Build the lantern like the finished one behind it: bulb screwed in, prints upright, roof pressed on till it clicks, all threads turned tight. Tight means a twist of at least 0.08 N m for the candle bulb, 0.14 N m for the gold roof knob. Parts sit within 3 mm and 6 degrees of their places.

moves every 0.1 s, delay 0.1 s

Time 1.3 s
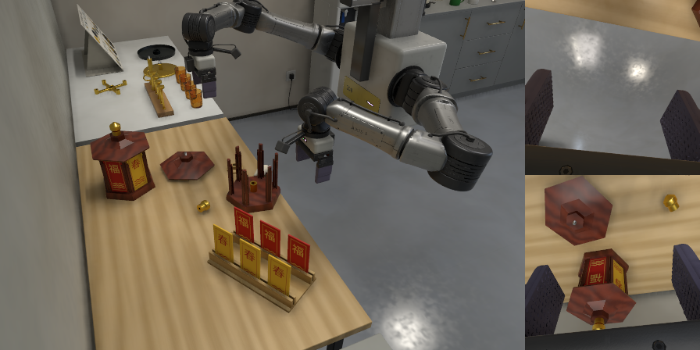C536 R456630534500600500539500408094e484596610 L531654465500600500461500592094e602620426

hold
B500503502
B500512506
B500524511
B500535516
B501545521
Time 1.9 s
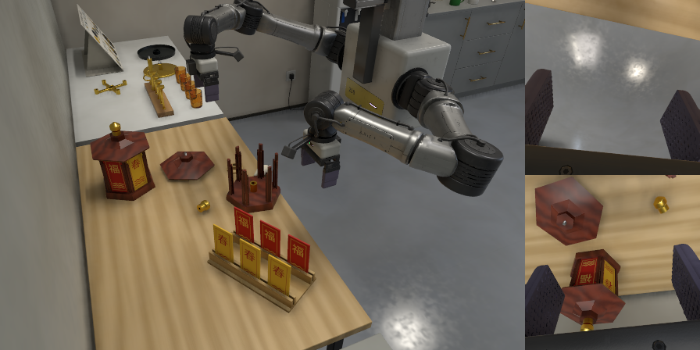C536 R459630526500600500541500409094e485596604 L536654458500600500459500591094e606620421

B502554526
B503560529
B505564531
B507566531
B508565531
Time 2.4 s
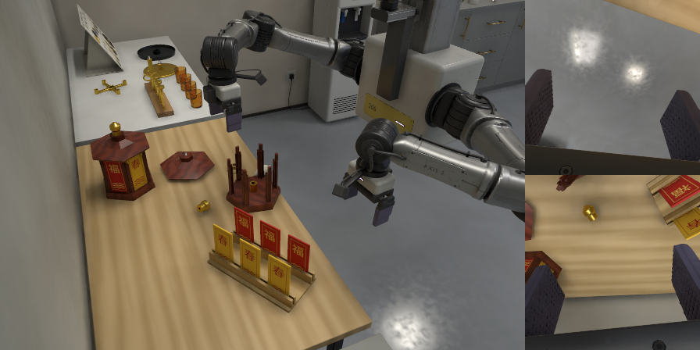C536 R477630481500600500550500413094e494596565 L560654422500600500450500586094e632620395

B508561530
B509556527
B510549524
B509540520
B506530515
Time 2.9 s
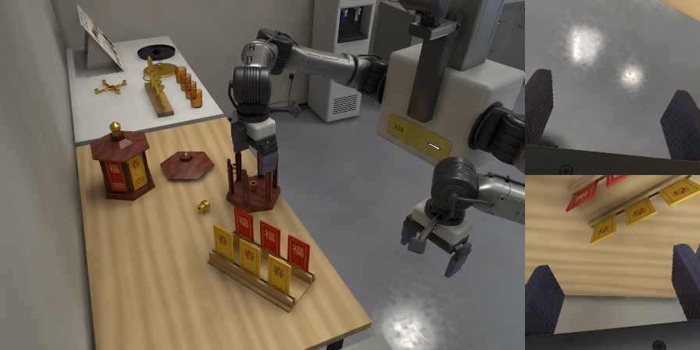C536 R495630438500600500559500419094e505596522 L585654388500600500441500581094e660620368

B504519509
hold
hold
hold
hold
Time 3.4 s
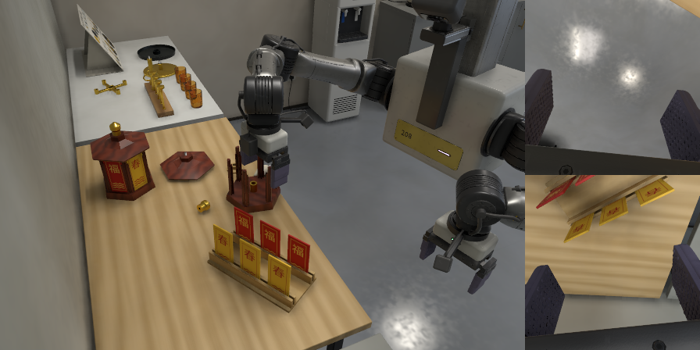C536 R499630430500600500560500420094e508596510 L590654382500600500439500580094e668620361

hold
hold
hold
hold
hold
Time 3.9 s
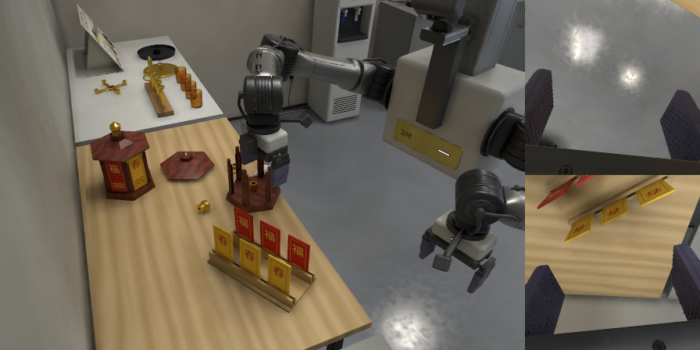C536 R500630430500600500560500420094e508596510 L590654382500600500439500580094e668620361

hold
R500504514500500501460
R500508529499499501460
R500511543499499501460
R501513549499498501462
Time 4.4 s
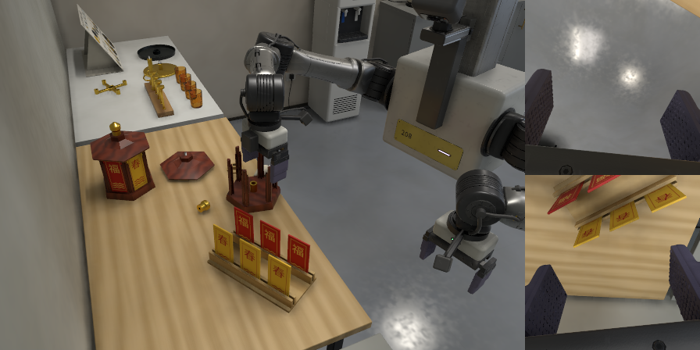C536 R500632438499600499561500421085e505596517 L590654381500600500439500580094e668620361

R501513551499498502500e488503555
R501514552498499502500
R501514553498499501500
R500514553499498501500
R500513552499498502500
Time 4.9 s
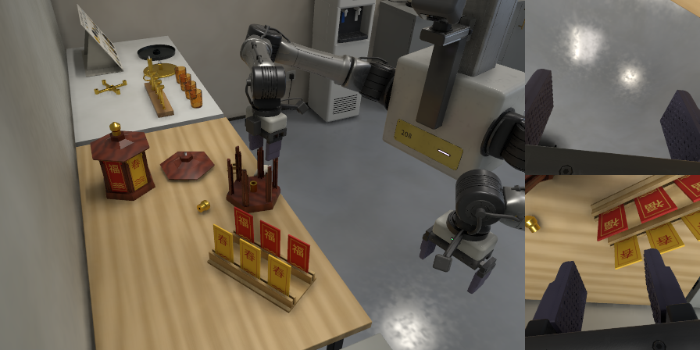C536 R500639466496600496563499423051e498600546 L590654382500600500439500580094e668620361

R501514552
R501514551499499501500e507513553
R501514551499498502500e511513553
R501513552499498502500
R501514552499498501500
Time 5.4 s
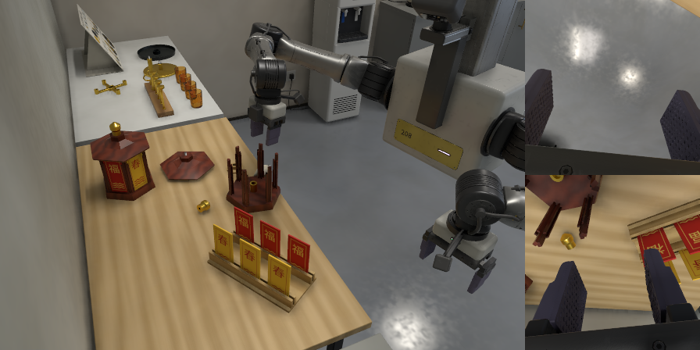C536 R500647493492599493566500425051e501607575 L590654382500600500439500580094e668620361

R501514552499499501500
R501514552499499502500
R501514552499498502500
R501514551499498501500
R500513549499499501500
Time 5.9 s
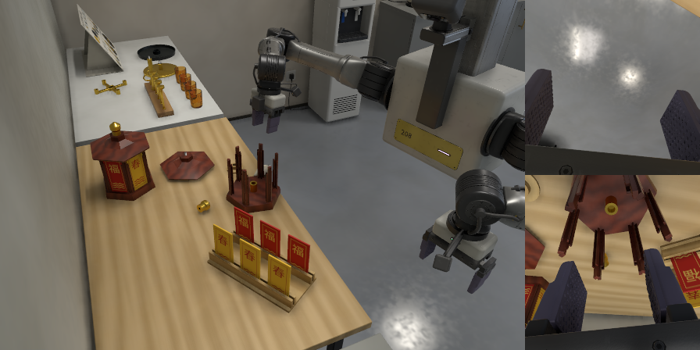C536 R500654522489599490568500427051e514620604 L590654382500600500439500580094e668620361

R500514545499499502500
R500524536499499502500
R501535526499498502500
R500544516498498502500e524515515
R500550510498498502500e517511510
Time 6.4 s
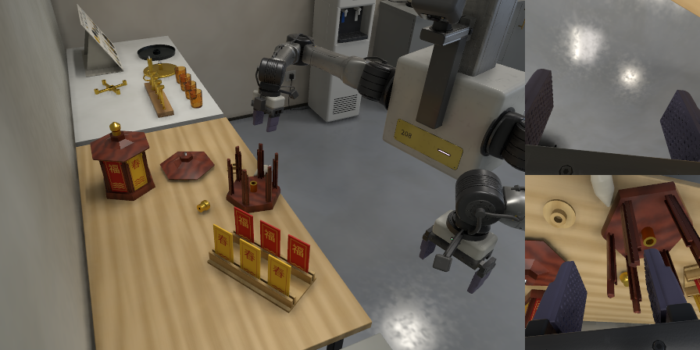C536 R500668541486598487570500429051e532631623 L590654382500600500439500580094e668620361

R500552506e511508507
R500552504499499501500e504503502
R499547502498499502500
R500540501498498502500
R500526500
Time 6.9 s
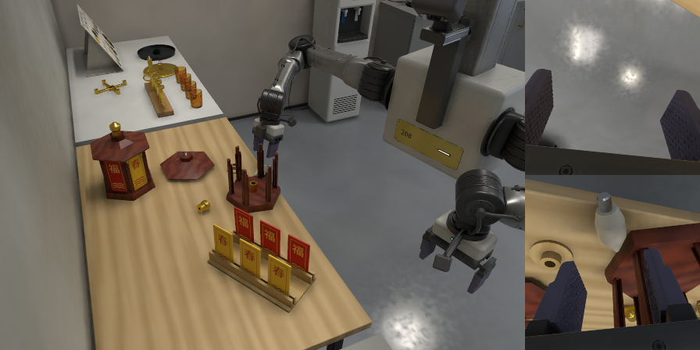C536 R500693544484597484572500430051e537635626 L590654382500600500439500580094e668620361

R500513500
R500504500
R500501500
hold
hold
R499507499
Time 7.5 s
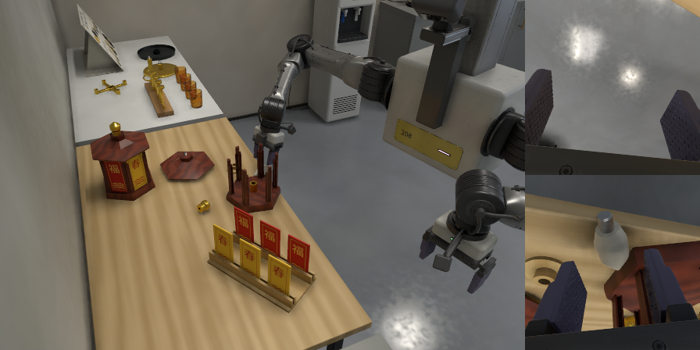C536 R500701544483597482573500431051e536634626 L590654382500600500439500580094e668620361

R497515497
R497520497
R496521497
R497519497
R497515498
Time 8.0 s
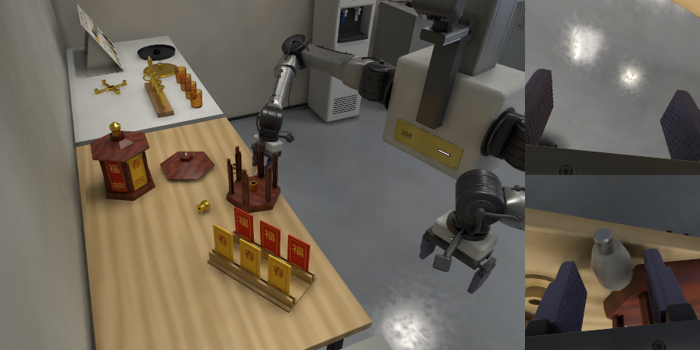C536 R499709543483597483573500431051e532634622 L590654382500600500439500580094e668620361

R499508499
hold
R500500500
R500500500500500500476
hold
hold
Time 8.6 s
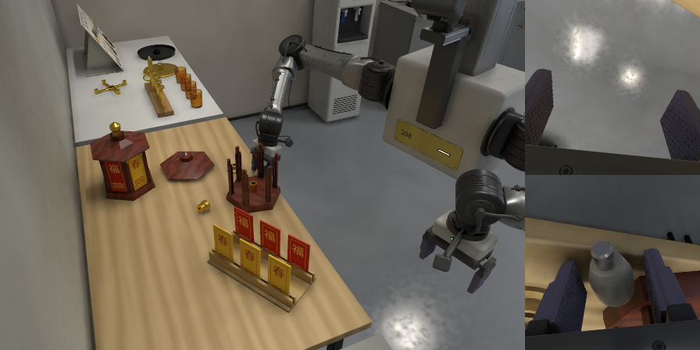C536 R498712542483597482573500431051e529633621 L590654382500600500439500580094e668620361

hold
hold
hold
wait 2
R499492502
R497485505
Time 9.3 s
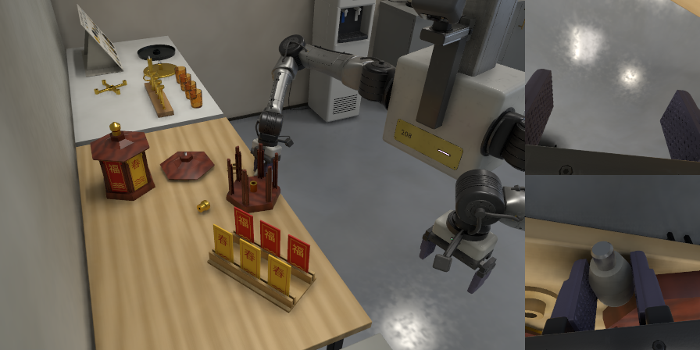C536 R498712542483597482573500431031e529633621 L590654382500600500439500580094e668620361

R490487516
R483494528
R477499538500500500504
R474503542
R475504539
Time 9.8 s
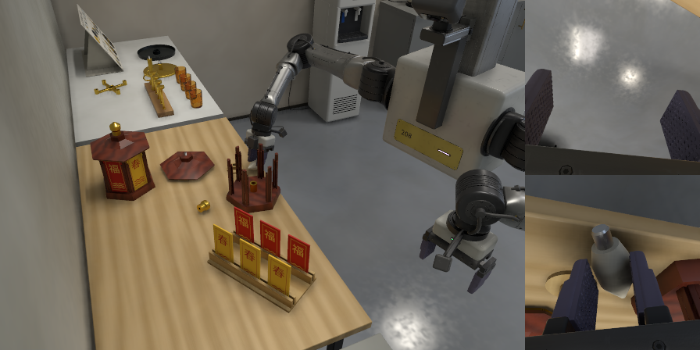C536 R492708553484597482573500432027e538634627 L590654382500600500439500580094e668620361

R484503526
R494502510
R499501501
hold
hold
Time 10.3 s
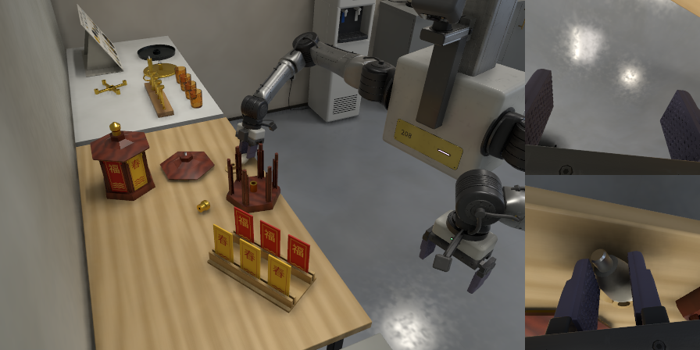C536 R484709564483597482573500432028e542633629 L590654382500600500439500580094e668620361

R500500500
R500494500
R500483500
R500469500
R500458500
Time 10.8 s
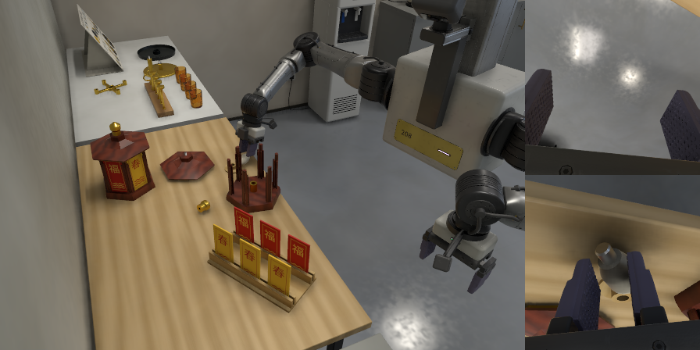C536 R484706564483597482573500431027e543633630 L590654382500600500439500580094e668620361

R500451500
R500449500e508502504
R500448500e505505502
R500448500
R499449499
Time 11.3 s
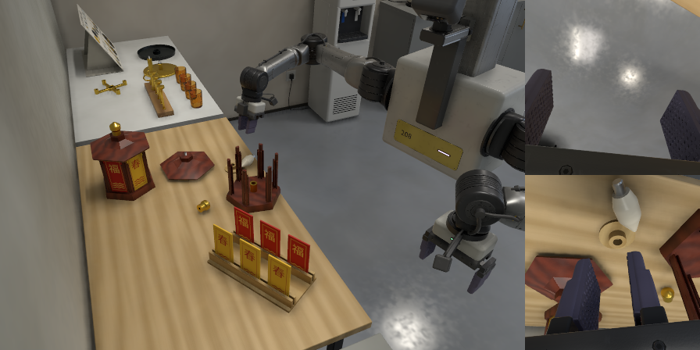C536 R484680564483597483573500431027e548634632 L590654382500600500439500580094e668620361

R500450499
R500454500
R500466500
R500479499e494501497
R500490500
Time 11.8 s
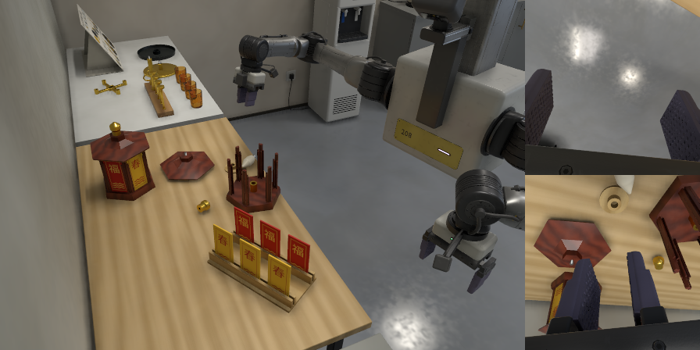C536 R484657564483597482573500431027e545632631 L590654382500600500439500580094e668619361

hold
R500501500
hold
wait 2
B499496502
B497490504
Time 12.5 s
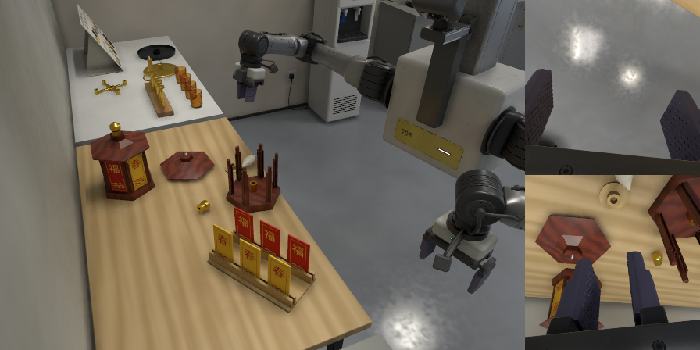C536 R484653564483597482573500431027e544633630 L590654382500600500439500580094e668619361

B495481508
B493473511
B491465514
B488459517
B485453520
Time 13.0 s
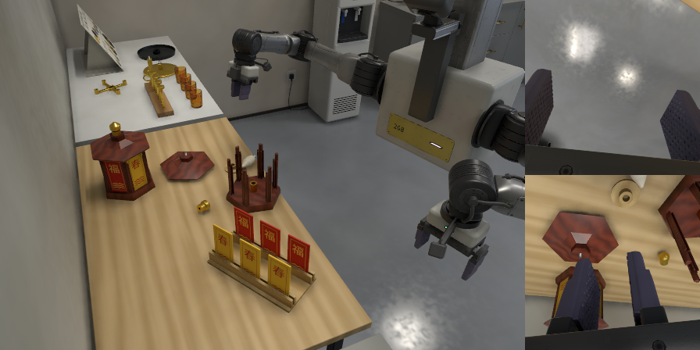C536 R478653570484597482575500434027e536633638 L590654391500600500437500578094e668619373

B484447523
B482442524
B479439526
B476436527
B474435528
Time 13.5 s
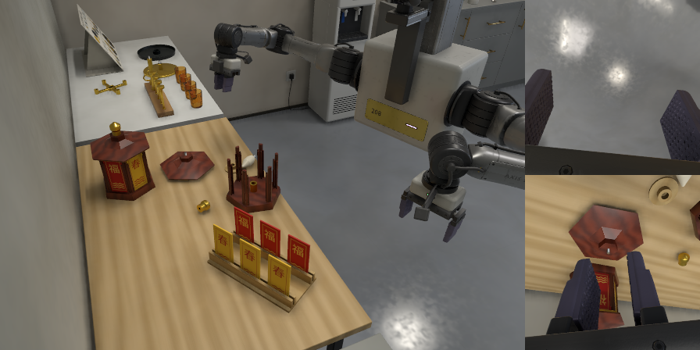C536 R462653585485597481580500441027e514633658 L588654416500600500430500572094e669619405

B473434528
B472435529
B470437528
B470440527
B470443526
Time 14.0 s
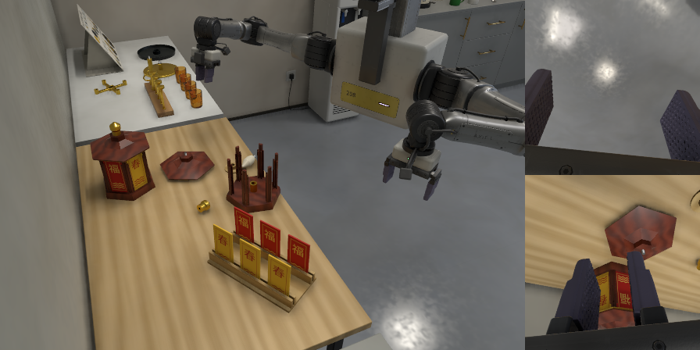C536 R444653604488597479586500449027e488633682 L588654450500600500423500564094e669619447

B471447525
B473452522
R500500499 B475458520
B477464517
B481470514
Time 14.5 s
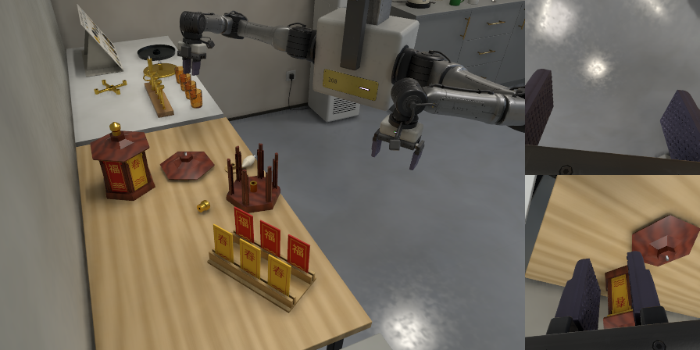C536 R430653620490597478590500457027e467633700 L587654478500600500418500557094e668619482

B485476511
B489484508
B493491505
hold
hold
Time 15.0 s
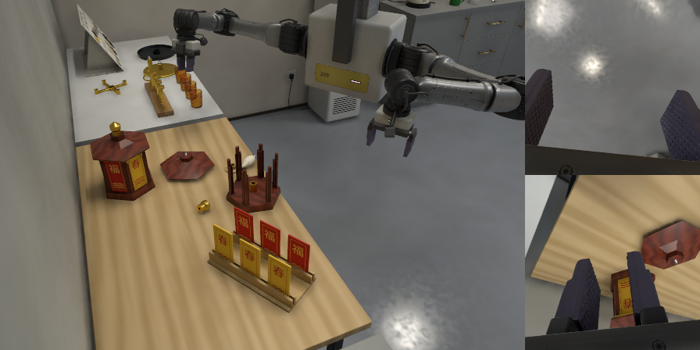C536 R425653626490597478592500461027e459633708 L587654491500600500416500554094e668619498

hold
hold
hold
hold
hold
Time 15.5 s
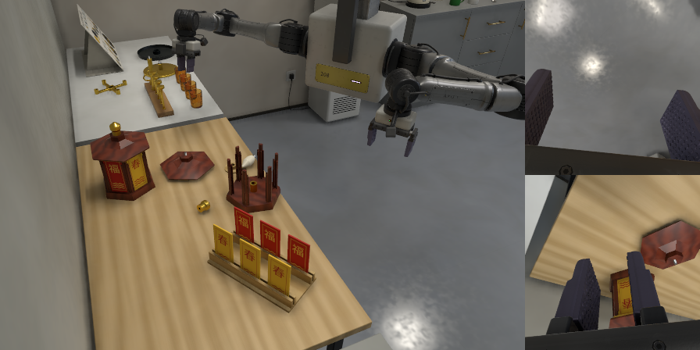C536 R425653626490597478592500461027e459633708 L587654491500600500416500554094e668619498

R506505491500490500529
R513511483500480500500
R517514479500475500500
R517514479500473500500
R517514479500473500500
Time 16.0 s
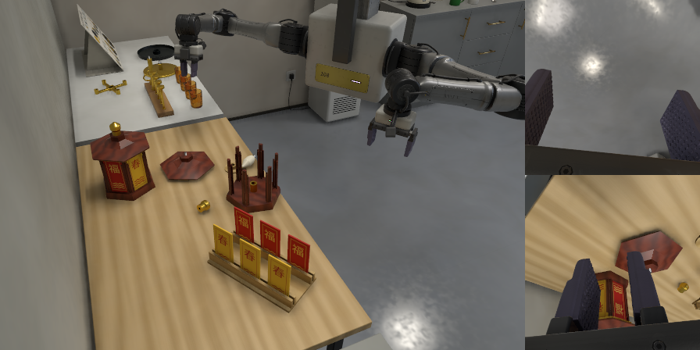C536 R430657620496597476599500484030e457632706 L587654491500600500416500554094e668619498

R517515478500473500500
R518515478500473500500
R518515478500473500500
R517514479500473500500
R517514479500473499500
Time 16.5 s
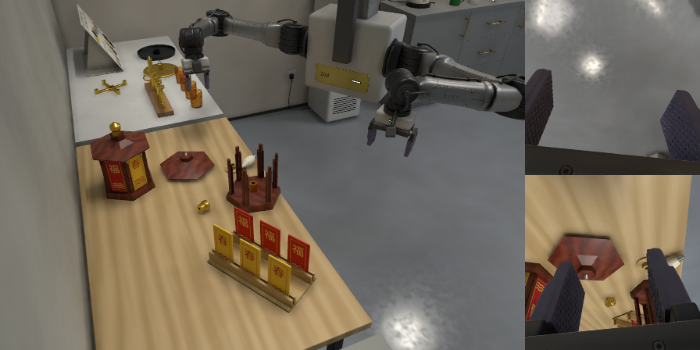C536 R439665608508597478594500534056e451629699 L587654491500600500416500554094e668619498

R517514479500473499500
R517514479499473500500
R517514480499473500500
R517514480500473500500
R516514480500473500500
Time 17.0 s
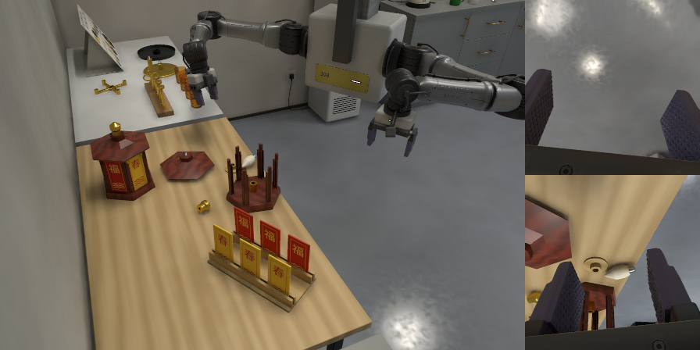C536 R449673597518597484565500576056e444628686 L587654491500600500416500554094e668619498

R516515479500473500500e488496469 Le499500500
R517515479500474500500e489494467
R517513479500474500500e489498466
R516514480500473500500e491501466
R516515480500473500500e492501465
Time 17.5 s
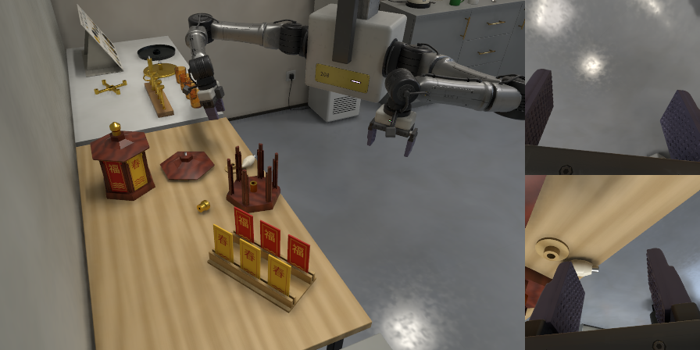C536 R458680586524597495520500598056e437627669 L587654491500600500416500554094e668619498

R516515480500473500500e493502464
R516515480500473500500e495503464
R516514479500473500500e496504463
R516514479500473500500e498503462
R515514480500474500500
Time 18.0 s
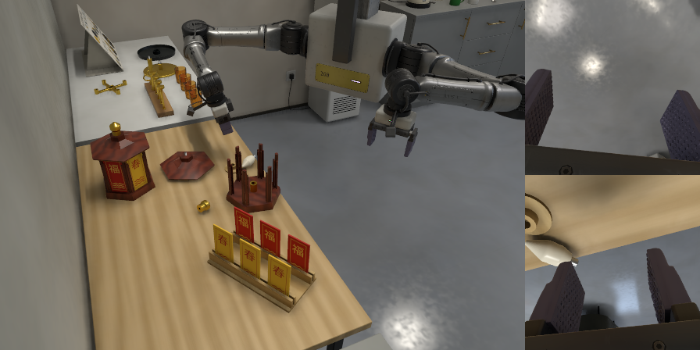C536 R467688575523597508469500595056e434628649 L587654491500600500416500554094e668619498

R515514480499473500500
R515515479499473500500
R515515479500473500500
R515514480500474500500
R514513481500476500500e508503465
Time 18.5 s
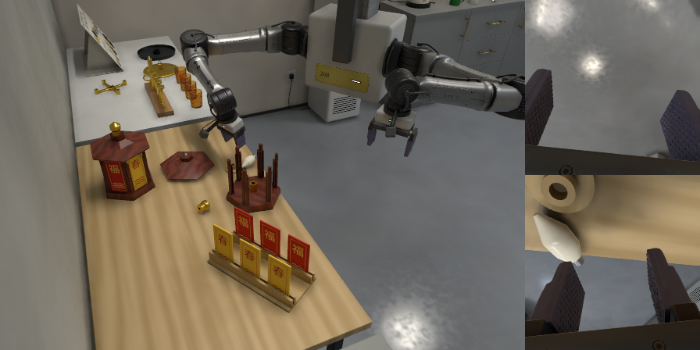C536 R475696564517597518427500568056e436631629 L587654491500600500416500554094e668619498

R510509486500482500500
R505505492500490500500
hold
hold
hold
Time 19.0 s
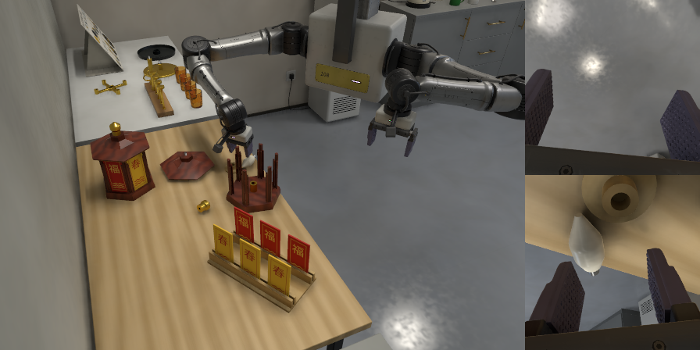C536 R480701558511597522411500545056e439633617 L587654491500600500416500554094e668619498

hold
R508499494499505500500
R515499490499509500500
R514500491500507500500
R508500495500504500500
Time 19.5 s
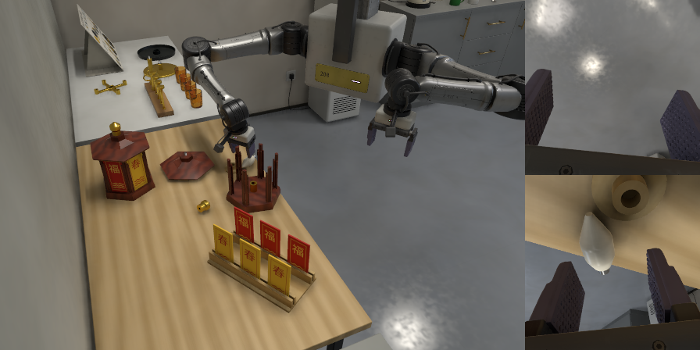C536 R483700556512597520414500551056e439633616 L587654491500600500416500554094e668619498

R503500498500502500500
hold
hold
hold
R500507501
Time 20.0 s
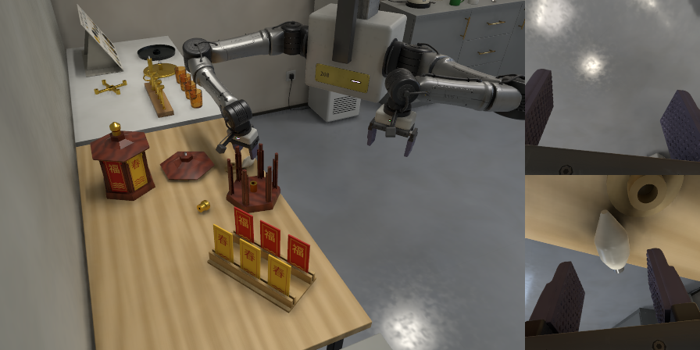C536 R485700555513597520416500555056e440634614 L587654491500600500416500554094e668619498

R501515503
R503521505
R503522505
R502520504
R502516503
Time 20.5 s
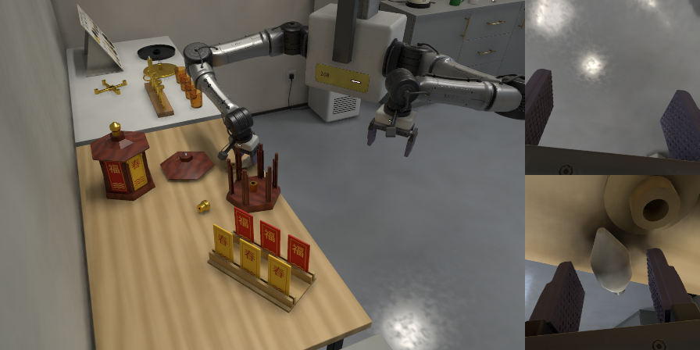C536 R486709557513597520416500554056e440638614 L587654491500600500416500554094e668619498

R501509501
hold
hold
R500499500500500500472
hold
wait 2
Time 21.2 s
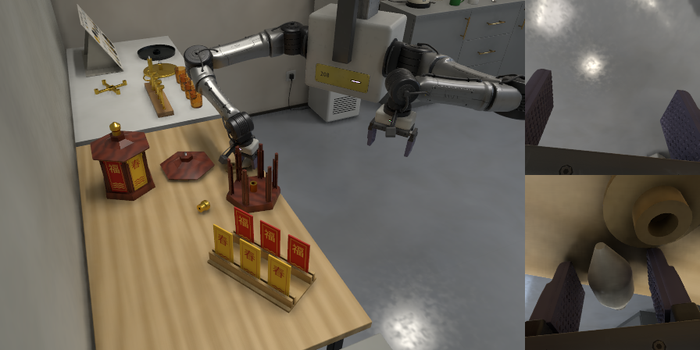C536 R486713557513597520416500555056e441640614 L587654491500600500416500554094e668619498

hold
hold
hold
hold
hold
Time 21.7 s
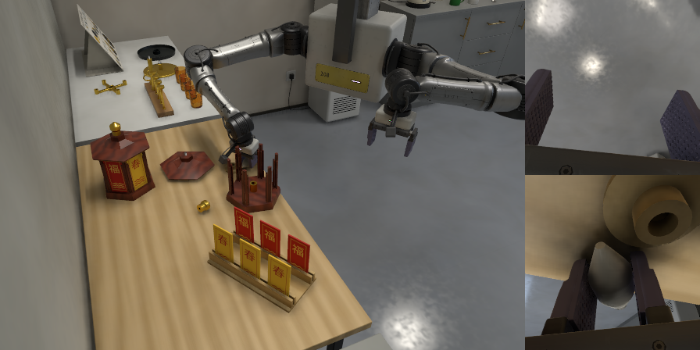C536 R486713557513597520416500555031e441640614 L587654491500600500416500554094e668619498

hold
R497492500497500502500e498492503
R492484501493500505500e495485510
R480483503486500509500
R469486504480500513500
R462489506477500515500
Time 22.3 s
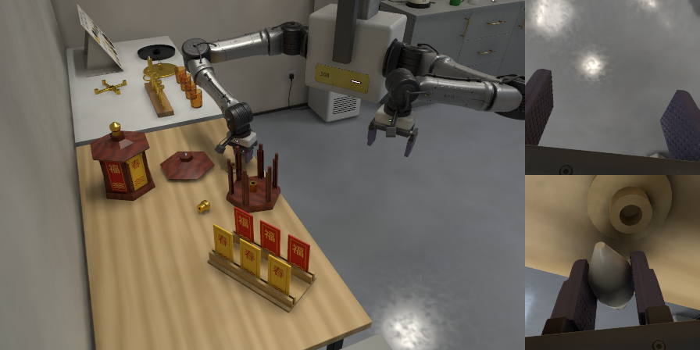C536 R480707557504600505416500554031e438636619 L587654491500600500416500554094e668619498

R460491506476500516500
R459493506476500516500
R458493506477500516500
R457492507477500516500
R457492507476500516500
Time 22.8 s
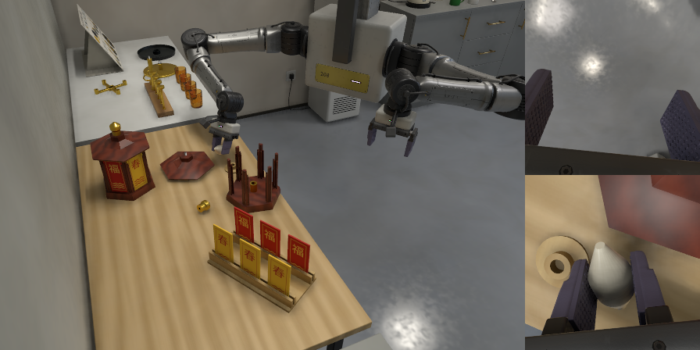C536 R458702561476589462416500554031e434634644 L587654491500600500416500554094e668619498

R458492507475500516500
R458492507476500516500
R459492507476501516500
R460493507476501517500
R464496507476500517500
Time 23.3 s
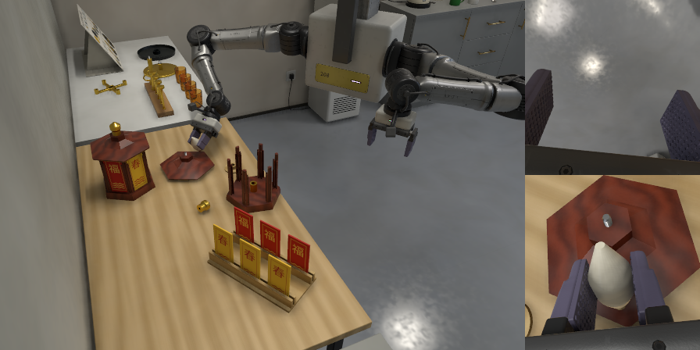C536 R438698564456559432417500555031e437638667 L587654491500600500416500554094e668619498

R469499506477499515500
R480502504484499511500
R491503502491500507500
R497502500495500503500
R500501499498500501500
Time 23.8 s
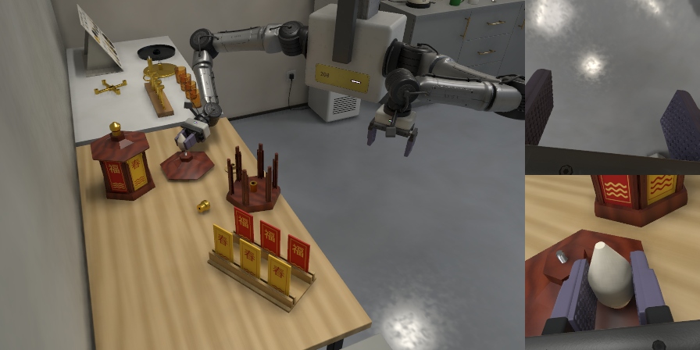C536 R424699567447521418416500555031e439643672 L587654491500600500416500554094e668619498

hold
hold
R509495497e498496496
R521491492500499500500e497496493
R534492486e497504487
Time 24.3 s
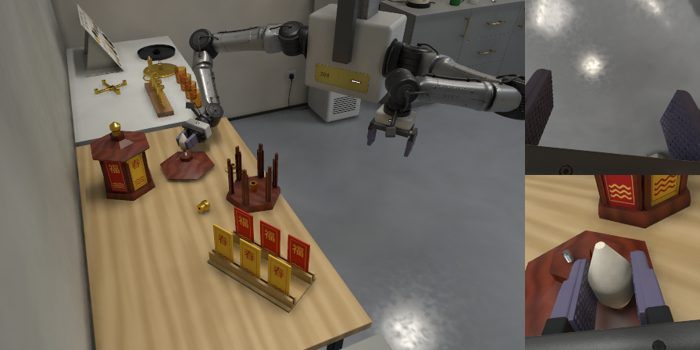C536 R427697566447520418416500554031e439643671 L587654491500600500416500554094e668619498

R544498482500499499500
R550501480500499499500
R550503480500499500500
R549504480500498500500
R548504481e501520462
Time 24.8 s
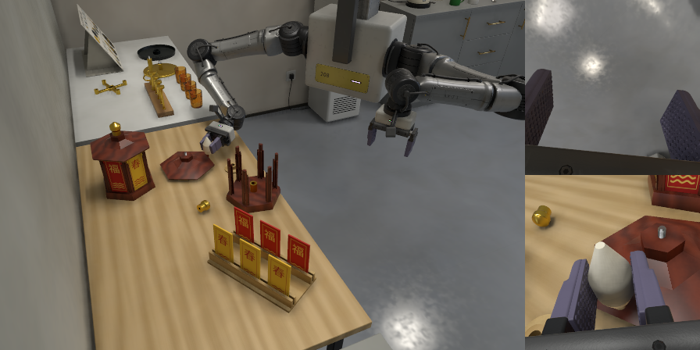C536 R451697556448521417415500553031e438650660 L587654491500600500416500554094e668619498

R544503483499499500500e503519463
R538503485499499500500e505519468
R525502490e504512478
R512501495e502506489
hold
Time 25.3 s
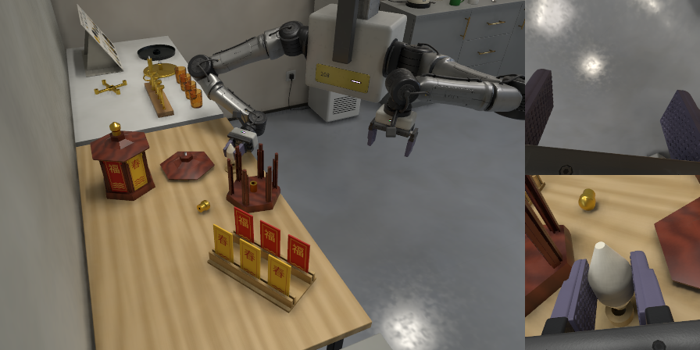C536 R470698549450520416414501551031e439659642 L588654491500600500416500554094e668619498

hold
hold
hold
R500501500
R500503501
R500506501
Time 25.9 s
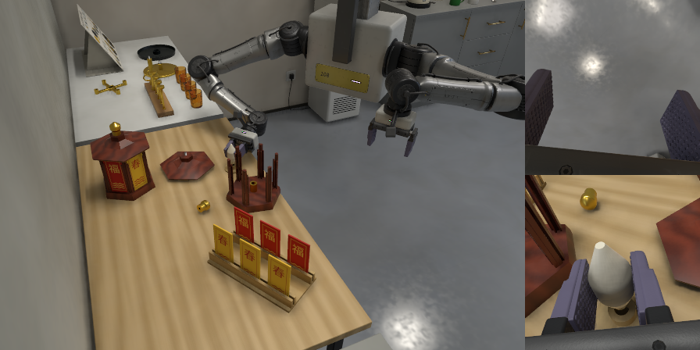C536 R471699549450520416414501551031e440660642 L587654491500600500416500554094e668619498

R500509501
R501511500
R500510500
R500505500
R500502500
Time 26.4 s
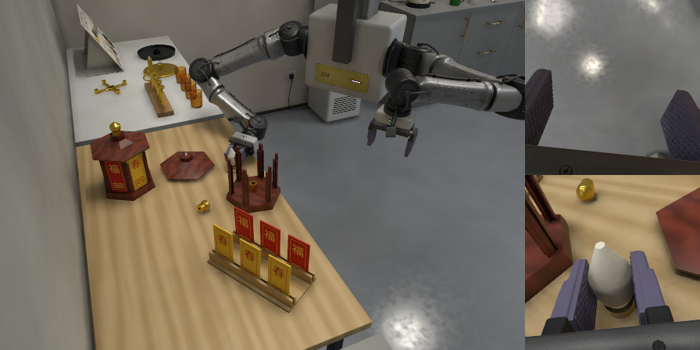C536 R471703549450520416414501551031e441662641 L587654491500600500416500554094e668619498

hold
hold
R500501500501500500518
hold
hold
hold
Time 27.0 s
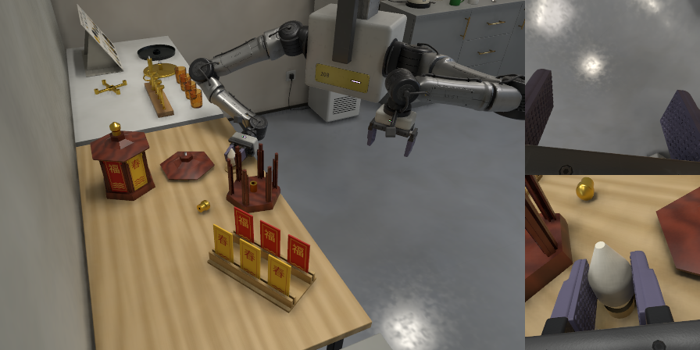C536 R471703549450521416414501551031e441662641 L587654491500600500416500554094e668619498

hold
hold
hold
hold
R500500500504500497500
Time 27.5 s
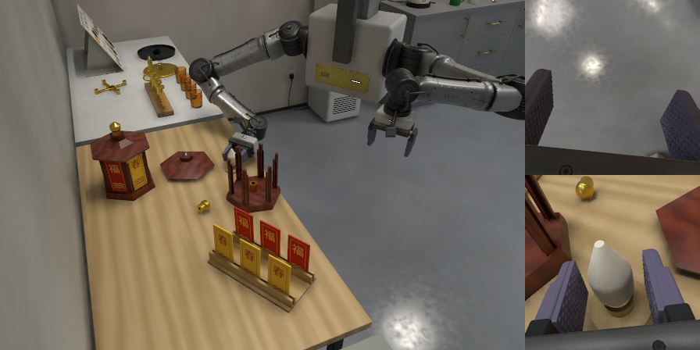C536 R471704549450521416414501551049e441662641 L587654491500600500416500554094e668619498

R500501499512501492500
R499501499519501488500
R499501500522500486500
R500501501523500485500e493475492
R501502501523501485500
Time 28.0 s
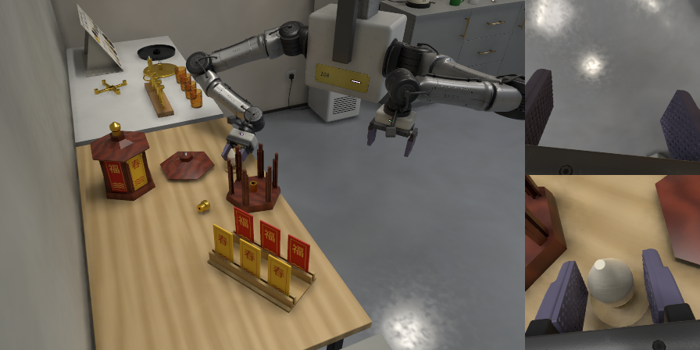C536 R470704549456552427415501552049e439656640 L587654491500600500416500554094e668619498

R501501501523501485500
R501501502524501485500
R501501502524501485500
R502500502523501485500
R502499502523500485500
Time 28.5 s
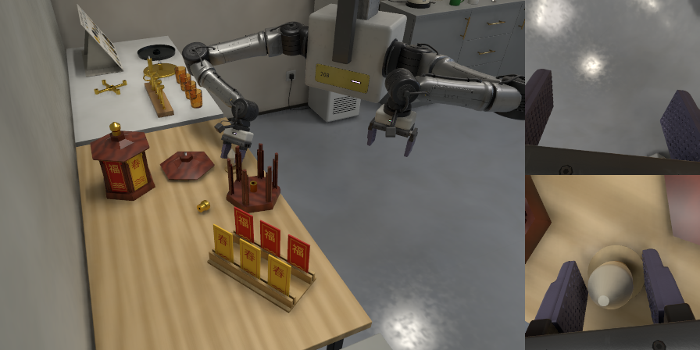C536 R471705550474587458416501554049e436644634 L587654491500600500416500554094e668619498

R502499503524500485500
R503498503523500486500
R503498503520500487500
R502498502515500490500
hold
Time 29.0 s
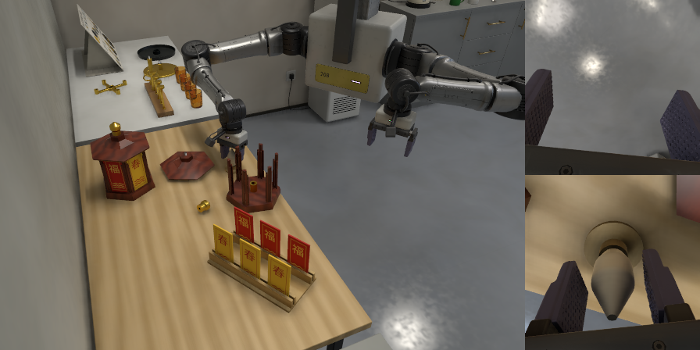C536 R472704551498600496416500554049e437639625 L587654491500600500416500554094e668619498

R500500501502500499500
hold
hold
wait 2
R500500499500501500479
hold
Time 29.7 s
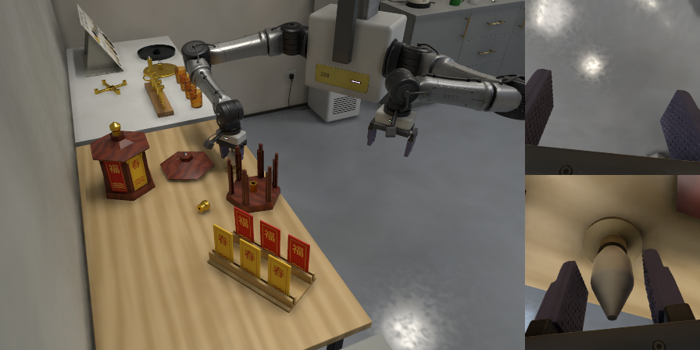C536 R472704551500600500416500554049e438639623 L587654491500600500416500554094e668619498

hold
hold
hold
hold
hold
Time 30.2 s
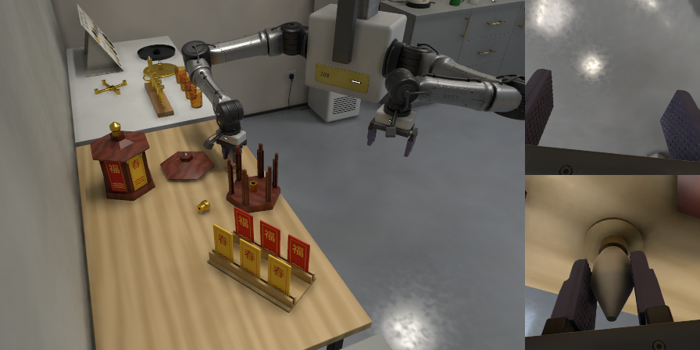C536 R472704551500600500416500555031e438639623 L587654491500600500416500554094e668619498

hold
R500486500500499500496e499489500
R500470500500498500500
R500456498500493500500
R502449495500488500500
R506446490500485500500
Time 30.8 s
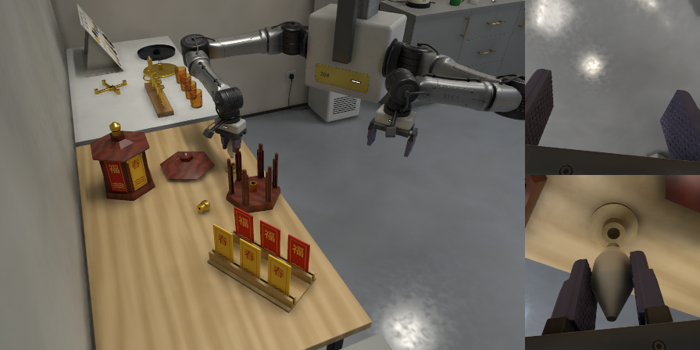C536 R472689550500600500413500549031e437633623 L587654491500600500416500554094e668619498

R509449484501485500500
R512454475501484500500
R515459468500484500500e512478467
R519469461500485500500e516481461
R521477456500485500500e521486455
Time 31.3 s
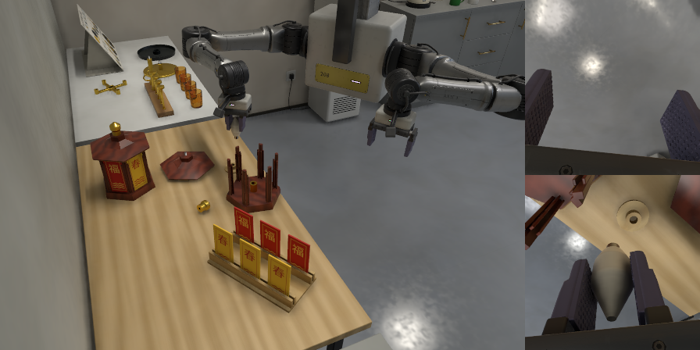C536 R478664538500600500402500521031e440621613 L587654491500600500416500554094e668619498

R523485453500485500500
R524491453499485500500
R520502460499486500500
R515511470499487500500
R508514484500491500500
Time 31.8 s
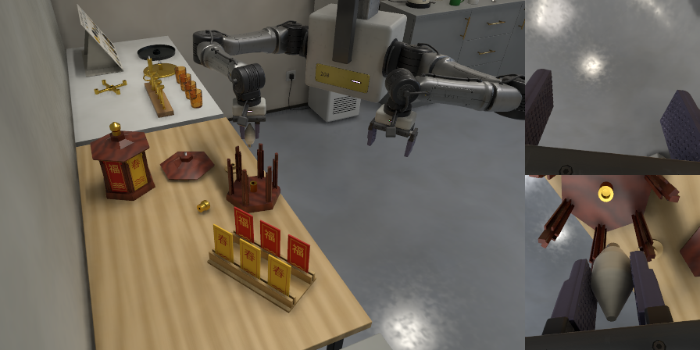C536 R490660515500600500400500494031e453617590 L587654491500600500416500554094e668619498

R502510494500496501500
hold
R499502501499500500500
hold
R500500500
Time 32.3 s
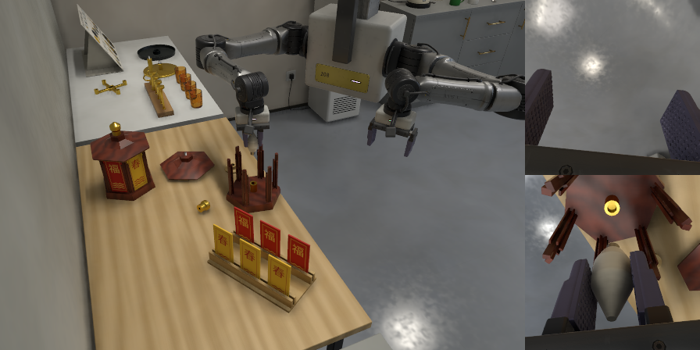C536 R491663512500600500401500488031e456620586 L587654491500600500416500554094e668619498

hold
R501501500
R501504500
R500515500
R500527500e499512500
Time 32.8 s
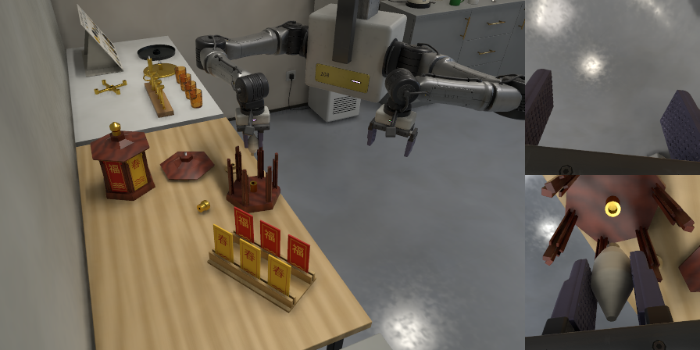C536 R492665512500600500401500488031e456620586 L587654491500600500416500554094e668619498

R500537501e499515500
R500542500
R500542500
R500537500
R500527500
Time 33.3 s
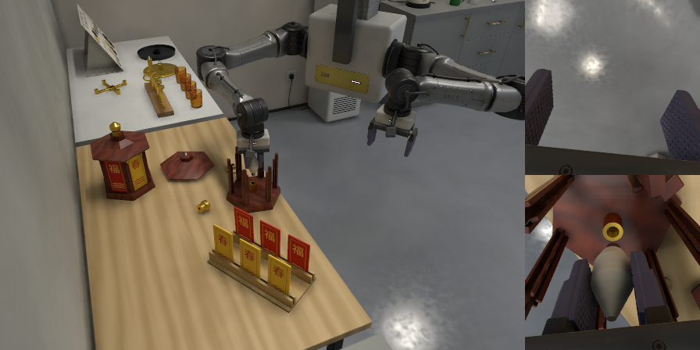C536 R492685512500600500401500488031e456630585 L587654491500600500416500554094e668620498

R500518500
R500513500
R500510500
R500506500
hold
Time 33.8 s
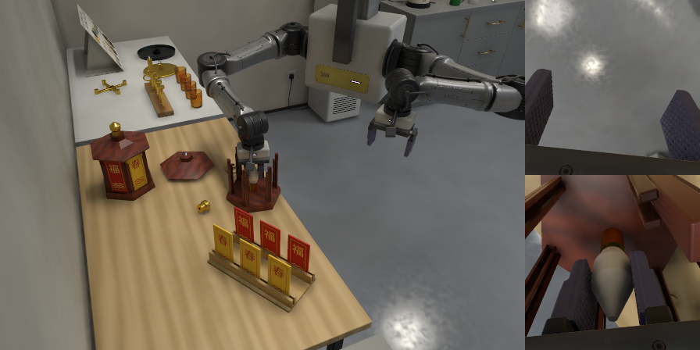C536 R491693512500600500401500488031e456636585 L587654491500600500416500554094e668620498

hold
R500502500500522500500e500499500
R500502500500544500500
R501502500500553500500
R501502500500554500500e501502499
R501502500500554499500
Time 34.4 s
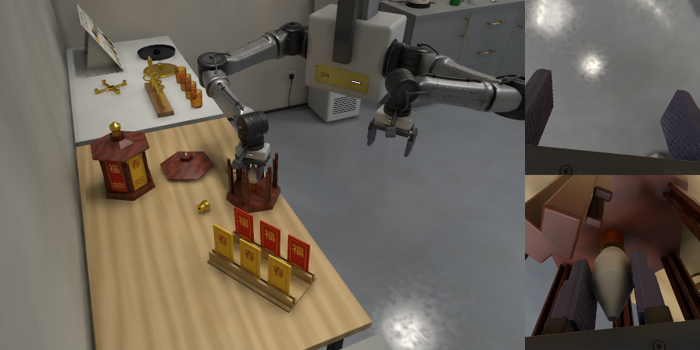C536 R491694512500600500407500538031e456636585 L587654491500600500416500554094e668620498

R501502500500554499500
R501502500500555500500e500500500
R501502500500554500500
R501502500500554500500
R501502500500554500500
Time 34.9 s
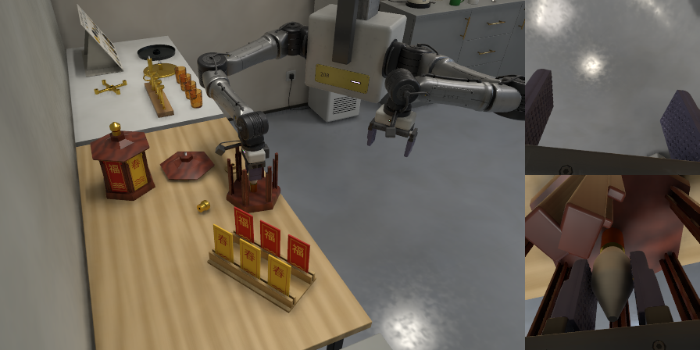C536 R491694512500600500481500598031e456636585 L587654491500600500416500554094e668620498

R501502500500554500500
R501501500500555500500e500502501
R501501500500555500500
R501501500500554500500e500502501
R501501500499553500500
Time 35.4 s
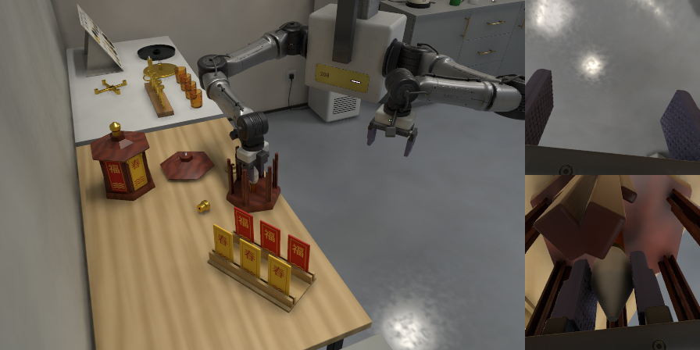C536 R491694512500600500573500568031e457638585 L587654491500600500416500554094e668619498

R501501500499554500500e500502500
R500501500500554500500
R500501500500554500500
R500501500500553500500e500502500
R500501500500553500500
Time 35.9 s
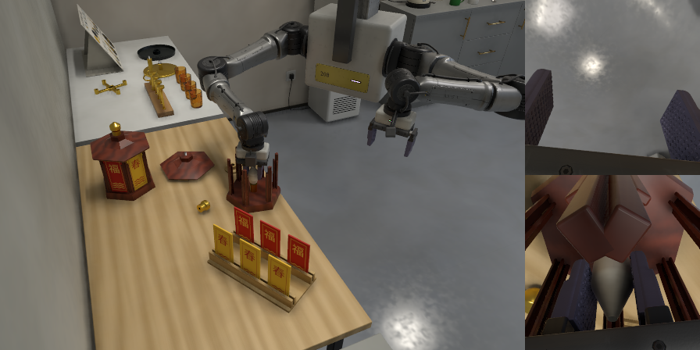C536 R491694512500600500597500476031e457640586 L587654491500600500416500554094e668619498

R500501500500554500500
R500501500500554500500e500503501
R500500500500554500500
R500500500500554500500
R500500500500554500500e500501500
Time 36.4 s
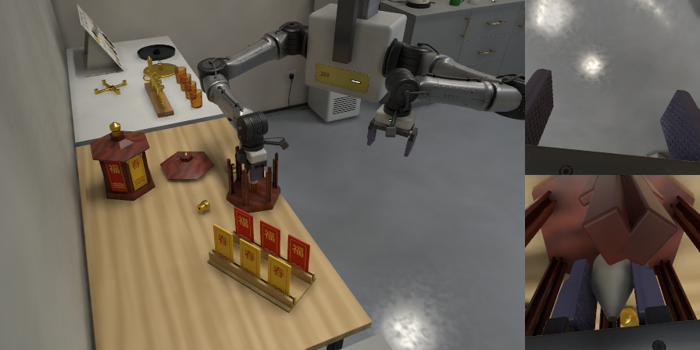C536 R491694512500600500532500405031e457641586 L587654491500600500416500554094e668619498

R500500500500554500500
R500500500500553500500
R500500500500549500500
R500500500500531500500
hold
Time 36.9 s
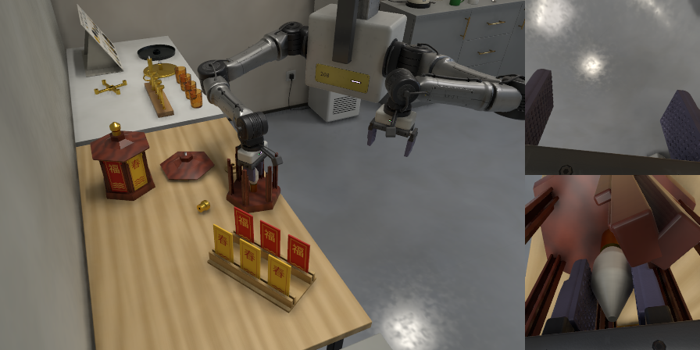C536 R491694512500600500440500420031e457643586 L587654491500600500416500554094e668619498

R500500500500502500500
hold
hold
R500500500500500500510
hold
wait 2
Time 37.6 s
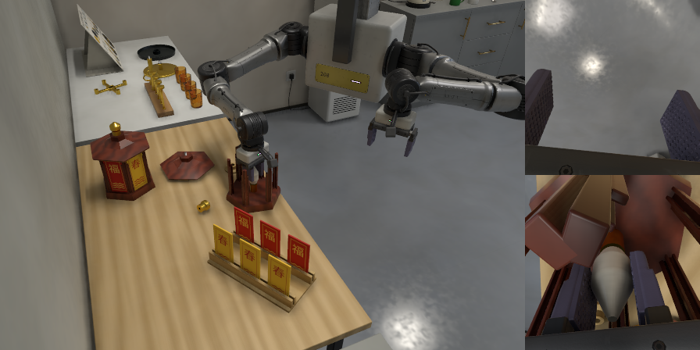C536 R491694512500600500432500427031e457644586 L587654491500600500416500554094e668619498

hold
hold
R500500500500496500500
R500500500500477500500e500494498
R500500500500456500500
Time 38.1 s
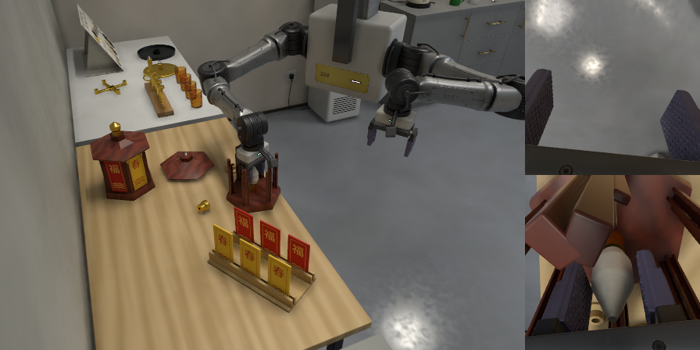C536 R491694512500600500433500425041e457644586 L587654491500600500416500554094e668619498

R500499500500446500500
R500500500500444500500
R500500500500444500500e500495499
R500500500500444500500
R500500500500444500500
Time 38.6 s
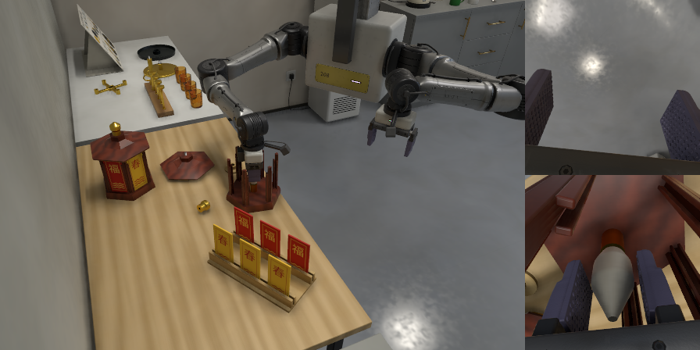C536 R491694512500600500520500402041e457641586 L587654491500600500416500554094e668619498

R501501500500444500500
R501500500500444500500e500495499
R500500500500444500500
R499499499500444500500
R500501500500444500500
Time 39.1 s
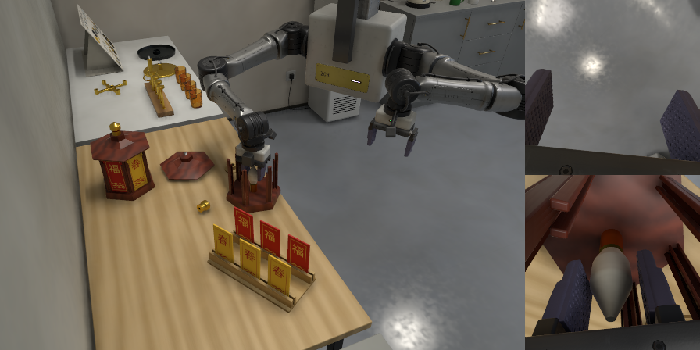C536 R492694512500600500595500468041e456639586 L587654491500600500416500554094e668619498

R501500500500444500500e500495499
R500500500500444500500
R499499500500444500500
R500500500500444500500
R500500500500443500500e500495499
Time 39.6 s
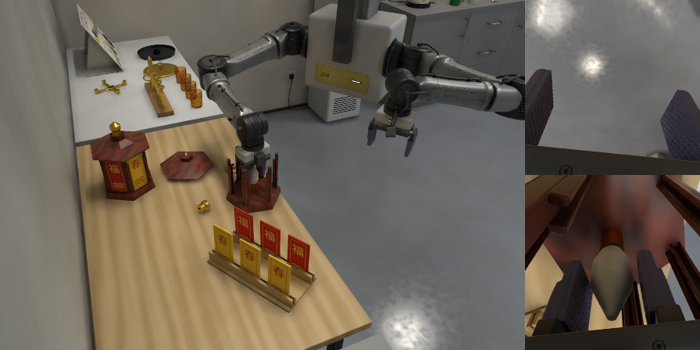C536 R491694512500600500575500566041e456638586 L587654491500600500416500554094e668619498

R500500500500447500487
R500500500500467500500
R501500500500488500500
hold
R500500500
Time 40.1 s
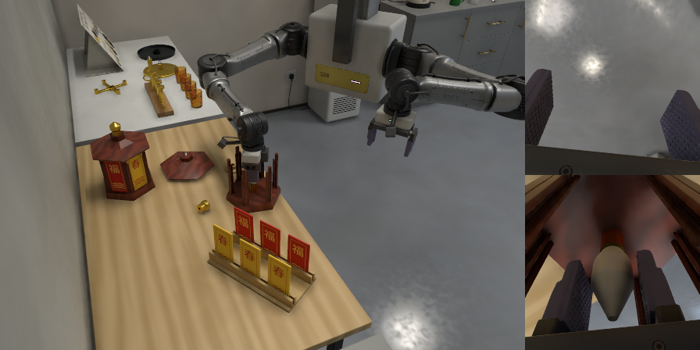C536 R492694512500600500513500599039e457637585 L587654491500600500416500554094e668619498

hold
R499500500500504500500
R500500500500523500496
R500500500500544500500
R500500500500554500500e500500500
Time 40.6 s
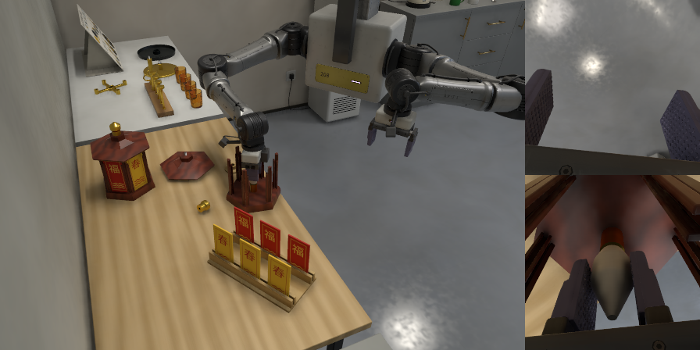C536 R492694512500600500527500596031e456637585 L587654491500600500416500554094e668619498

R500500500500556500500
R500500501500556500500
R500500501500556500500
R500500501500557500500e500501500
R500500501500556500500
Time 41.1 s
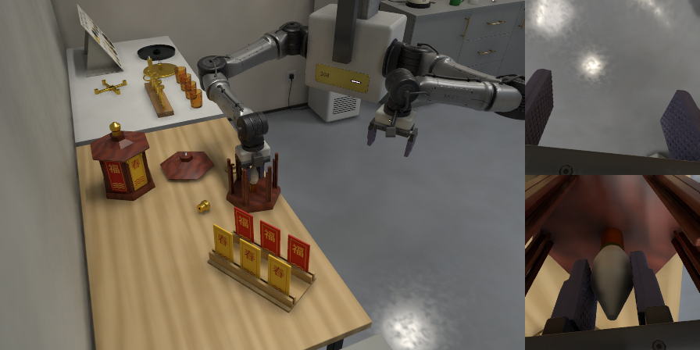C536 R491694512500600500596500527031e456639586 L587654491500600500416500554094e668619498

R501500501501556500500
R501500501501556500500e500502501
R501500501500556500500
R501500501500556500500
R502500501500556500500e500501500
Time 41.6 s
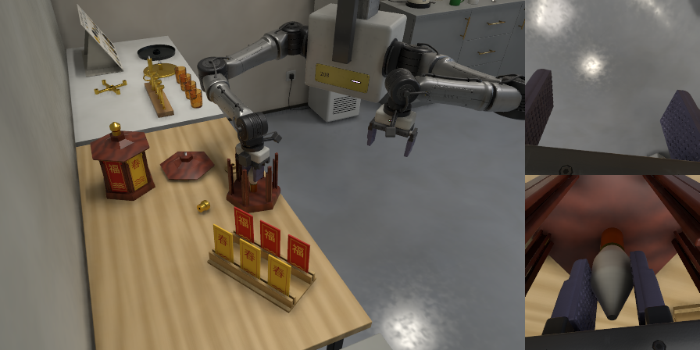C536 R491694512500600500571500430031e457640586 L587654491500600500416500554094e668619498

R502500501500556500500
R502500500500556500500
R502500500500556499500
R502500500500556499500e500503501
R502500500500552500500
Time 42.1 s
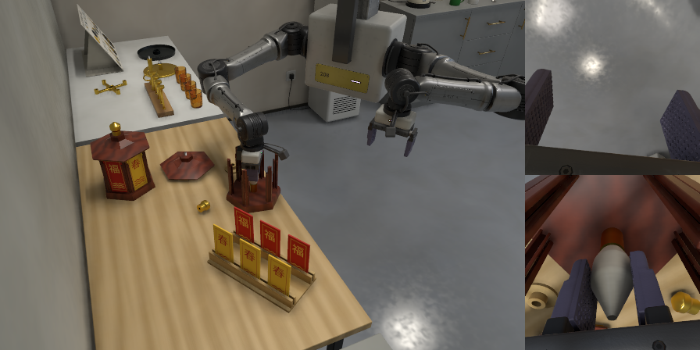C536 R491694512500600500475500403031e457642586 L587654491500600500416500554094e668619498

R502500499500532500500
R502500499500512500500
hold
hold
R502500499499499499510
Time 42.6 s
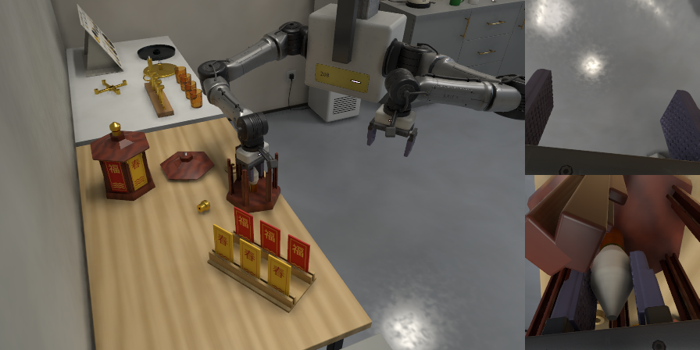C536 R491694513499600500431500427031e457643586 L587654491500600500416500554094e668619498

hold
R502500499500499500500
hold
hold
hold
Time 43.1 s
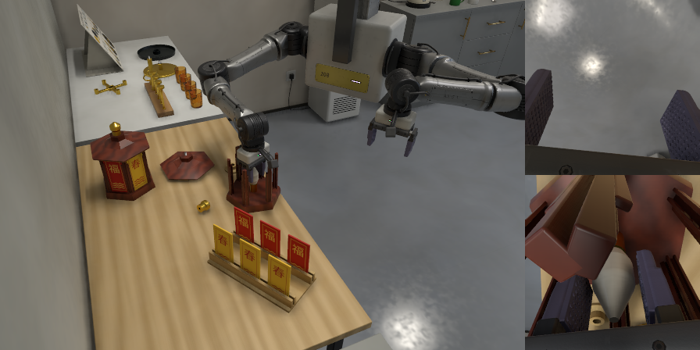C536 R492695512500600500432500427041e457643586 L587654491500600500416500554094e668619498

R499500501500496500500
R500500500500478500500
R500500500500458500500
R500500500500448500500e499494500
R500500500500445500500
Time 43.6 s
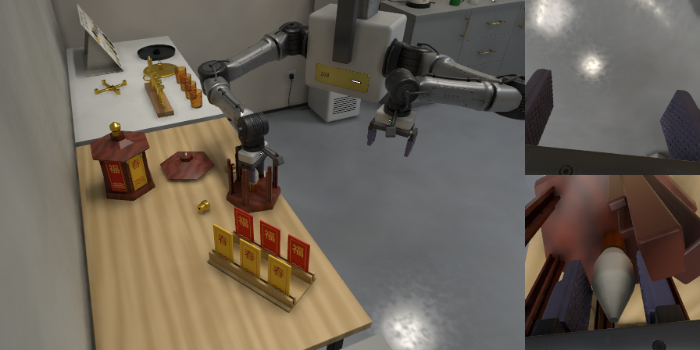C536 R492695512500600500450500414041e457643586 L587654491500600500416500554094e668619498

R500500500500445500500
R500501500500446500500
R500500500500446500500e500494498
R499500500501446500500
R499499500501445500500
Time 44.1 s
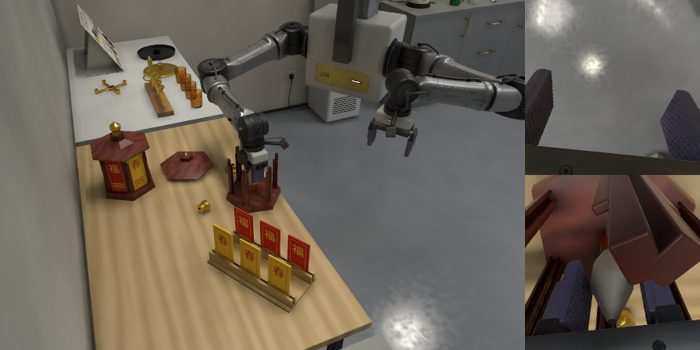C536 R492695512500600500555500416041e457641586 L587654491500600500416500554094e668619498

R500500500500446500500
R501500500500445500500e500495499
R500500500500445500500
R500500499500446500500
R500500500500446500500
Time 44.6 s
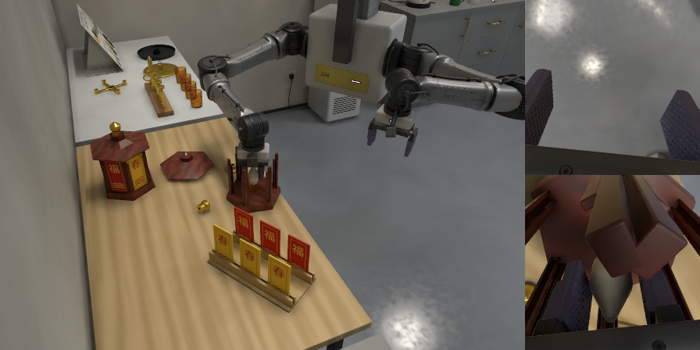C536 R492695512500600500600500503041e457639585 L587654491500600500416500554094e668619498

R500500500500445500500e500495499
R500500500500446500500
R500499500500446500500
R500500500500449500500
R500500500500468500500
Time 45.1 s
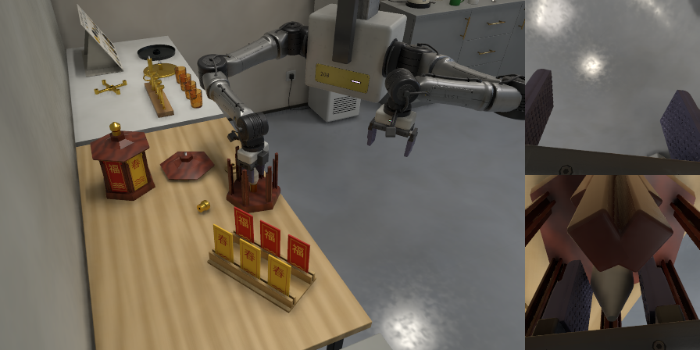C536 R492694512500600500551500586041e456638585 L587654491500600500416500554094e668619498

R500500500500488500500
R500500500
R500500500500500500485
hold
hold
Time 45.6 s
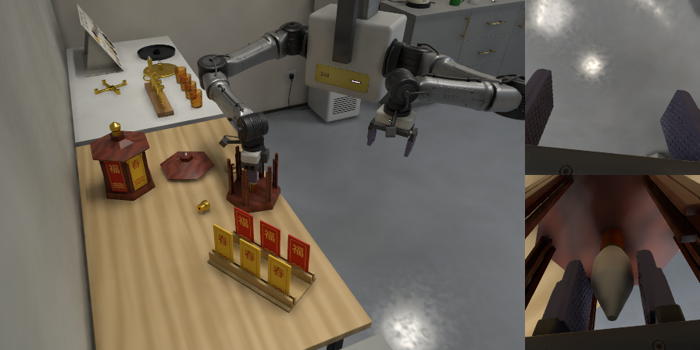C536 R492694512500600500524500597041e456638585 L587654491500600500416500554094e668619498

hold
hold
hold
R500500500500504500495
R500500500500521500500e500499500
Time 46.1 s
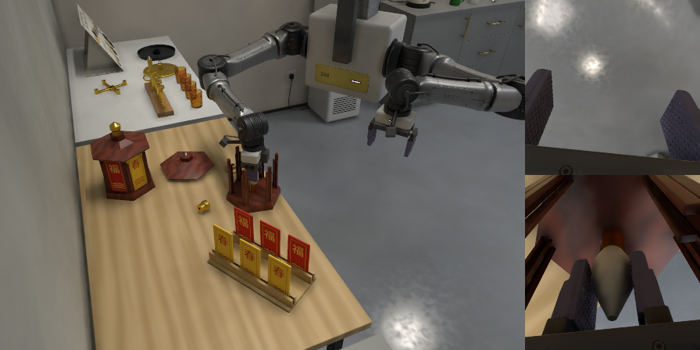C536 R492694512500600500525500597031e456638585 L587654491500600500416500554094e668619498

R500500500500539500500
R500500500500548500500
R500500500500550500500e500500500
R500500500500550500500
R500500501500550500500
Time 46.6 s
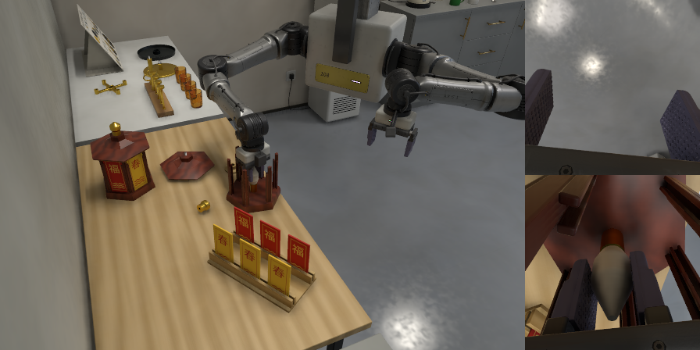C536 R492695512500600500585500553031e457638585 L587654491500600500416500554094e668619498

R500500501500550500500
R501500501500550500500e500501500
R501500501500550500500
R501500501500549500500
R501501501500550500500e500503501
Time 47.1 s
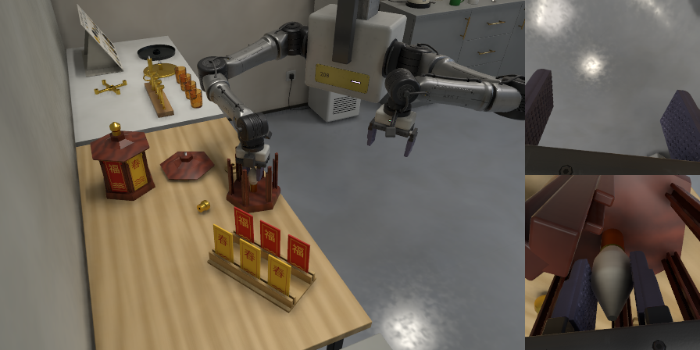C536 R491695512500600500593500464031e457640586 L587654491500600500416500554094e668619498

R501501501500550500500
R501501501500550500500
R501501501500550499500e500502500
R501501500500550499500
R502501500500550500500
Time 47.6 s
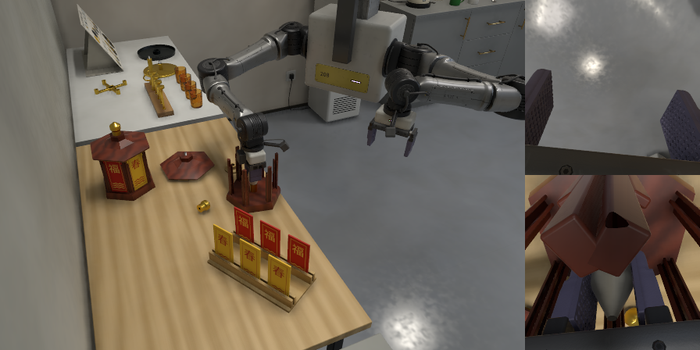C536 R491695512500600500527500404031e457641586 L587654491500600500416500554094e668619498

R502501500500550500500
R502501500500548500500e500502501
R502501500500541500500
R501500500500533500500
R500500500499524500500
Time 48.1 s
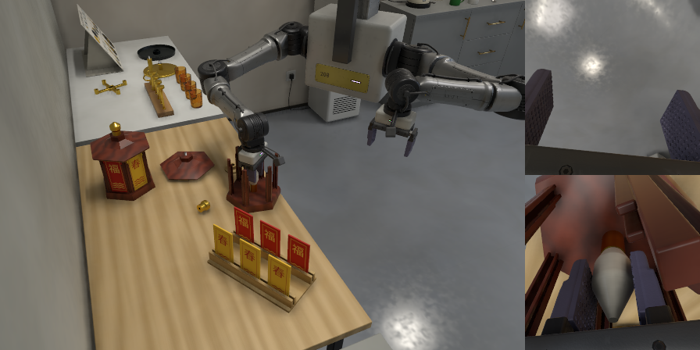C536 R492695512500600500448500415031e457643586 L587654491500600500416500554094e668619498

R499501501500515500500
R499501501500508500500
hold
hold
R500501501500501500518
hold
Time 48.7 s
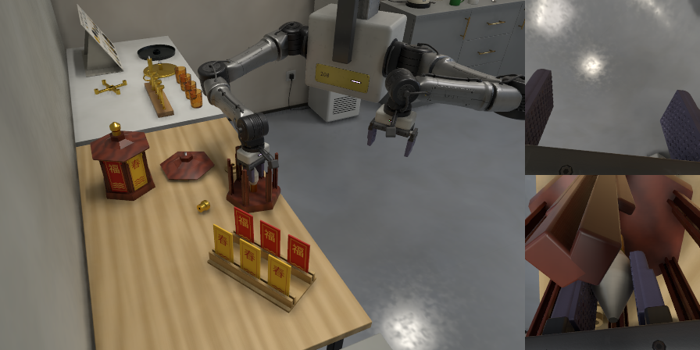C536 R492695512500600500433500426031e457644586 L587654491500600500416500554094e668619498

hold
hold
R500499500500501500500
R500499499
hold
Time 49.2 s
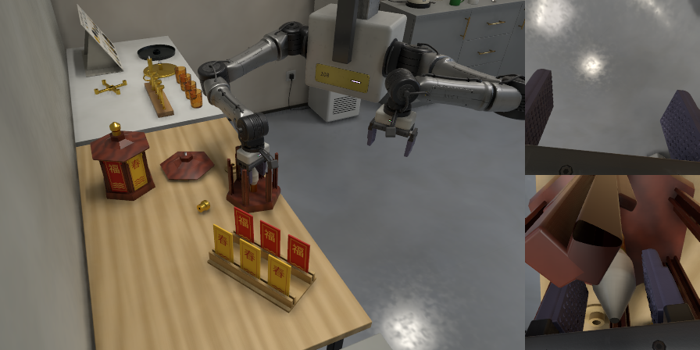C536 R492695512500600500432500427049e457644586 L587654491500600500416500554094e668619498

hold
hold
R500489500500496500500
R500476500500491500500
R499464500500486500500e497478499
R499457500500483500500e497473499
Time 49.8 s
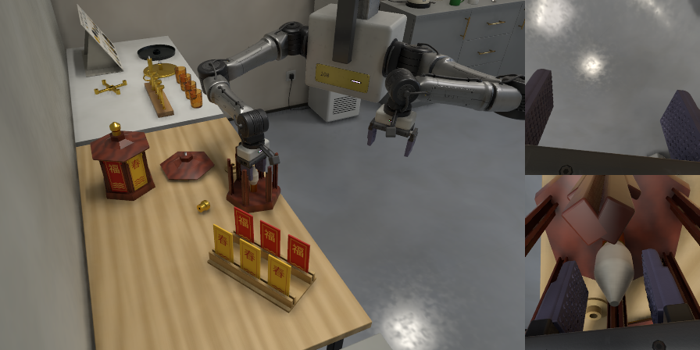C536 R492690512500600500437500423049e457641586 L587654491500600500416500554094e668619498

R500453500500482500500
R500456500500482500500
R501465500500486500500
R501475500501490500500
R500487500501495500500
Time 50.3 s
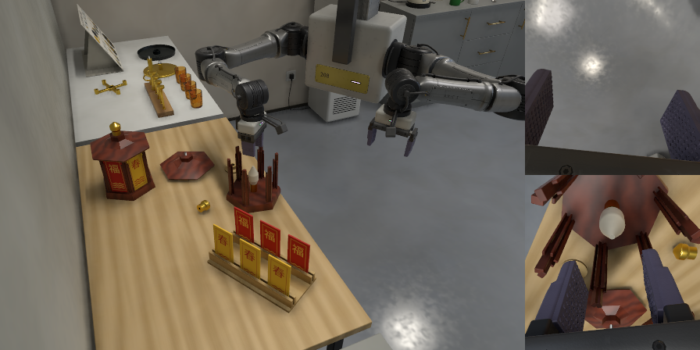C536 R492668512500600499463499407049e456629586 L587654491500600500416500554094e668620498

hold
hold
R500501500500500500500 B501500500
B503504498
B506510496
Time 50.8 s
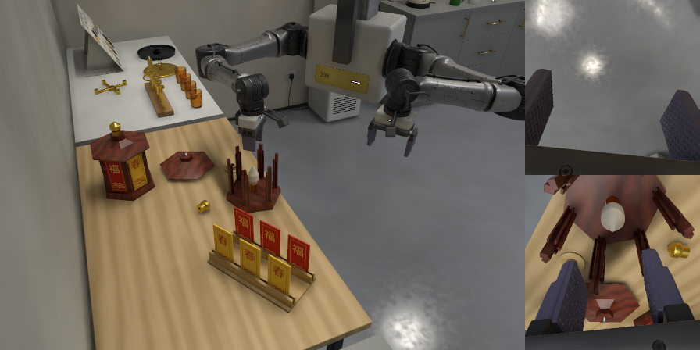C536 R491665512500600500467500405049e456627585 L587654491500600500416500554094e668620498

B511516493
B516523489
B521530486
B524536484
B527542482
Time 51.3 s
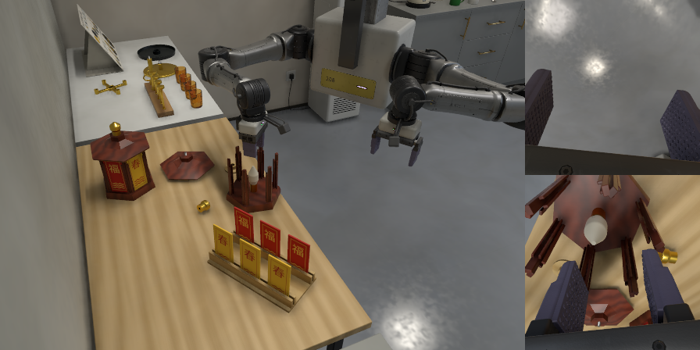C536 R493665503500600500464500407049e459627578 L587654478500600500418500557094e668620484

B530547479
B532552477
B533556476
B533559475
B533561474
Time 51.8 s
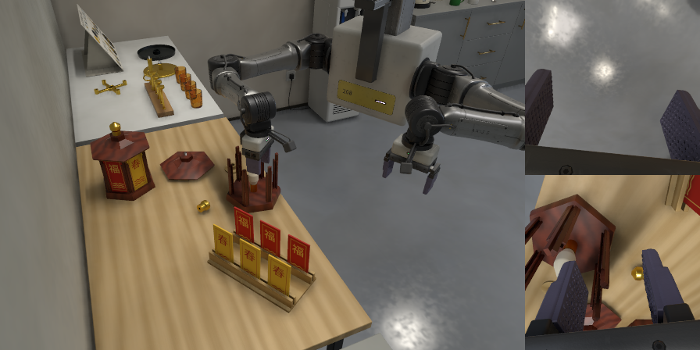C536 R497665481500600500456500410049e469627560 L589654448500600500423500564094e670620450

B533563473
B531564473
B529564474
B528562475
B526560476
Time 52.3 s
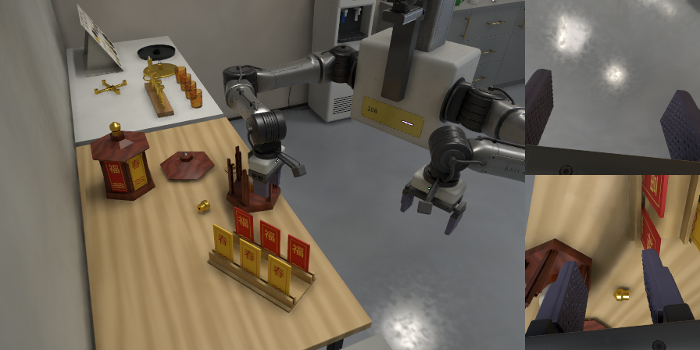C536 R503665457500600500447500415049e482627538 L591654415500600500429500571094e671620409

B522557477
B519552479
B517547481
B514541484
B512535486
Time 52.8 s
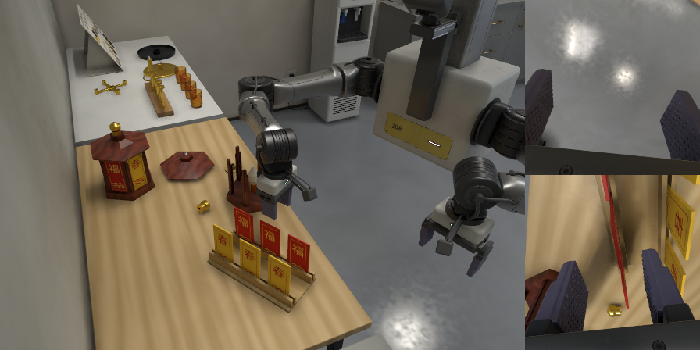C536 R508665438500600500441500419049e494627519 L593654389500600500435500576094e672620375

B509527489
B506520492
B503512495
hold
hold
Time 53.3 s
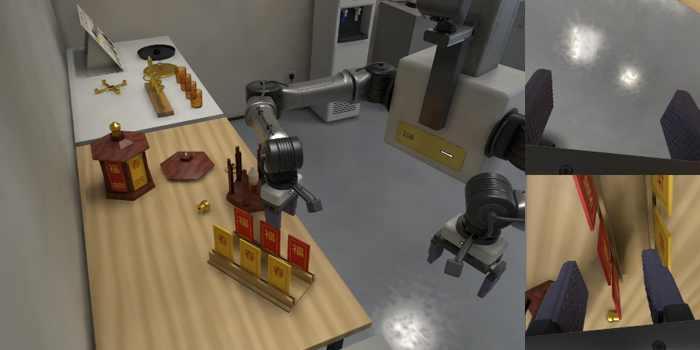C536 R510665430500600500438500421049e500627511 L593654379500600500438500578094e672620360

hold
hold
hold
hold
hold
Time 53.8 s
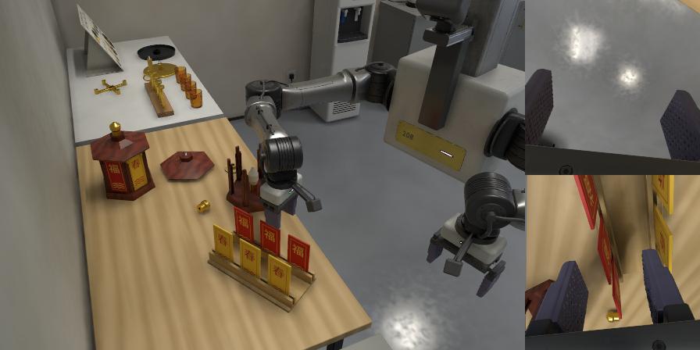C536 R510665431500600500438500421049e500627511 L593654379500600500438500578094e671620360

hold
R500498500 L500498500
R500492500e500492500 L500492500e500492500
R500484500e500484500 L500484500e500484500
R500477500e500478500 L500478500e500479500
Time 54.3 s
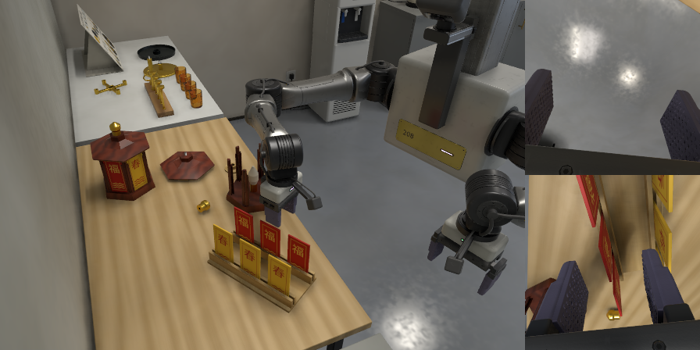C536 R510662431500600500438500421049e500626511 L593651380500600500438500578094e671618360

R500474500e500476500 L500474500e500477500
R500474500e500476500 L500474500e499477500
R500477500e500478500 L500476500e500477500
R500480499e500479500 L500480500e500479500
R500480500e500479500 L500480500e500479500
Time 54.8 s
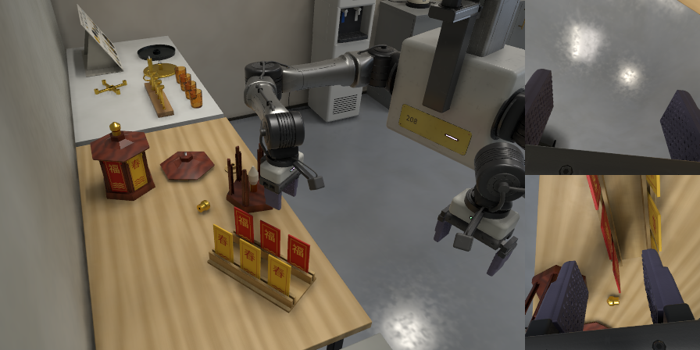C536 R510649431500600500438500421049e500614511 L593638379500600500438500578094e671606360

R500479500e500479500 L500480500e500479500
R500479500e500479500 L500479500e500479500
R500481500e500480500 L500481500e500480500
R500486500e500483500 L500486500e501482500
R500494500e500491500 L500494500e501490500
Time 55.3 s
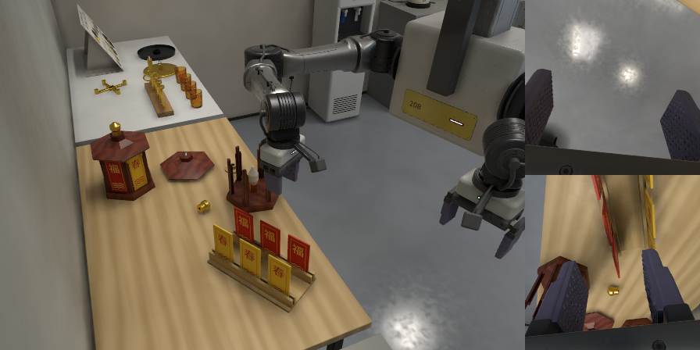C536 R510638431500600500438500421049e500602511 L593627379500600500438500578094e671595360

hold
hold
hold
hold
R490510502500500500471
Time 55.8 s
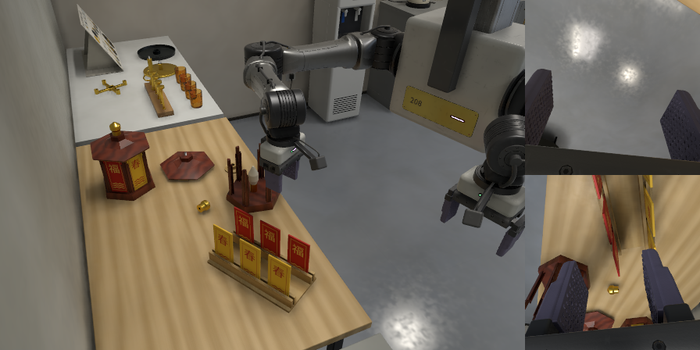C536 R510637431500600500438500421049e500600511 L593627379500600500438500578094e671593360

R479522504
R470532506
R465537506500499500500
R463540507
R463540507
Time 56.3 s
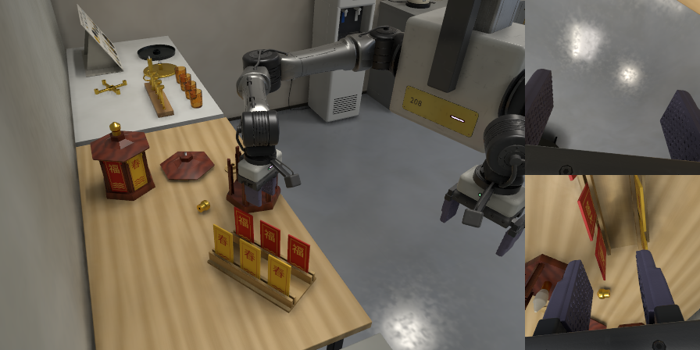C536 R496652433500600501439501421035e499607514 L593627379500600500438500578094e671592360

R462540507499499501500e501516503
R463539507e502515500
R466536506e503514496
R472532505500499500500
R482520503
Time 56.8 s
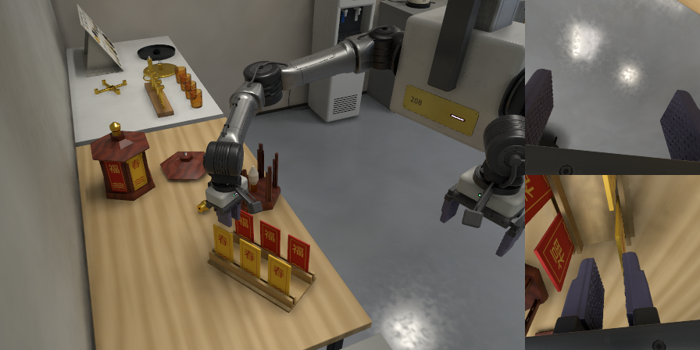C536 R477673437500600500440500420020e500616515 L593627379500600500438500578094e672592360

R491509501
R496503499
R499501500
hold
hold
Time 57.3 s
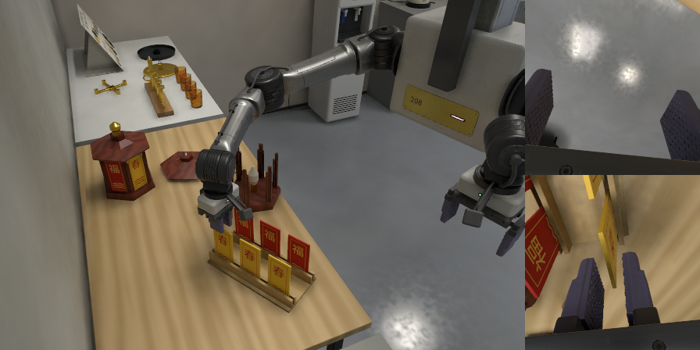C536 R473677437500600500440500420020e501619513 L593627379500600500438500578094e671592360

R500511500
R500523499
R501528500
R501524500
R500514500
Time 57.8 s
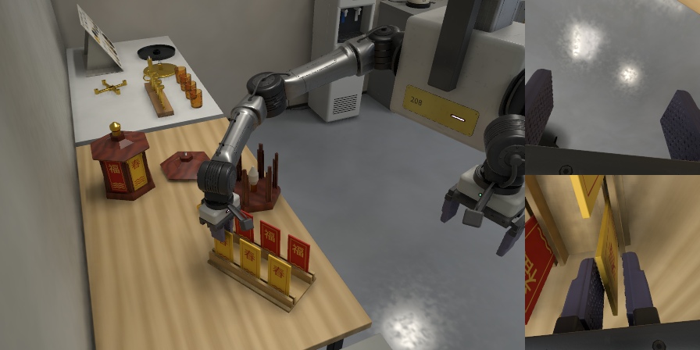C536 R473686437500600500440500420020e502623512 L593627379500600500438500578094e671592360

R500505500
R500500500
R500500500500500500480
hold
hold
hold
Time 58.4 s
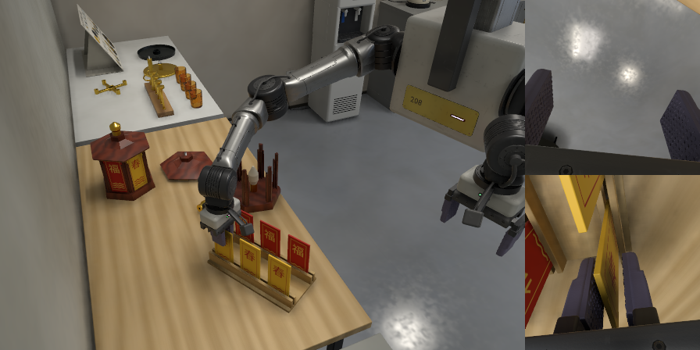C536 R473688437500600500440500420015e503625511 L593627379500600500438500578094e671592360

hold
hold
hold
hold
R500485500
R500469500
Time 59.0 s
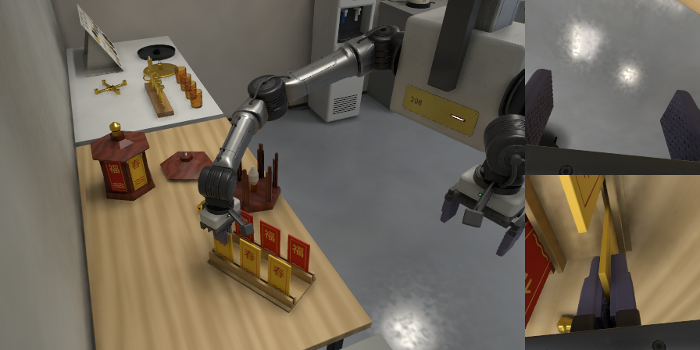C536 R473688437500600500440500420003e503625511 L593627379500600500438500578094e671592360

R499456501500498500500e492475508
R500450503500494500500
R501447510500491500500
R504450517500488500500
R505456528500486500500
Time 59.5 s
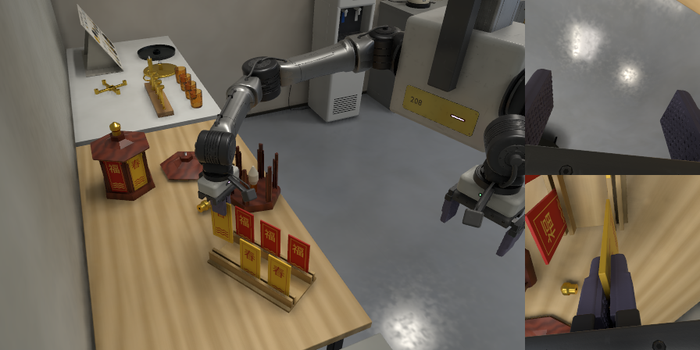C536 R474663440500600500449499414003e499613517 L593627379500600500438500578094e672592360

R506463536501486499500e491480540
R507472544501486499500e492484546 Le499501500
R508480548500486499500e494489550
R510488553500487499500
R510491554500489500500
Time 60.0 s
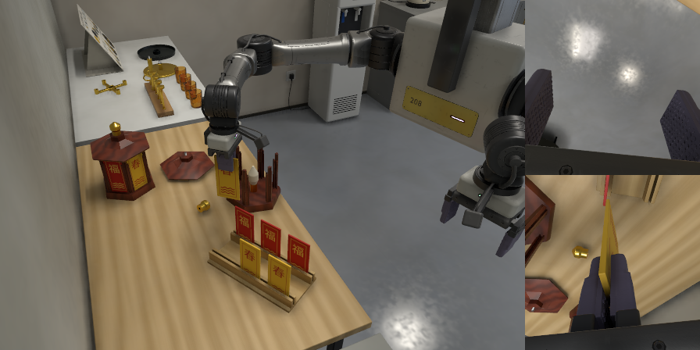C536 R477647462500600499473499404003e494604539 L593627379500600500438500578094e671593360

R509496554501489500500
R509499554501489499500
R509501554501489499500
R509501555500490499500
R509501554500490500500e518497552
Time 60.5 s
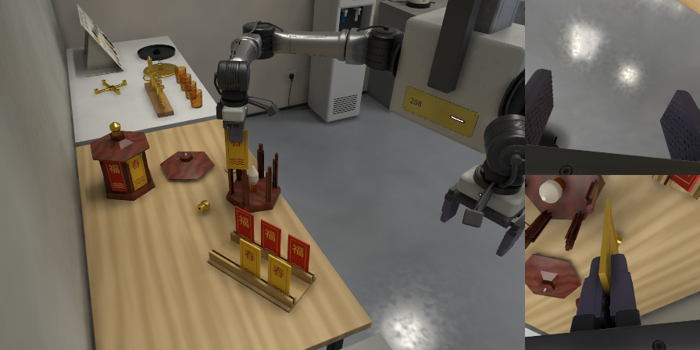C536 R482645490500600500493500400003e496604568 L593627379500600500438500578094e671593360

R509501554500489500500
R509502554501489499500
R510503553501489499500
R509505548500489500500
R507508540500491500500
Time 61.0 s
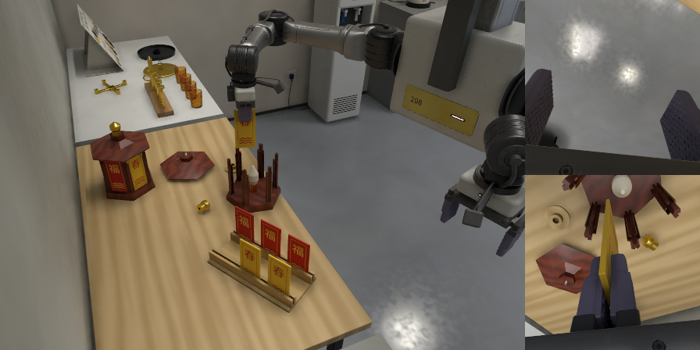C536 R487646519500600500513500401003e508603595 L593627379500600500438500578094e672592360

R504508524500494500500
R501506510500497500500
hold
R500501500
R500500500
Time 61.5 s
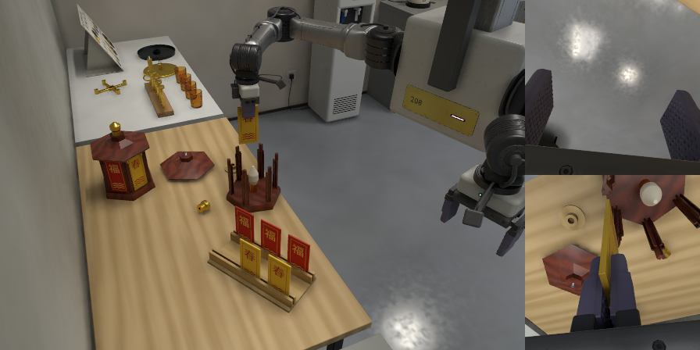C536 R488649528500600500521500402003e516603605 L593627379500600500438500578094e672592360

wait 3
R500501500
R501503500
R501508500
R500513500
R500516500
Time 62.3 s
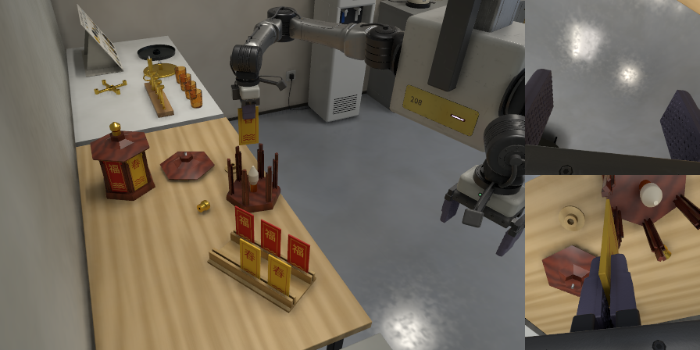C536 R488650528500600500521500402003e516603605 L593627379500600500438500578094e671592360

R500517500
R500519500
R500524500
R500534500
R500544500
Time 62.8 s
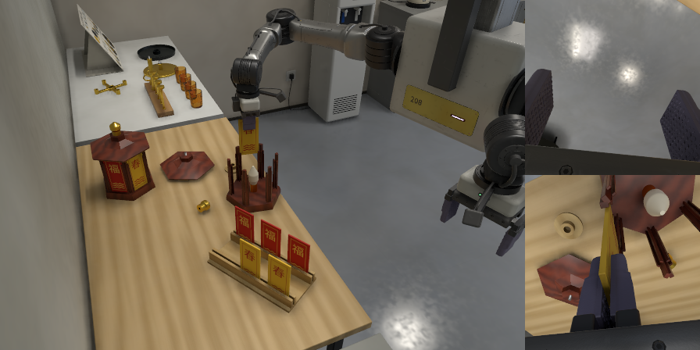C536 R488661528500600500521500402003e515605605 L593627379500600500438500578094e671592360

R500545500
R500540500
R500530501
R500520500e496501495
R500510500e497499496
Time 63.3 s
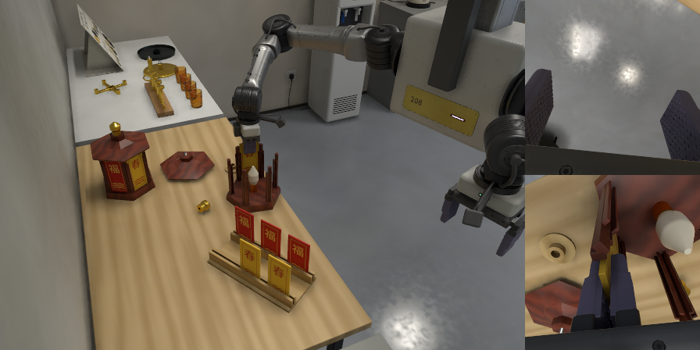C536 R488682528500600500521500402003e513610602 L593627379500600500438500578094e671592360

hold
hold
hold
R500500500500499500512
hold
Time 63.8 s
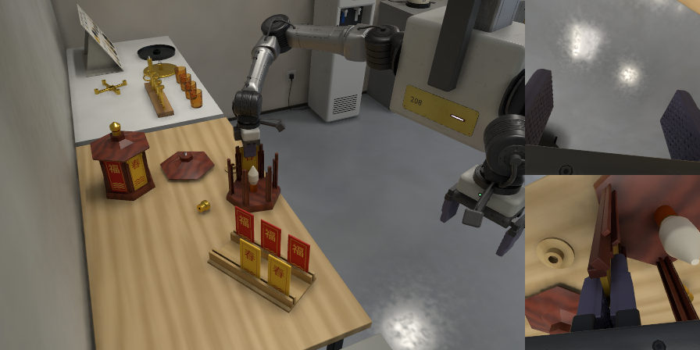C536 R488684528500600500521500402003e513610601 L593627379500600500438500578094e671592360

R500500500500500500500
hold
R500500500
hold
hold
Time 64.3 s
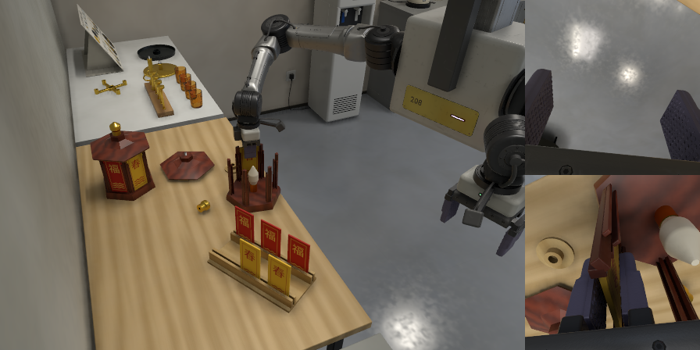C536 R488684528500600500521500402015e513610601 L593627379500600500438500578094e671592360

hold
R500487500
R500474500500500500505
R500468499500502500500
R500469494500505500500 L500500500
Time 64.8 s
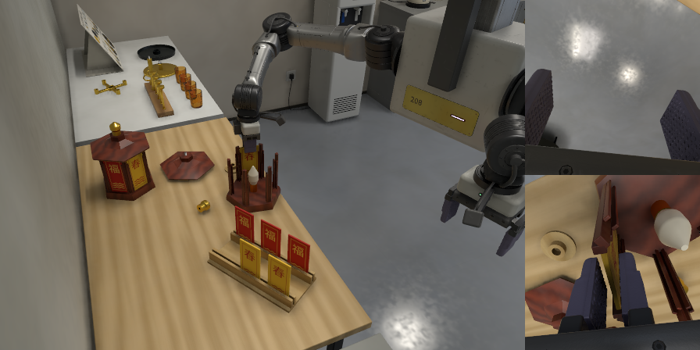C536 R488677528500600500521500402015e513609602 L593627379500600500438500578094e671592360

R499476479500509500500
R498485464501514500500
R498492454500516500500
R499497450500516500500
R499501449500516500500
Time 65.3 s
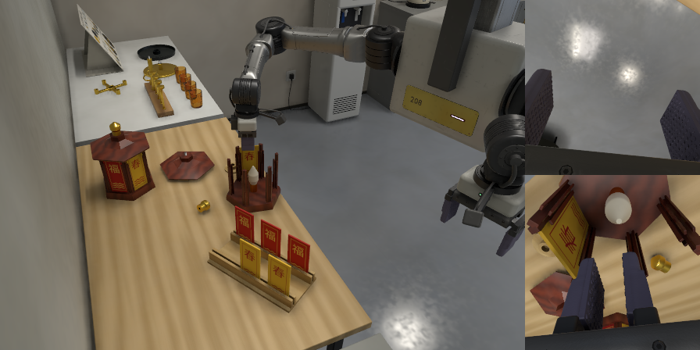C536 R488668512500600500499500400020e507609593 L593627379500600500438500578094e671592360

R498503449500516500500e479506452
R498504449500515500500
R499504448500515500500
R499506449500515500500
R499507449499515500500
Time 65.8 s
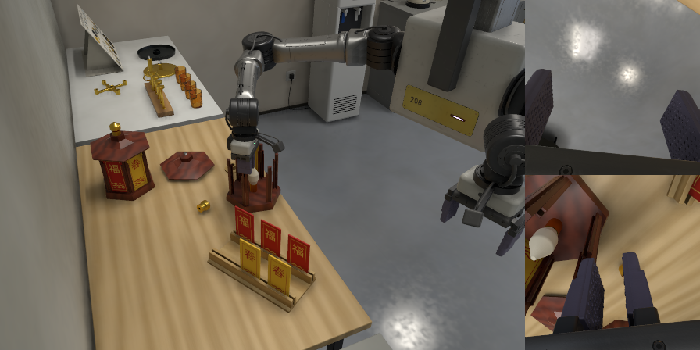C536 R487670484500600501470501405020e497613567 L593627379500600500438500578094e671592360

R498507449499515501500
R498509451500515501500e497505450
R499511457500514500500
R499511465500512500500
R500510480499508500500
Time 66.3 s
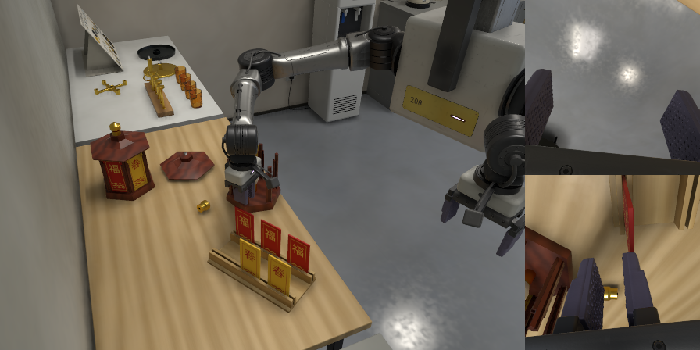C536 R487675459500600501445501416020e495617541 L593627379500600500438500578094e671592360

R500507492499504500500
hold
hold
R500500500500500501500
R500500500
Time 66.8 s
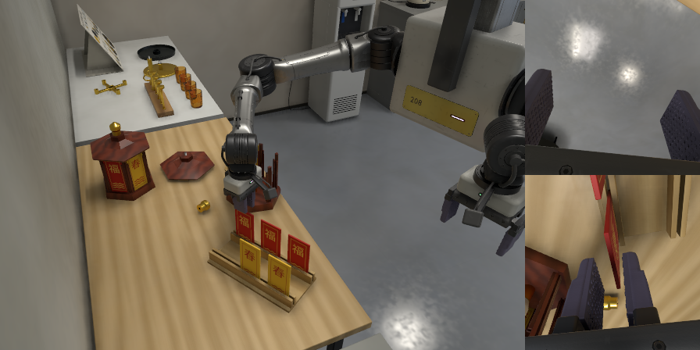C536 R487677455500600500441500420020e496619536 L593627379500600500438500578094e671592360

R500500500500500500500
R499502501
R499512501
R500522500
R500526500
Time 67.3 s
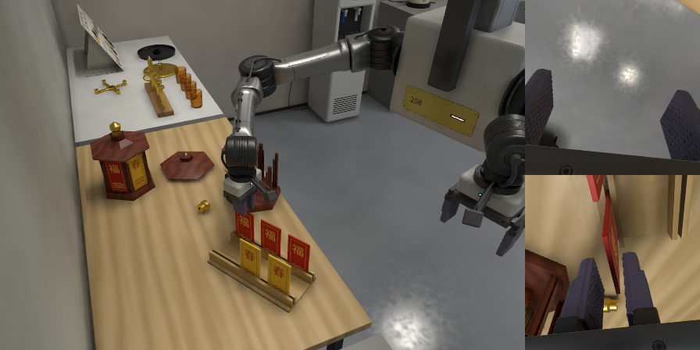C536 R486680455500600500440500420020e496620536 L593627379500600500438500578094e671592360

R500524500
R500515500
hold
hold
R499499500500500500480
hold
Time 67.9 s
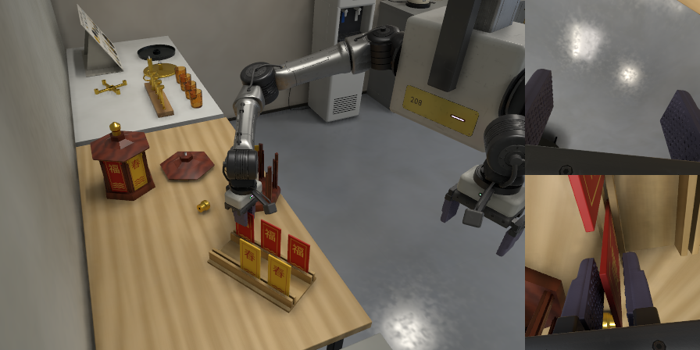C536 R487689455500600500440500420020e497625534 L593627379500600500438500578094e671592360

hold
hold
hold
hold
hold
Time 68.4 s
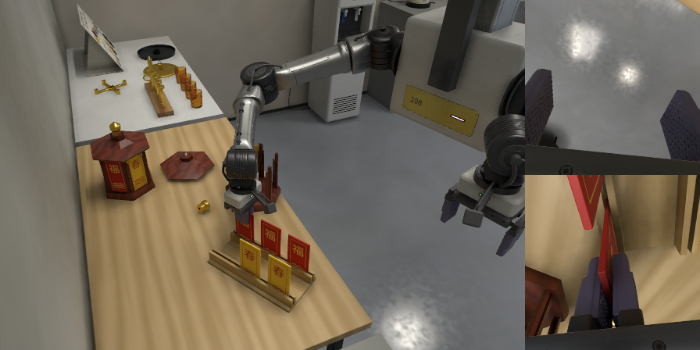C536 R486688455500600500440500420003e497625534 L593627379500600500438500578094e671592360

hold
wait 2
R500486500
R500472500
R499460501500495500500e495478504
R500456502500488500500e495475505
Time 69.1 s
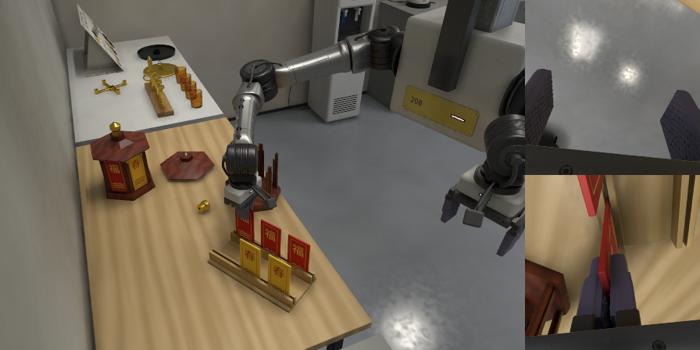C536 R486683455500600500440500420003e496622535 L593627379500600500438500578094e671592360

R499457506500481500500
R498462510500477500500
R498467516501474500500
R497470520501473499500
R496474524500474499500
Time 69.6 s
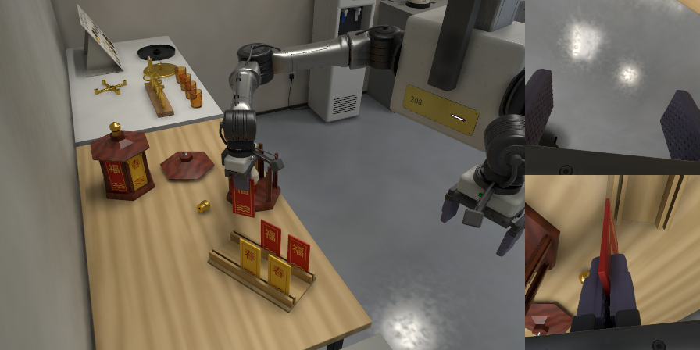C536 R486661460500600500472500404003e494611541 L593627379500600500438500578094e672592360

R495477528500474500500
R495480532500474500500
R495483535500474500500e503489534
R494487538501474500500e505491537
R493488541501474500500e507493538
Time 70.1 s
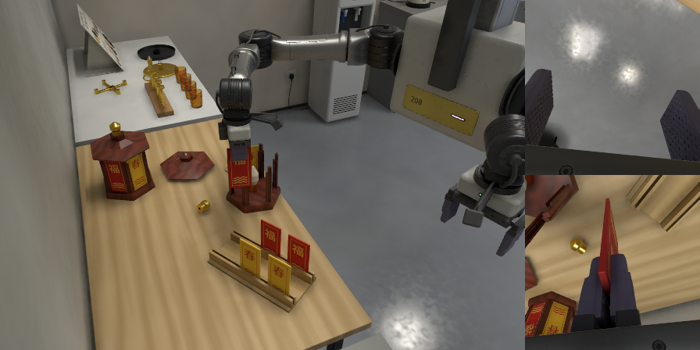C536 R483649475500600500521500402003e494605556 L593627379500600500438500578094e672592360

R493491543500474499500e509495539
R493492544500473500500
R493494543500473500500
R493495541500474500500
R494499538501474500500
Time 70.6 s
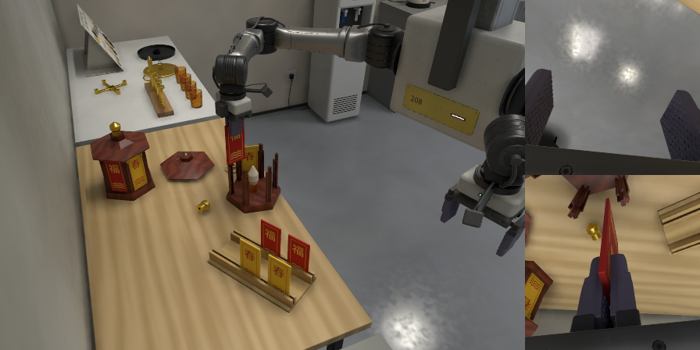C536 R479644498500600499565500424003e499603578 L593627379500600500438500578094e672592360

R495502536501474500500
R495507531500474500500
R496512524500476500500
R498512514500484500500
R499508505500492500500
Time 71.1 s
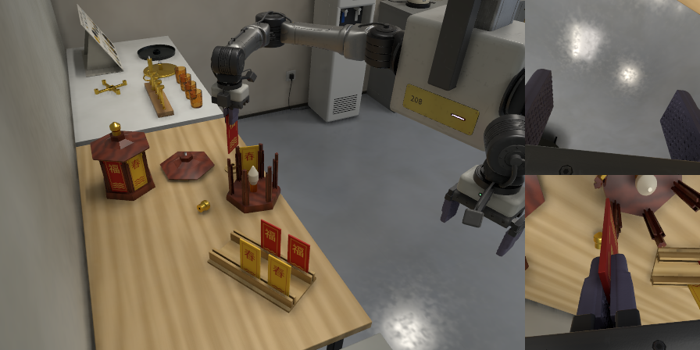C536 R476647516500600500593500462003e506603592 L593627379500600500438500578094e672592360

hold
hold
hold
R500501500
R500503499
R500508499
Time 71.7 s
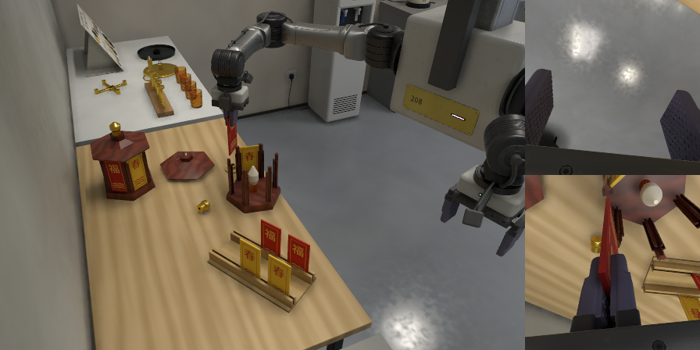C536 R476649517500600500595500469003e507604593 L593627379500600500438500578094e672592360

R500513500
R500516500
R500517500
R500519500
R500524500
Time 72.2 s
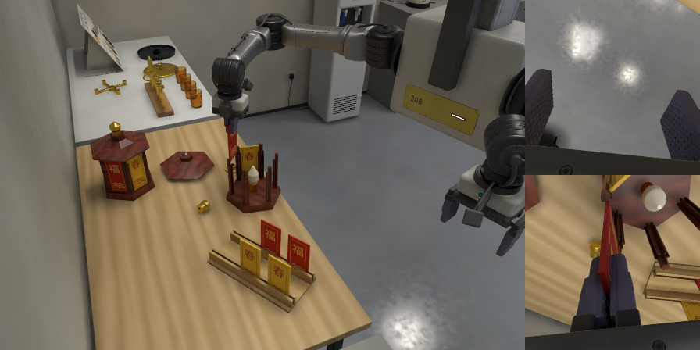C536 R476655517500600500595500469003e507606593 L593627379500600500438500578094e672592360

R500534500
R500544500e498509496
R501545500
R500540500
R500531500
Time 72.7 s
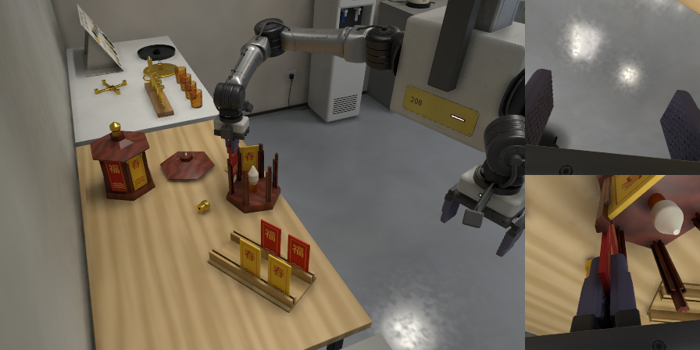C536 R476675517500600500595500469003e506610591 L593627379500600500438500578094e672592360

R500520500
R500509501
hold
hold
R500501500500500500512
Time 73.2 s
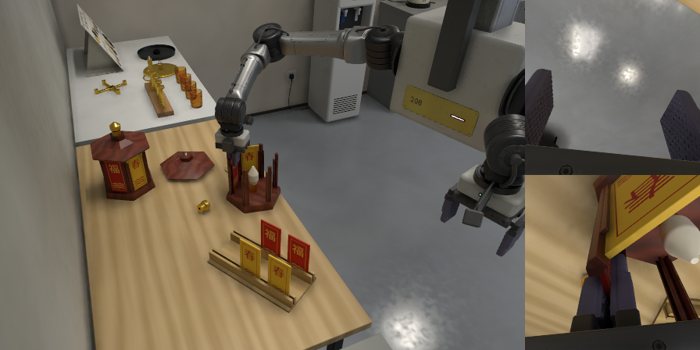C536 R476684517500600500595500469003e506613589 L593627379500600500438500578094e671592360

hold
hold
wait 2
R500500500
hold
hold
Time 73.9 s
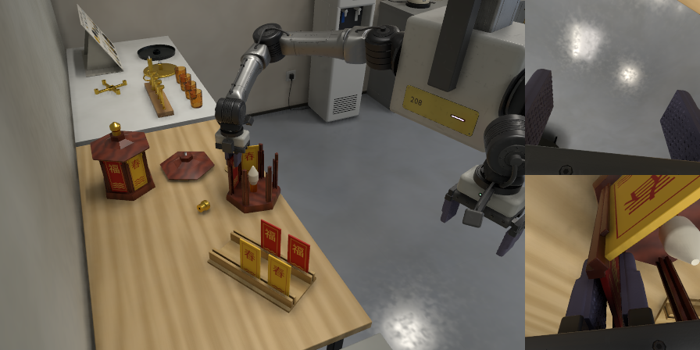C536 R476685517500600500595500469015e506613589 L593627379500600500438500578094e671592360

R500485500
R500470499500499500505
R500465497500496500500
R501470490500493500500
R504478474501487500500
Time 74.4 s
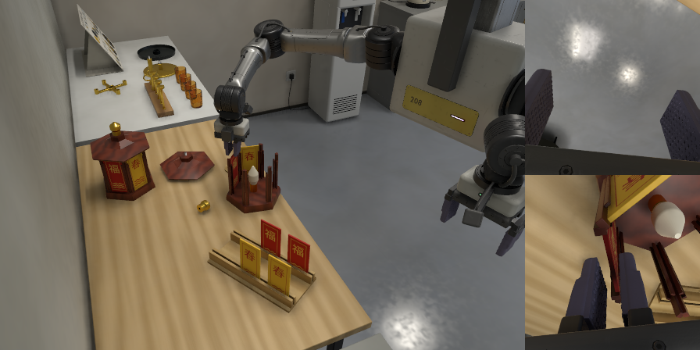C536 R476673516500600500596500472015e506611591 L593627379500600500438500578094e671592360

R507486457500481500500e483499466
R508493448500479500500e481499458
R508498446500479500500
R508501446500480500500
R508502445500481500500
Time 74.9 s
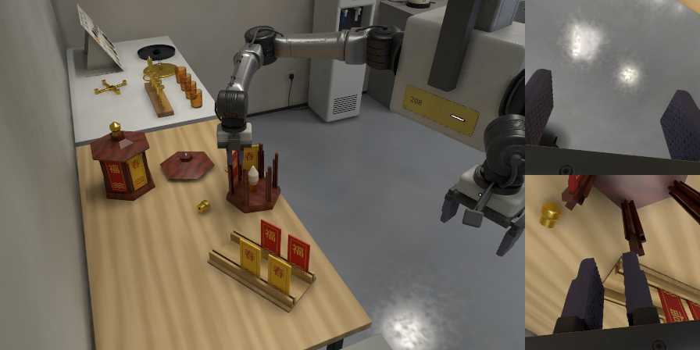C536 R480668492500600500600500507020e498610574 L593627379500600500438500578094e671592360

R508504444500481500500
R508504444500481500500
R509504445499482500500e497503449
R509504446499482500500e500502449
R508505446500481500500e503502447
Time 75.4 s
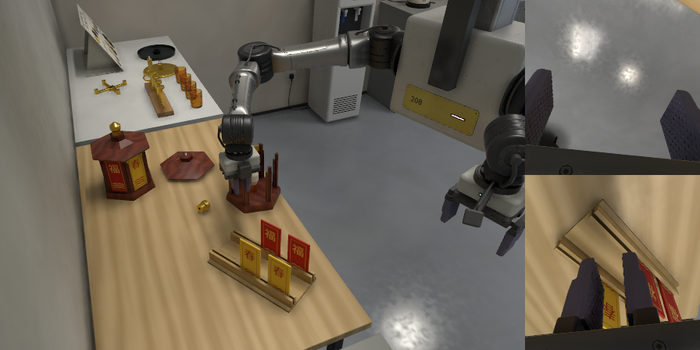C536 R485670462500600500591500541020e494613546 L593626379500600500438500578094e671592360

R508506445500481500500
R508505445499481501500
R508507447499481501500
R507510452500481500500
R506512459500483500500
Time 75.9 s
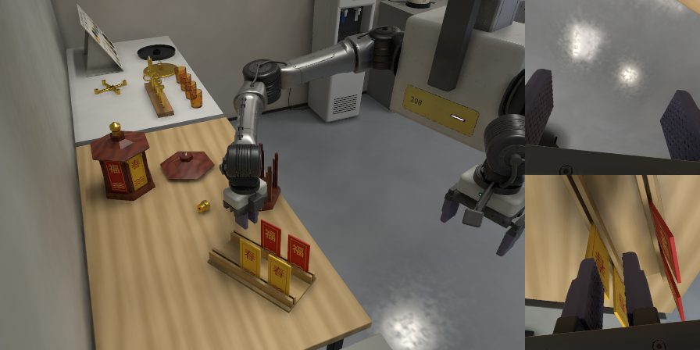C536 R489673433500600500571500571020e499616516 L593627379500600500438500578094e671592360

R504510475499489501500
R501507490499495501500
R499504499500498500500
hold
hold
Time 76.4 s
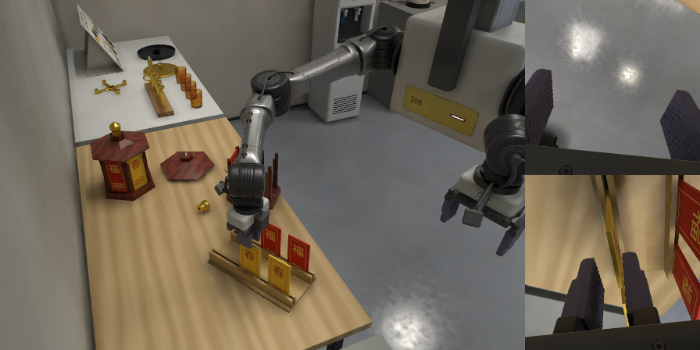C536 R491677424500600500559500580020e505618503 L593627380500600500438500578094e671592360

R500512500
R499524501
R500528501e504511496
R500523499
R499514499
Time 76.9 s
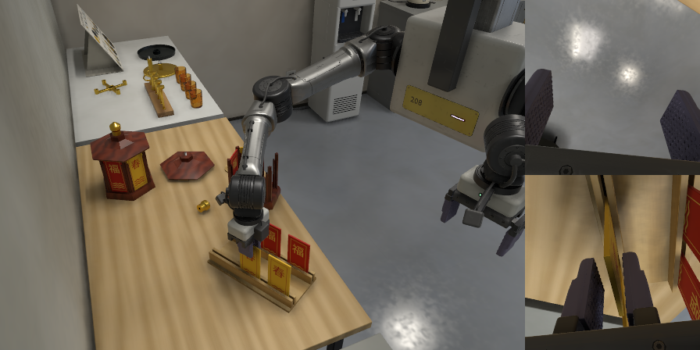C536 R491686424500600500559500580020e506622503 L593627379500600500438500578094e671592360

hold
hold
R500500500500501500480
R500500500
hold
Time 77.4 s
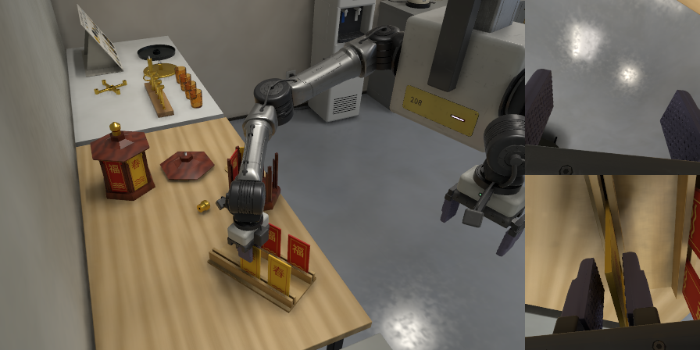C536 R491689424500600500560500580020e507624502 L593627379500600500438500578094e671592360

hold
hold
hold
hold
hold
R500485500
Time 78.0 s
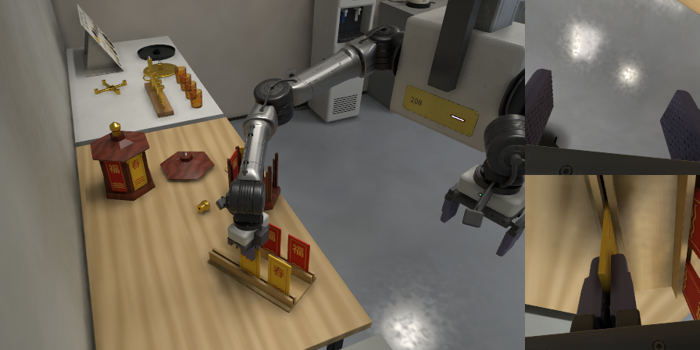C536 R491689424500600500560500580003e507624502 L593627379500600500438500578094e671592360

R500470500
R499465502
R498469507
R498473521500502500500
R495476536500503500500e482483538
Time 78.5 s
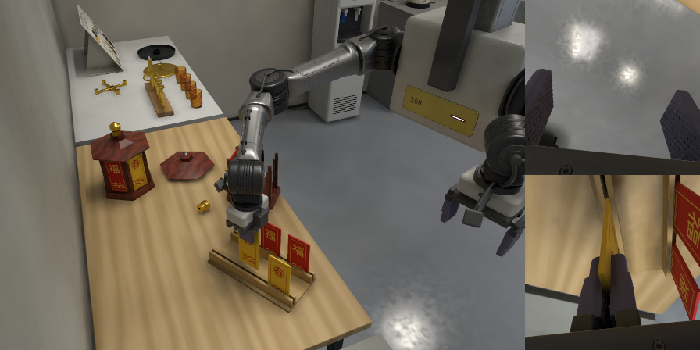C536 R490674426500600500560500580003e504617505 L593627379500600500438500578094e671592360

R493478547500503500500e482486549
R493479551500503500500e484487552
R493480553500504499500
R493481553501504499500
R493480553501504500500
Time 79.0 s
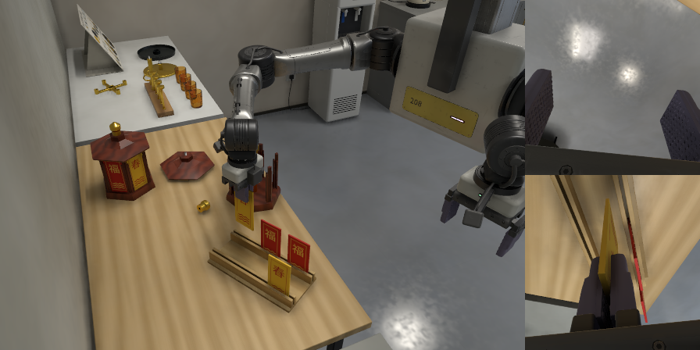C536 R487662452500600499566501576003e495610530 L593627379500600500438500578094e671593360

R493481553500503500500
R493481554500503499500
R493483554501504499500e505489551
R492483554501504500500
R492485553500504500500
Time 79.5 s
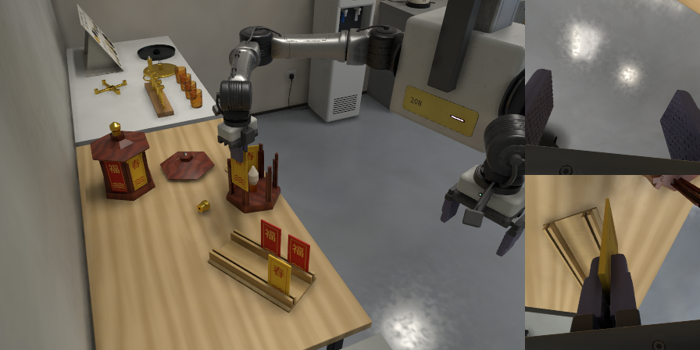C536 R483652480500600500570500571003e494605558 L593627379500600500438500578094e671593360

R493489549500504499500
R495493542500503499500
R496499526500502500500
R498503512
hold
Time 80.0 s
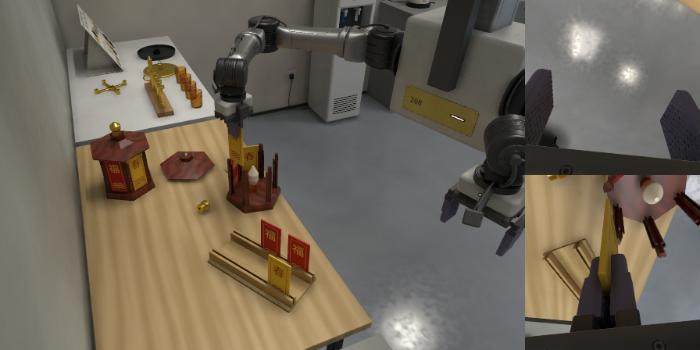C536 R479648501500600500574500567003e500603580 L593627380500600500438500578094e671592360

hold
hold
hold
R500507500
R500514500
R500518500
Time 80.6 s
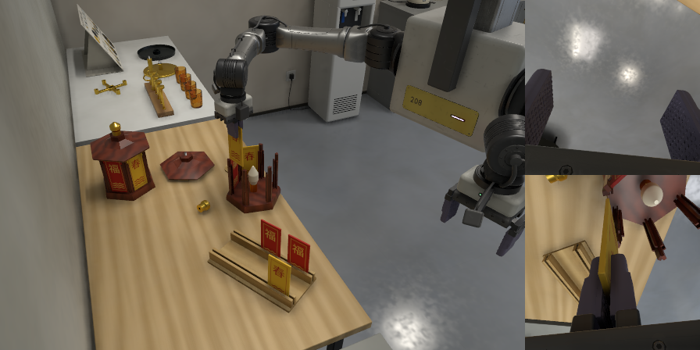C536 R479650501500600500574500567003e501604580 L593627379500600500438500578094e671592360

R500518500
R500519500
R500522500e500505499
R500534500e499507496
R500544500
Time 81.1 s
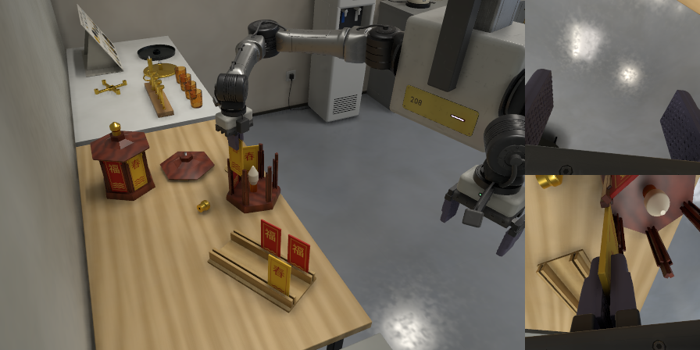C536 R479660501500600500574500567003e501607580 L593627379500600500438500578094e671592360

R501546500
R501542500
R500532500
R500520500
R500510500
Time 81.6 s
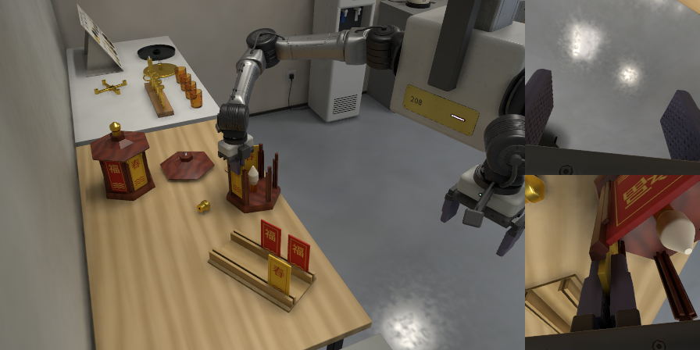C536 R479682501500600500574500567003e500614578 L593627379500600500438500578094e672592360

R500503500
hold
hold
R500500500500500500512
hold
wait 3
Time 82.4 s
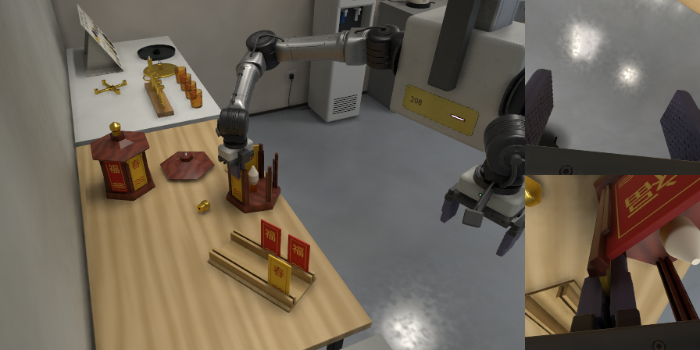C536 R479685501500600500574500567003e500615577 L593627379500600500438500578094e672592360

hold
hold
hold
R500487500
R500473500500500500505
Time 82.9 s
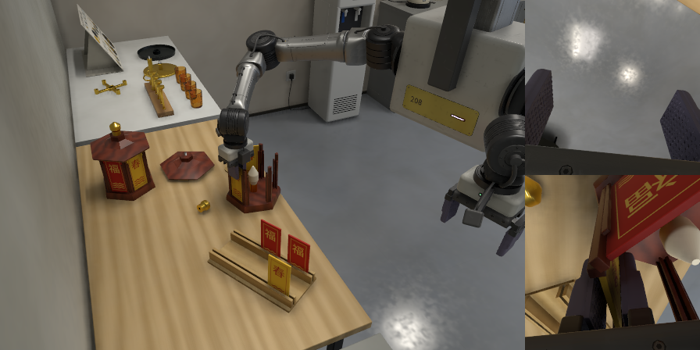C536 R479685501500600500574500567015e500615577 L593627379500600500438500578094e672592360

R500466498
R502469493500499500500
R508477479500497500500e494491487
R514485465500496500500e490495473
R518493455500496500500e488499461
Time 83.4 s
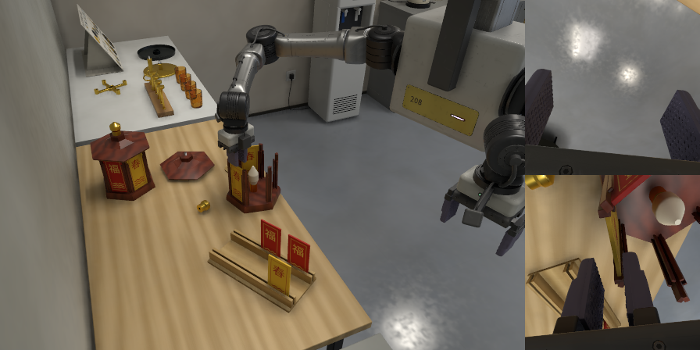C536 R481670498500600500573500568020e499610576 L593627380500600500438500578094e671592360

R520499452500496500500
R520502452500496500500
R520504451500496500500
R520506451500496500500
R520507452500496500500
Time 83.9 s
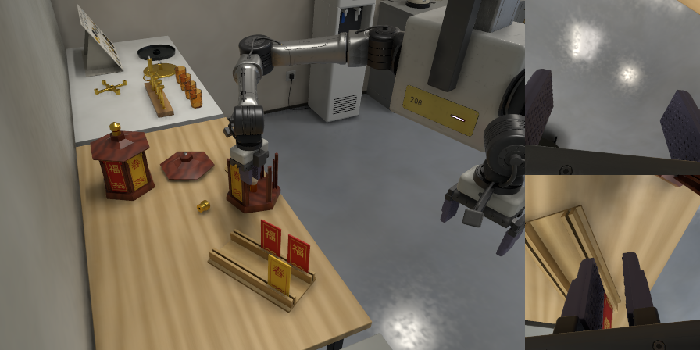C536 R491669472500600500568500574020e494612553 L593627379500600500438500578094e671592360

R519508452500496500500
R519509453500496500500e504504453
R517511458499496500500
R514512466499496500500
R508511480
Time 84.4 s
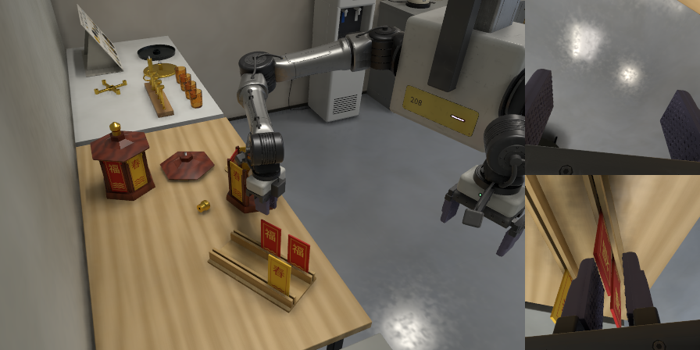C536 R502674447500600500562500579020e496616528 L593627379500600500438500578094e671592360

R503507492
hold
R500501501
hold
hold
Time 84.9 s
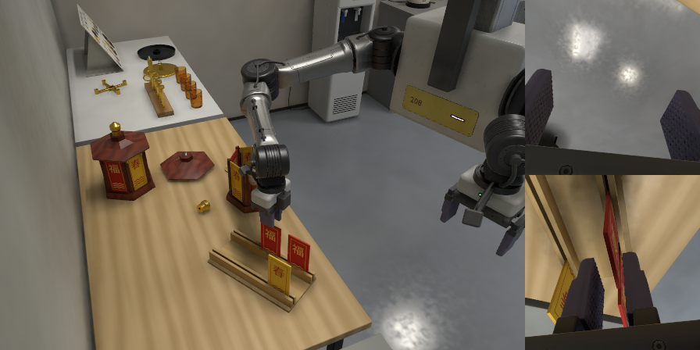C536 R504677442500600500560500580020e498618523 L593627379500600500438500578094e671592360

R500512500
R500523500
R501528500
R501524500
R500514500
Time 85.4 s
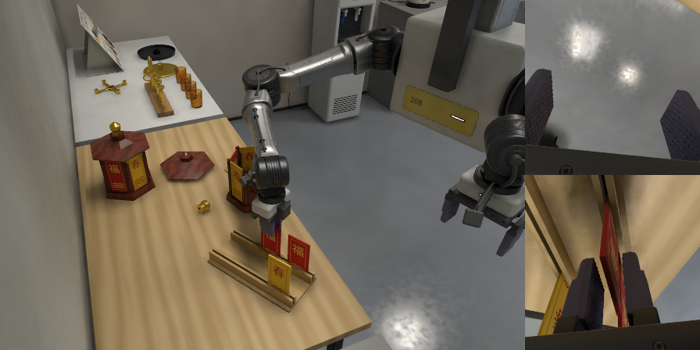C536 R504686442500600500560500580020e499622522 L593627379500600500438500578094e671592360

R499504500
hold
R500500500500500500480
hold
hold
hold
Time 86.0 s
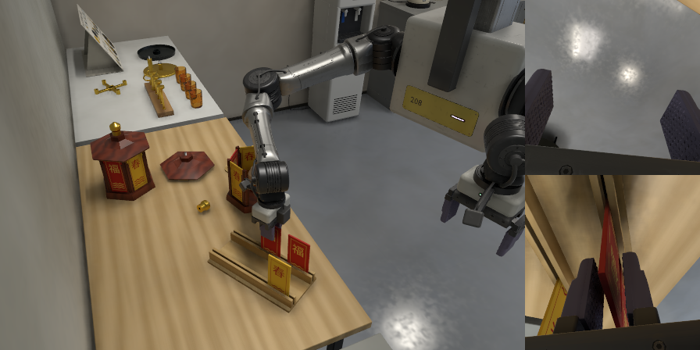C536 R504689442500600500560500580020e499624522 L593627379500600500438500578094e671592360

hold
hold
hold
hold
R500487500
R500473500
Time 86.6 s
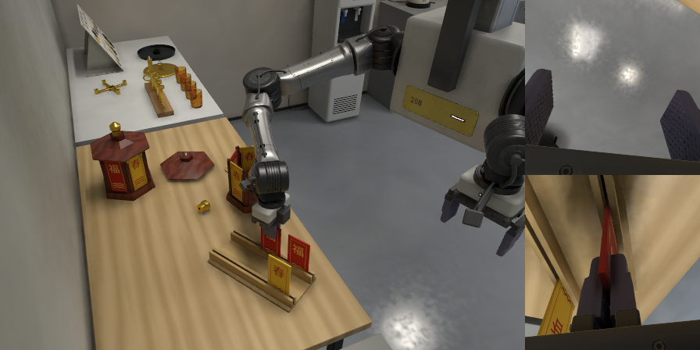C536 R504689442500600500560500580003e499624522 L593627379500600500438500578094e671592360

R499467501500499500500e495479502
R499469504500497500500e495480505
R498471514500492500500
R496474527500486500500
R493474537501483500500
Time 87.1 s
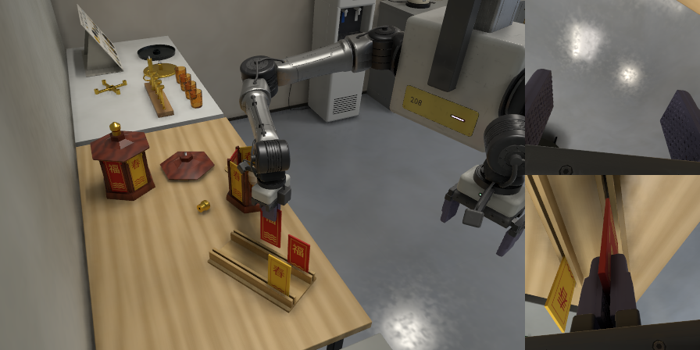C536 R504673445500600500556500583003e496615525 L593627379500600500438500578094e672592360

R492474543501482500500
R493475544500482500500
R493476545500482499500
R493477546501481499500
R492477546501481500500
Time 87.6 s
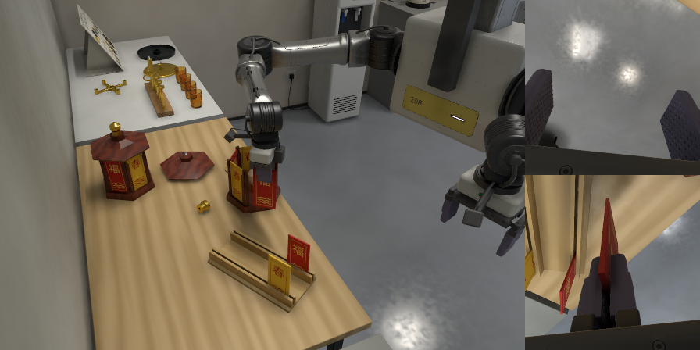C536 R500659467500600500526500597003e494608548 L593627379500600500438500578094e672592360

R492478546500481500500e507486546
R492481546500481500500e510487546
R493486541500482500500
R495492533500484500500
R497499520501489500500
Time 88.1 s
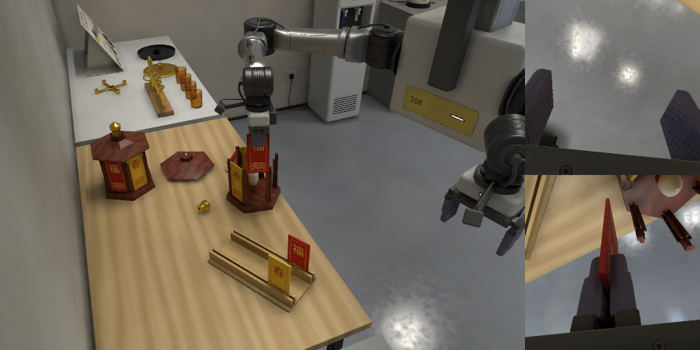C536 R496649491500600499490501600003e498602573 L593627380500600500438500578094e672592360

R499502508501494500500
R499502501
hold
hold
hold
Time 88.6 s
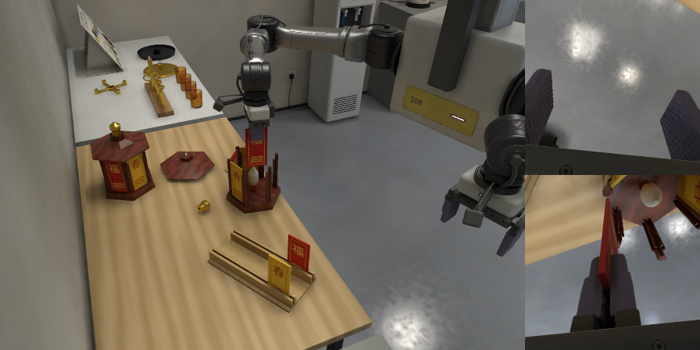C536 R495649496500600500479500598003e499602578 L593627379500600500438500578094e672592360

R501501500
R501503500
R501508500
R500513500
R500516500
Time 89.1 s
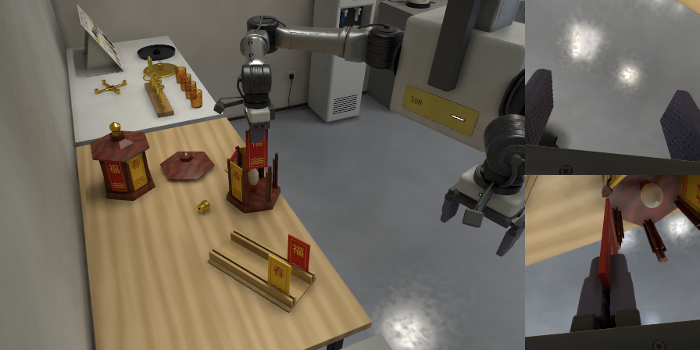C536 R495651496500600500479500598003e500603578 L593627379500600500438500578094e671592360

R500517500
R500519500
R500524500
R500534500
R500544500
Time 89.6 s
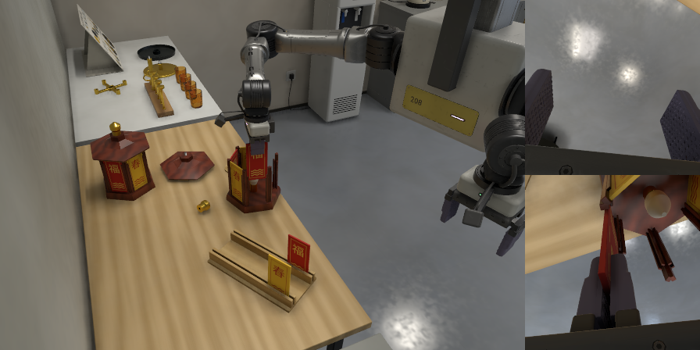C536 R495663496500600500480500598003e499607577 L593627379500600500438500578094e671592360

R500546500e499513495
R500540500e500513496
R500530500e500511496
R500520500
R500510500
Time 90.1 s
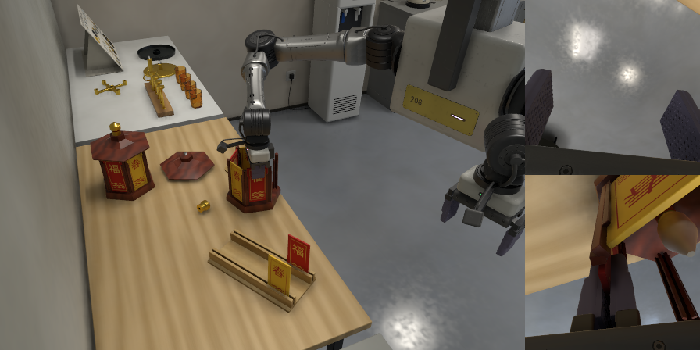C536 R495682496500600500480500598003e499614575 L593626379500600500438500578094e671592360

hold
hold
hold
R500501500500500500512
hold
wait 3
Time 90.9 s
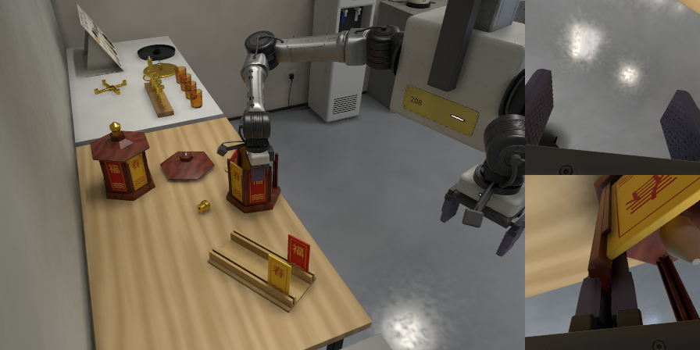C536 R495685496500600500479500598009e499615574 L593627379500600500438500578094e671592360

hold
hold
hold
R500486500
R500473500500500500505
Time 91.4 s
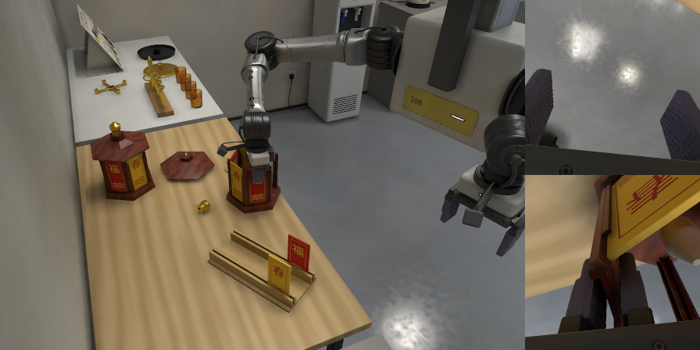C536 R495685496500600500479500598015e499615574 L593627379500600500438500578094e671592360

R500469499500501500500
R501473495500503500500
R503481481500507500500
R505489466500510500500
R506495454500513500500
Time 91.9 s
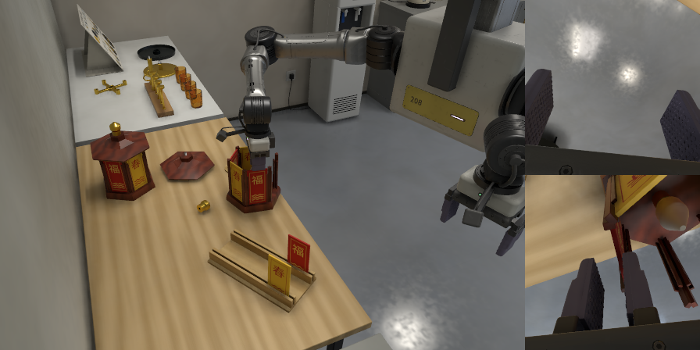C536 R496671493500600500485500599020e498611573 L593627380500600500438500578094e671592360

R507499449500514500500e490503451
R508501447500514500500e492501447
R508501447500514500500
R508502448500513500500
R508502448499513500500
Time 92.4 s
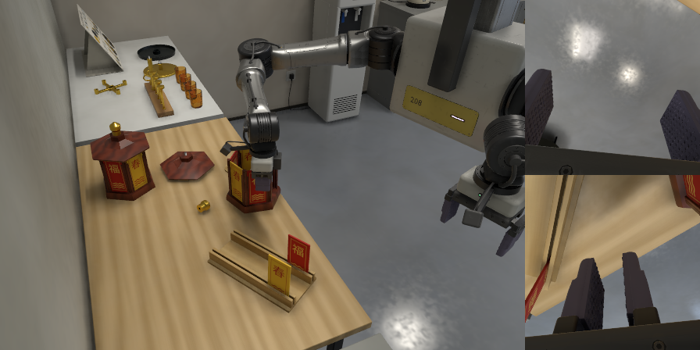C536 R500671466500600501510499600020e494613547 L593627379500600500438500578094e671593360

R508502448499514500500
R508502447500514500500
R507502448500513501500
R507502448500513501500
R508503448500514500500e519501449
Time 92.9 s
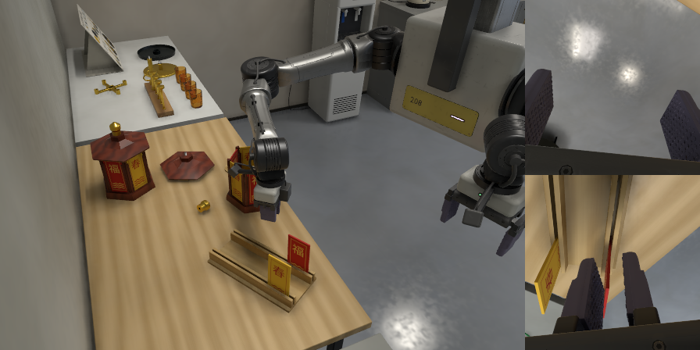C536 R504672438500600500535499594020e498616519 L593627379500600500438500578094e671592360

R508505449499514500500
R506508454499513501500
R505511463500512501500
R503510479500508500500
R500507492499504500500
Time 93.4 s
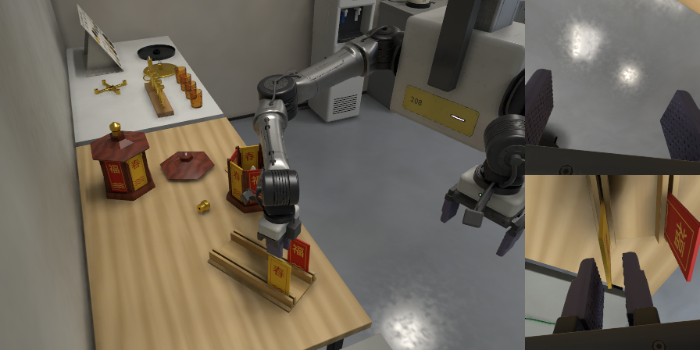C536 R508675413500600501557499582020e510618494 L593627379500600500438500578094e671592360

R498504500
hold
hold
hold
R500512500
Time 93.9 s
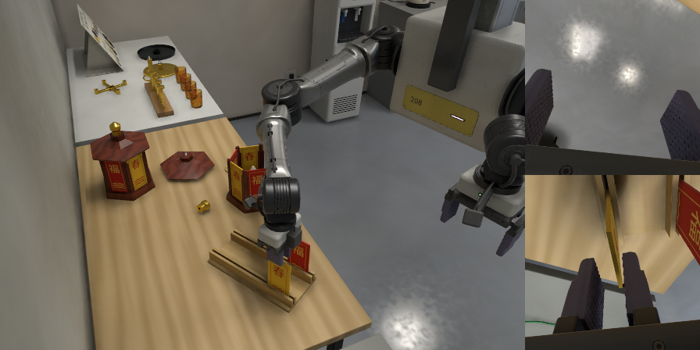C536 R508677411500600500560500580020e512620492 L593627379500600500438500578094e671592360

R500524500
R501528500
R501524499
R500514499
hold
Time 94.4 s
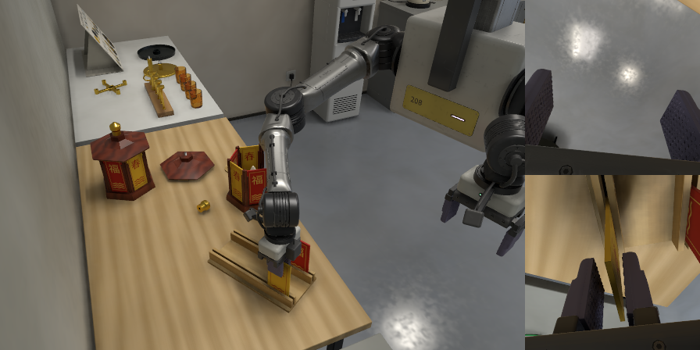C536 R508687411500600500560500580020e514625491 L593627379500600500438500578094e672592360

hold
R500500500500501500480
R500500500
hold
hold
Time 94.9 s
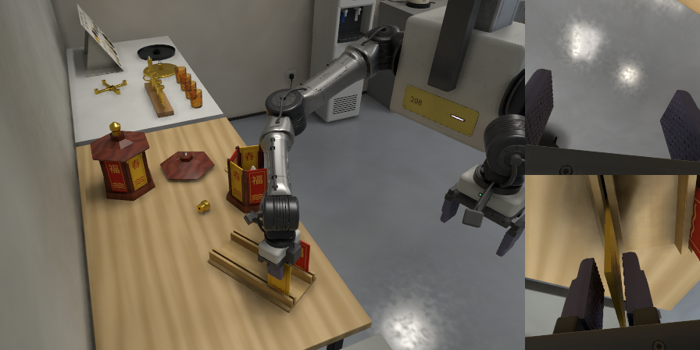C536 R508689411500600500560500580020e515626491 L593627379500600500438500578094e671592360

hold
hold
hold
hold
R500485500e496489501
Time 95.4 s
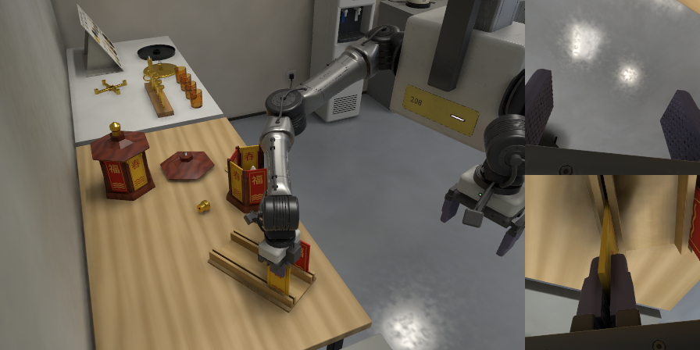C536 R508689411500600500560500580003e515626491 L593627379500600500438500578094e671592360

R500469500e492480504
R499456502500504500500
R500451505501509500500
R500449514500514500500
R500453524500518500500
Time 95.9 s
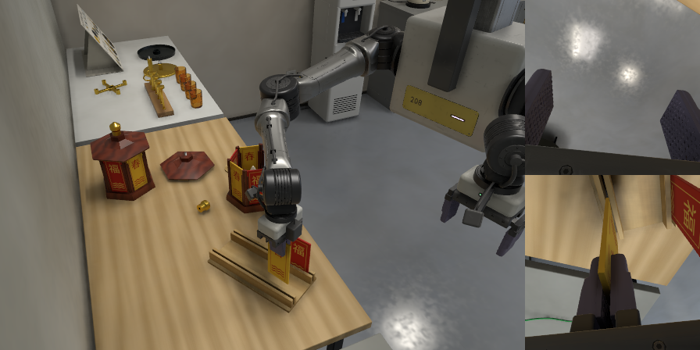C536 R508669412500600500567500574003e510617493 L593627379500600500438500578094e671592360

R499462536501520500500e479480535
R499470544501520499500e479485541
R500478549500519499500e480490546
R500485552500519500500e482493551
R500490555501518500500e485494552
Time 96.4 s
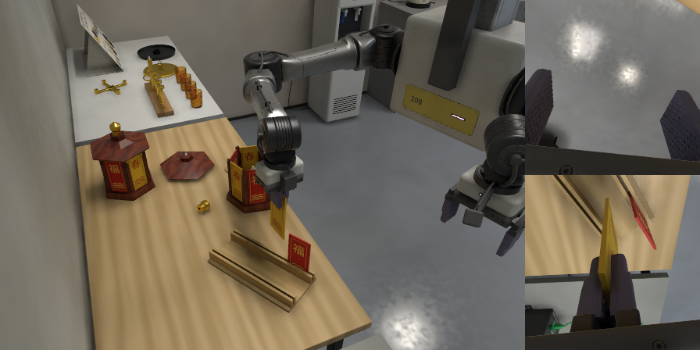C536 R508651434500600499589501546003e499607512 L593627379500600500438500578094e672592360

R500493555501516499500
R499495554501516499500
R499496555500516499500
R500497555500516499500
R500497556501516500500
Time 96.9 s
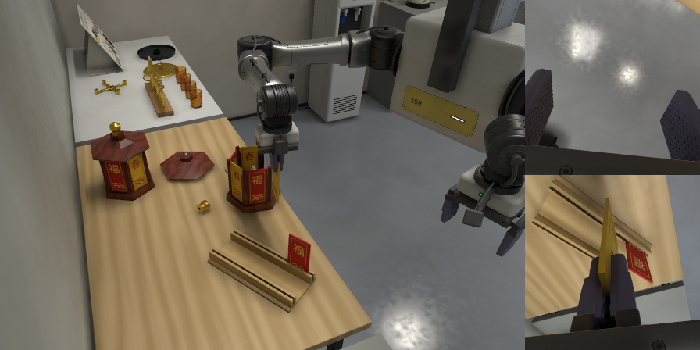C536 R508648463500600499599500517003e494606540 L593627379500600500438500578094e671593360

R500498555501515500500
R500498555500516499500
R499499555500516499500e513494558
R499500554501516500500
R500502549501516500500
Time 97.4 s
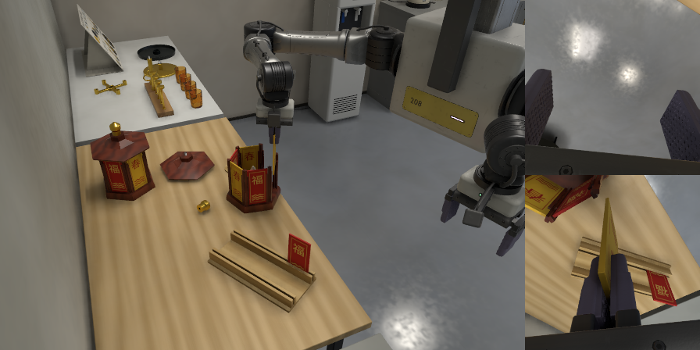C536 R507646492500600500599500488003e497604571 L593627379500600500438500578094e671593360

R500505541500515499500
R500507526500510499500
R500506511500505500500
hold
hold
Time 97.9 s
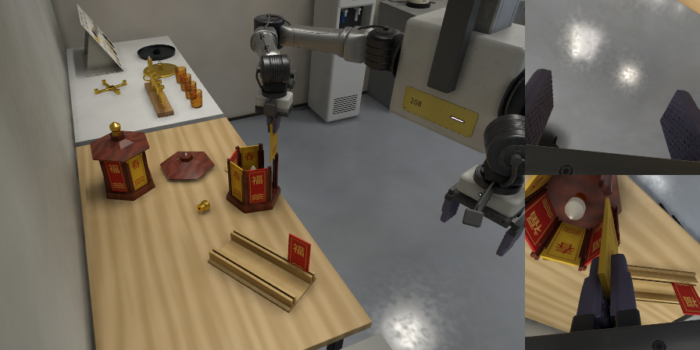C536 R507649507500600500595500469003e505605589 L593627379500600500438500578094e671593360

hold
hold
R499501500
R499503500
R499508500
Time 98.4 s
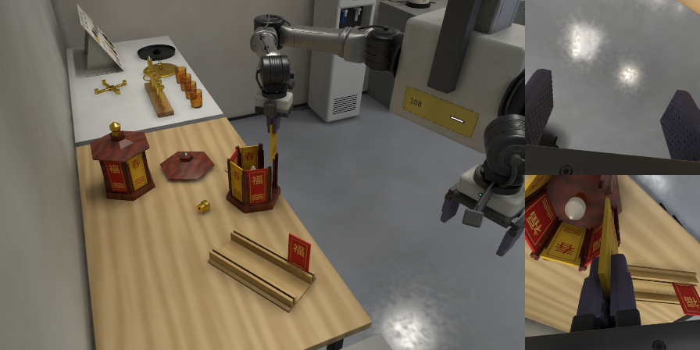C536 R507649507500600500595500469003e505605589 L593627379500600500438500578094e671593360

R499513500
R500516500
R501518500
R500520500
R500523500
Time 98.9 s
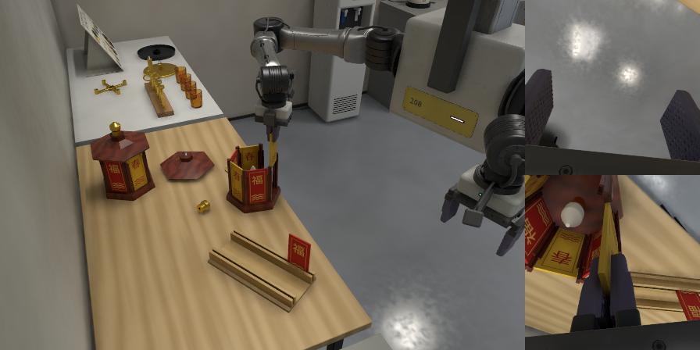C536 R507657507500600500595500469003e505607589 L593627379500600500438500578094e671593360

R500533500
R500544500
R500546500
R500541500
R500530500
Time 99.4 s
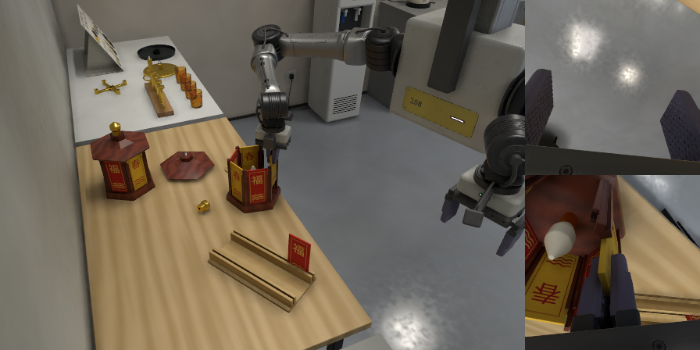C536 R507677507500600500595500469003e505614588 L593627379500600500438500578094e671593360

R500520500e499505496
R500510500e499501497
Re499499498
hold
hold
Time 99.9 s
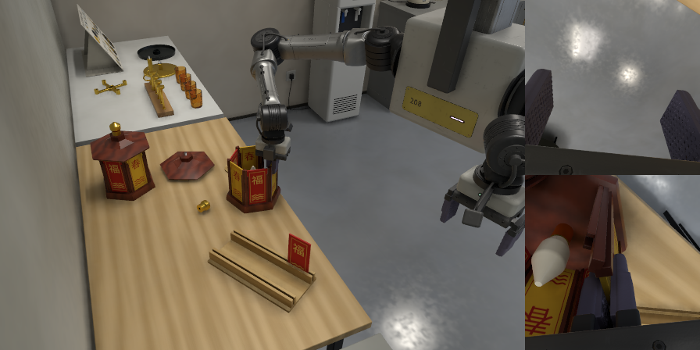C536 R507685507500600500595500469003e504617586 L593627379500600500438500578094e671593360

R500501500500500500512
hold
hold
hold
hold
hold
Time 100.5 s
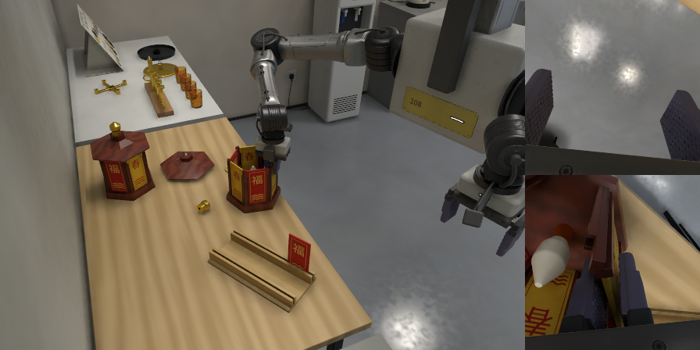C536 R507685507500600500595500469015e504617586 L593627379500600500438500578094e671593360

R500499500
hold
hold
hold
R500485500
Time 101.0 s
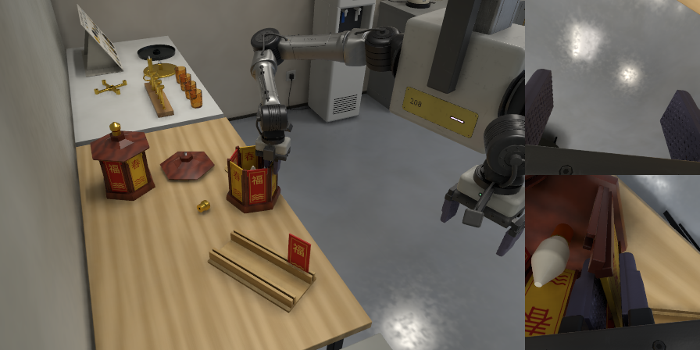C536 R507685507500600500595500469015e504617586 L593627379500600500438500578094e671593360

R500471499500499500505
R500465496500496500500
R501466491501491500500
R505474475500484500500
R507485459500478500500
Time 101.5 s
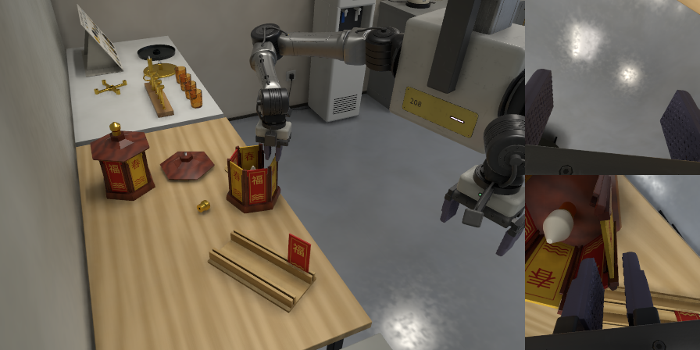C536 R507670504500600500598500478020e504612586 L593627380500600500438500578094e671593360

R509495449500477500500
R510501446500478500500e483502445
R510504447500478500500
R509505447500478500500
R510505447500479500500
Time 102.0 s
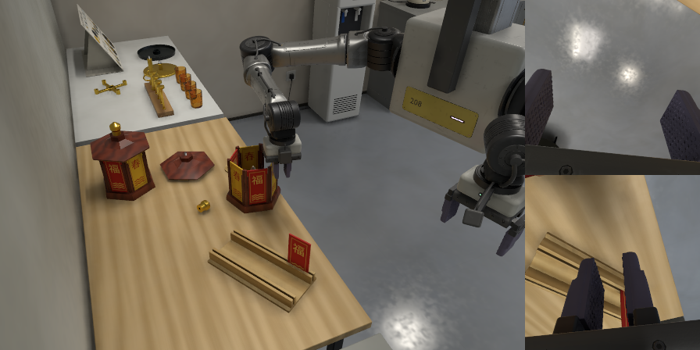C536 R512668477500600500598500521020e495614559 L593627379500600500438500578094e671593360

R510504447500480500500
R510504447499479500500
R509505446499479500500
R509506447499479500500
R510507448500478500500e512501449
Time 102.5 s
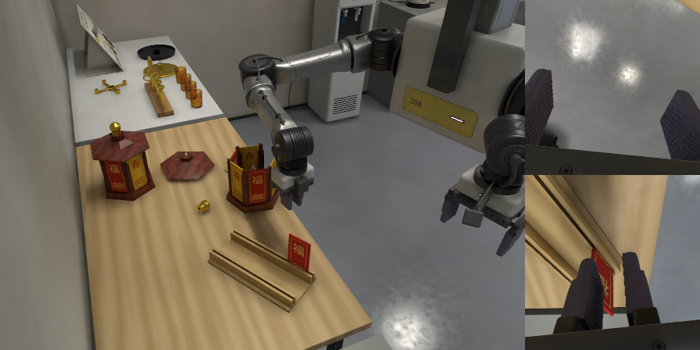C536 R518671448500600500583499556020e496617529 L593627379500600500438500578094e671593360

R509510453500479501500e514501453
R507513461499481501500
R504512478499487500500
R501508492500494500500
R499504499
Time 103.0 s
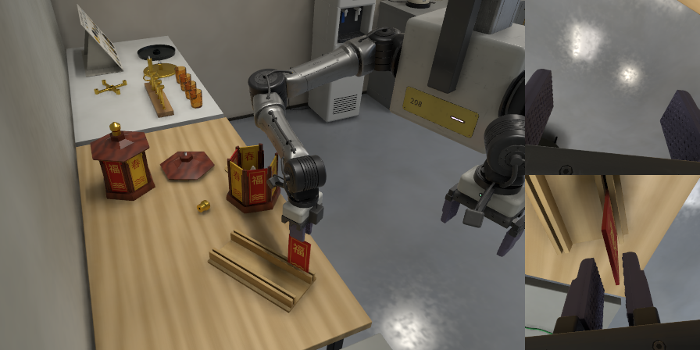C536 R522676429500600500560500580020e503619508 L593627379500600500438500578094e671593360

hold
R500501501499500500500
hold
hold
R499511500
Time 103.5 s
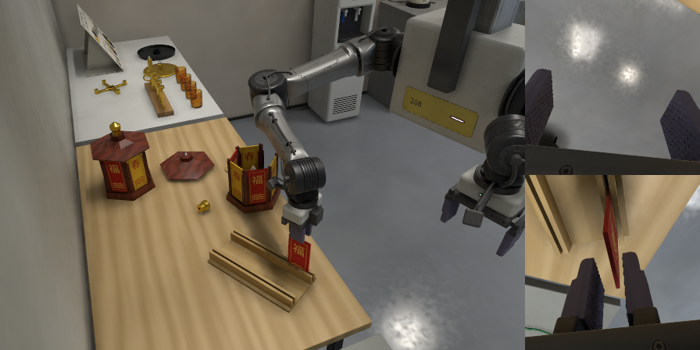C536 R522677429500600500560500580020e503620507 L593627379500600500438500578094e671593360

R499523500
R500527501
R500523501
R500514500
R500505500
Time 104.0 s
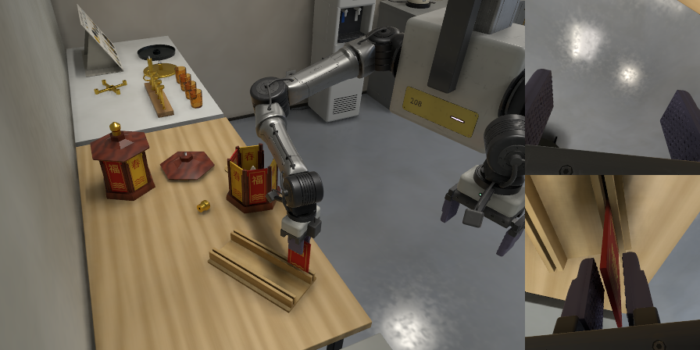C536 R522687429500600500560500580020e504625507 L593627379500600500438500578094e671593360

hold
R500500500500500500480
hold
hold
hold
hold
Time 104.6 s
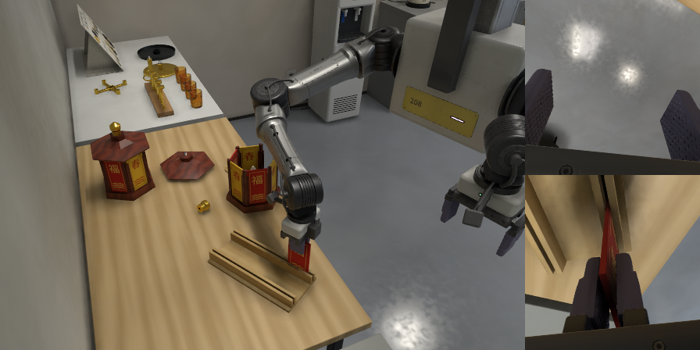C536 R522689429500600500560500580006e505626507 L593627379500600500438500578094e671593360

hold
hold
hold
R500485500
R500470500
R499457502500501500500e493475503
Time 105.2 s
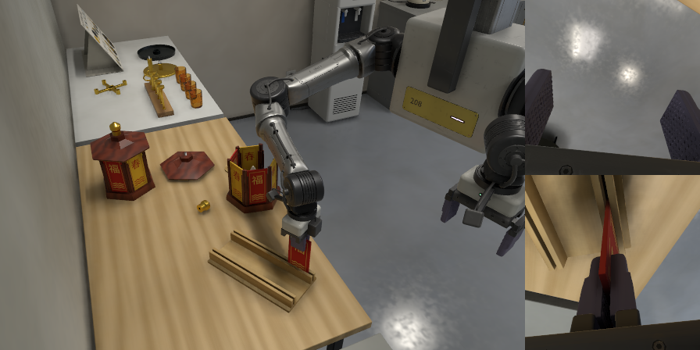C536 R522684429500600500560500580003e504625507 L593627379500600500438500578094e671593360

R498452507e491471508
R496453519501502500500
R494459531501503500500
R493467541500503499500
R492474546500503499500
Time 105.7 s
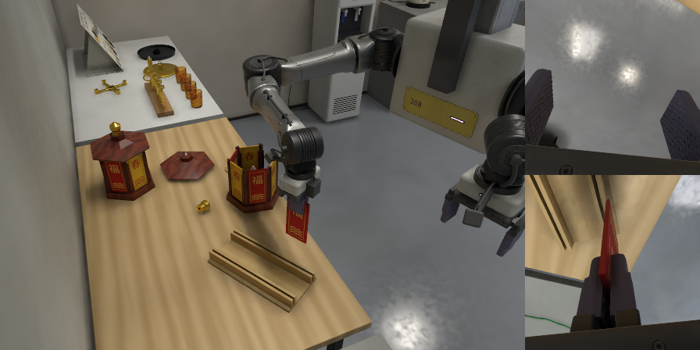C536 R520661439499600500563501578003e499612515 L593627379500600500438500578094e671593360

R491481549501503500500
R491484550501503500500
R491487552e495489554
R490489553500502500500
R490490553500503500500
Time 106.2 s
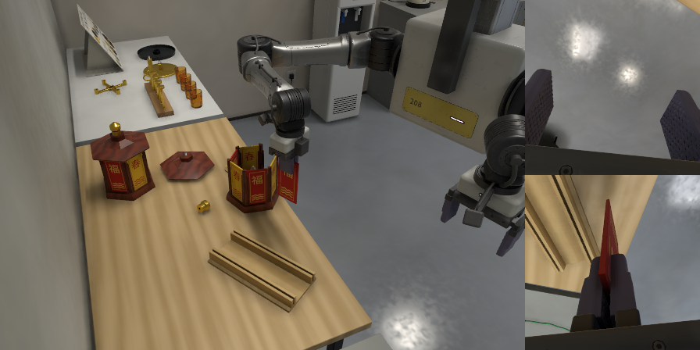C536 R515651465500600500566500575003e494606541 L593627379500600500438500578094e671593360

R490491553501503499500
R490491553501503499500
R490491553
R491491552500502500500
R491493552500503500500
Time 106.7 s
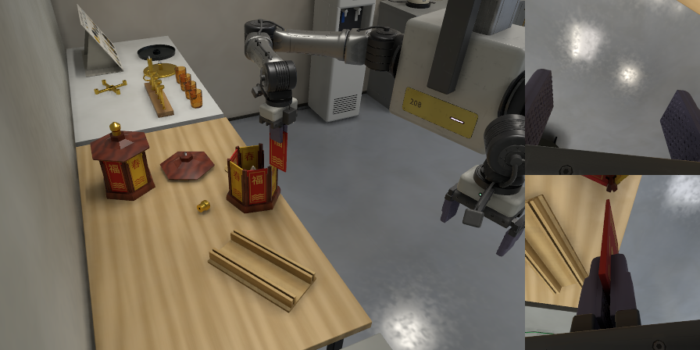C536 R509646494500600500570500572003e497604572 L593627379500600500438500578094e671593360

R490495553500503500500e527496554
R491499551501503500500e528496550
R492505545501503500500
R493512536
R496512520500501500500
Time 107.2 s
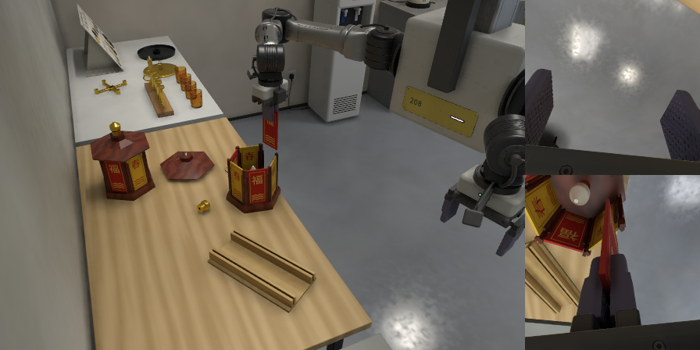C536 R504646520500600500574500568003e511602599 L593627379500600500438500578094e671593360

R499508507500501500500
hold
R500501499
hold
R500500500
hold
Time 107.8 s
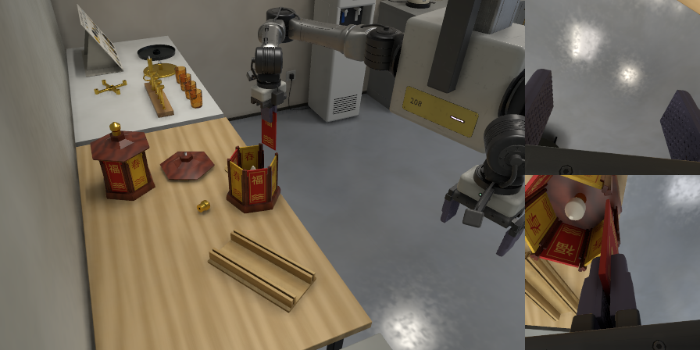C536 R504649523500600500574500567003e515603604 L593627379500600500438500578094e671593360

R500501500
R499502500
R499508500
R500513500
R500516500
R500517500
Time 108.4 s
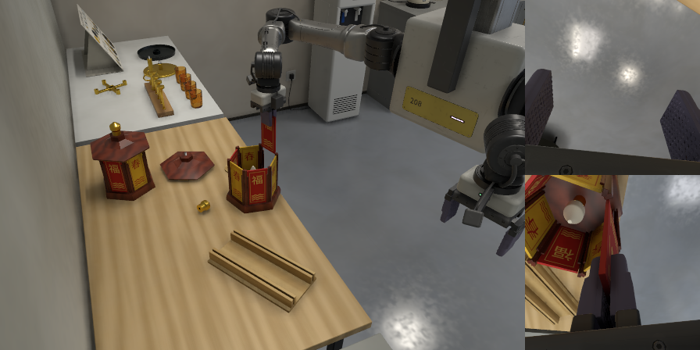C536 R503653523500600500574500567003e515604604 L593627379500600500438500578094e671593360

R500520500
R500523500
R500534500
R500543500
R500545500
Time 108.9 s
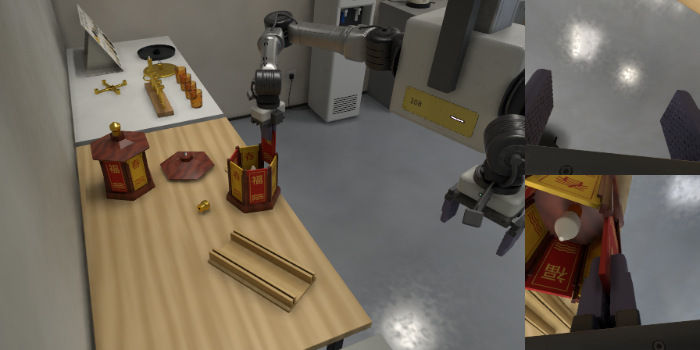C536 R503668523500600500574500567003e514607603 L593627379500600500438500578094e671593360

R500540500
R500530500
R500520500
R500510500
hold
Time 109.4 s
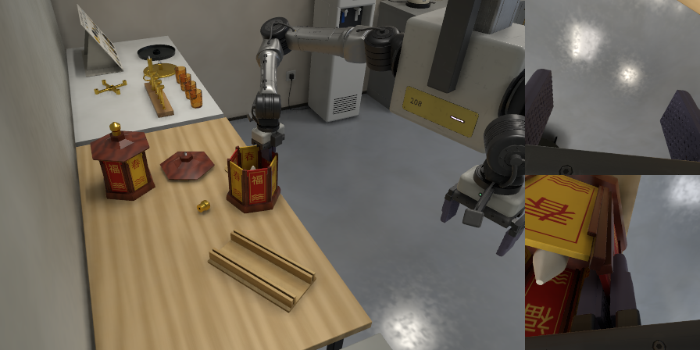C536 R503684523500600500574500567003e512612600 L593627379500600500438500578094e671593360

hold
R500501501500500500512
hold
hold
hold
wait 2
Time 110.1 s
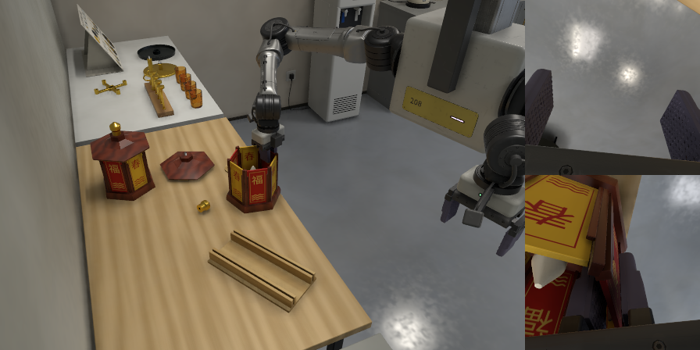C536 R503685523500600500574500567015e512612600 L593627379500600500438500578094e671593360

hold
hold
R500488500
R500476500
R500465500
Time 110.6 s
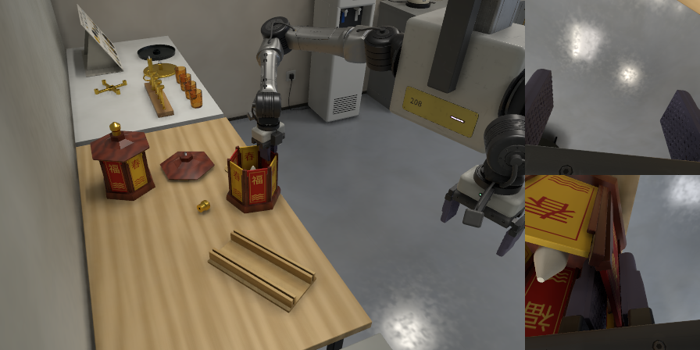C536 R503681523500600500574500567015e512612601 L593627379500600500438500578094e671593360

R500460500
R500465500
R500475499
R500487499
hold
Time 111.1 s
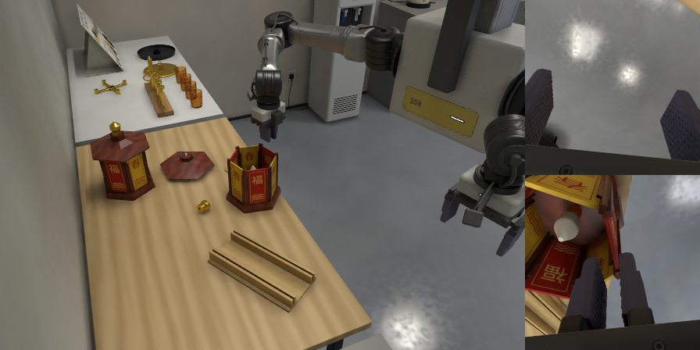C536 R503665523500600500574500567015e514607603 L593627379500600500438500578094e671593360

hold
hold
B499498503
B498491510
B495482521
B491472533
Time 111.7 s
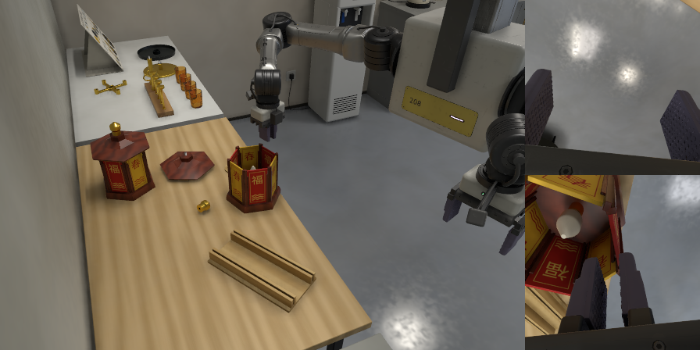C536 R502665522500600500573500568015e512607603 L595626380500600500436500577094e672593362

B488463544
R500500502 B485455553
B481449560
B476445566
B471442570
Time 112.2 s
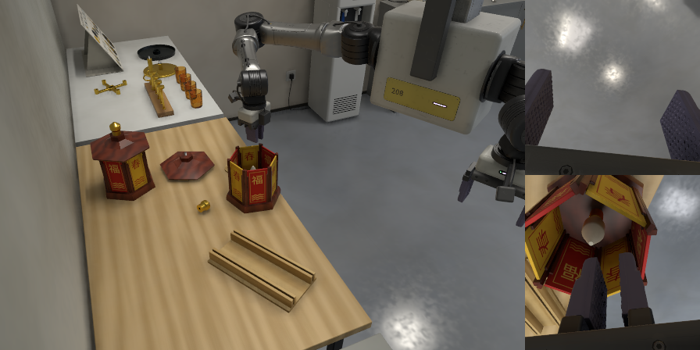C536 R492664521500600500559500581015e489607602 L609627398500600500423500564094e688593391

B467441573
B464443574
B461446573
B460451569
B461456564
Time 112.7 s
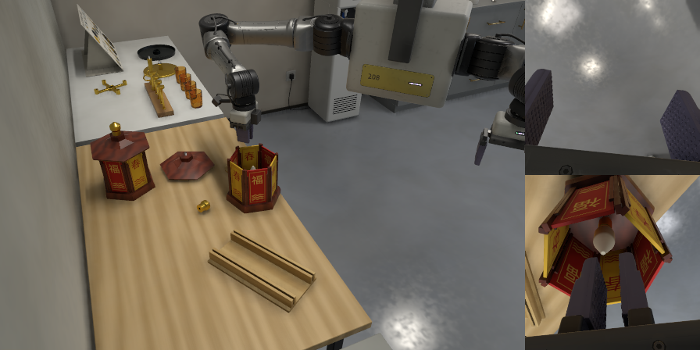C536 R485664520500600500535500594015e460607596 L632627434500600500409500541094e709593447

B464463558
B468470550
B473478540
B479484530
B487490519
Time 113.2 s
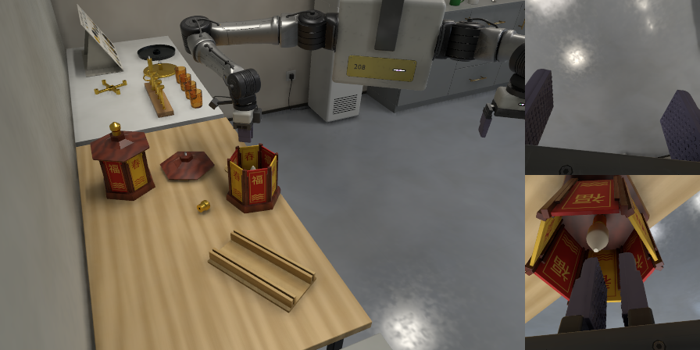C536 R486664520500600500516500599015e446607590 L646627463500600500403500523094e719593494

hold
hold
hold
hold
hold
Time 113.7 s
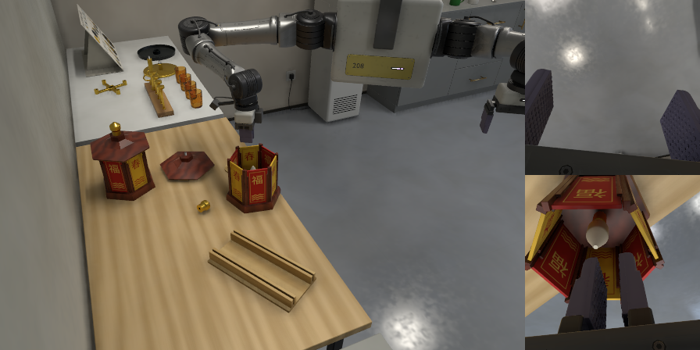C536 R487664520500600500514500599015e444607589 L648627466500600500402500520094e720593502

hold
hold
R489505506500499500540
R477511514500499500540
R468516521500498500540
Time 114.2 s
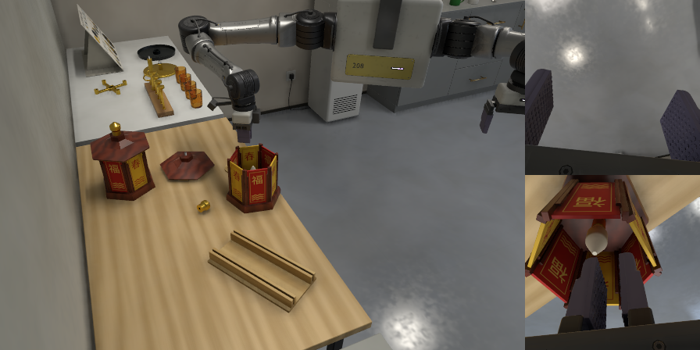C536 R484666521500600500513500599015e444607590 L648627466500600500402500520094e720593502

R463518524500498500540
R459519524500498500535
R458520525500497500500
R458520525500497500500
R459520525500498500500
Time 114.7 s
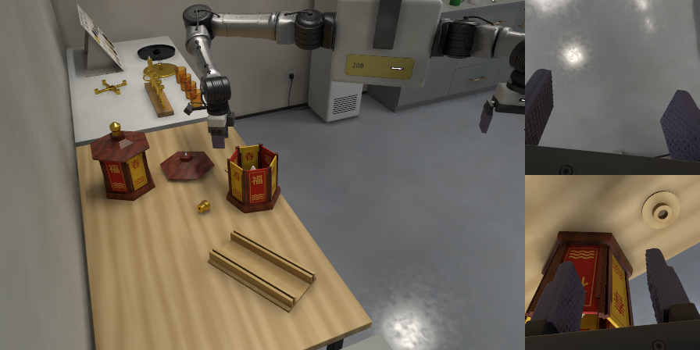C536 R463676534501600500509500600059e445603608 L648627467500600500402500520094e720593502

R459520525500498501500
R459521525500498501500
R460521524500497500500e503498512
R462522523500497500500e502501508
R466523520
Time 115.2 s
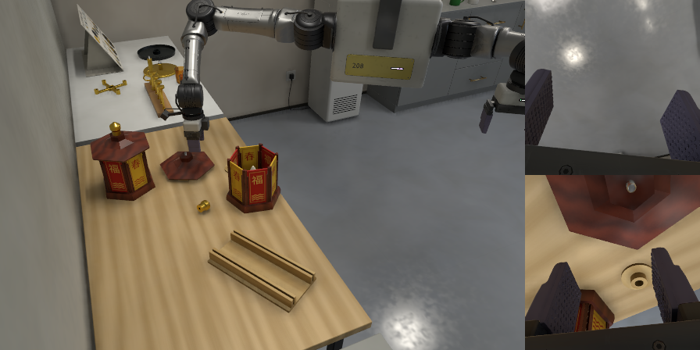C536 R441687547501600500504500600062e448600617 L648627467500600500402500520094e720593502

R473521517500498501500
R484515510
R494508504
R499504500
hold
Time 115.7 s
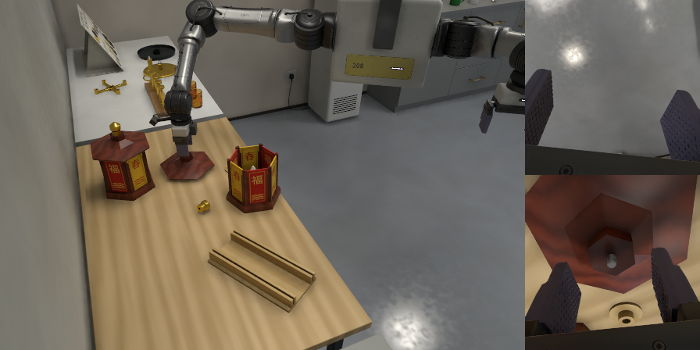C536 R431696553500600500502500600062e448601617 L648627467500600500402500520094e720593502

hold
hold
R500509500
R500518500
R500520500
R500517500
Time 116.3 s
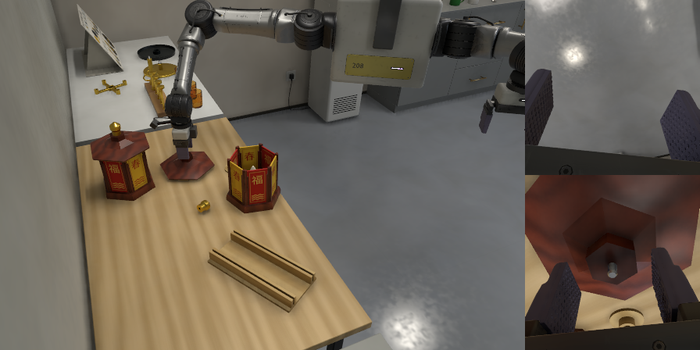C536 R431700553500600500502500600062e447602615 L648627467500600500402500520094e720593502

R500510500
R500504500
hold
R500500500500500499460
R500500500500500499460
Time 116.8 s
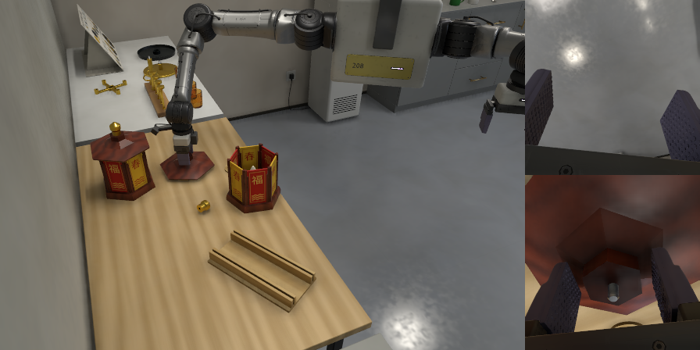C536 R431705553500600500502500600062e446604612 L648627467500600500402500520094e720593502

R500500500500500500460
R500500500500500500460
hold
hold
hold
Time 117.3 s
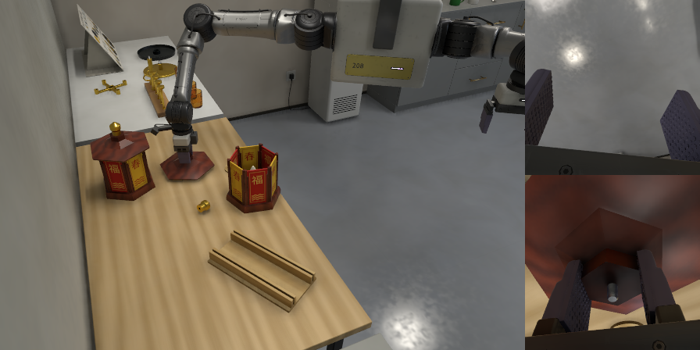C536 R431705553500600500502500600041e446604612 L648627467500600500402500520094e720593502

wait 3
R500484500
R501468499500499500500
R503454498499498500500
R507448495499497500500e508490524
R513446490500496500500e507494519
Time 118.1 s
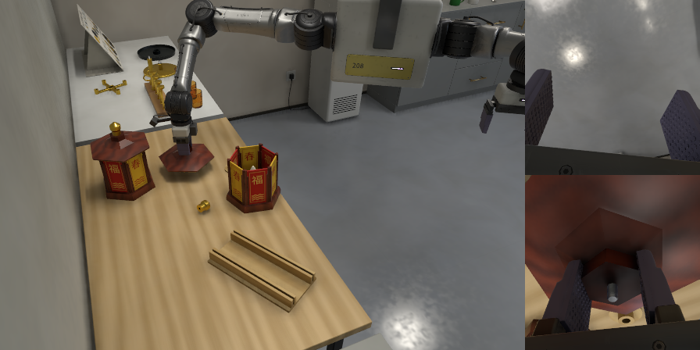C536 R431693553500600500500500600041e448600618 L648627467500600500402500520094e720593502

R519449486500496500500
R526455481500496500500
R532462477500496500500
R538469473500496500500
R542476471500496499500
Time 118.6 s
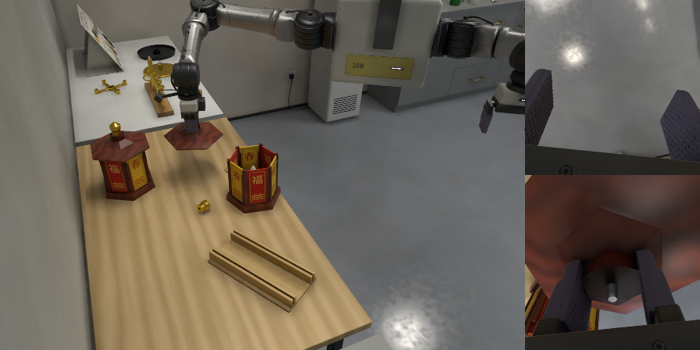C536 R443667545500600500493500600041e450598623 L648627467500600500402500520094e720593502

R544483470500496499500
R545488469500497500500
R546492468500497500500
R547494467500496499500
R546497468500496499500
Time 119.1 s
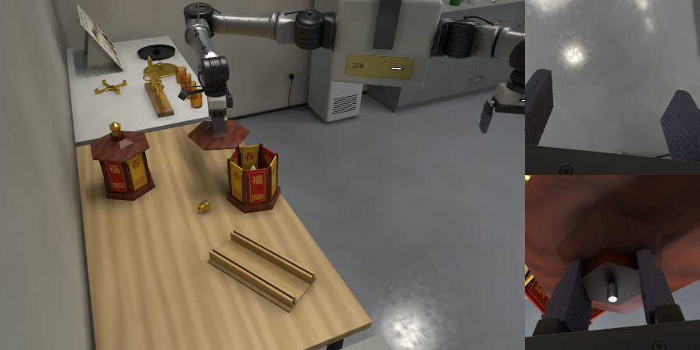C536 R467658529500600500487500599041e445602607 L648627467500600500402500520094e720593502

R545501469500497500500
R540507472500497500500e500511451
R534513477500497500500e502508458
R520512486
R507509495500499500500
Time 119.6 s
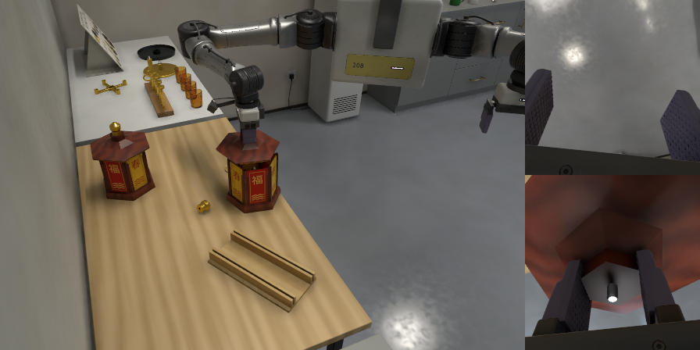C536 R490661514500600500481500598041e444609581 L648627467500600500402500520094e720593502

hold
R499501501
hold
hold
R500500500500499500500
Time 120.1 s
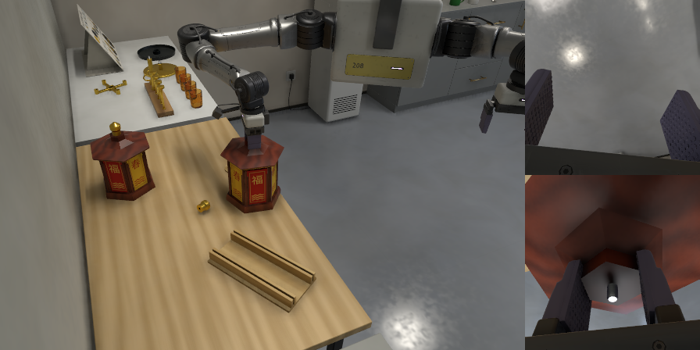C536 R491663512500600500480500598041e445610579 L648627467500600500402500520094e720593502

R499502499
R500504499
R500506500
R500506500499500499500
R500505500
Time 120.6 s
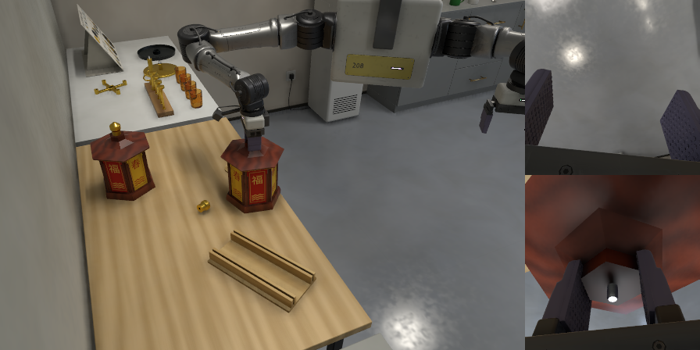C536 R491665512500600500479500598041e445610579 L648627467500600500402500520094e720593502

R500503500500500500500
R500501500
hold
hold
R500503500
R500506500
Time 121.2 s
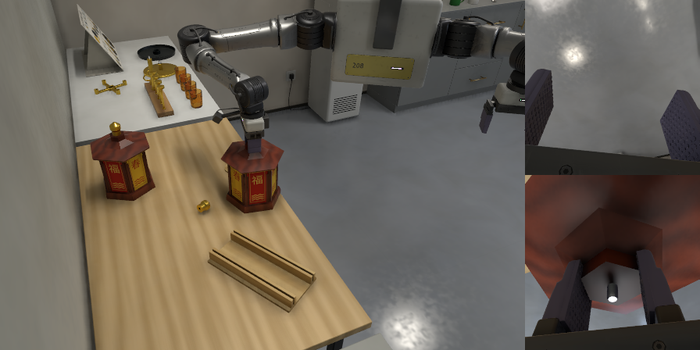C536 R491667512500600500479500598041e445611579 L648627467500600500402500520094e720593502

R500508500
R500510500
R500513500
R500516500
hold
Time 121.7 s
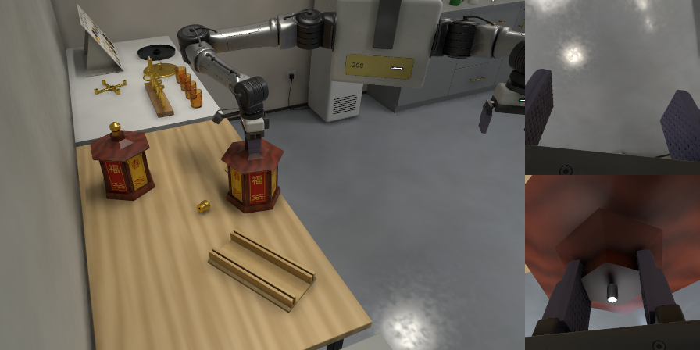C536 R491667512501600500479500598041e445611579 L647627467500600500402500520094e720593502

R500515500
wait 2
R500510500
R500505500
R500501500
R500498500
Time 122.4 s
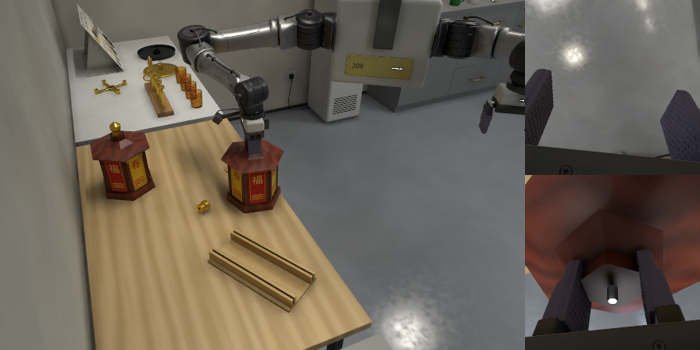C536 R491667512500600500479500598041e445611579 L648627467500600500402500520094e720593502

R500497500
hold
hold
R500498500500500500515
hold
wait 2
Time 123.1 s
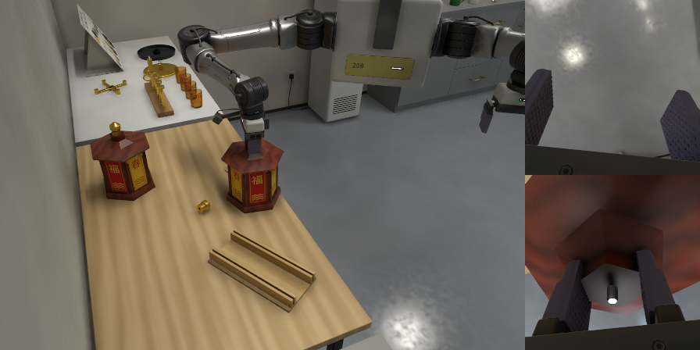C536 R491667512500600500479500598041e445611579 L648627467500600500402500520094e720593502

hold
R500500500
hold
hold
R500488500
R499477500
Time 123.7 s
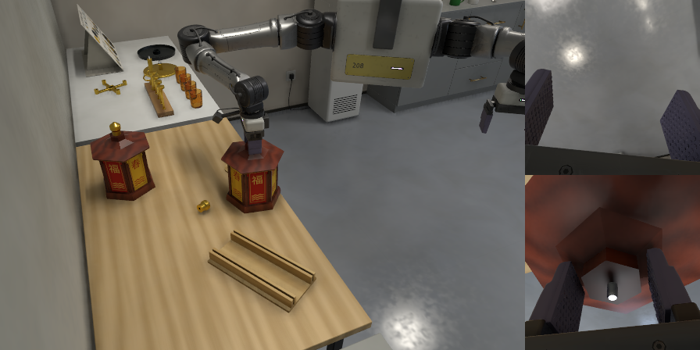C536 R491667512500600500479500598056e445611579 L648627467500600500402500520094e720593502

R495477498500498499500
R489485495501495498500
R477497489501491497500
R465507484501488496500
R457513482502486495500
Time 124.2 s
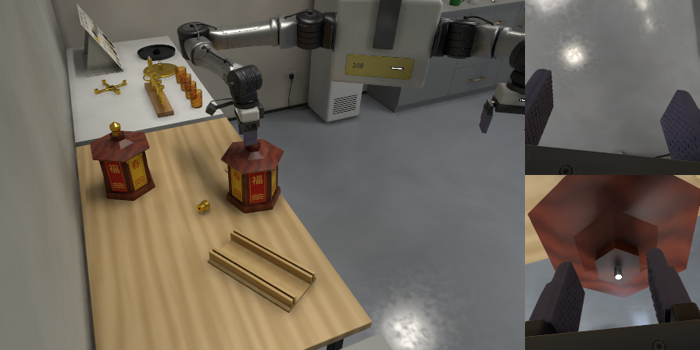C536 R486658510503600501472500596056e444609580 L648627467500600500402500520094e720593502

R455516481502486496500
R457522481502486496500
R460528482502485496500
R466536485502485496500
R472542488503484496500e505512479
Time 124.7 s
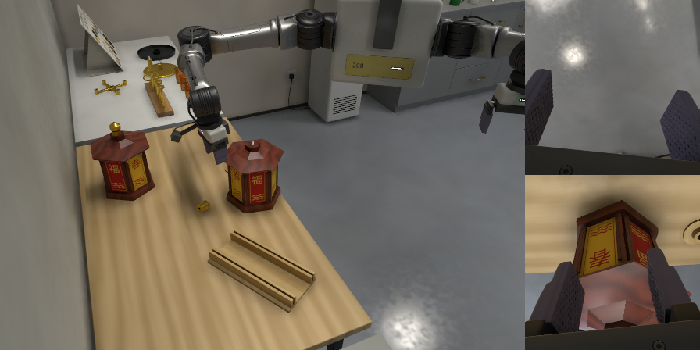C536 R463668500511599507448500585056e445612576 L648627467500600500402500520094e720593502

R480548492503484496500e506513477
R486549494503485496500
R492547497503487497500
R497540499502489498500
R500527500501493499500
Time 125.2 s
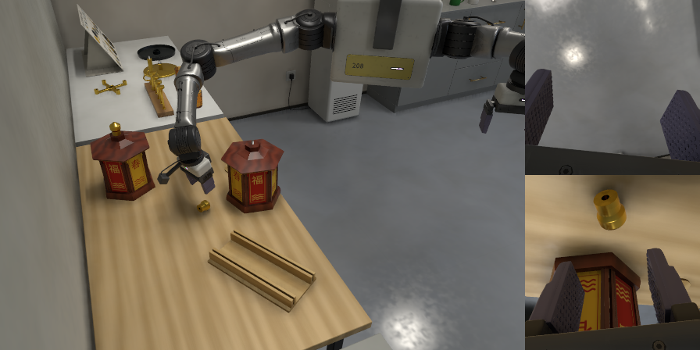C536 R453690496516598515428501569056e449620565 L648627467500600500402500520094e720593502

R500514500501497500500
R499505500
hold
hold
R501508501
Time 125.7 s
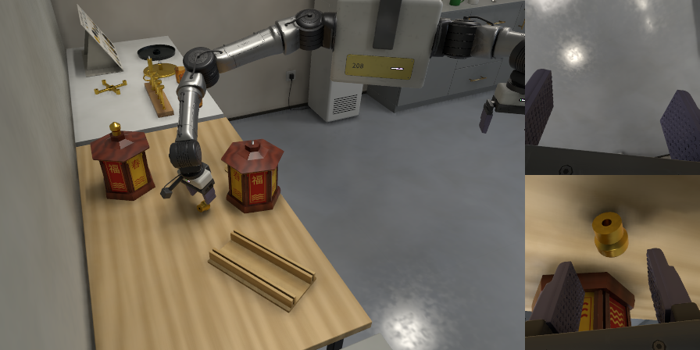C536 R453700495516597519422500563056e451624562 L648627467500600500402500520094e720593502

R502516502
R504521504
R503522504
R503520504
R502516503
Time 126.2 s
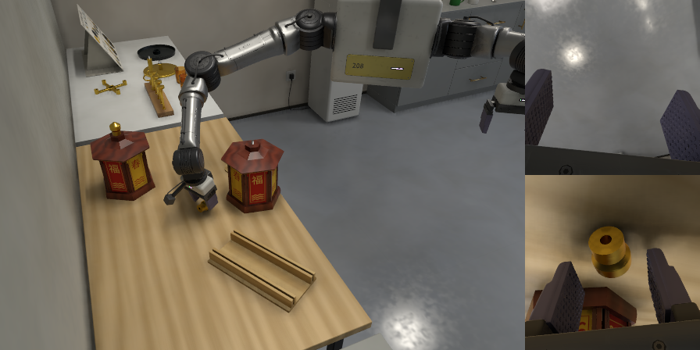C536 R454708497515597519422500563056e452627561 L648627467500600500402500520094e720593502

R501509502
hold
hold
R500500500500500500472
hold
R500500500
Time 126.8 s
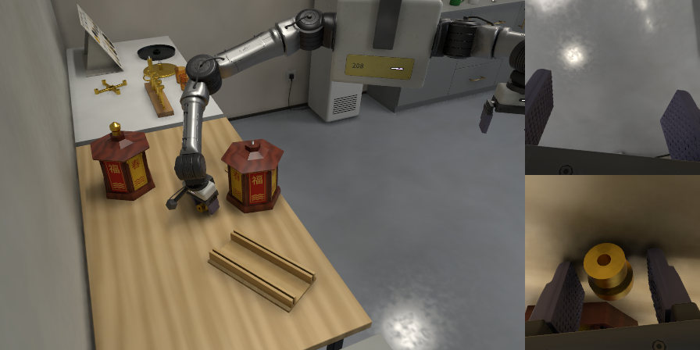C536 R455713498515597519422500563056e452629561 L648627467500600500402500520094e720593502

hold
hold
hold
hold
hold
R499492500500500500495
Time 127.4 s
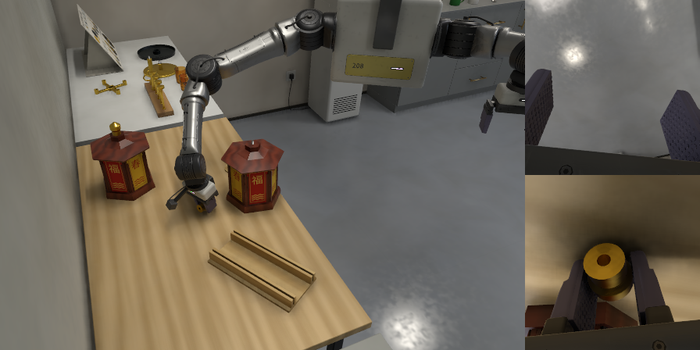C536 R455713498515597519422500563031e452629561 L648627467500600500402500520094e720593502

R497486502
R487487507
R477492513
R468498519
R463502522e496494513
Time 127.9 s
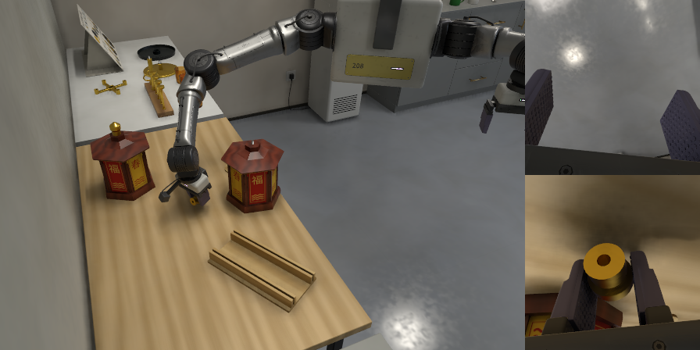C536 R448708502516597519422500563031e451627565 L648627467500600500402500520094e720593502

R465504521e497495510
R472503516
R484503510
R492502505
R497506501
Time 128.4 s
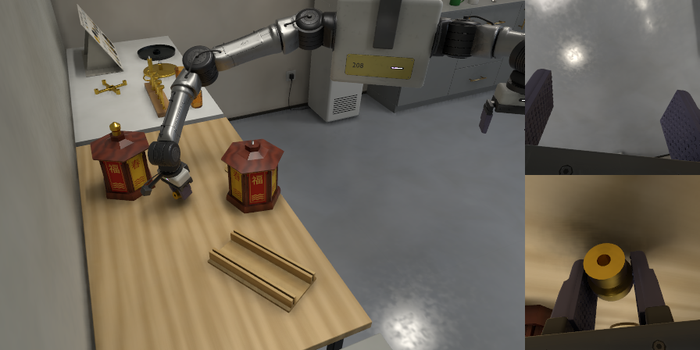C536 R434710510516597519422500563031e449625569 L648627467500600500402500520094e720593502

R499510500
R501508500
hold
hold
hold
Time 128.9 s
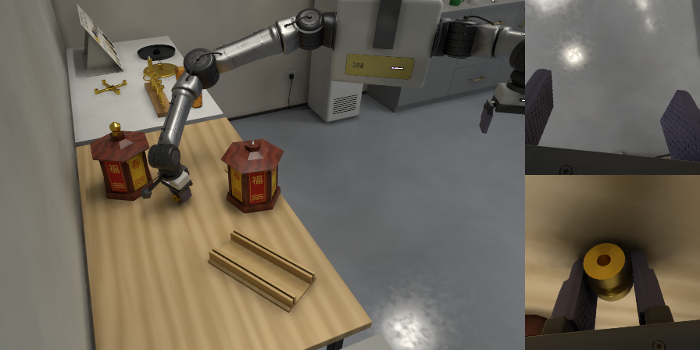C536 R433713510515597519422500563031e450627568 L648627467500600500402500520094e720593502

R500500499500500500524
hold
R500500500
hold
hold
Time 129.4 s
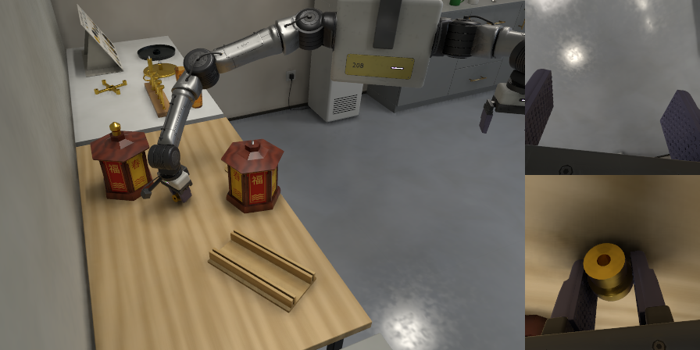C536 R433713510515597519422500563036e450627568 L648627467500600500402500520094e720593502

hold
hold
hold
hold
hold
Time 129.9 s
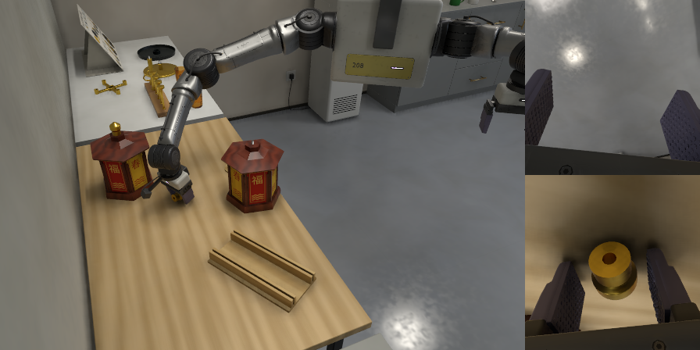C536 R433713510515597519422500563055e450627568 L648627467500600500402500520094e720593502

R499495499492500506500
R499491499484500513500
R498488501481500516500
R499488500480500516500
R500486498480500516500
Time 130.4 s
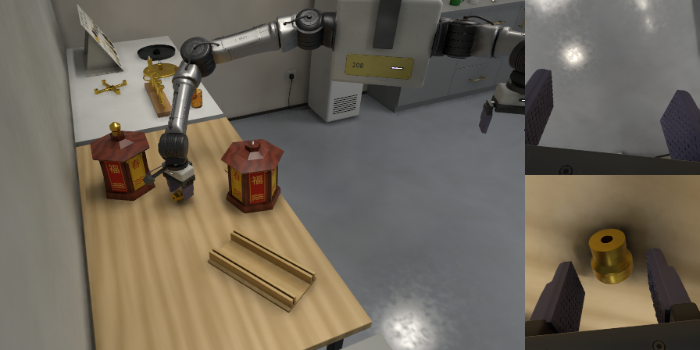C536 R432709510497600497422500563055e446622579 L648627467500600500402500520094e720593502

R500486499480500516500
R499486500480500516500
R499486499481500515500
R500490499486500511500
R500494499492500506500
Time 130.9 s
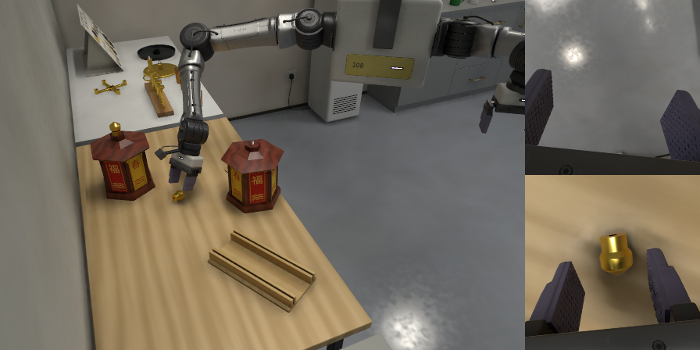C536 R432701510470588462422500563055e445614593 L648627467500600500402500520094e720593502

hold
hold
hold
hold
R498512499
R496523497500501501500
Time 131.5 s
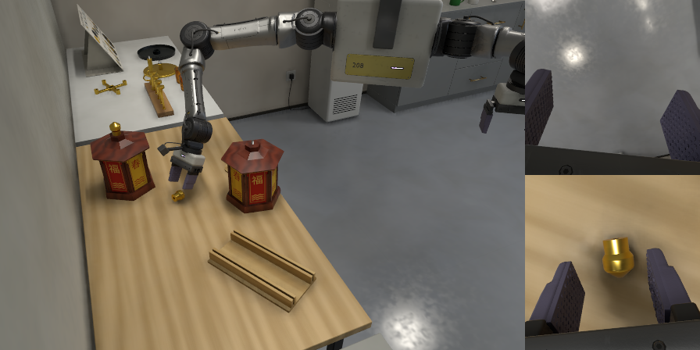C536 R432700509467585459422500563055e445614595 L648627467500600500402500520094e720593502

R495526496
R496522496500501500500
R497514499
hold
hold
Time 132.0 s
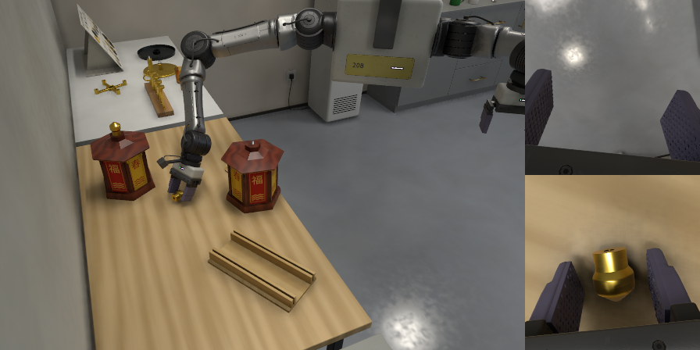C536 R430711508466585459423500564055e445620590 L648627467500600500402500520094e720593502

R500499500500501500472
hold
hold
hold
hold
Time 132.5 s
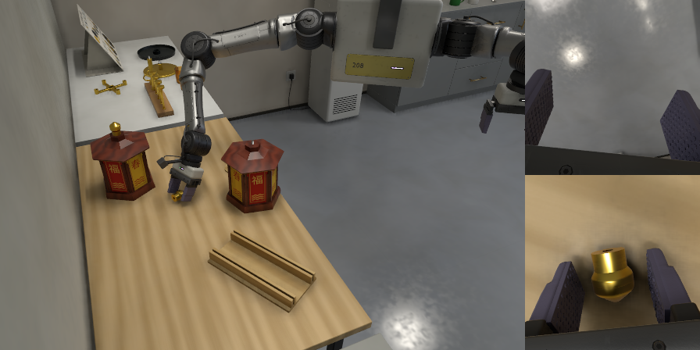C536 R430711508466585459423500564052e445620590 L648627467500600500402500520094e720593502

hold
hold
hold
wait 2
R500486501503502497500
R501471501507504493500
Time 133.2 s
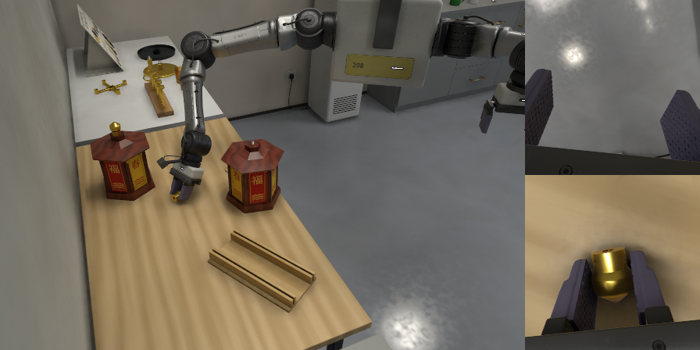C536 R430711508466585459423500564031e445620590 L648627467500600500402500520094e720593502

R504460502513507488500
R509457503517509484500
R516457504518510481500
R521459504518510480500
R525461504517510479500
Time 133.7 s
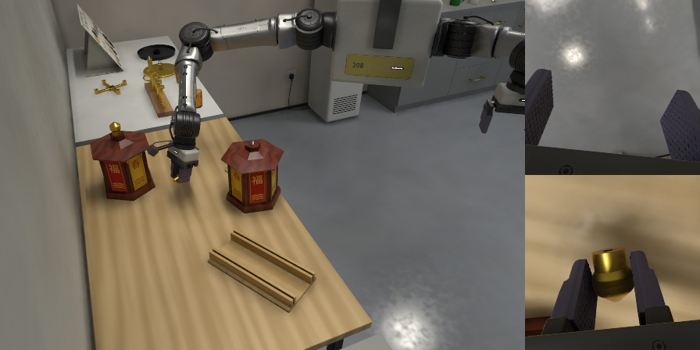C536 R434692509483597485433500574031e444613591 L648627467500600500402500520094e720593502

R529462503516510478500
R534466503515510478500
R538468502515511477500e500497487
R542470502514511477500e500497487
R546471501513510476500
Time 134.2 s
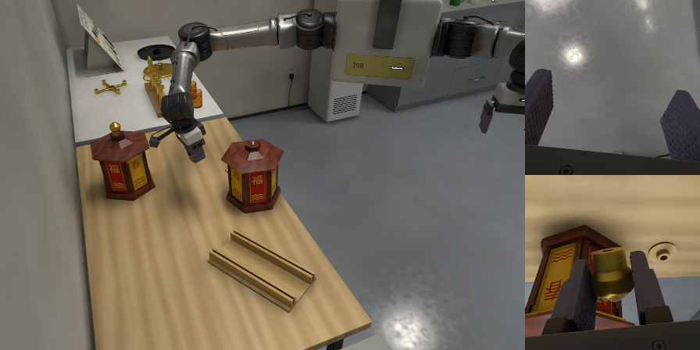C536 R451673512522597513449501586031e444611586 L648627467500600500402500520094e720593502

R549474502512510475500
R550476502511511475500
R550477501510511475500
R548479500509510475500
R544483500508510475500
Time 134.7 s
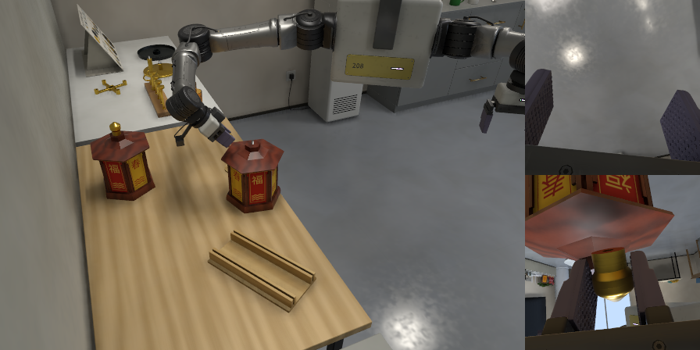C536 R476659513564573522466501594031e444612583 L648627467500600500402500520094e720593502

R538488500507510476500
R525495499505508483500
R512501499502504490500
hold
R501501500501501499500
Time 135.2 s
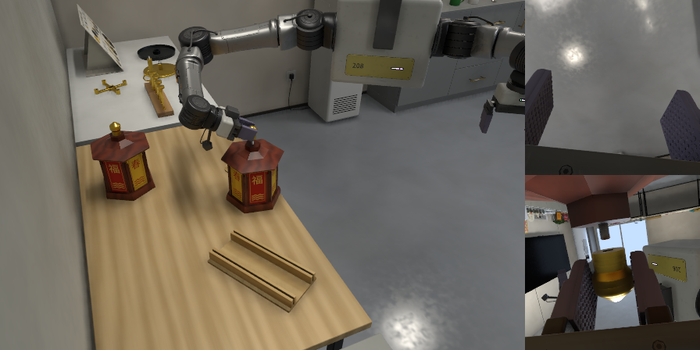C536 R492654513588544518480500598031e445614583 L648627467500600500402500520094e720593502

hold
R500500500500500500500
hold
R500502500
R500504500499500501500
R500506500
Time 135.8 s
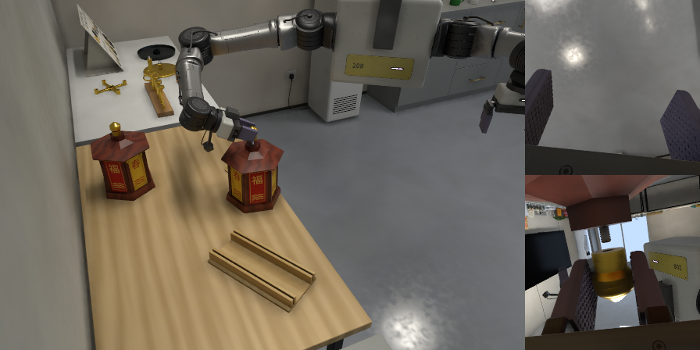C536 R493654513588543518480500598031e445614583 L648627467500600500402500520094e720593502

R500507500
R500508500
R500507500
R500505500
Re500498498
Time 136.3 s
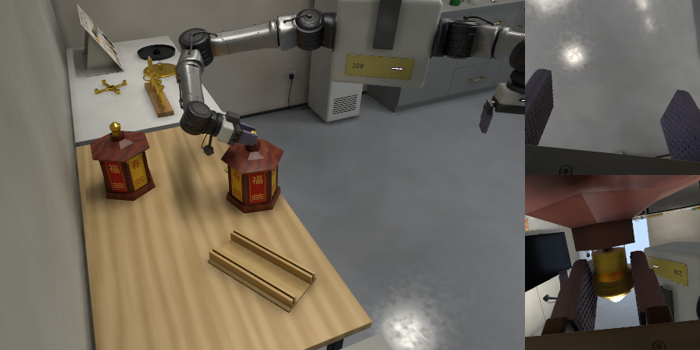C536 R492658513588544517480501598031e445615583 L648627467500600500402500520094e720593502

hold
hold
hold
R500503500500500501518
hold
hold
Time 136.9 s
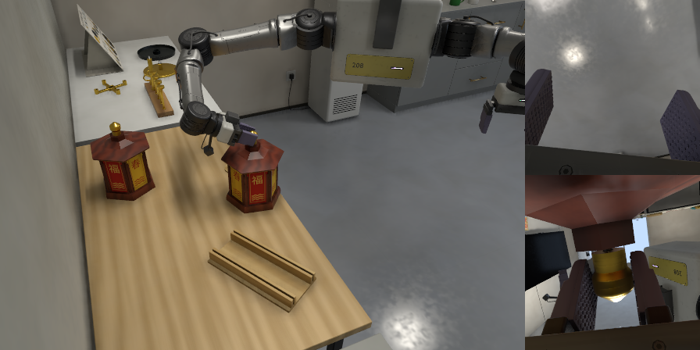C536 R492658513588544517480501598031e445615583 L648627467500600500402500520094e720593502

hold
hold
hold
R500500500499500504500
R500501500497500513500
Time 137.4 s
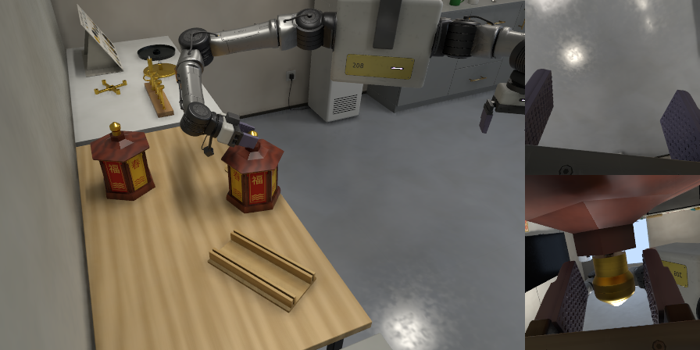C536 R493658512588544517480501598049e445615583 L648627467500600500402500520094e720593502

R500502500496500521500
R500503500495500524500
R500503500495500525500
R499502500495500526500
R499501500495500526500
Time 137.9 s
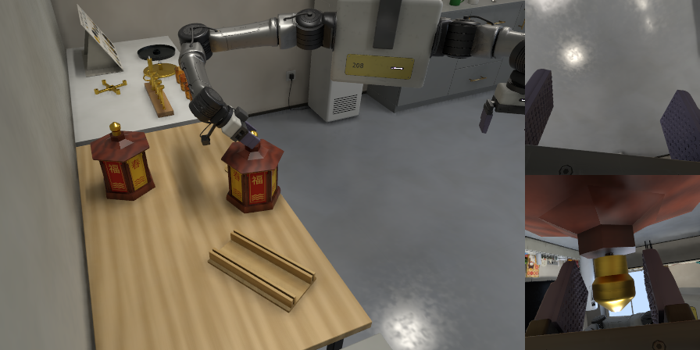C536 R493660513567573513480501598049e444611585 L648627467500600500402500520094e720593502

R499501499495500526500
R498501499495500526500
R498501500495500525500
R498501500495500524500
R498500500496500523500e501498487
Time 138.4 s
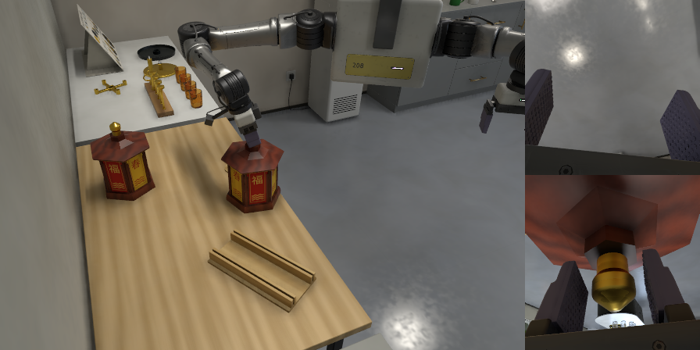C536 R492660512525597504480501598049e444610584 L648627467500600500402500520094e720593502

R499499499497500518500
hold
hold
hold
hold
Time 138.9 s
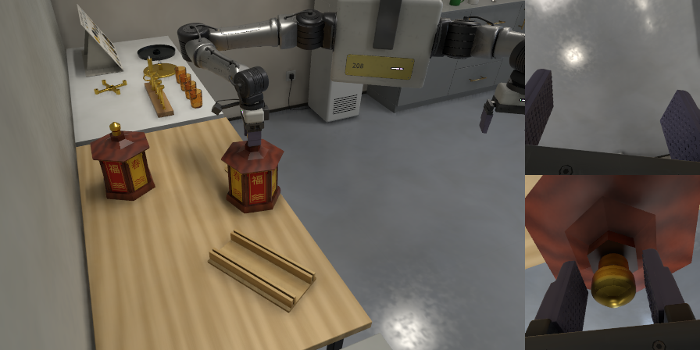C536 R491660512500600500480500598049e445609579 L648627467500600500402500520094e720593502

R500501501500499500478
hold
hold
hold
hold
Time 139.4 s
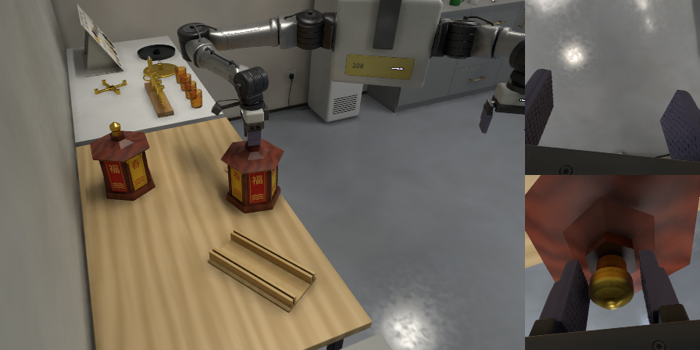C536 R491660513500600500479500598040e445609580 L648627467500600500402500520094e720593502

hold
hold
R500500501500500500496
hold
hold
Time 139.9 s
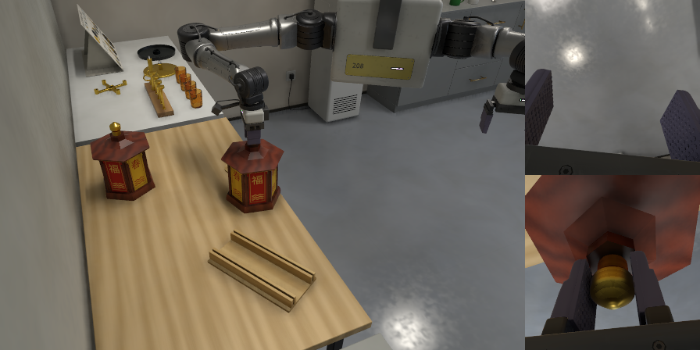C536 R491660512500600500479501598031e445609580 L648627467500600500402500520094e720593502

hold
hold
hold
R500500501500522500500
R500500501500544500500
R500500501500552500500
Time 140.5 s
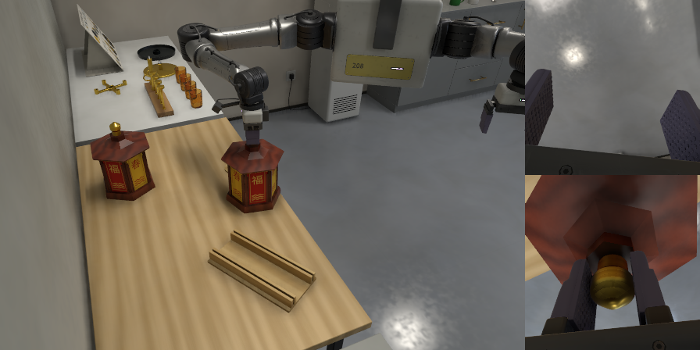C536 R491660512500600499500501600031e445609580 L648627467500600500402500520094e720593502

R500500501500553500500
R500500501500553500500
R500500501500553500500
R500500501500553500500e500496499
R500500500500553500500
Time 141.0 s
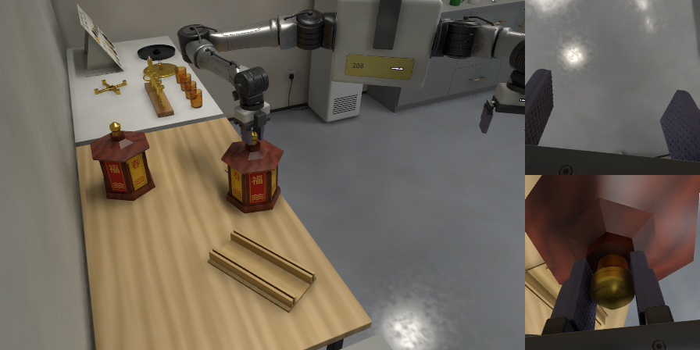C536 R491660512500600500583501555031e445610580 L648627467500600500402500520094e720593502

R500500500500553499500
R500500500500553499500
R500500500500552500500
R500500500500553500500
R500500500500553499500
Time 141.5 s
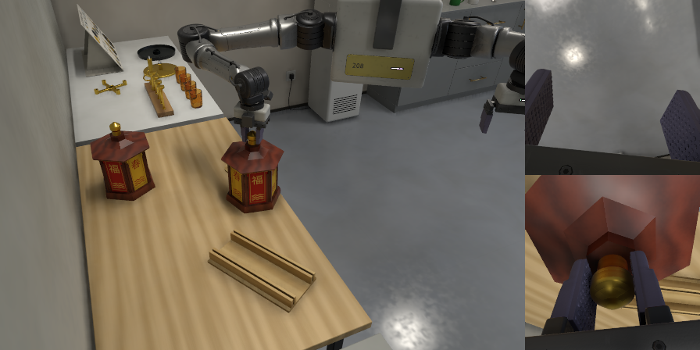C536 R491660512500600500592500462031e445610579 L648627467500600500402500520094e720593502

R500500500500553499500
R500500500500553500500
R500500500500553500500
R500500501500553500500e500497500
R500500501500552500500
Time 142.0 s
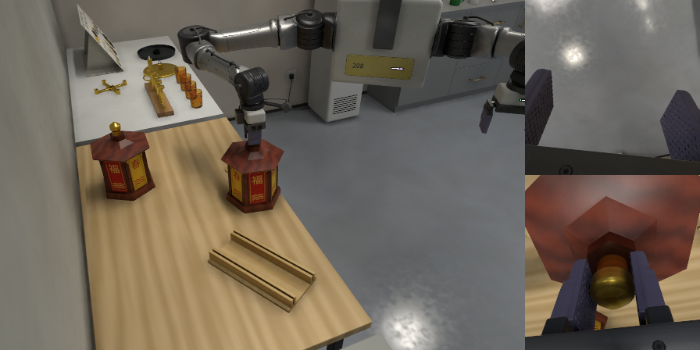C536 R491660512500600500519500402031e445611579 L648627467500600500402500520094e720593502

R500500501500552500500
R500500501500550500500
R500500501500531500500
R500500501500511500500
R500500501500502500500
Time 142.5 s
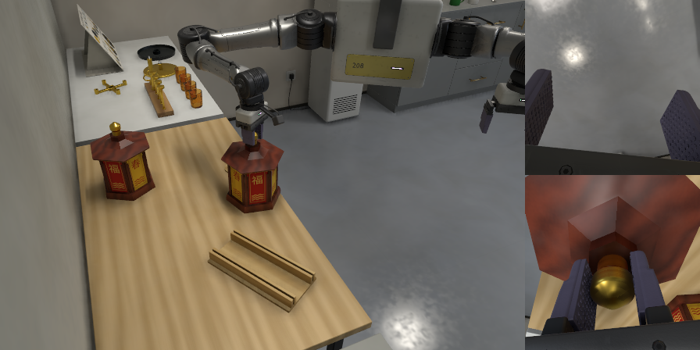C536 R491660512500600500446500416031e445611579 L648627467500600500402500520094e720593502

hold
hold
R500500501500499500511
hold
hold
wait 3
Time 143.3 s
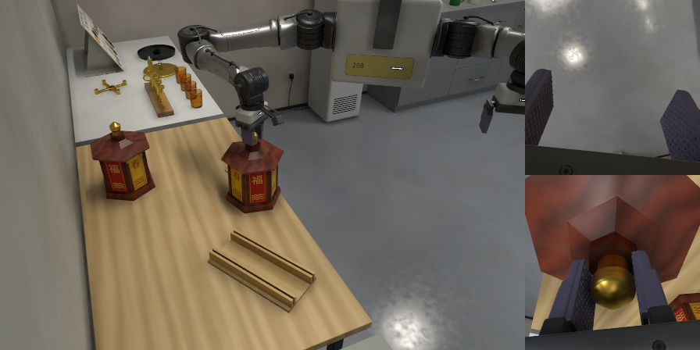C536 R491660512500600500445500416038e445611579 L648627467500600500402500520094e720593502

R500500500500496500500
R500500500500477500500
R500500500500456500500
R500500500500446500500
R500500500500444500500
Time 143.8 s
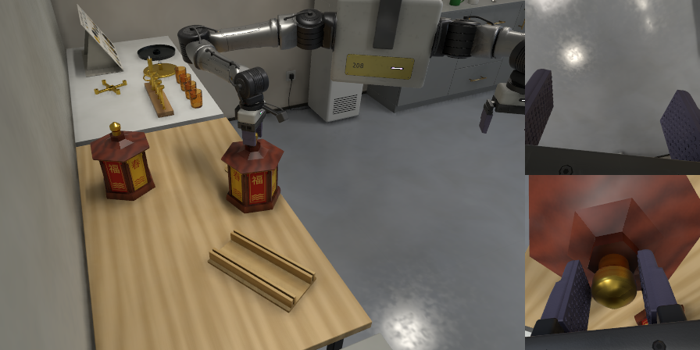C536 R491660513500600500476500403042e445611580 L648627467500600500402500520094e720593502

R500500500500444500500e500496499
R500500500500444500500
R499499499500444500500
R500500500500444500500
R500500500500444500500
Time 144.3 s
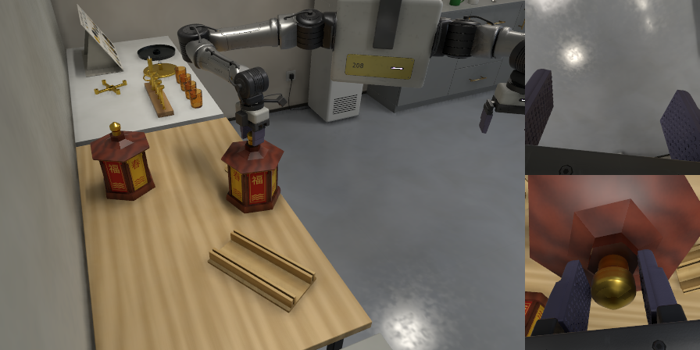C536 R491660513500600500564500423042e445610579 L648627467500600500402500520094e720593502

R500500500500444500500
R500500500500444500500
R500500500500443500500
R500500500500444500500e500497499
R500500500500444500500
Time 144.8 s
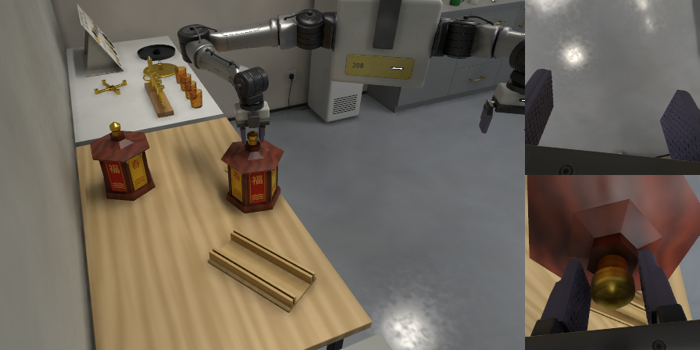C536 R491660513500600500596500527042e445611580 L648627467500600500402500520094e720593502

R500500500500444500500
R500500500500444500500
R500500500500444500500
R500500500500444500500
R500500500499444500500e500496500
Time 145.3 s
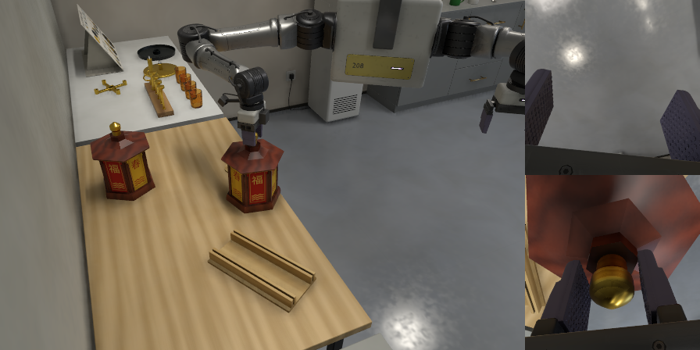C536 R491660513500600500525500597042e445610579 L648627467500600500402500520094e720593502

R500500500499444500500
R500500500500444500500
R500500500500444500500
R500500500500444500500
R500500500500444500500
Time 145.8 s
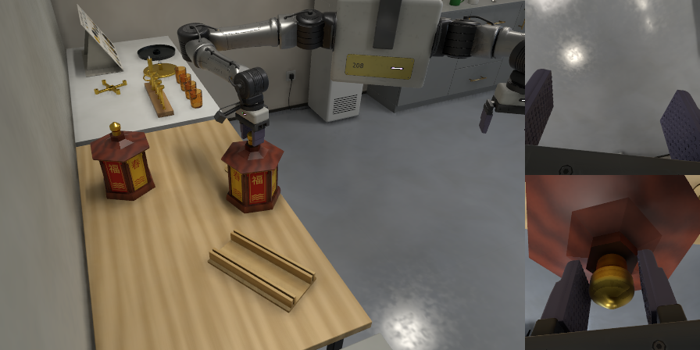C536 R491660512500600500429500571042e445609579 L648627467500600500402500520094e720593502

R500500500500444500500
R500500500499448500500
R500500500499467500500
R500500500500488500500
hold
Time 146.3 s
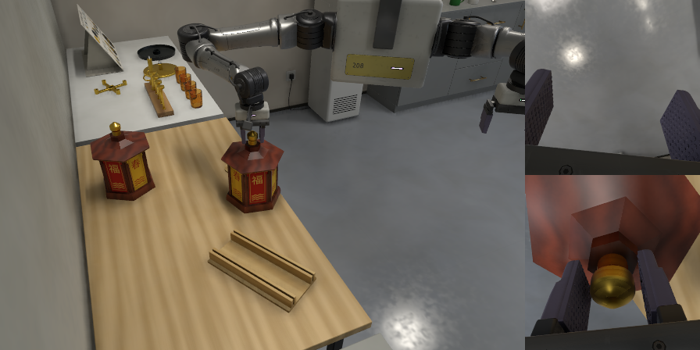C536 R491660512500600500401500488042e445610580 L648627467500600500402500520094e720593502

R500500500500500500485
hold
hold
hold
hold
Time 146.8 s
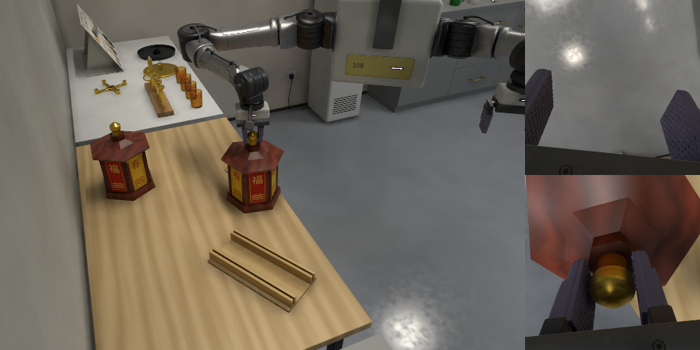C536 R491660512500600500401500486032e445610580 L648627467500600500402500520094e720593502

hold
R500500500500500500496
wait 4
R500500500500523500500e500497499
R500500500500546500500
R500500500500556500500
R500500500500556500500
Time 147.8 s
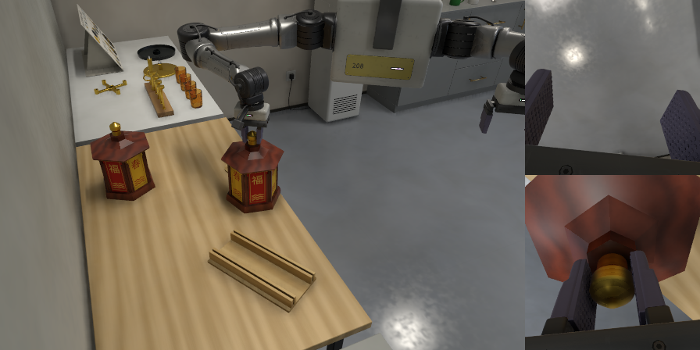C536 R491660512500600500404500529031e445609579 L648627467500600500402500520094e720593502

R500500500500556500500
R500500500500556500500
R499500500500556500500
R499500500500556500500e500496499
R499500500500557500500
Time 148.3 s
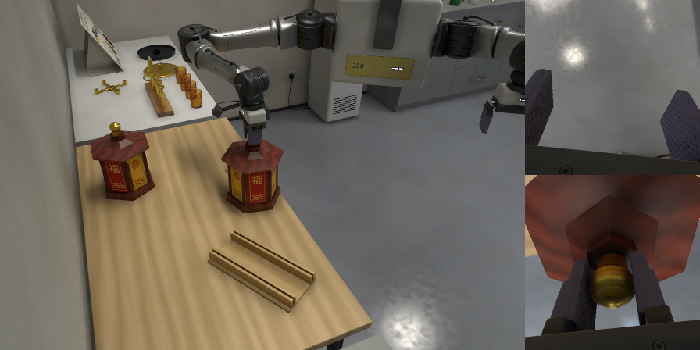C536 R492660512500600500477500597031e445610579 L648627467500600500402500520094e720593502

R499500501500556500500
R499500501500556500500
R499500501500556500500
R499500501500556500500
R499500501500557500500
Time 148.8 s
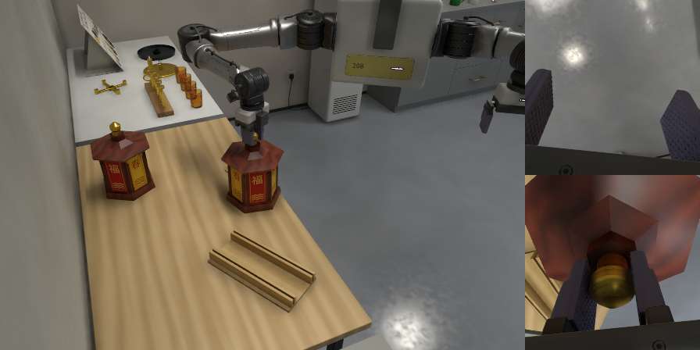C536 R491660512500600500573500569031e445610579 L648627467500600500402500520094e720593502

R500500501500556500500
R500500501500556500500
R500500501500556500500e499497501
R500500501500556500500
R500500501500556499500
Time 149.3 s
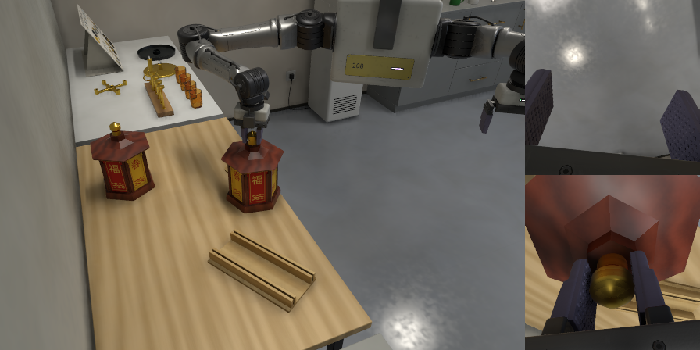C536 R491661512500600500596500471031e445610579 L648627467500600500402500520094e720593502

R500500501500556499500
R500500501500556500505
R500500501500556500500
R501500501500556500500
R501500501500556500500
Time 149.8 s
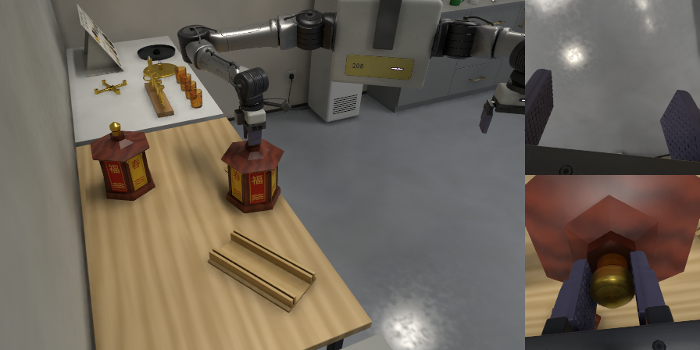C536 R491661512500600500524500403031e445611579 L648627467500600500402500520094e720593502

R501500501500556499500e500499501
R501500501500552499500
R501500501500533500500
hold
hold
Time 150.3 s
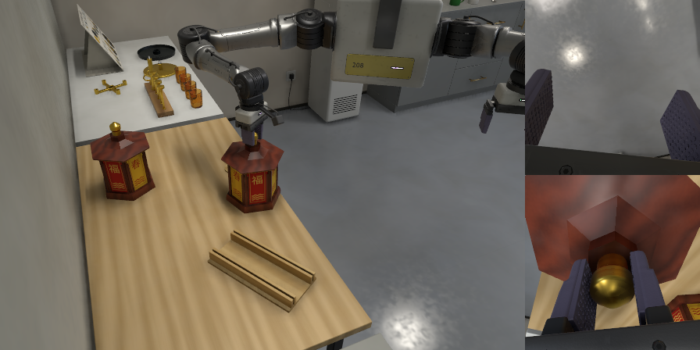C536 R491661512500600500446500416031e445611580 L648627467500600500402500520094e720593502

hold
R500500500500500500511
hold
hold
hold
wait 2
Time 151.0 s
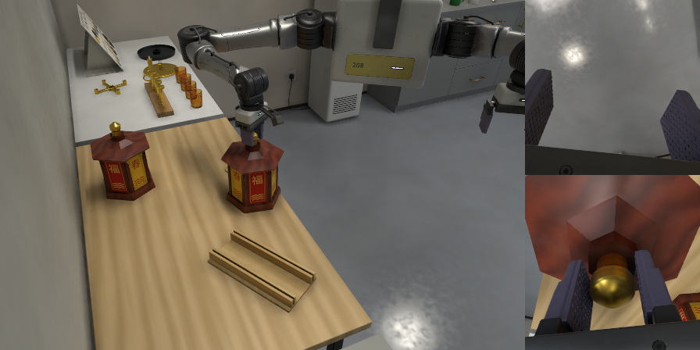C536 R491661512500600500445500416042e445611580 L648627467500600500402500520094e720593502

R500500500500487500500
R500500500500465500500
R500500500500450500500
R500500500500445500500e500497499
R500500500500444500500
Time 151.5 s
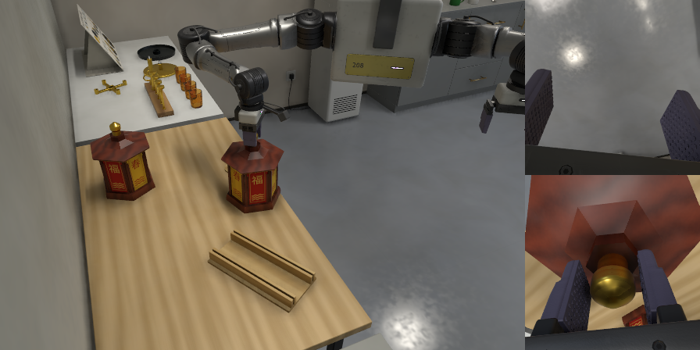C536 R491661512500600500486500401042e445611580 L648627467500600500402500520094e720593502

R500500500500444500500
R500500501500444500500
R500500500500444500500
R500500500500444500500
R500500500500444500500
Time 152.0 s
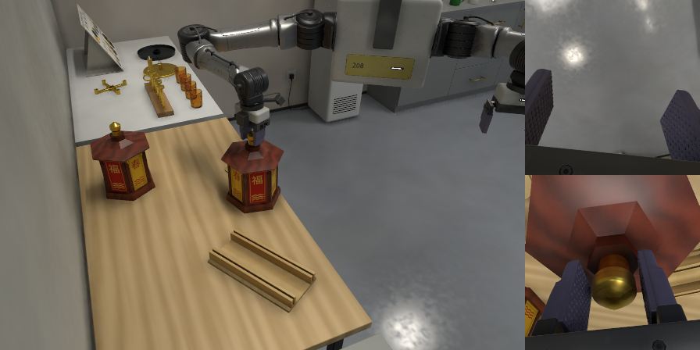C536 R491661513500600500578500438042e445611580 L648627467500600500402500520094e720593502

R500500500500444500500e500496499
R500500500500444500500
R500499500500444500500
R500500500500444500500
R500500500500444501500
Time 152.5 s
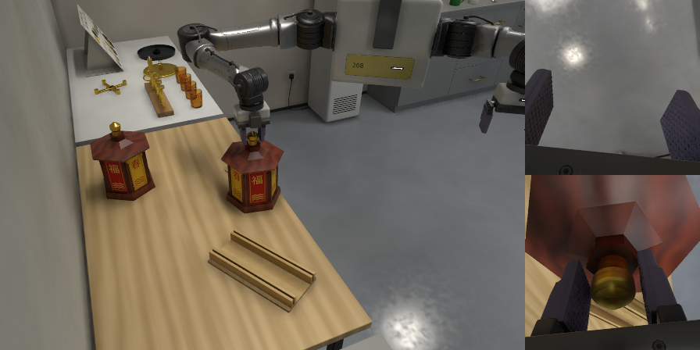C536 R491661513500600500593500537042e445610580 L648627467500600500402500520094e720593502

R500500500500444501500
R500500500500444500500
R500500500500444500500
R500500500500444500500e500496499
R500500500500444500500
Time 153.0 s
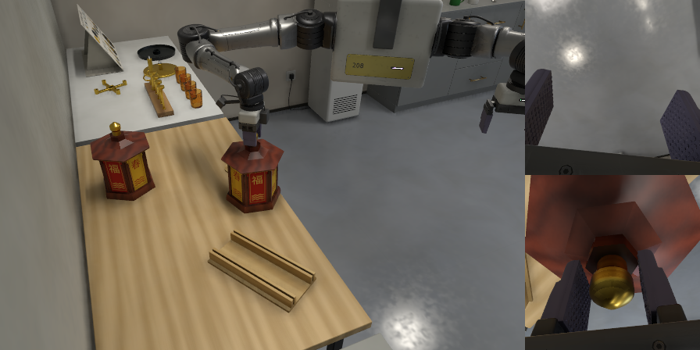C536 R491661513500600500525500597042e445610580 L648627467500600500402500520094e720593502

R500500500500444500500
R500500500500444500500
R500500500500444500500
R500500500500444500500
R500500500500456500500
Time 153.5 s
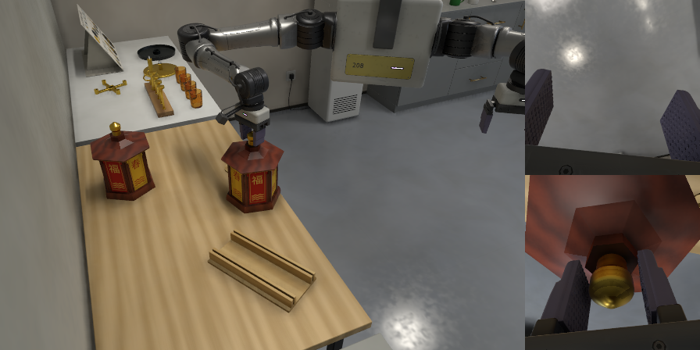C536 R491661513500600500422500563042e445610579 L648627467500600500402500520094e720593502

R500500500500478500500
hold
hold
R500500500500500500485
hold
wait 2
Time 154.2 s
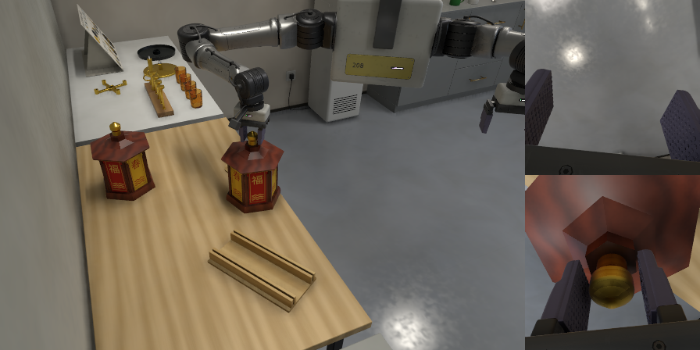C536 R491661512500600500404500528042e445610579 L648627467500600500402500520094e720593502

hold
hold
hold
hold
R500500500500500500496
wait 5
R500500500500523500500
R500500500500547500500e499498501
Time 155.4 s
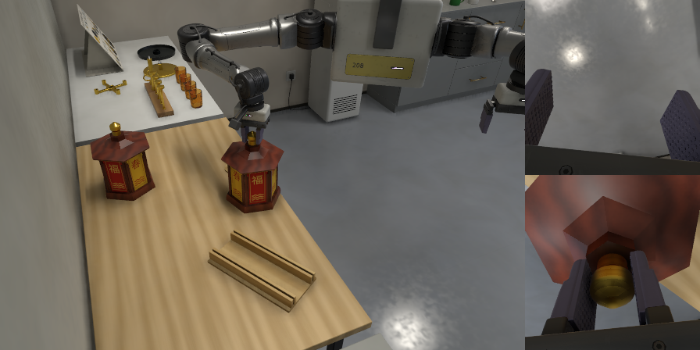C536 R491661512500600500405500531031e445610579 L648627467500600500402500520094e720593502

R500500500500556500500
R500500500500556500500
R500500500500556500500
R500500500500556500500
R499500501500556500500
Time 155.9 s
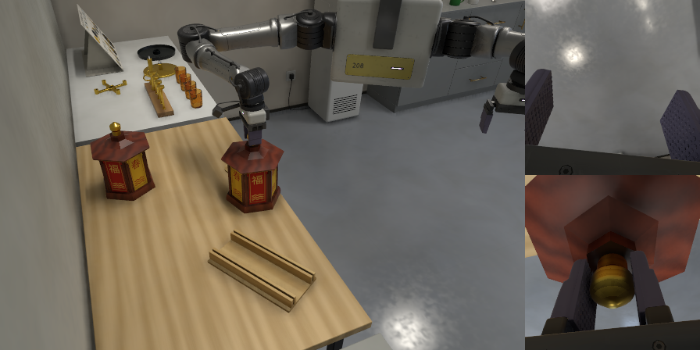C536 R492661512500600500477500597031e445610579 L648627467500600500402500520094e720593502

R499500501500556500500e500499501
R499500501500556500500
R499500501500557500500
R500500501500557500500
R500500501500556500500
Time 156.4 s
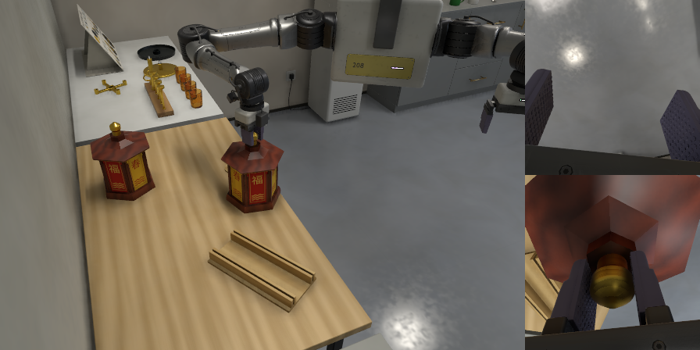C536 R491661512500600500573500568031e445610579 L648627467500600500402500520094e720593502

R500500501500556500500e500496499
R500500501500556500500
R500500501500556500500
R500500501500556500500
R500500501500556500500
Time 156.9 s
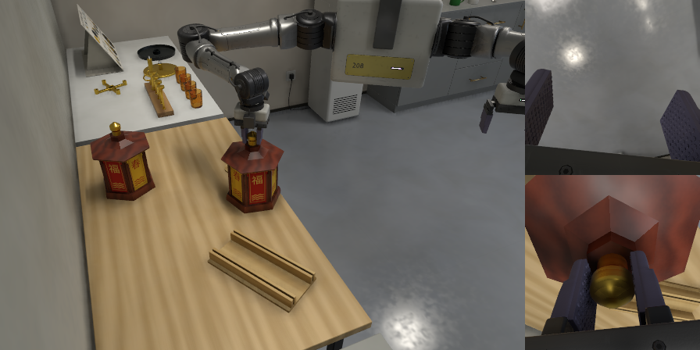C536 R491661512500600500596500472031e445610579 L648627467500600500402500520094e720593502

R500500501500557500500
R500500501500556500500
R500500501500556500500
R500500501500556500500
R500500501500556500500e500499500
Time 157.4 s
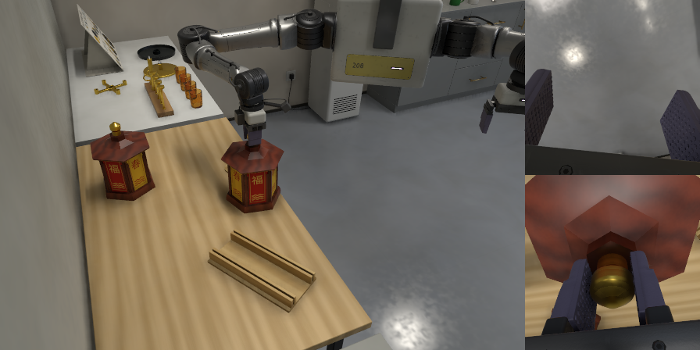C536 R491661512500600500524500403031e445611579 L648627467500600500402500520094e720593502

R501500501500556499500
R500500501500552499500
R500500501500533500500
hold
R500500500500502500500
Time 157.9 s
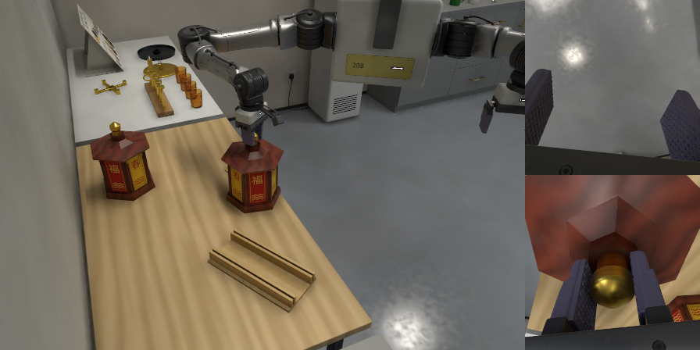C536 R491661512500600500446500416031e445611580 L648627467500600500402500520094e720593502

hold
R500500500500500500510
hold
hold
hold
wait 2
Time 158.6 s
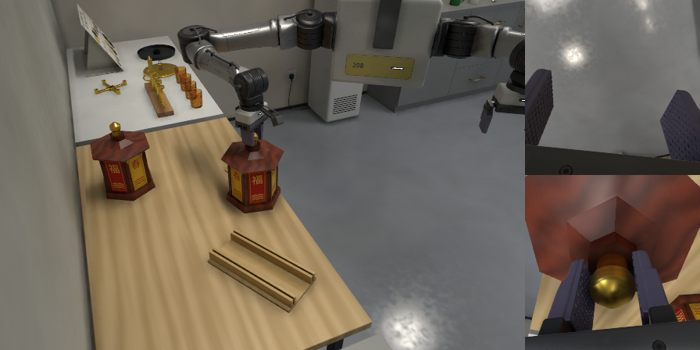C536 R491661512500600500446500416039e445611580 L648627467500600500402500520094e720593502

R500500500500496500500
R500500500500477500500
R500500500500457500500
R500500500500447500500e500497499
R500500500500445500500
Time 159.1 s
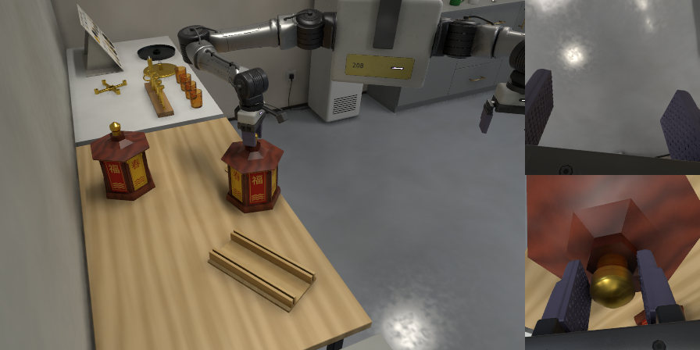C536 R491661512500600500476500403041e445611580 L648627467500600500402500520094e720593502

R500500500500445500500
R500500501500445500500
R500500500500445500500
R500500500500446500500
R500500500500445500500
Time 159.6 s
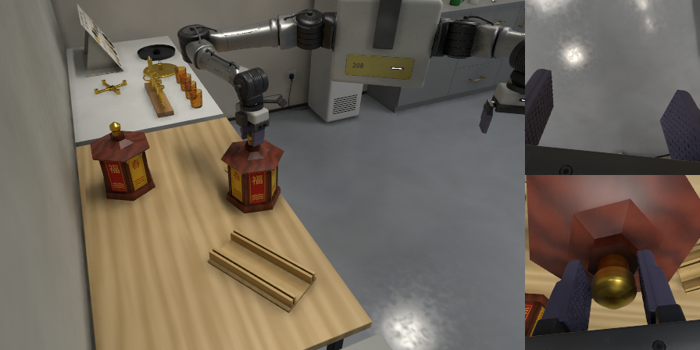C536 R491661513500600500570500429041e445611580 L648627467500600500402500520094e720593502

R500500500500445500500e500497499
R500500500500445500500
R500500500500445500500
R500500500500445500500
R500500500499445500500
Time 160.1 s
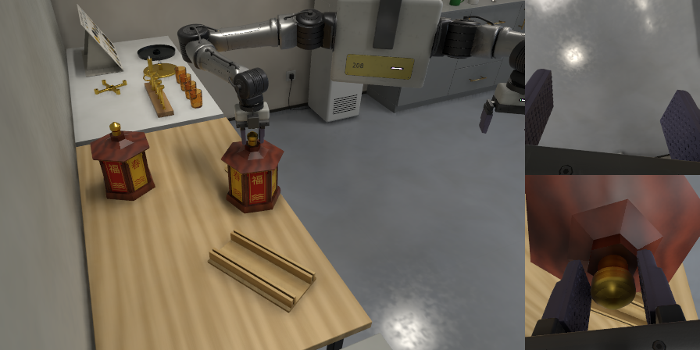C536 R491661513500600500597500523041e445610580 L648627467500600500402500520094e720593502

R500500500499445500500
R500500500500445501500e500496498
R500500500500445501500
R500500500500445500500
R500500500500445500500
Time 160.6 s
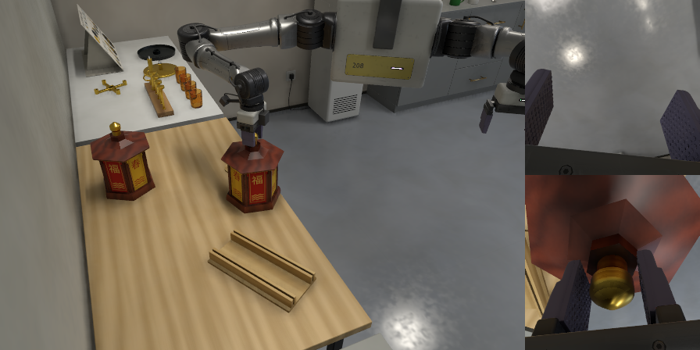C536 R491661512500600500531500595041e445609579 L648627467500600500402500520094e720593502

R500500500500445500500
R500500500500445500500
R500500500500445500500
R500500500500445500500
R500500500500449500500
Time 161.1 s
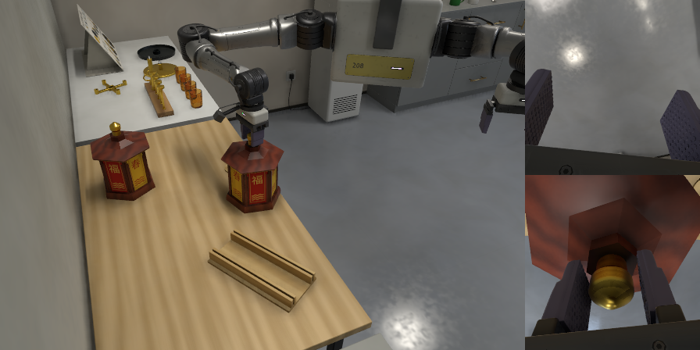C536 R491661512500600500435500576041e445610580 L648627467500600500402500520094e720593502

R500500500500468500500
R500500500500488500500
hold
R500500500500500500483
hold
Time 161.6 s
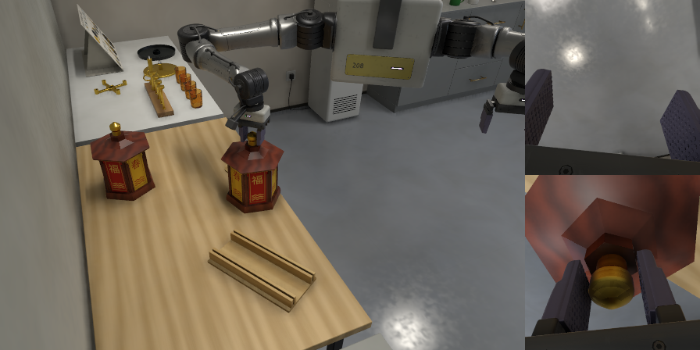C536 R491661513500600500407500536041e445610580 L648627467500600500402500520094e720593502

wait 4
R500500500500500500492
hold
hold
R500500500500522500500e500496499
R500500500500543500500
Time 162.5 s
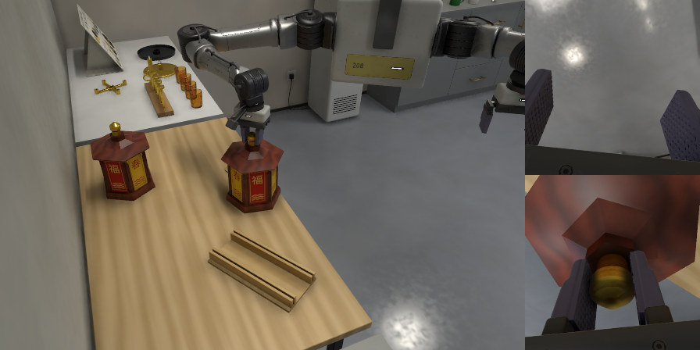C536 R491661512500600500407500536031e445610579 L648627467500600500402500520094e720593502

R500500500500551500500
R500500500500551500500
R500500500500552500500
R499500500500552500500
R499500501500552500500
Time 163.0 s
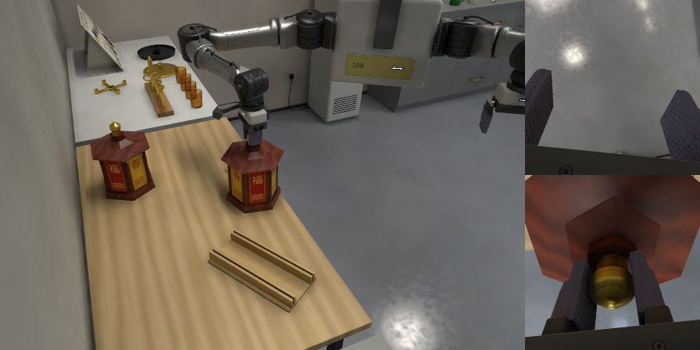C536 R492661512500600500469500595031e445610579 L648627467500600500402500520094e720593502

R499500501500552500500
R499500501500551500500e500498500
R500500501500551500500
R500500501500552500500
R500500501500552500500
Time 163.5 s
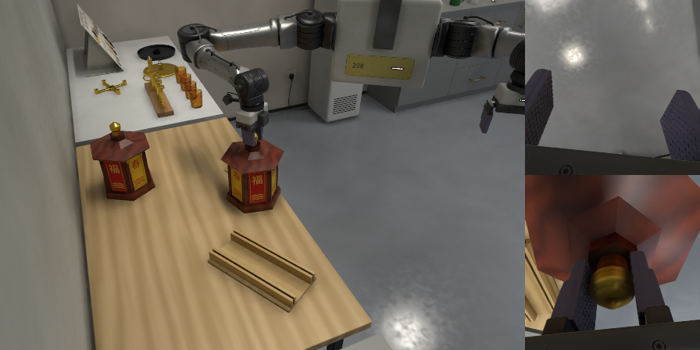C536 R491661512500600500560500580031e445610579 L648627467500600500402500520094e720593502

R500500501500552500500
R500500501500552500500
R500500501500552500500
R500500501500552500500e499496501
R500500501500552500500
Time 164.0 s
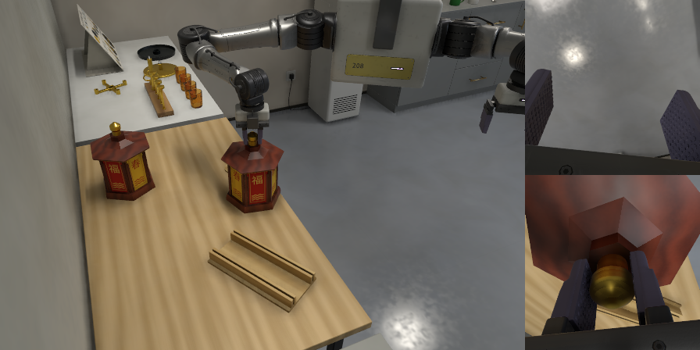C536 R491661512500600500600500496031e445611579 L648627467500600500402500520094e720593502

R500500501500552500500
R500500501500552500500
R500500501500551500500
R500500501500552500500
R500500501500552500500
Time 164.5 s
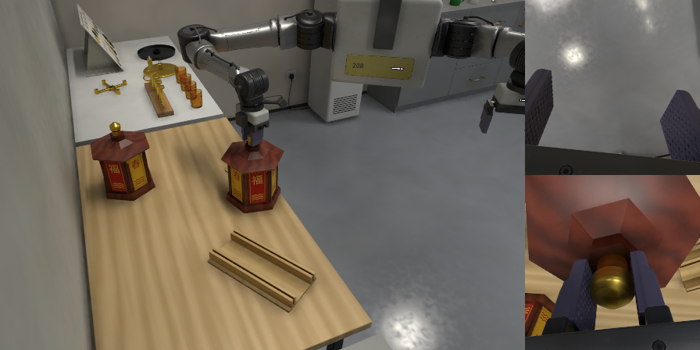C536 R491661512500600500554500416031e445611579 L648627467500600500402500520094e720593502

R500500501500551500500
R500500501500550500500
R500500501500543500500
R500500500500533500500e500497499
R500500501500524500500
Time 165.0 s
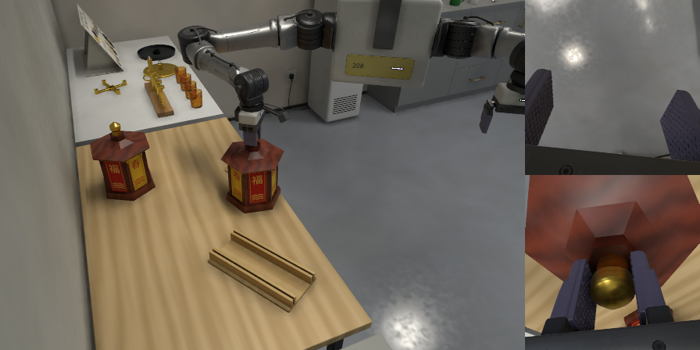C536 R491661512500600500468500405032e445612579 L648627467500600500402500520094e720593502

R500500501499516500500
R500500501500509500500
hold
hold
R500500501500501500518
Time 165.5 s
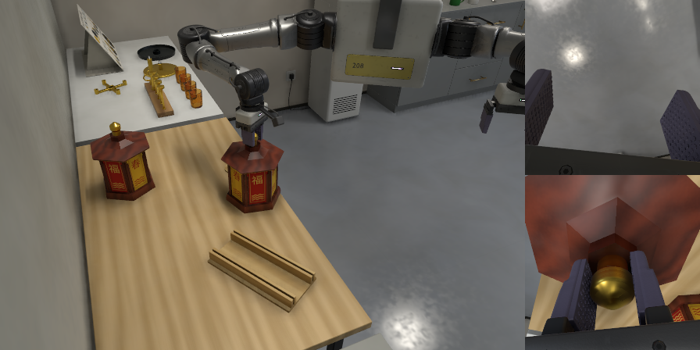C536 R491661512500600500446500416031e445611579 L648627467500600500402500520094e720593502

hold
hold
hold
hold
hold
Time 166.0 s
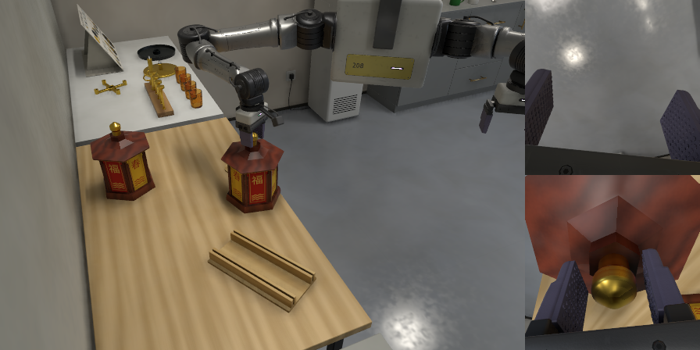C536 R491661513500600500446500416049e445611580 L648627467500600500402500520094e720593502

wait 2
R500486500500491500500
R501474500500483500540
R504473499500483500540
R510478499500485500540
R526484497500485500540
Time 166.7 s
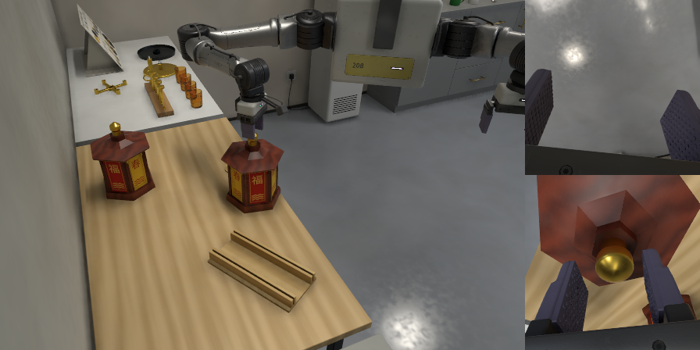C536 R492653513500600500462500408049e445609579 L648627467500600500402500520094e720593502

R541489496500484500539
R551493495500484500500
R553495495500484500500e513502451
R548496496500485500500e516502453
R540497497500488500500
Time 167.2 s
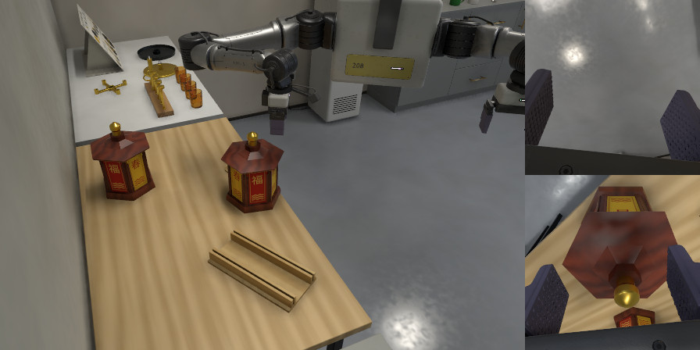C536 R514647511500600499490499400090e449610560 L648627467500600500402500520094e720593502

R527499498501492499500
R515500499501496499500
hold
hold
R500500500500500500500
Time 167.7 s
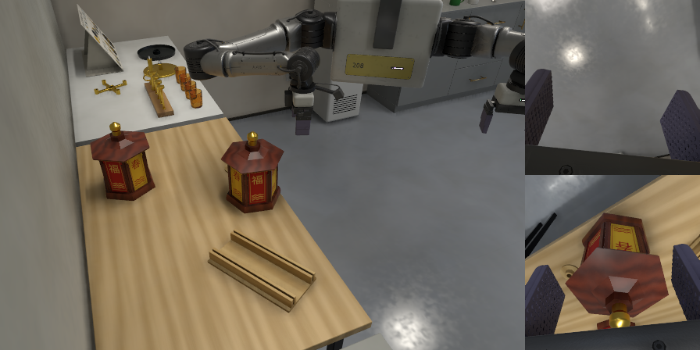C536 R526646510500600500503500400093e455611547 L648627467500600500402500520094e720593502

hold
hold
hold
hold
hold
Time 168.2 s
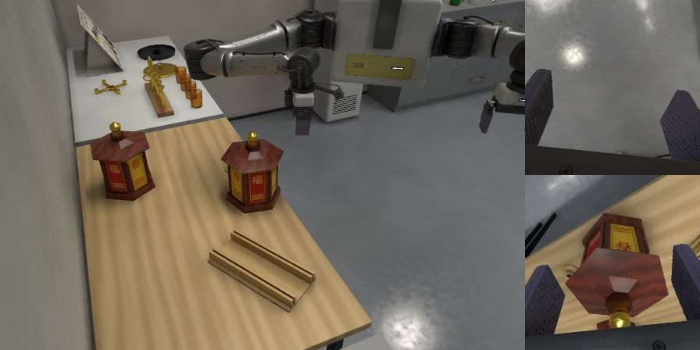C536 R526646510500600500503500400093e455611547 L648627467500600500402500520094e720593502

hold
hold
hold
hold
hold
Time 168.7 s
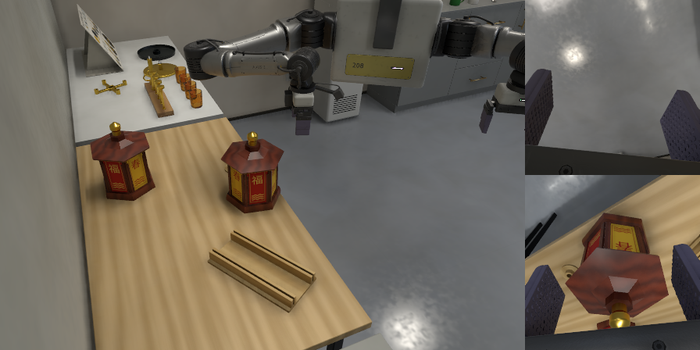C536 R526646510500600500503500400093e455611547 L648627467500600500402500520094e720593502

done
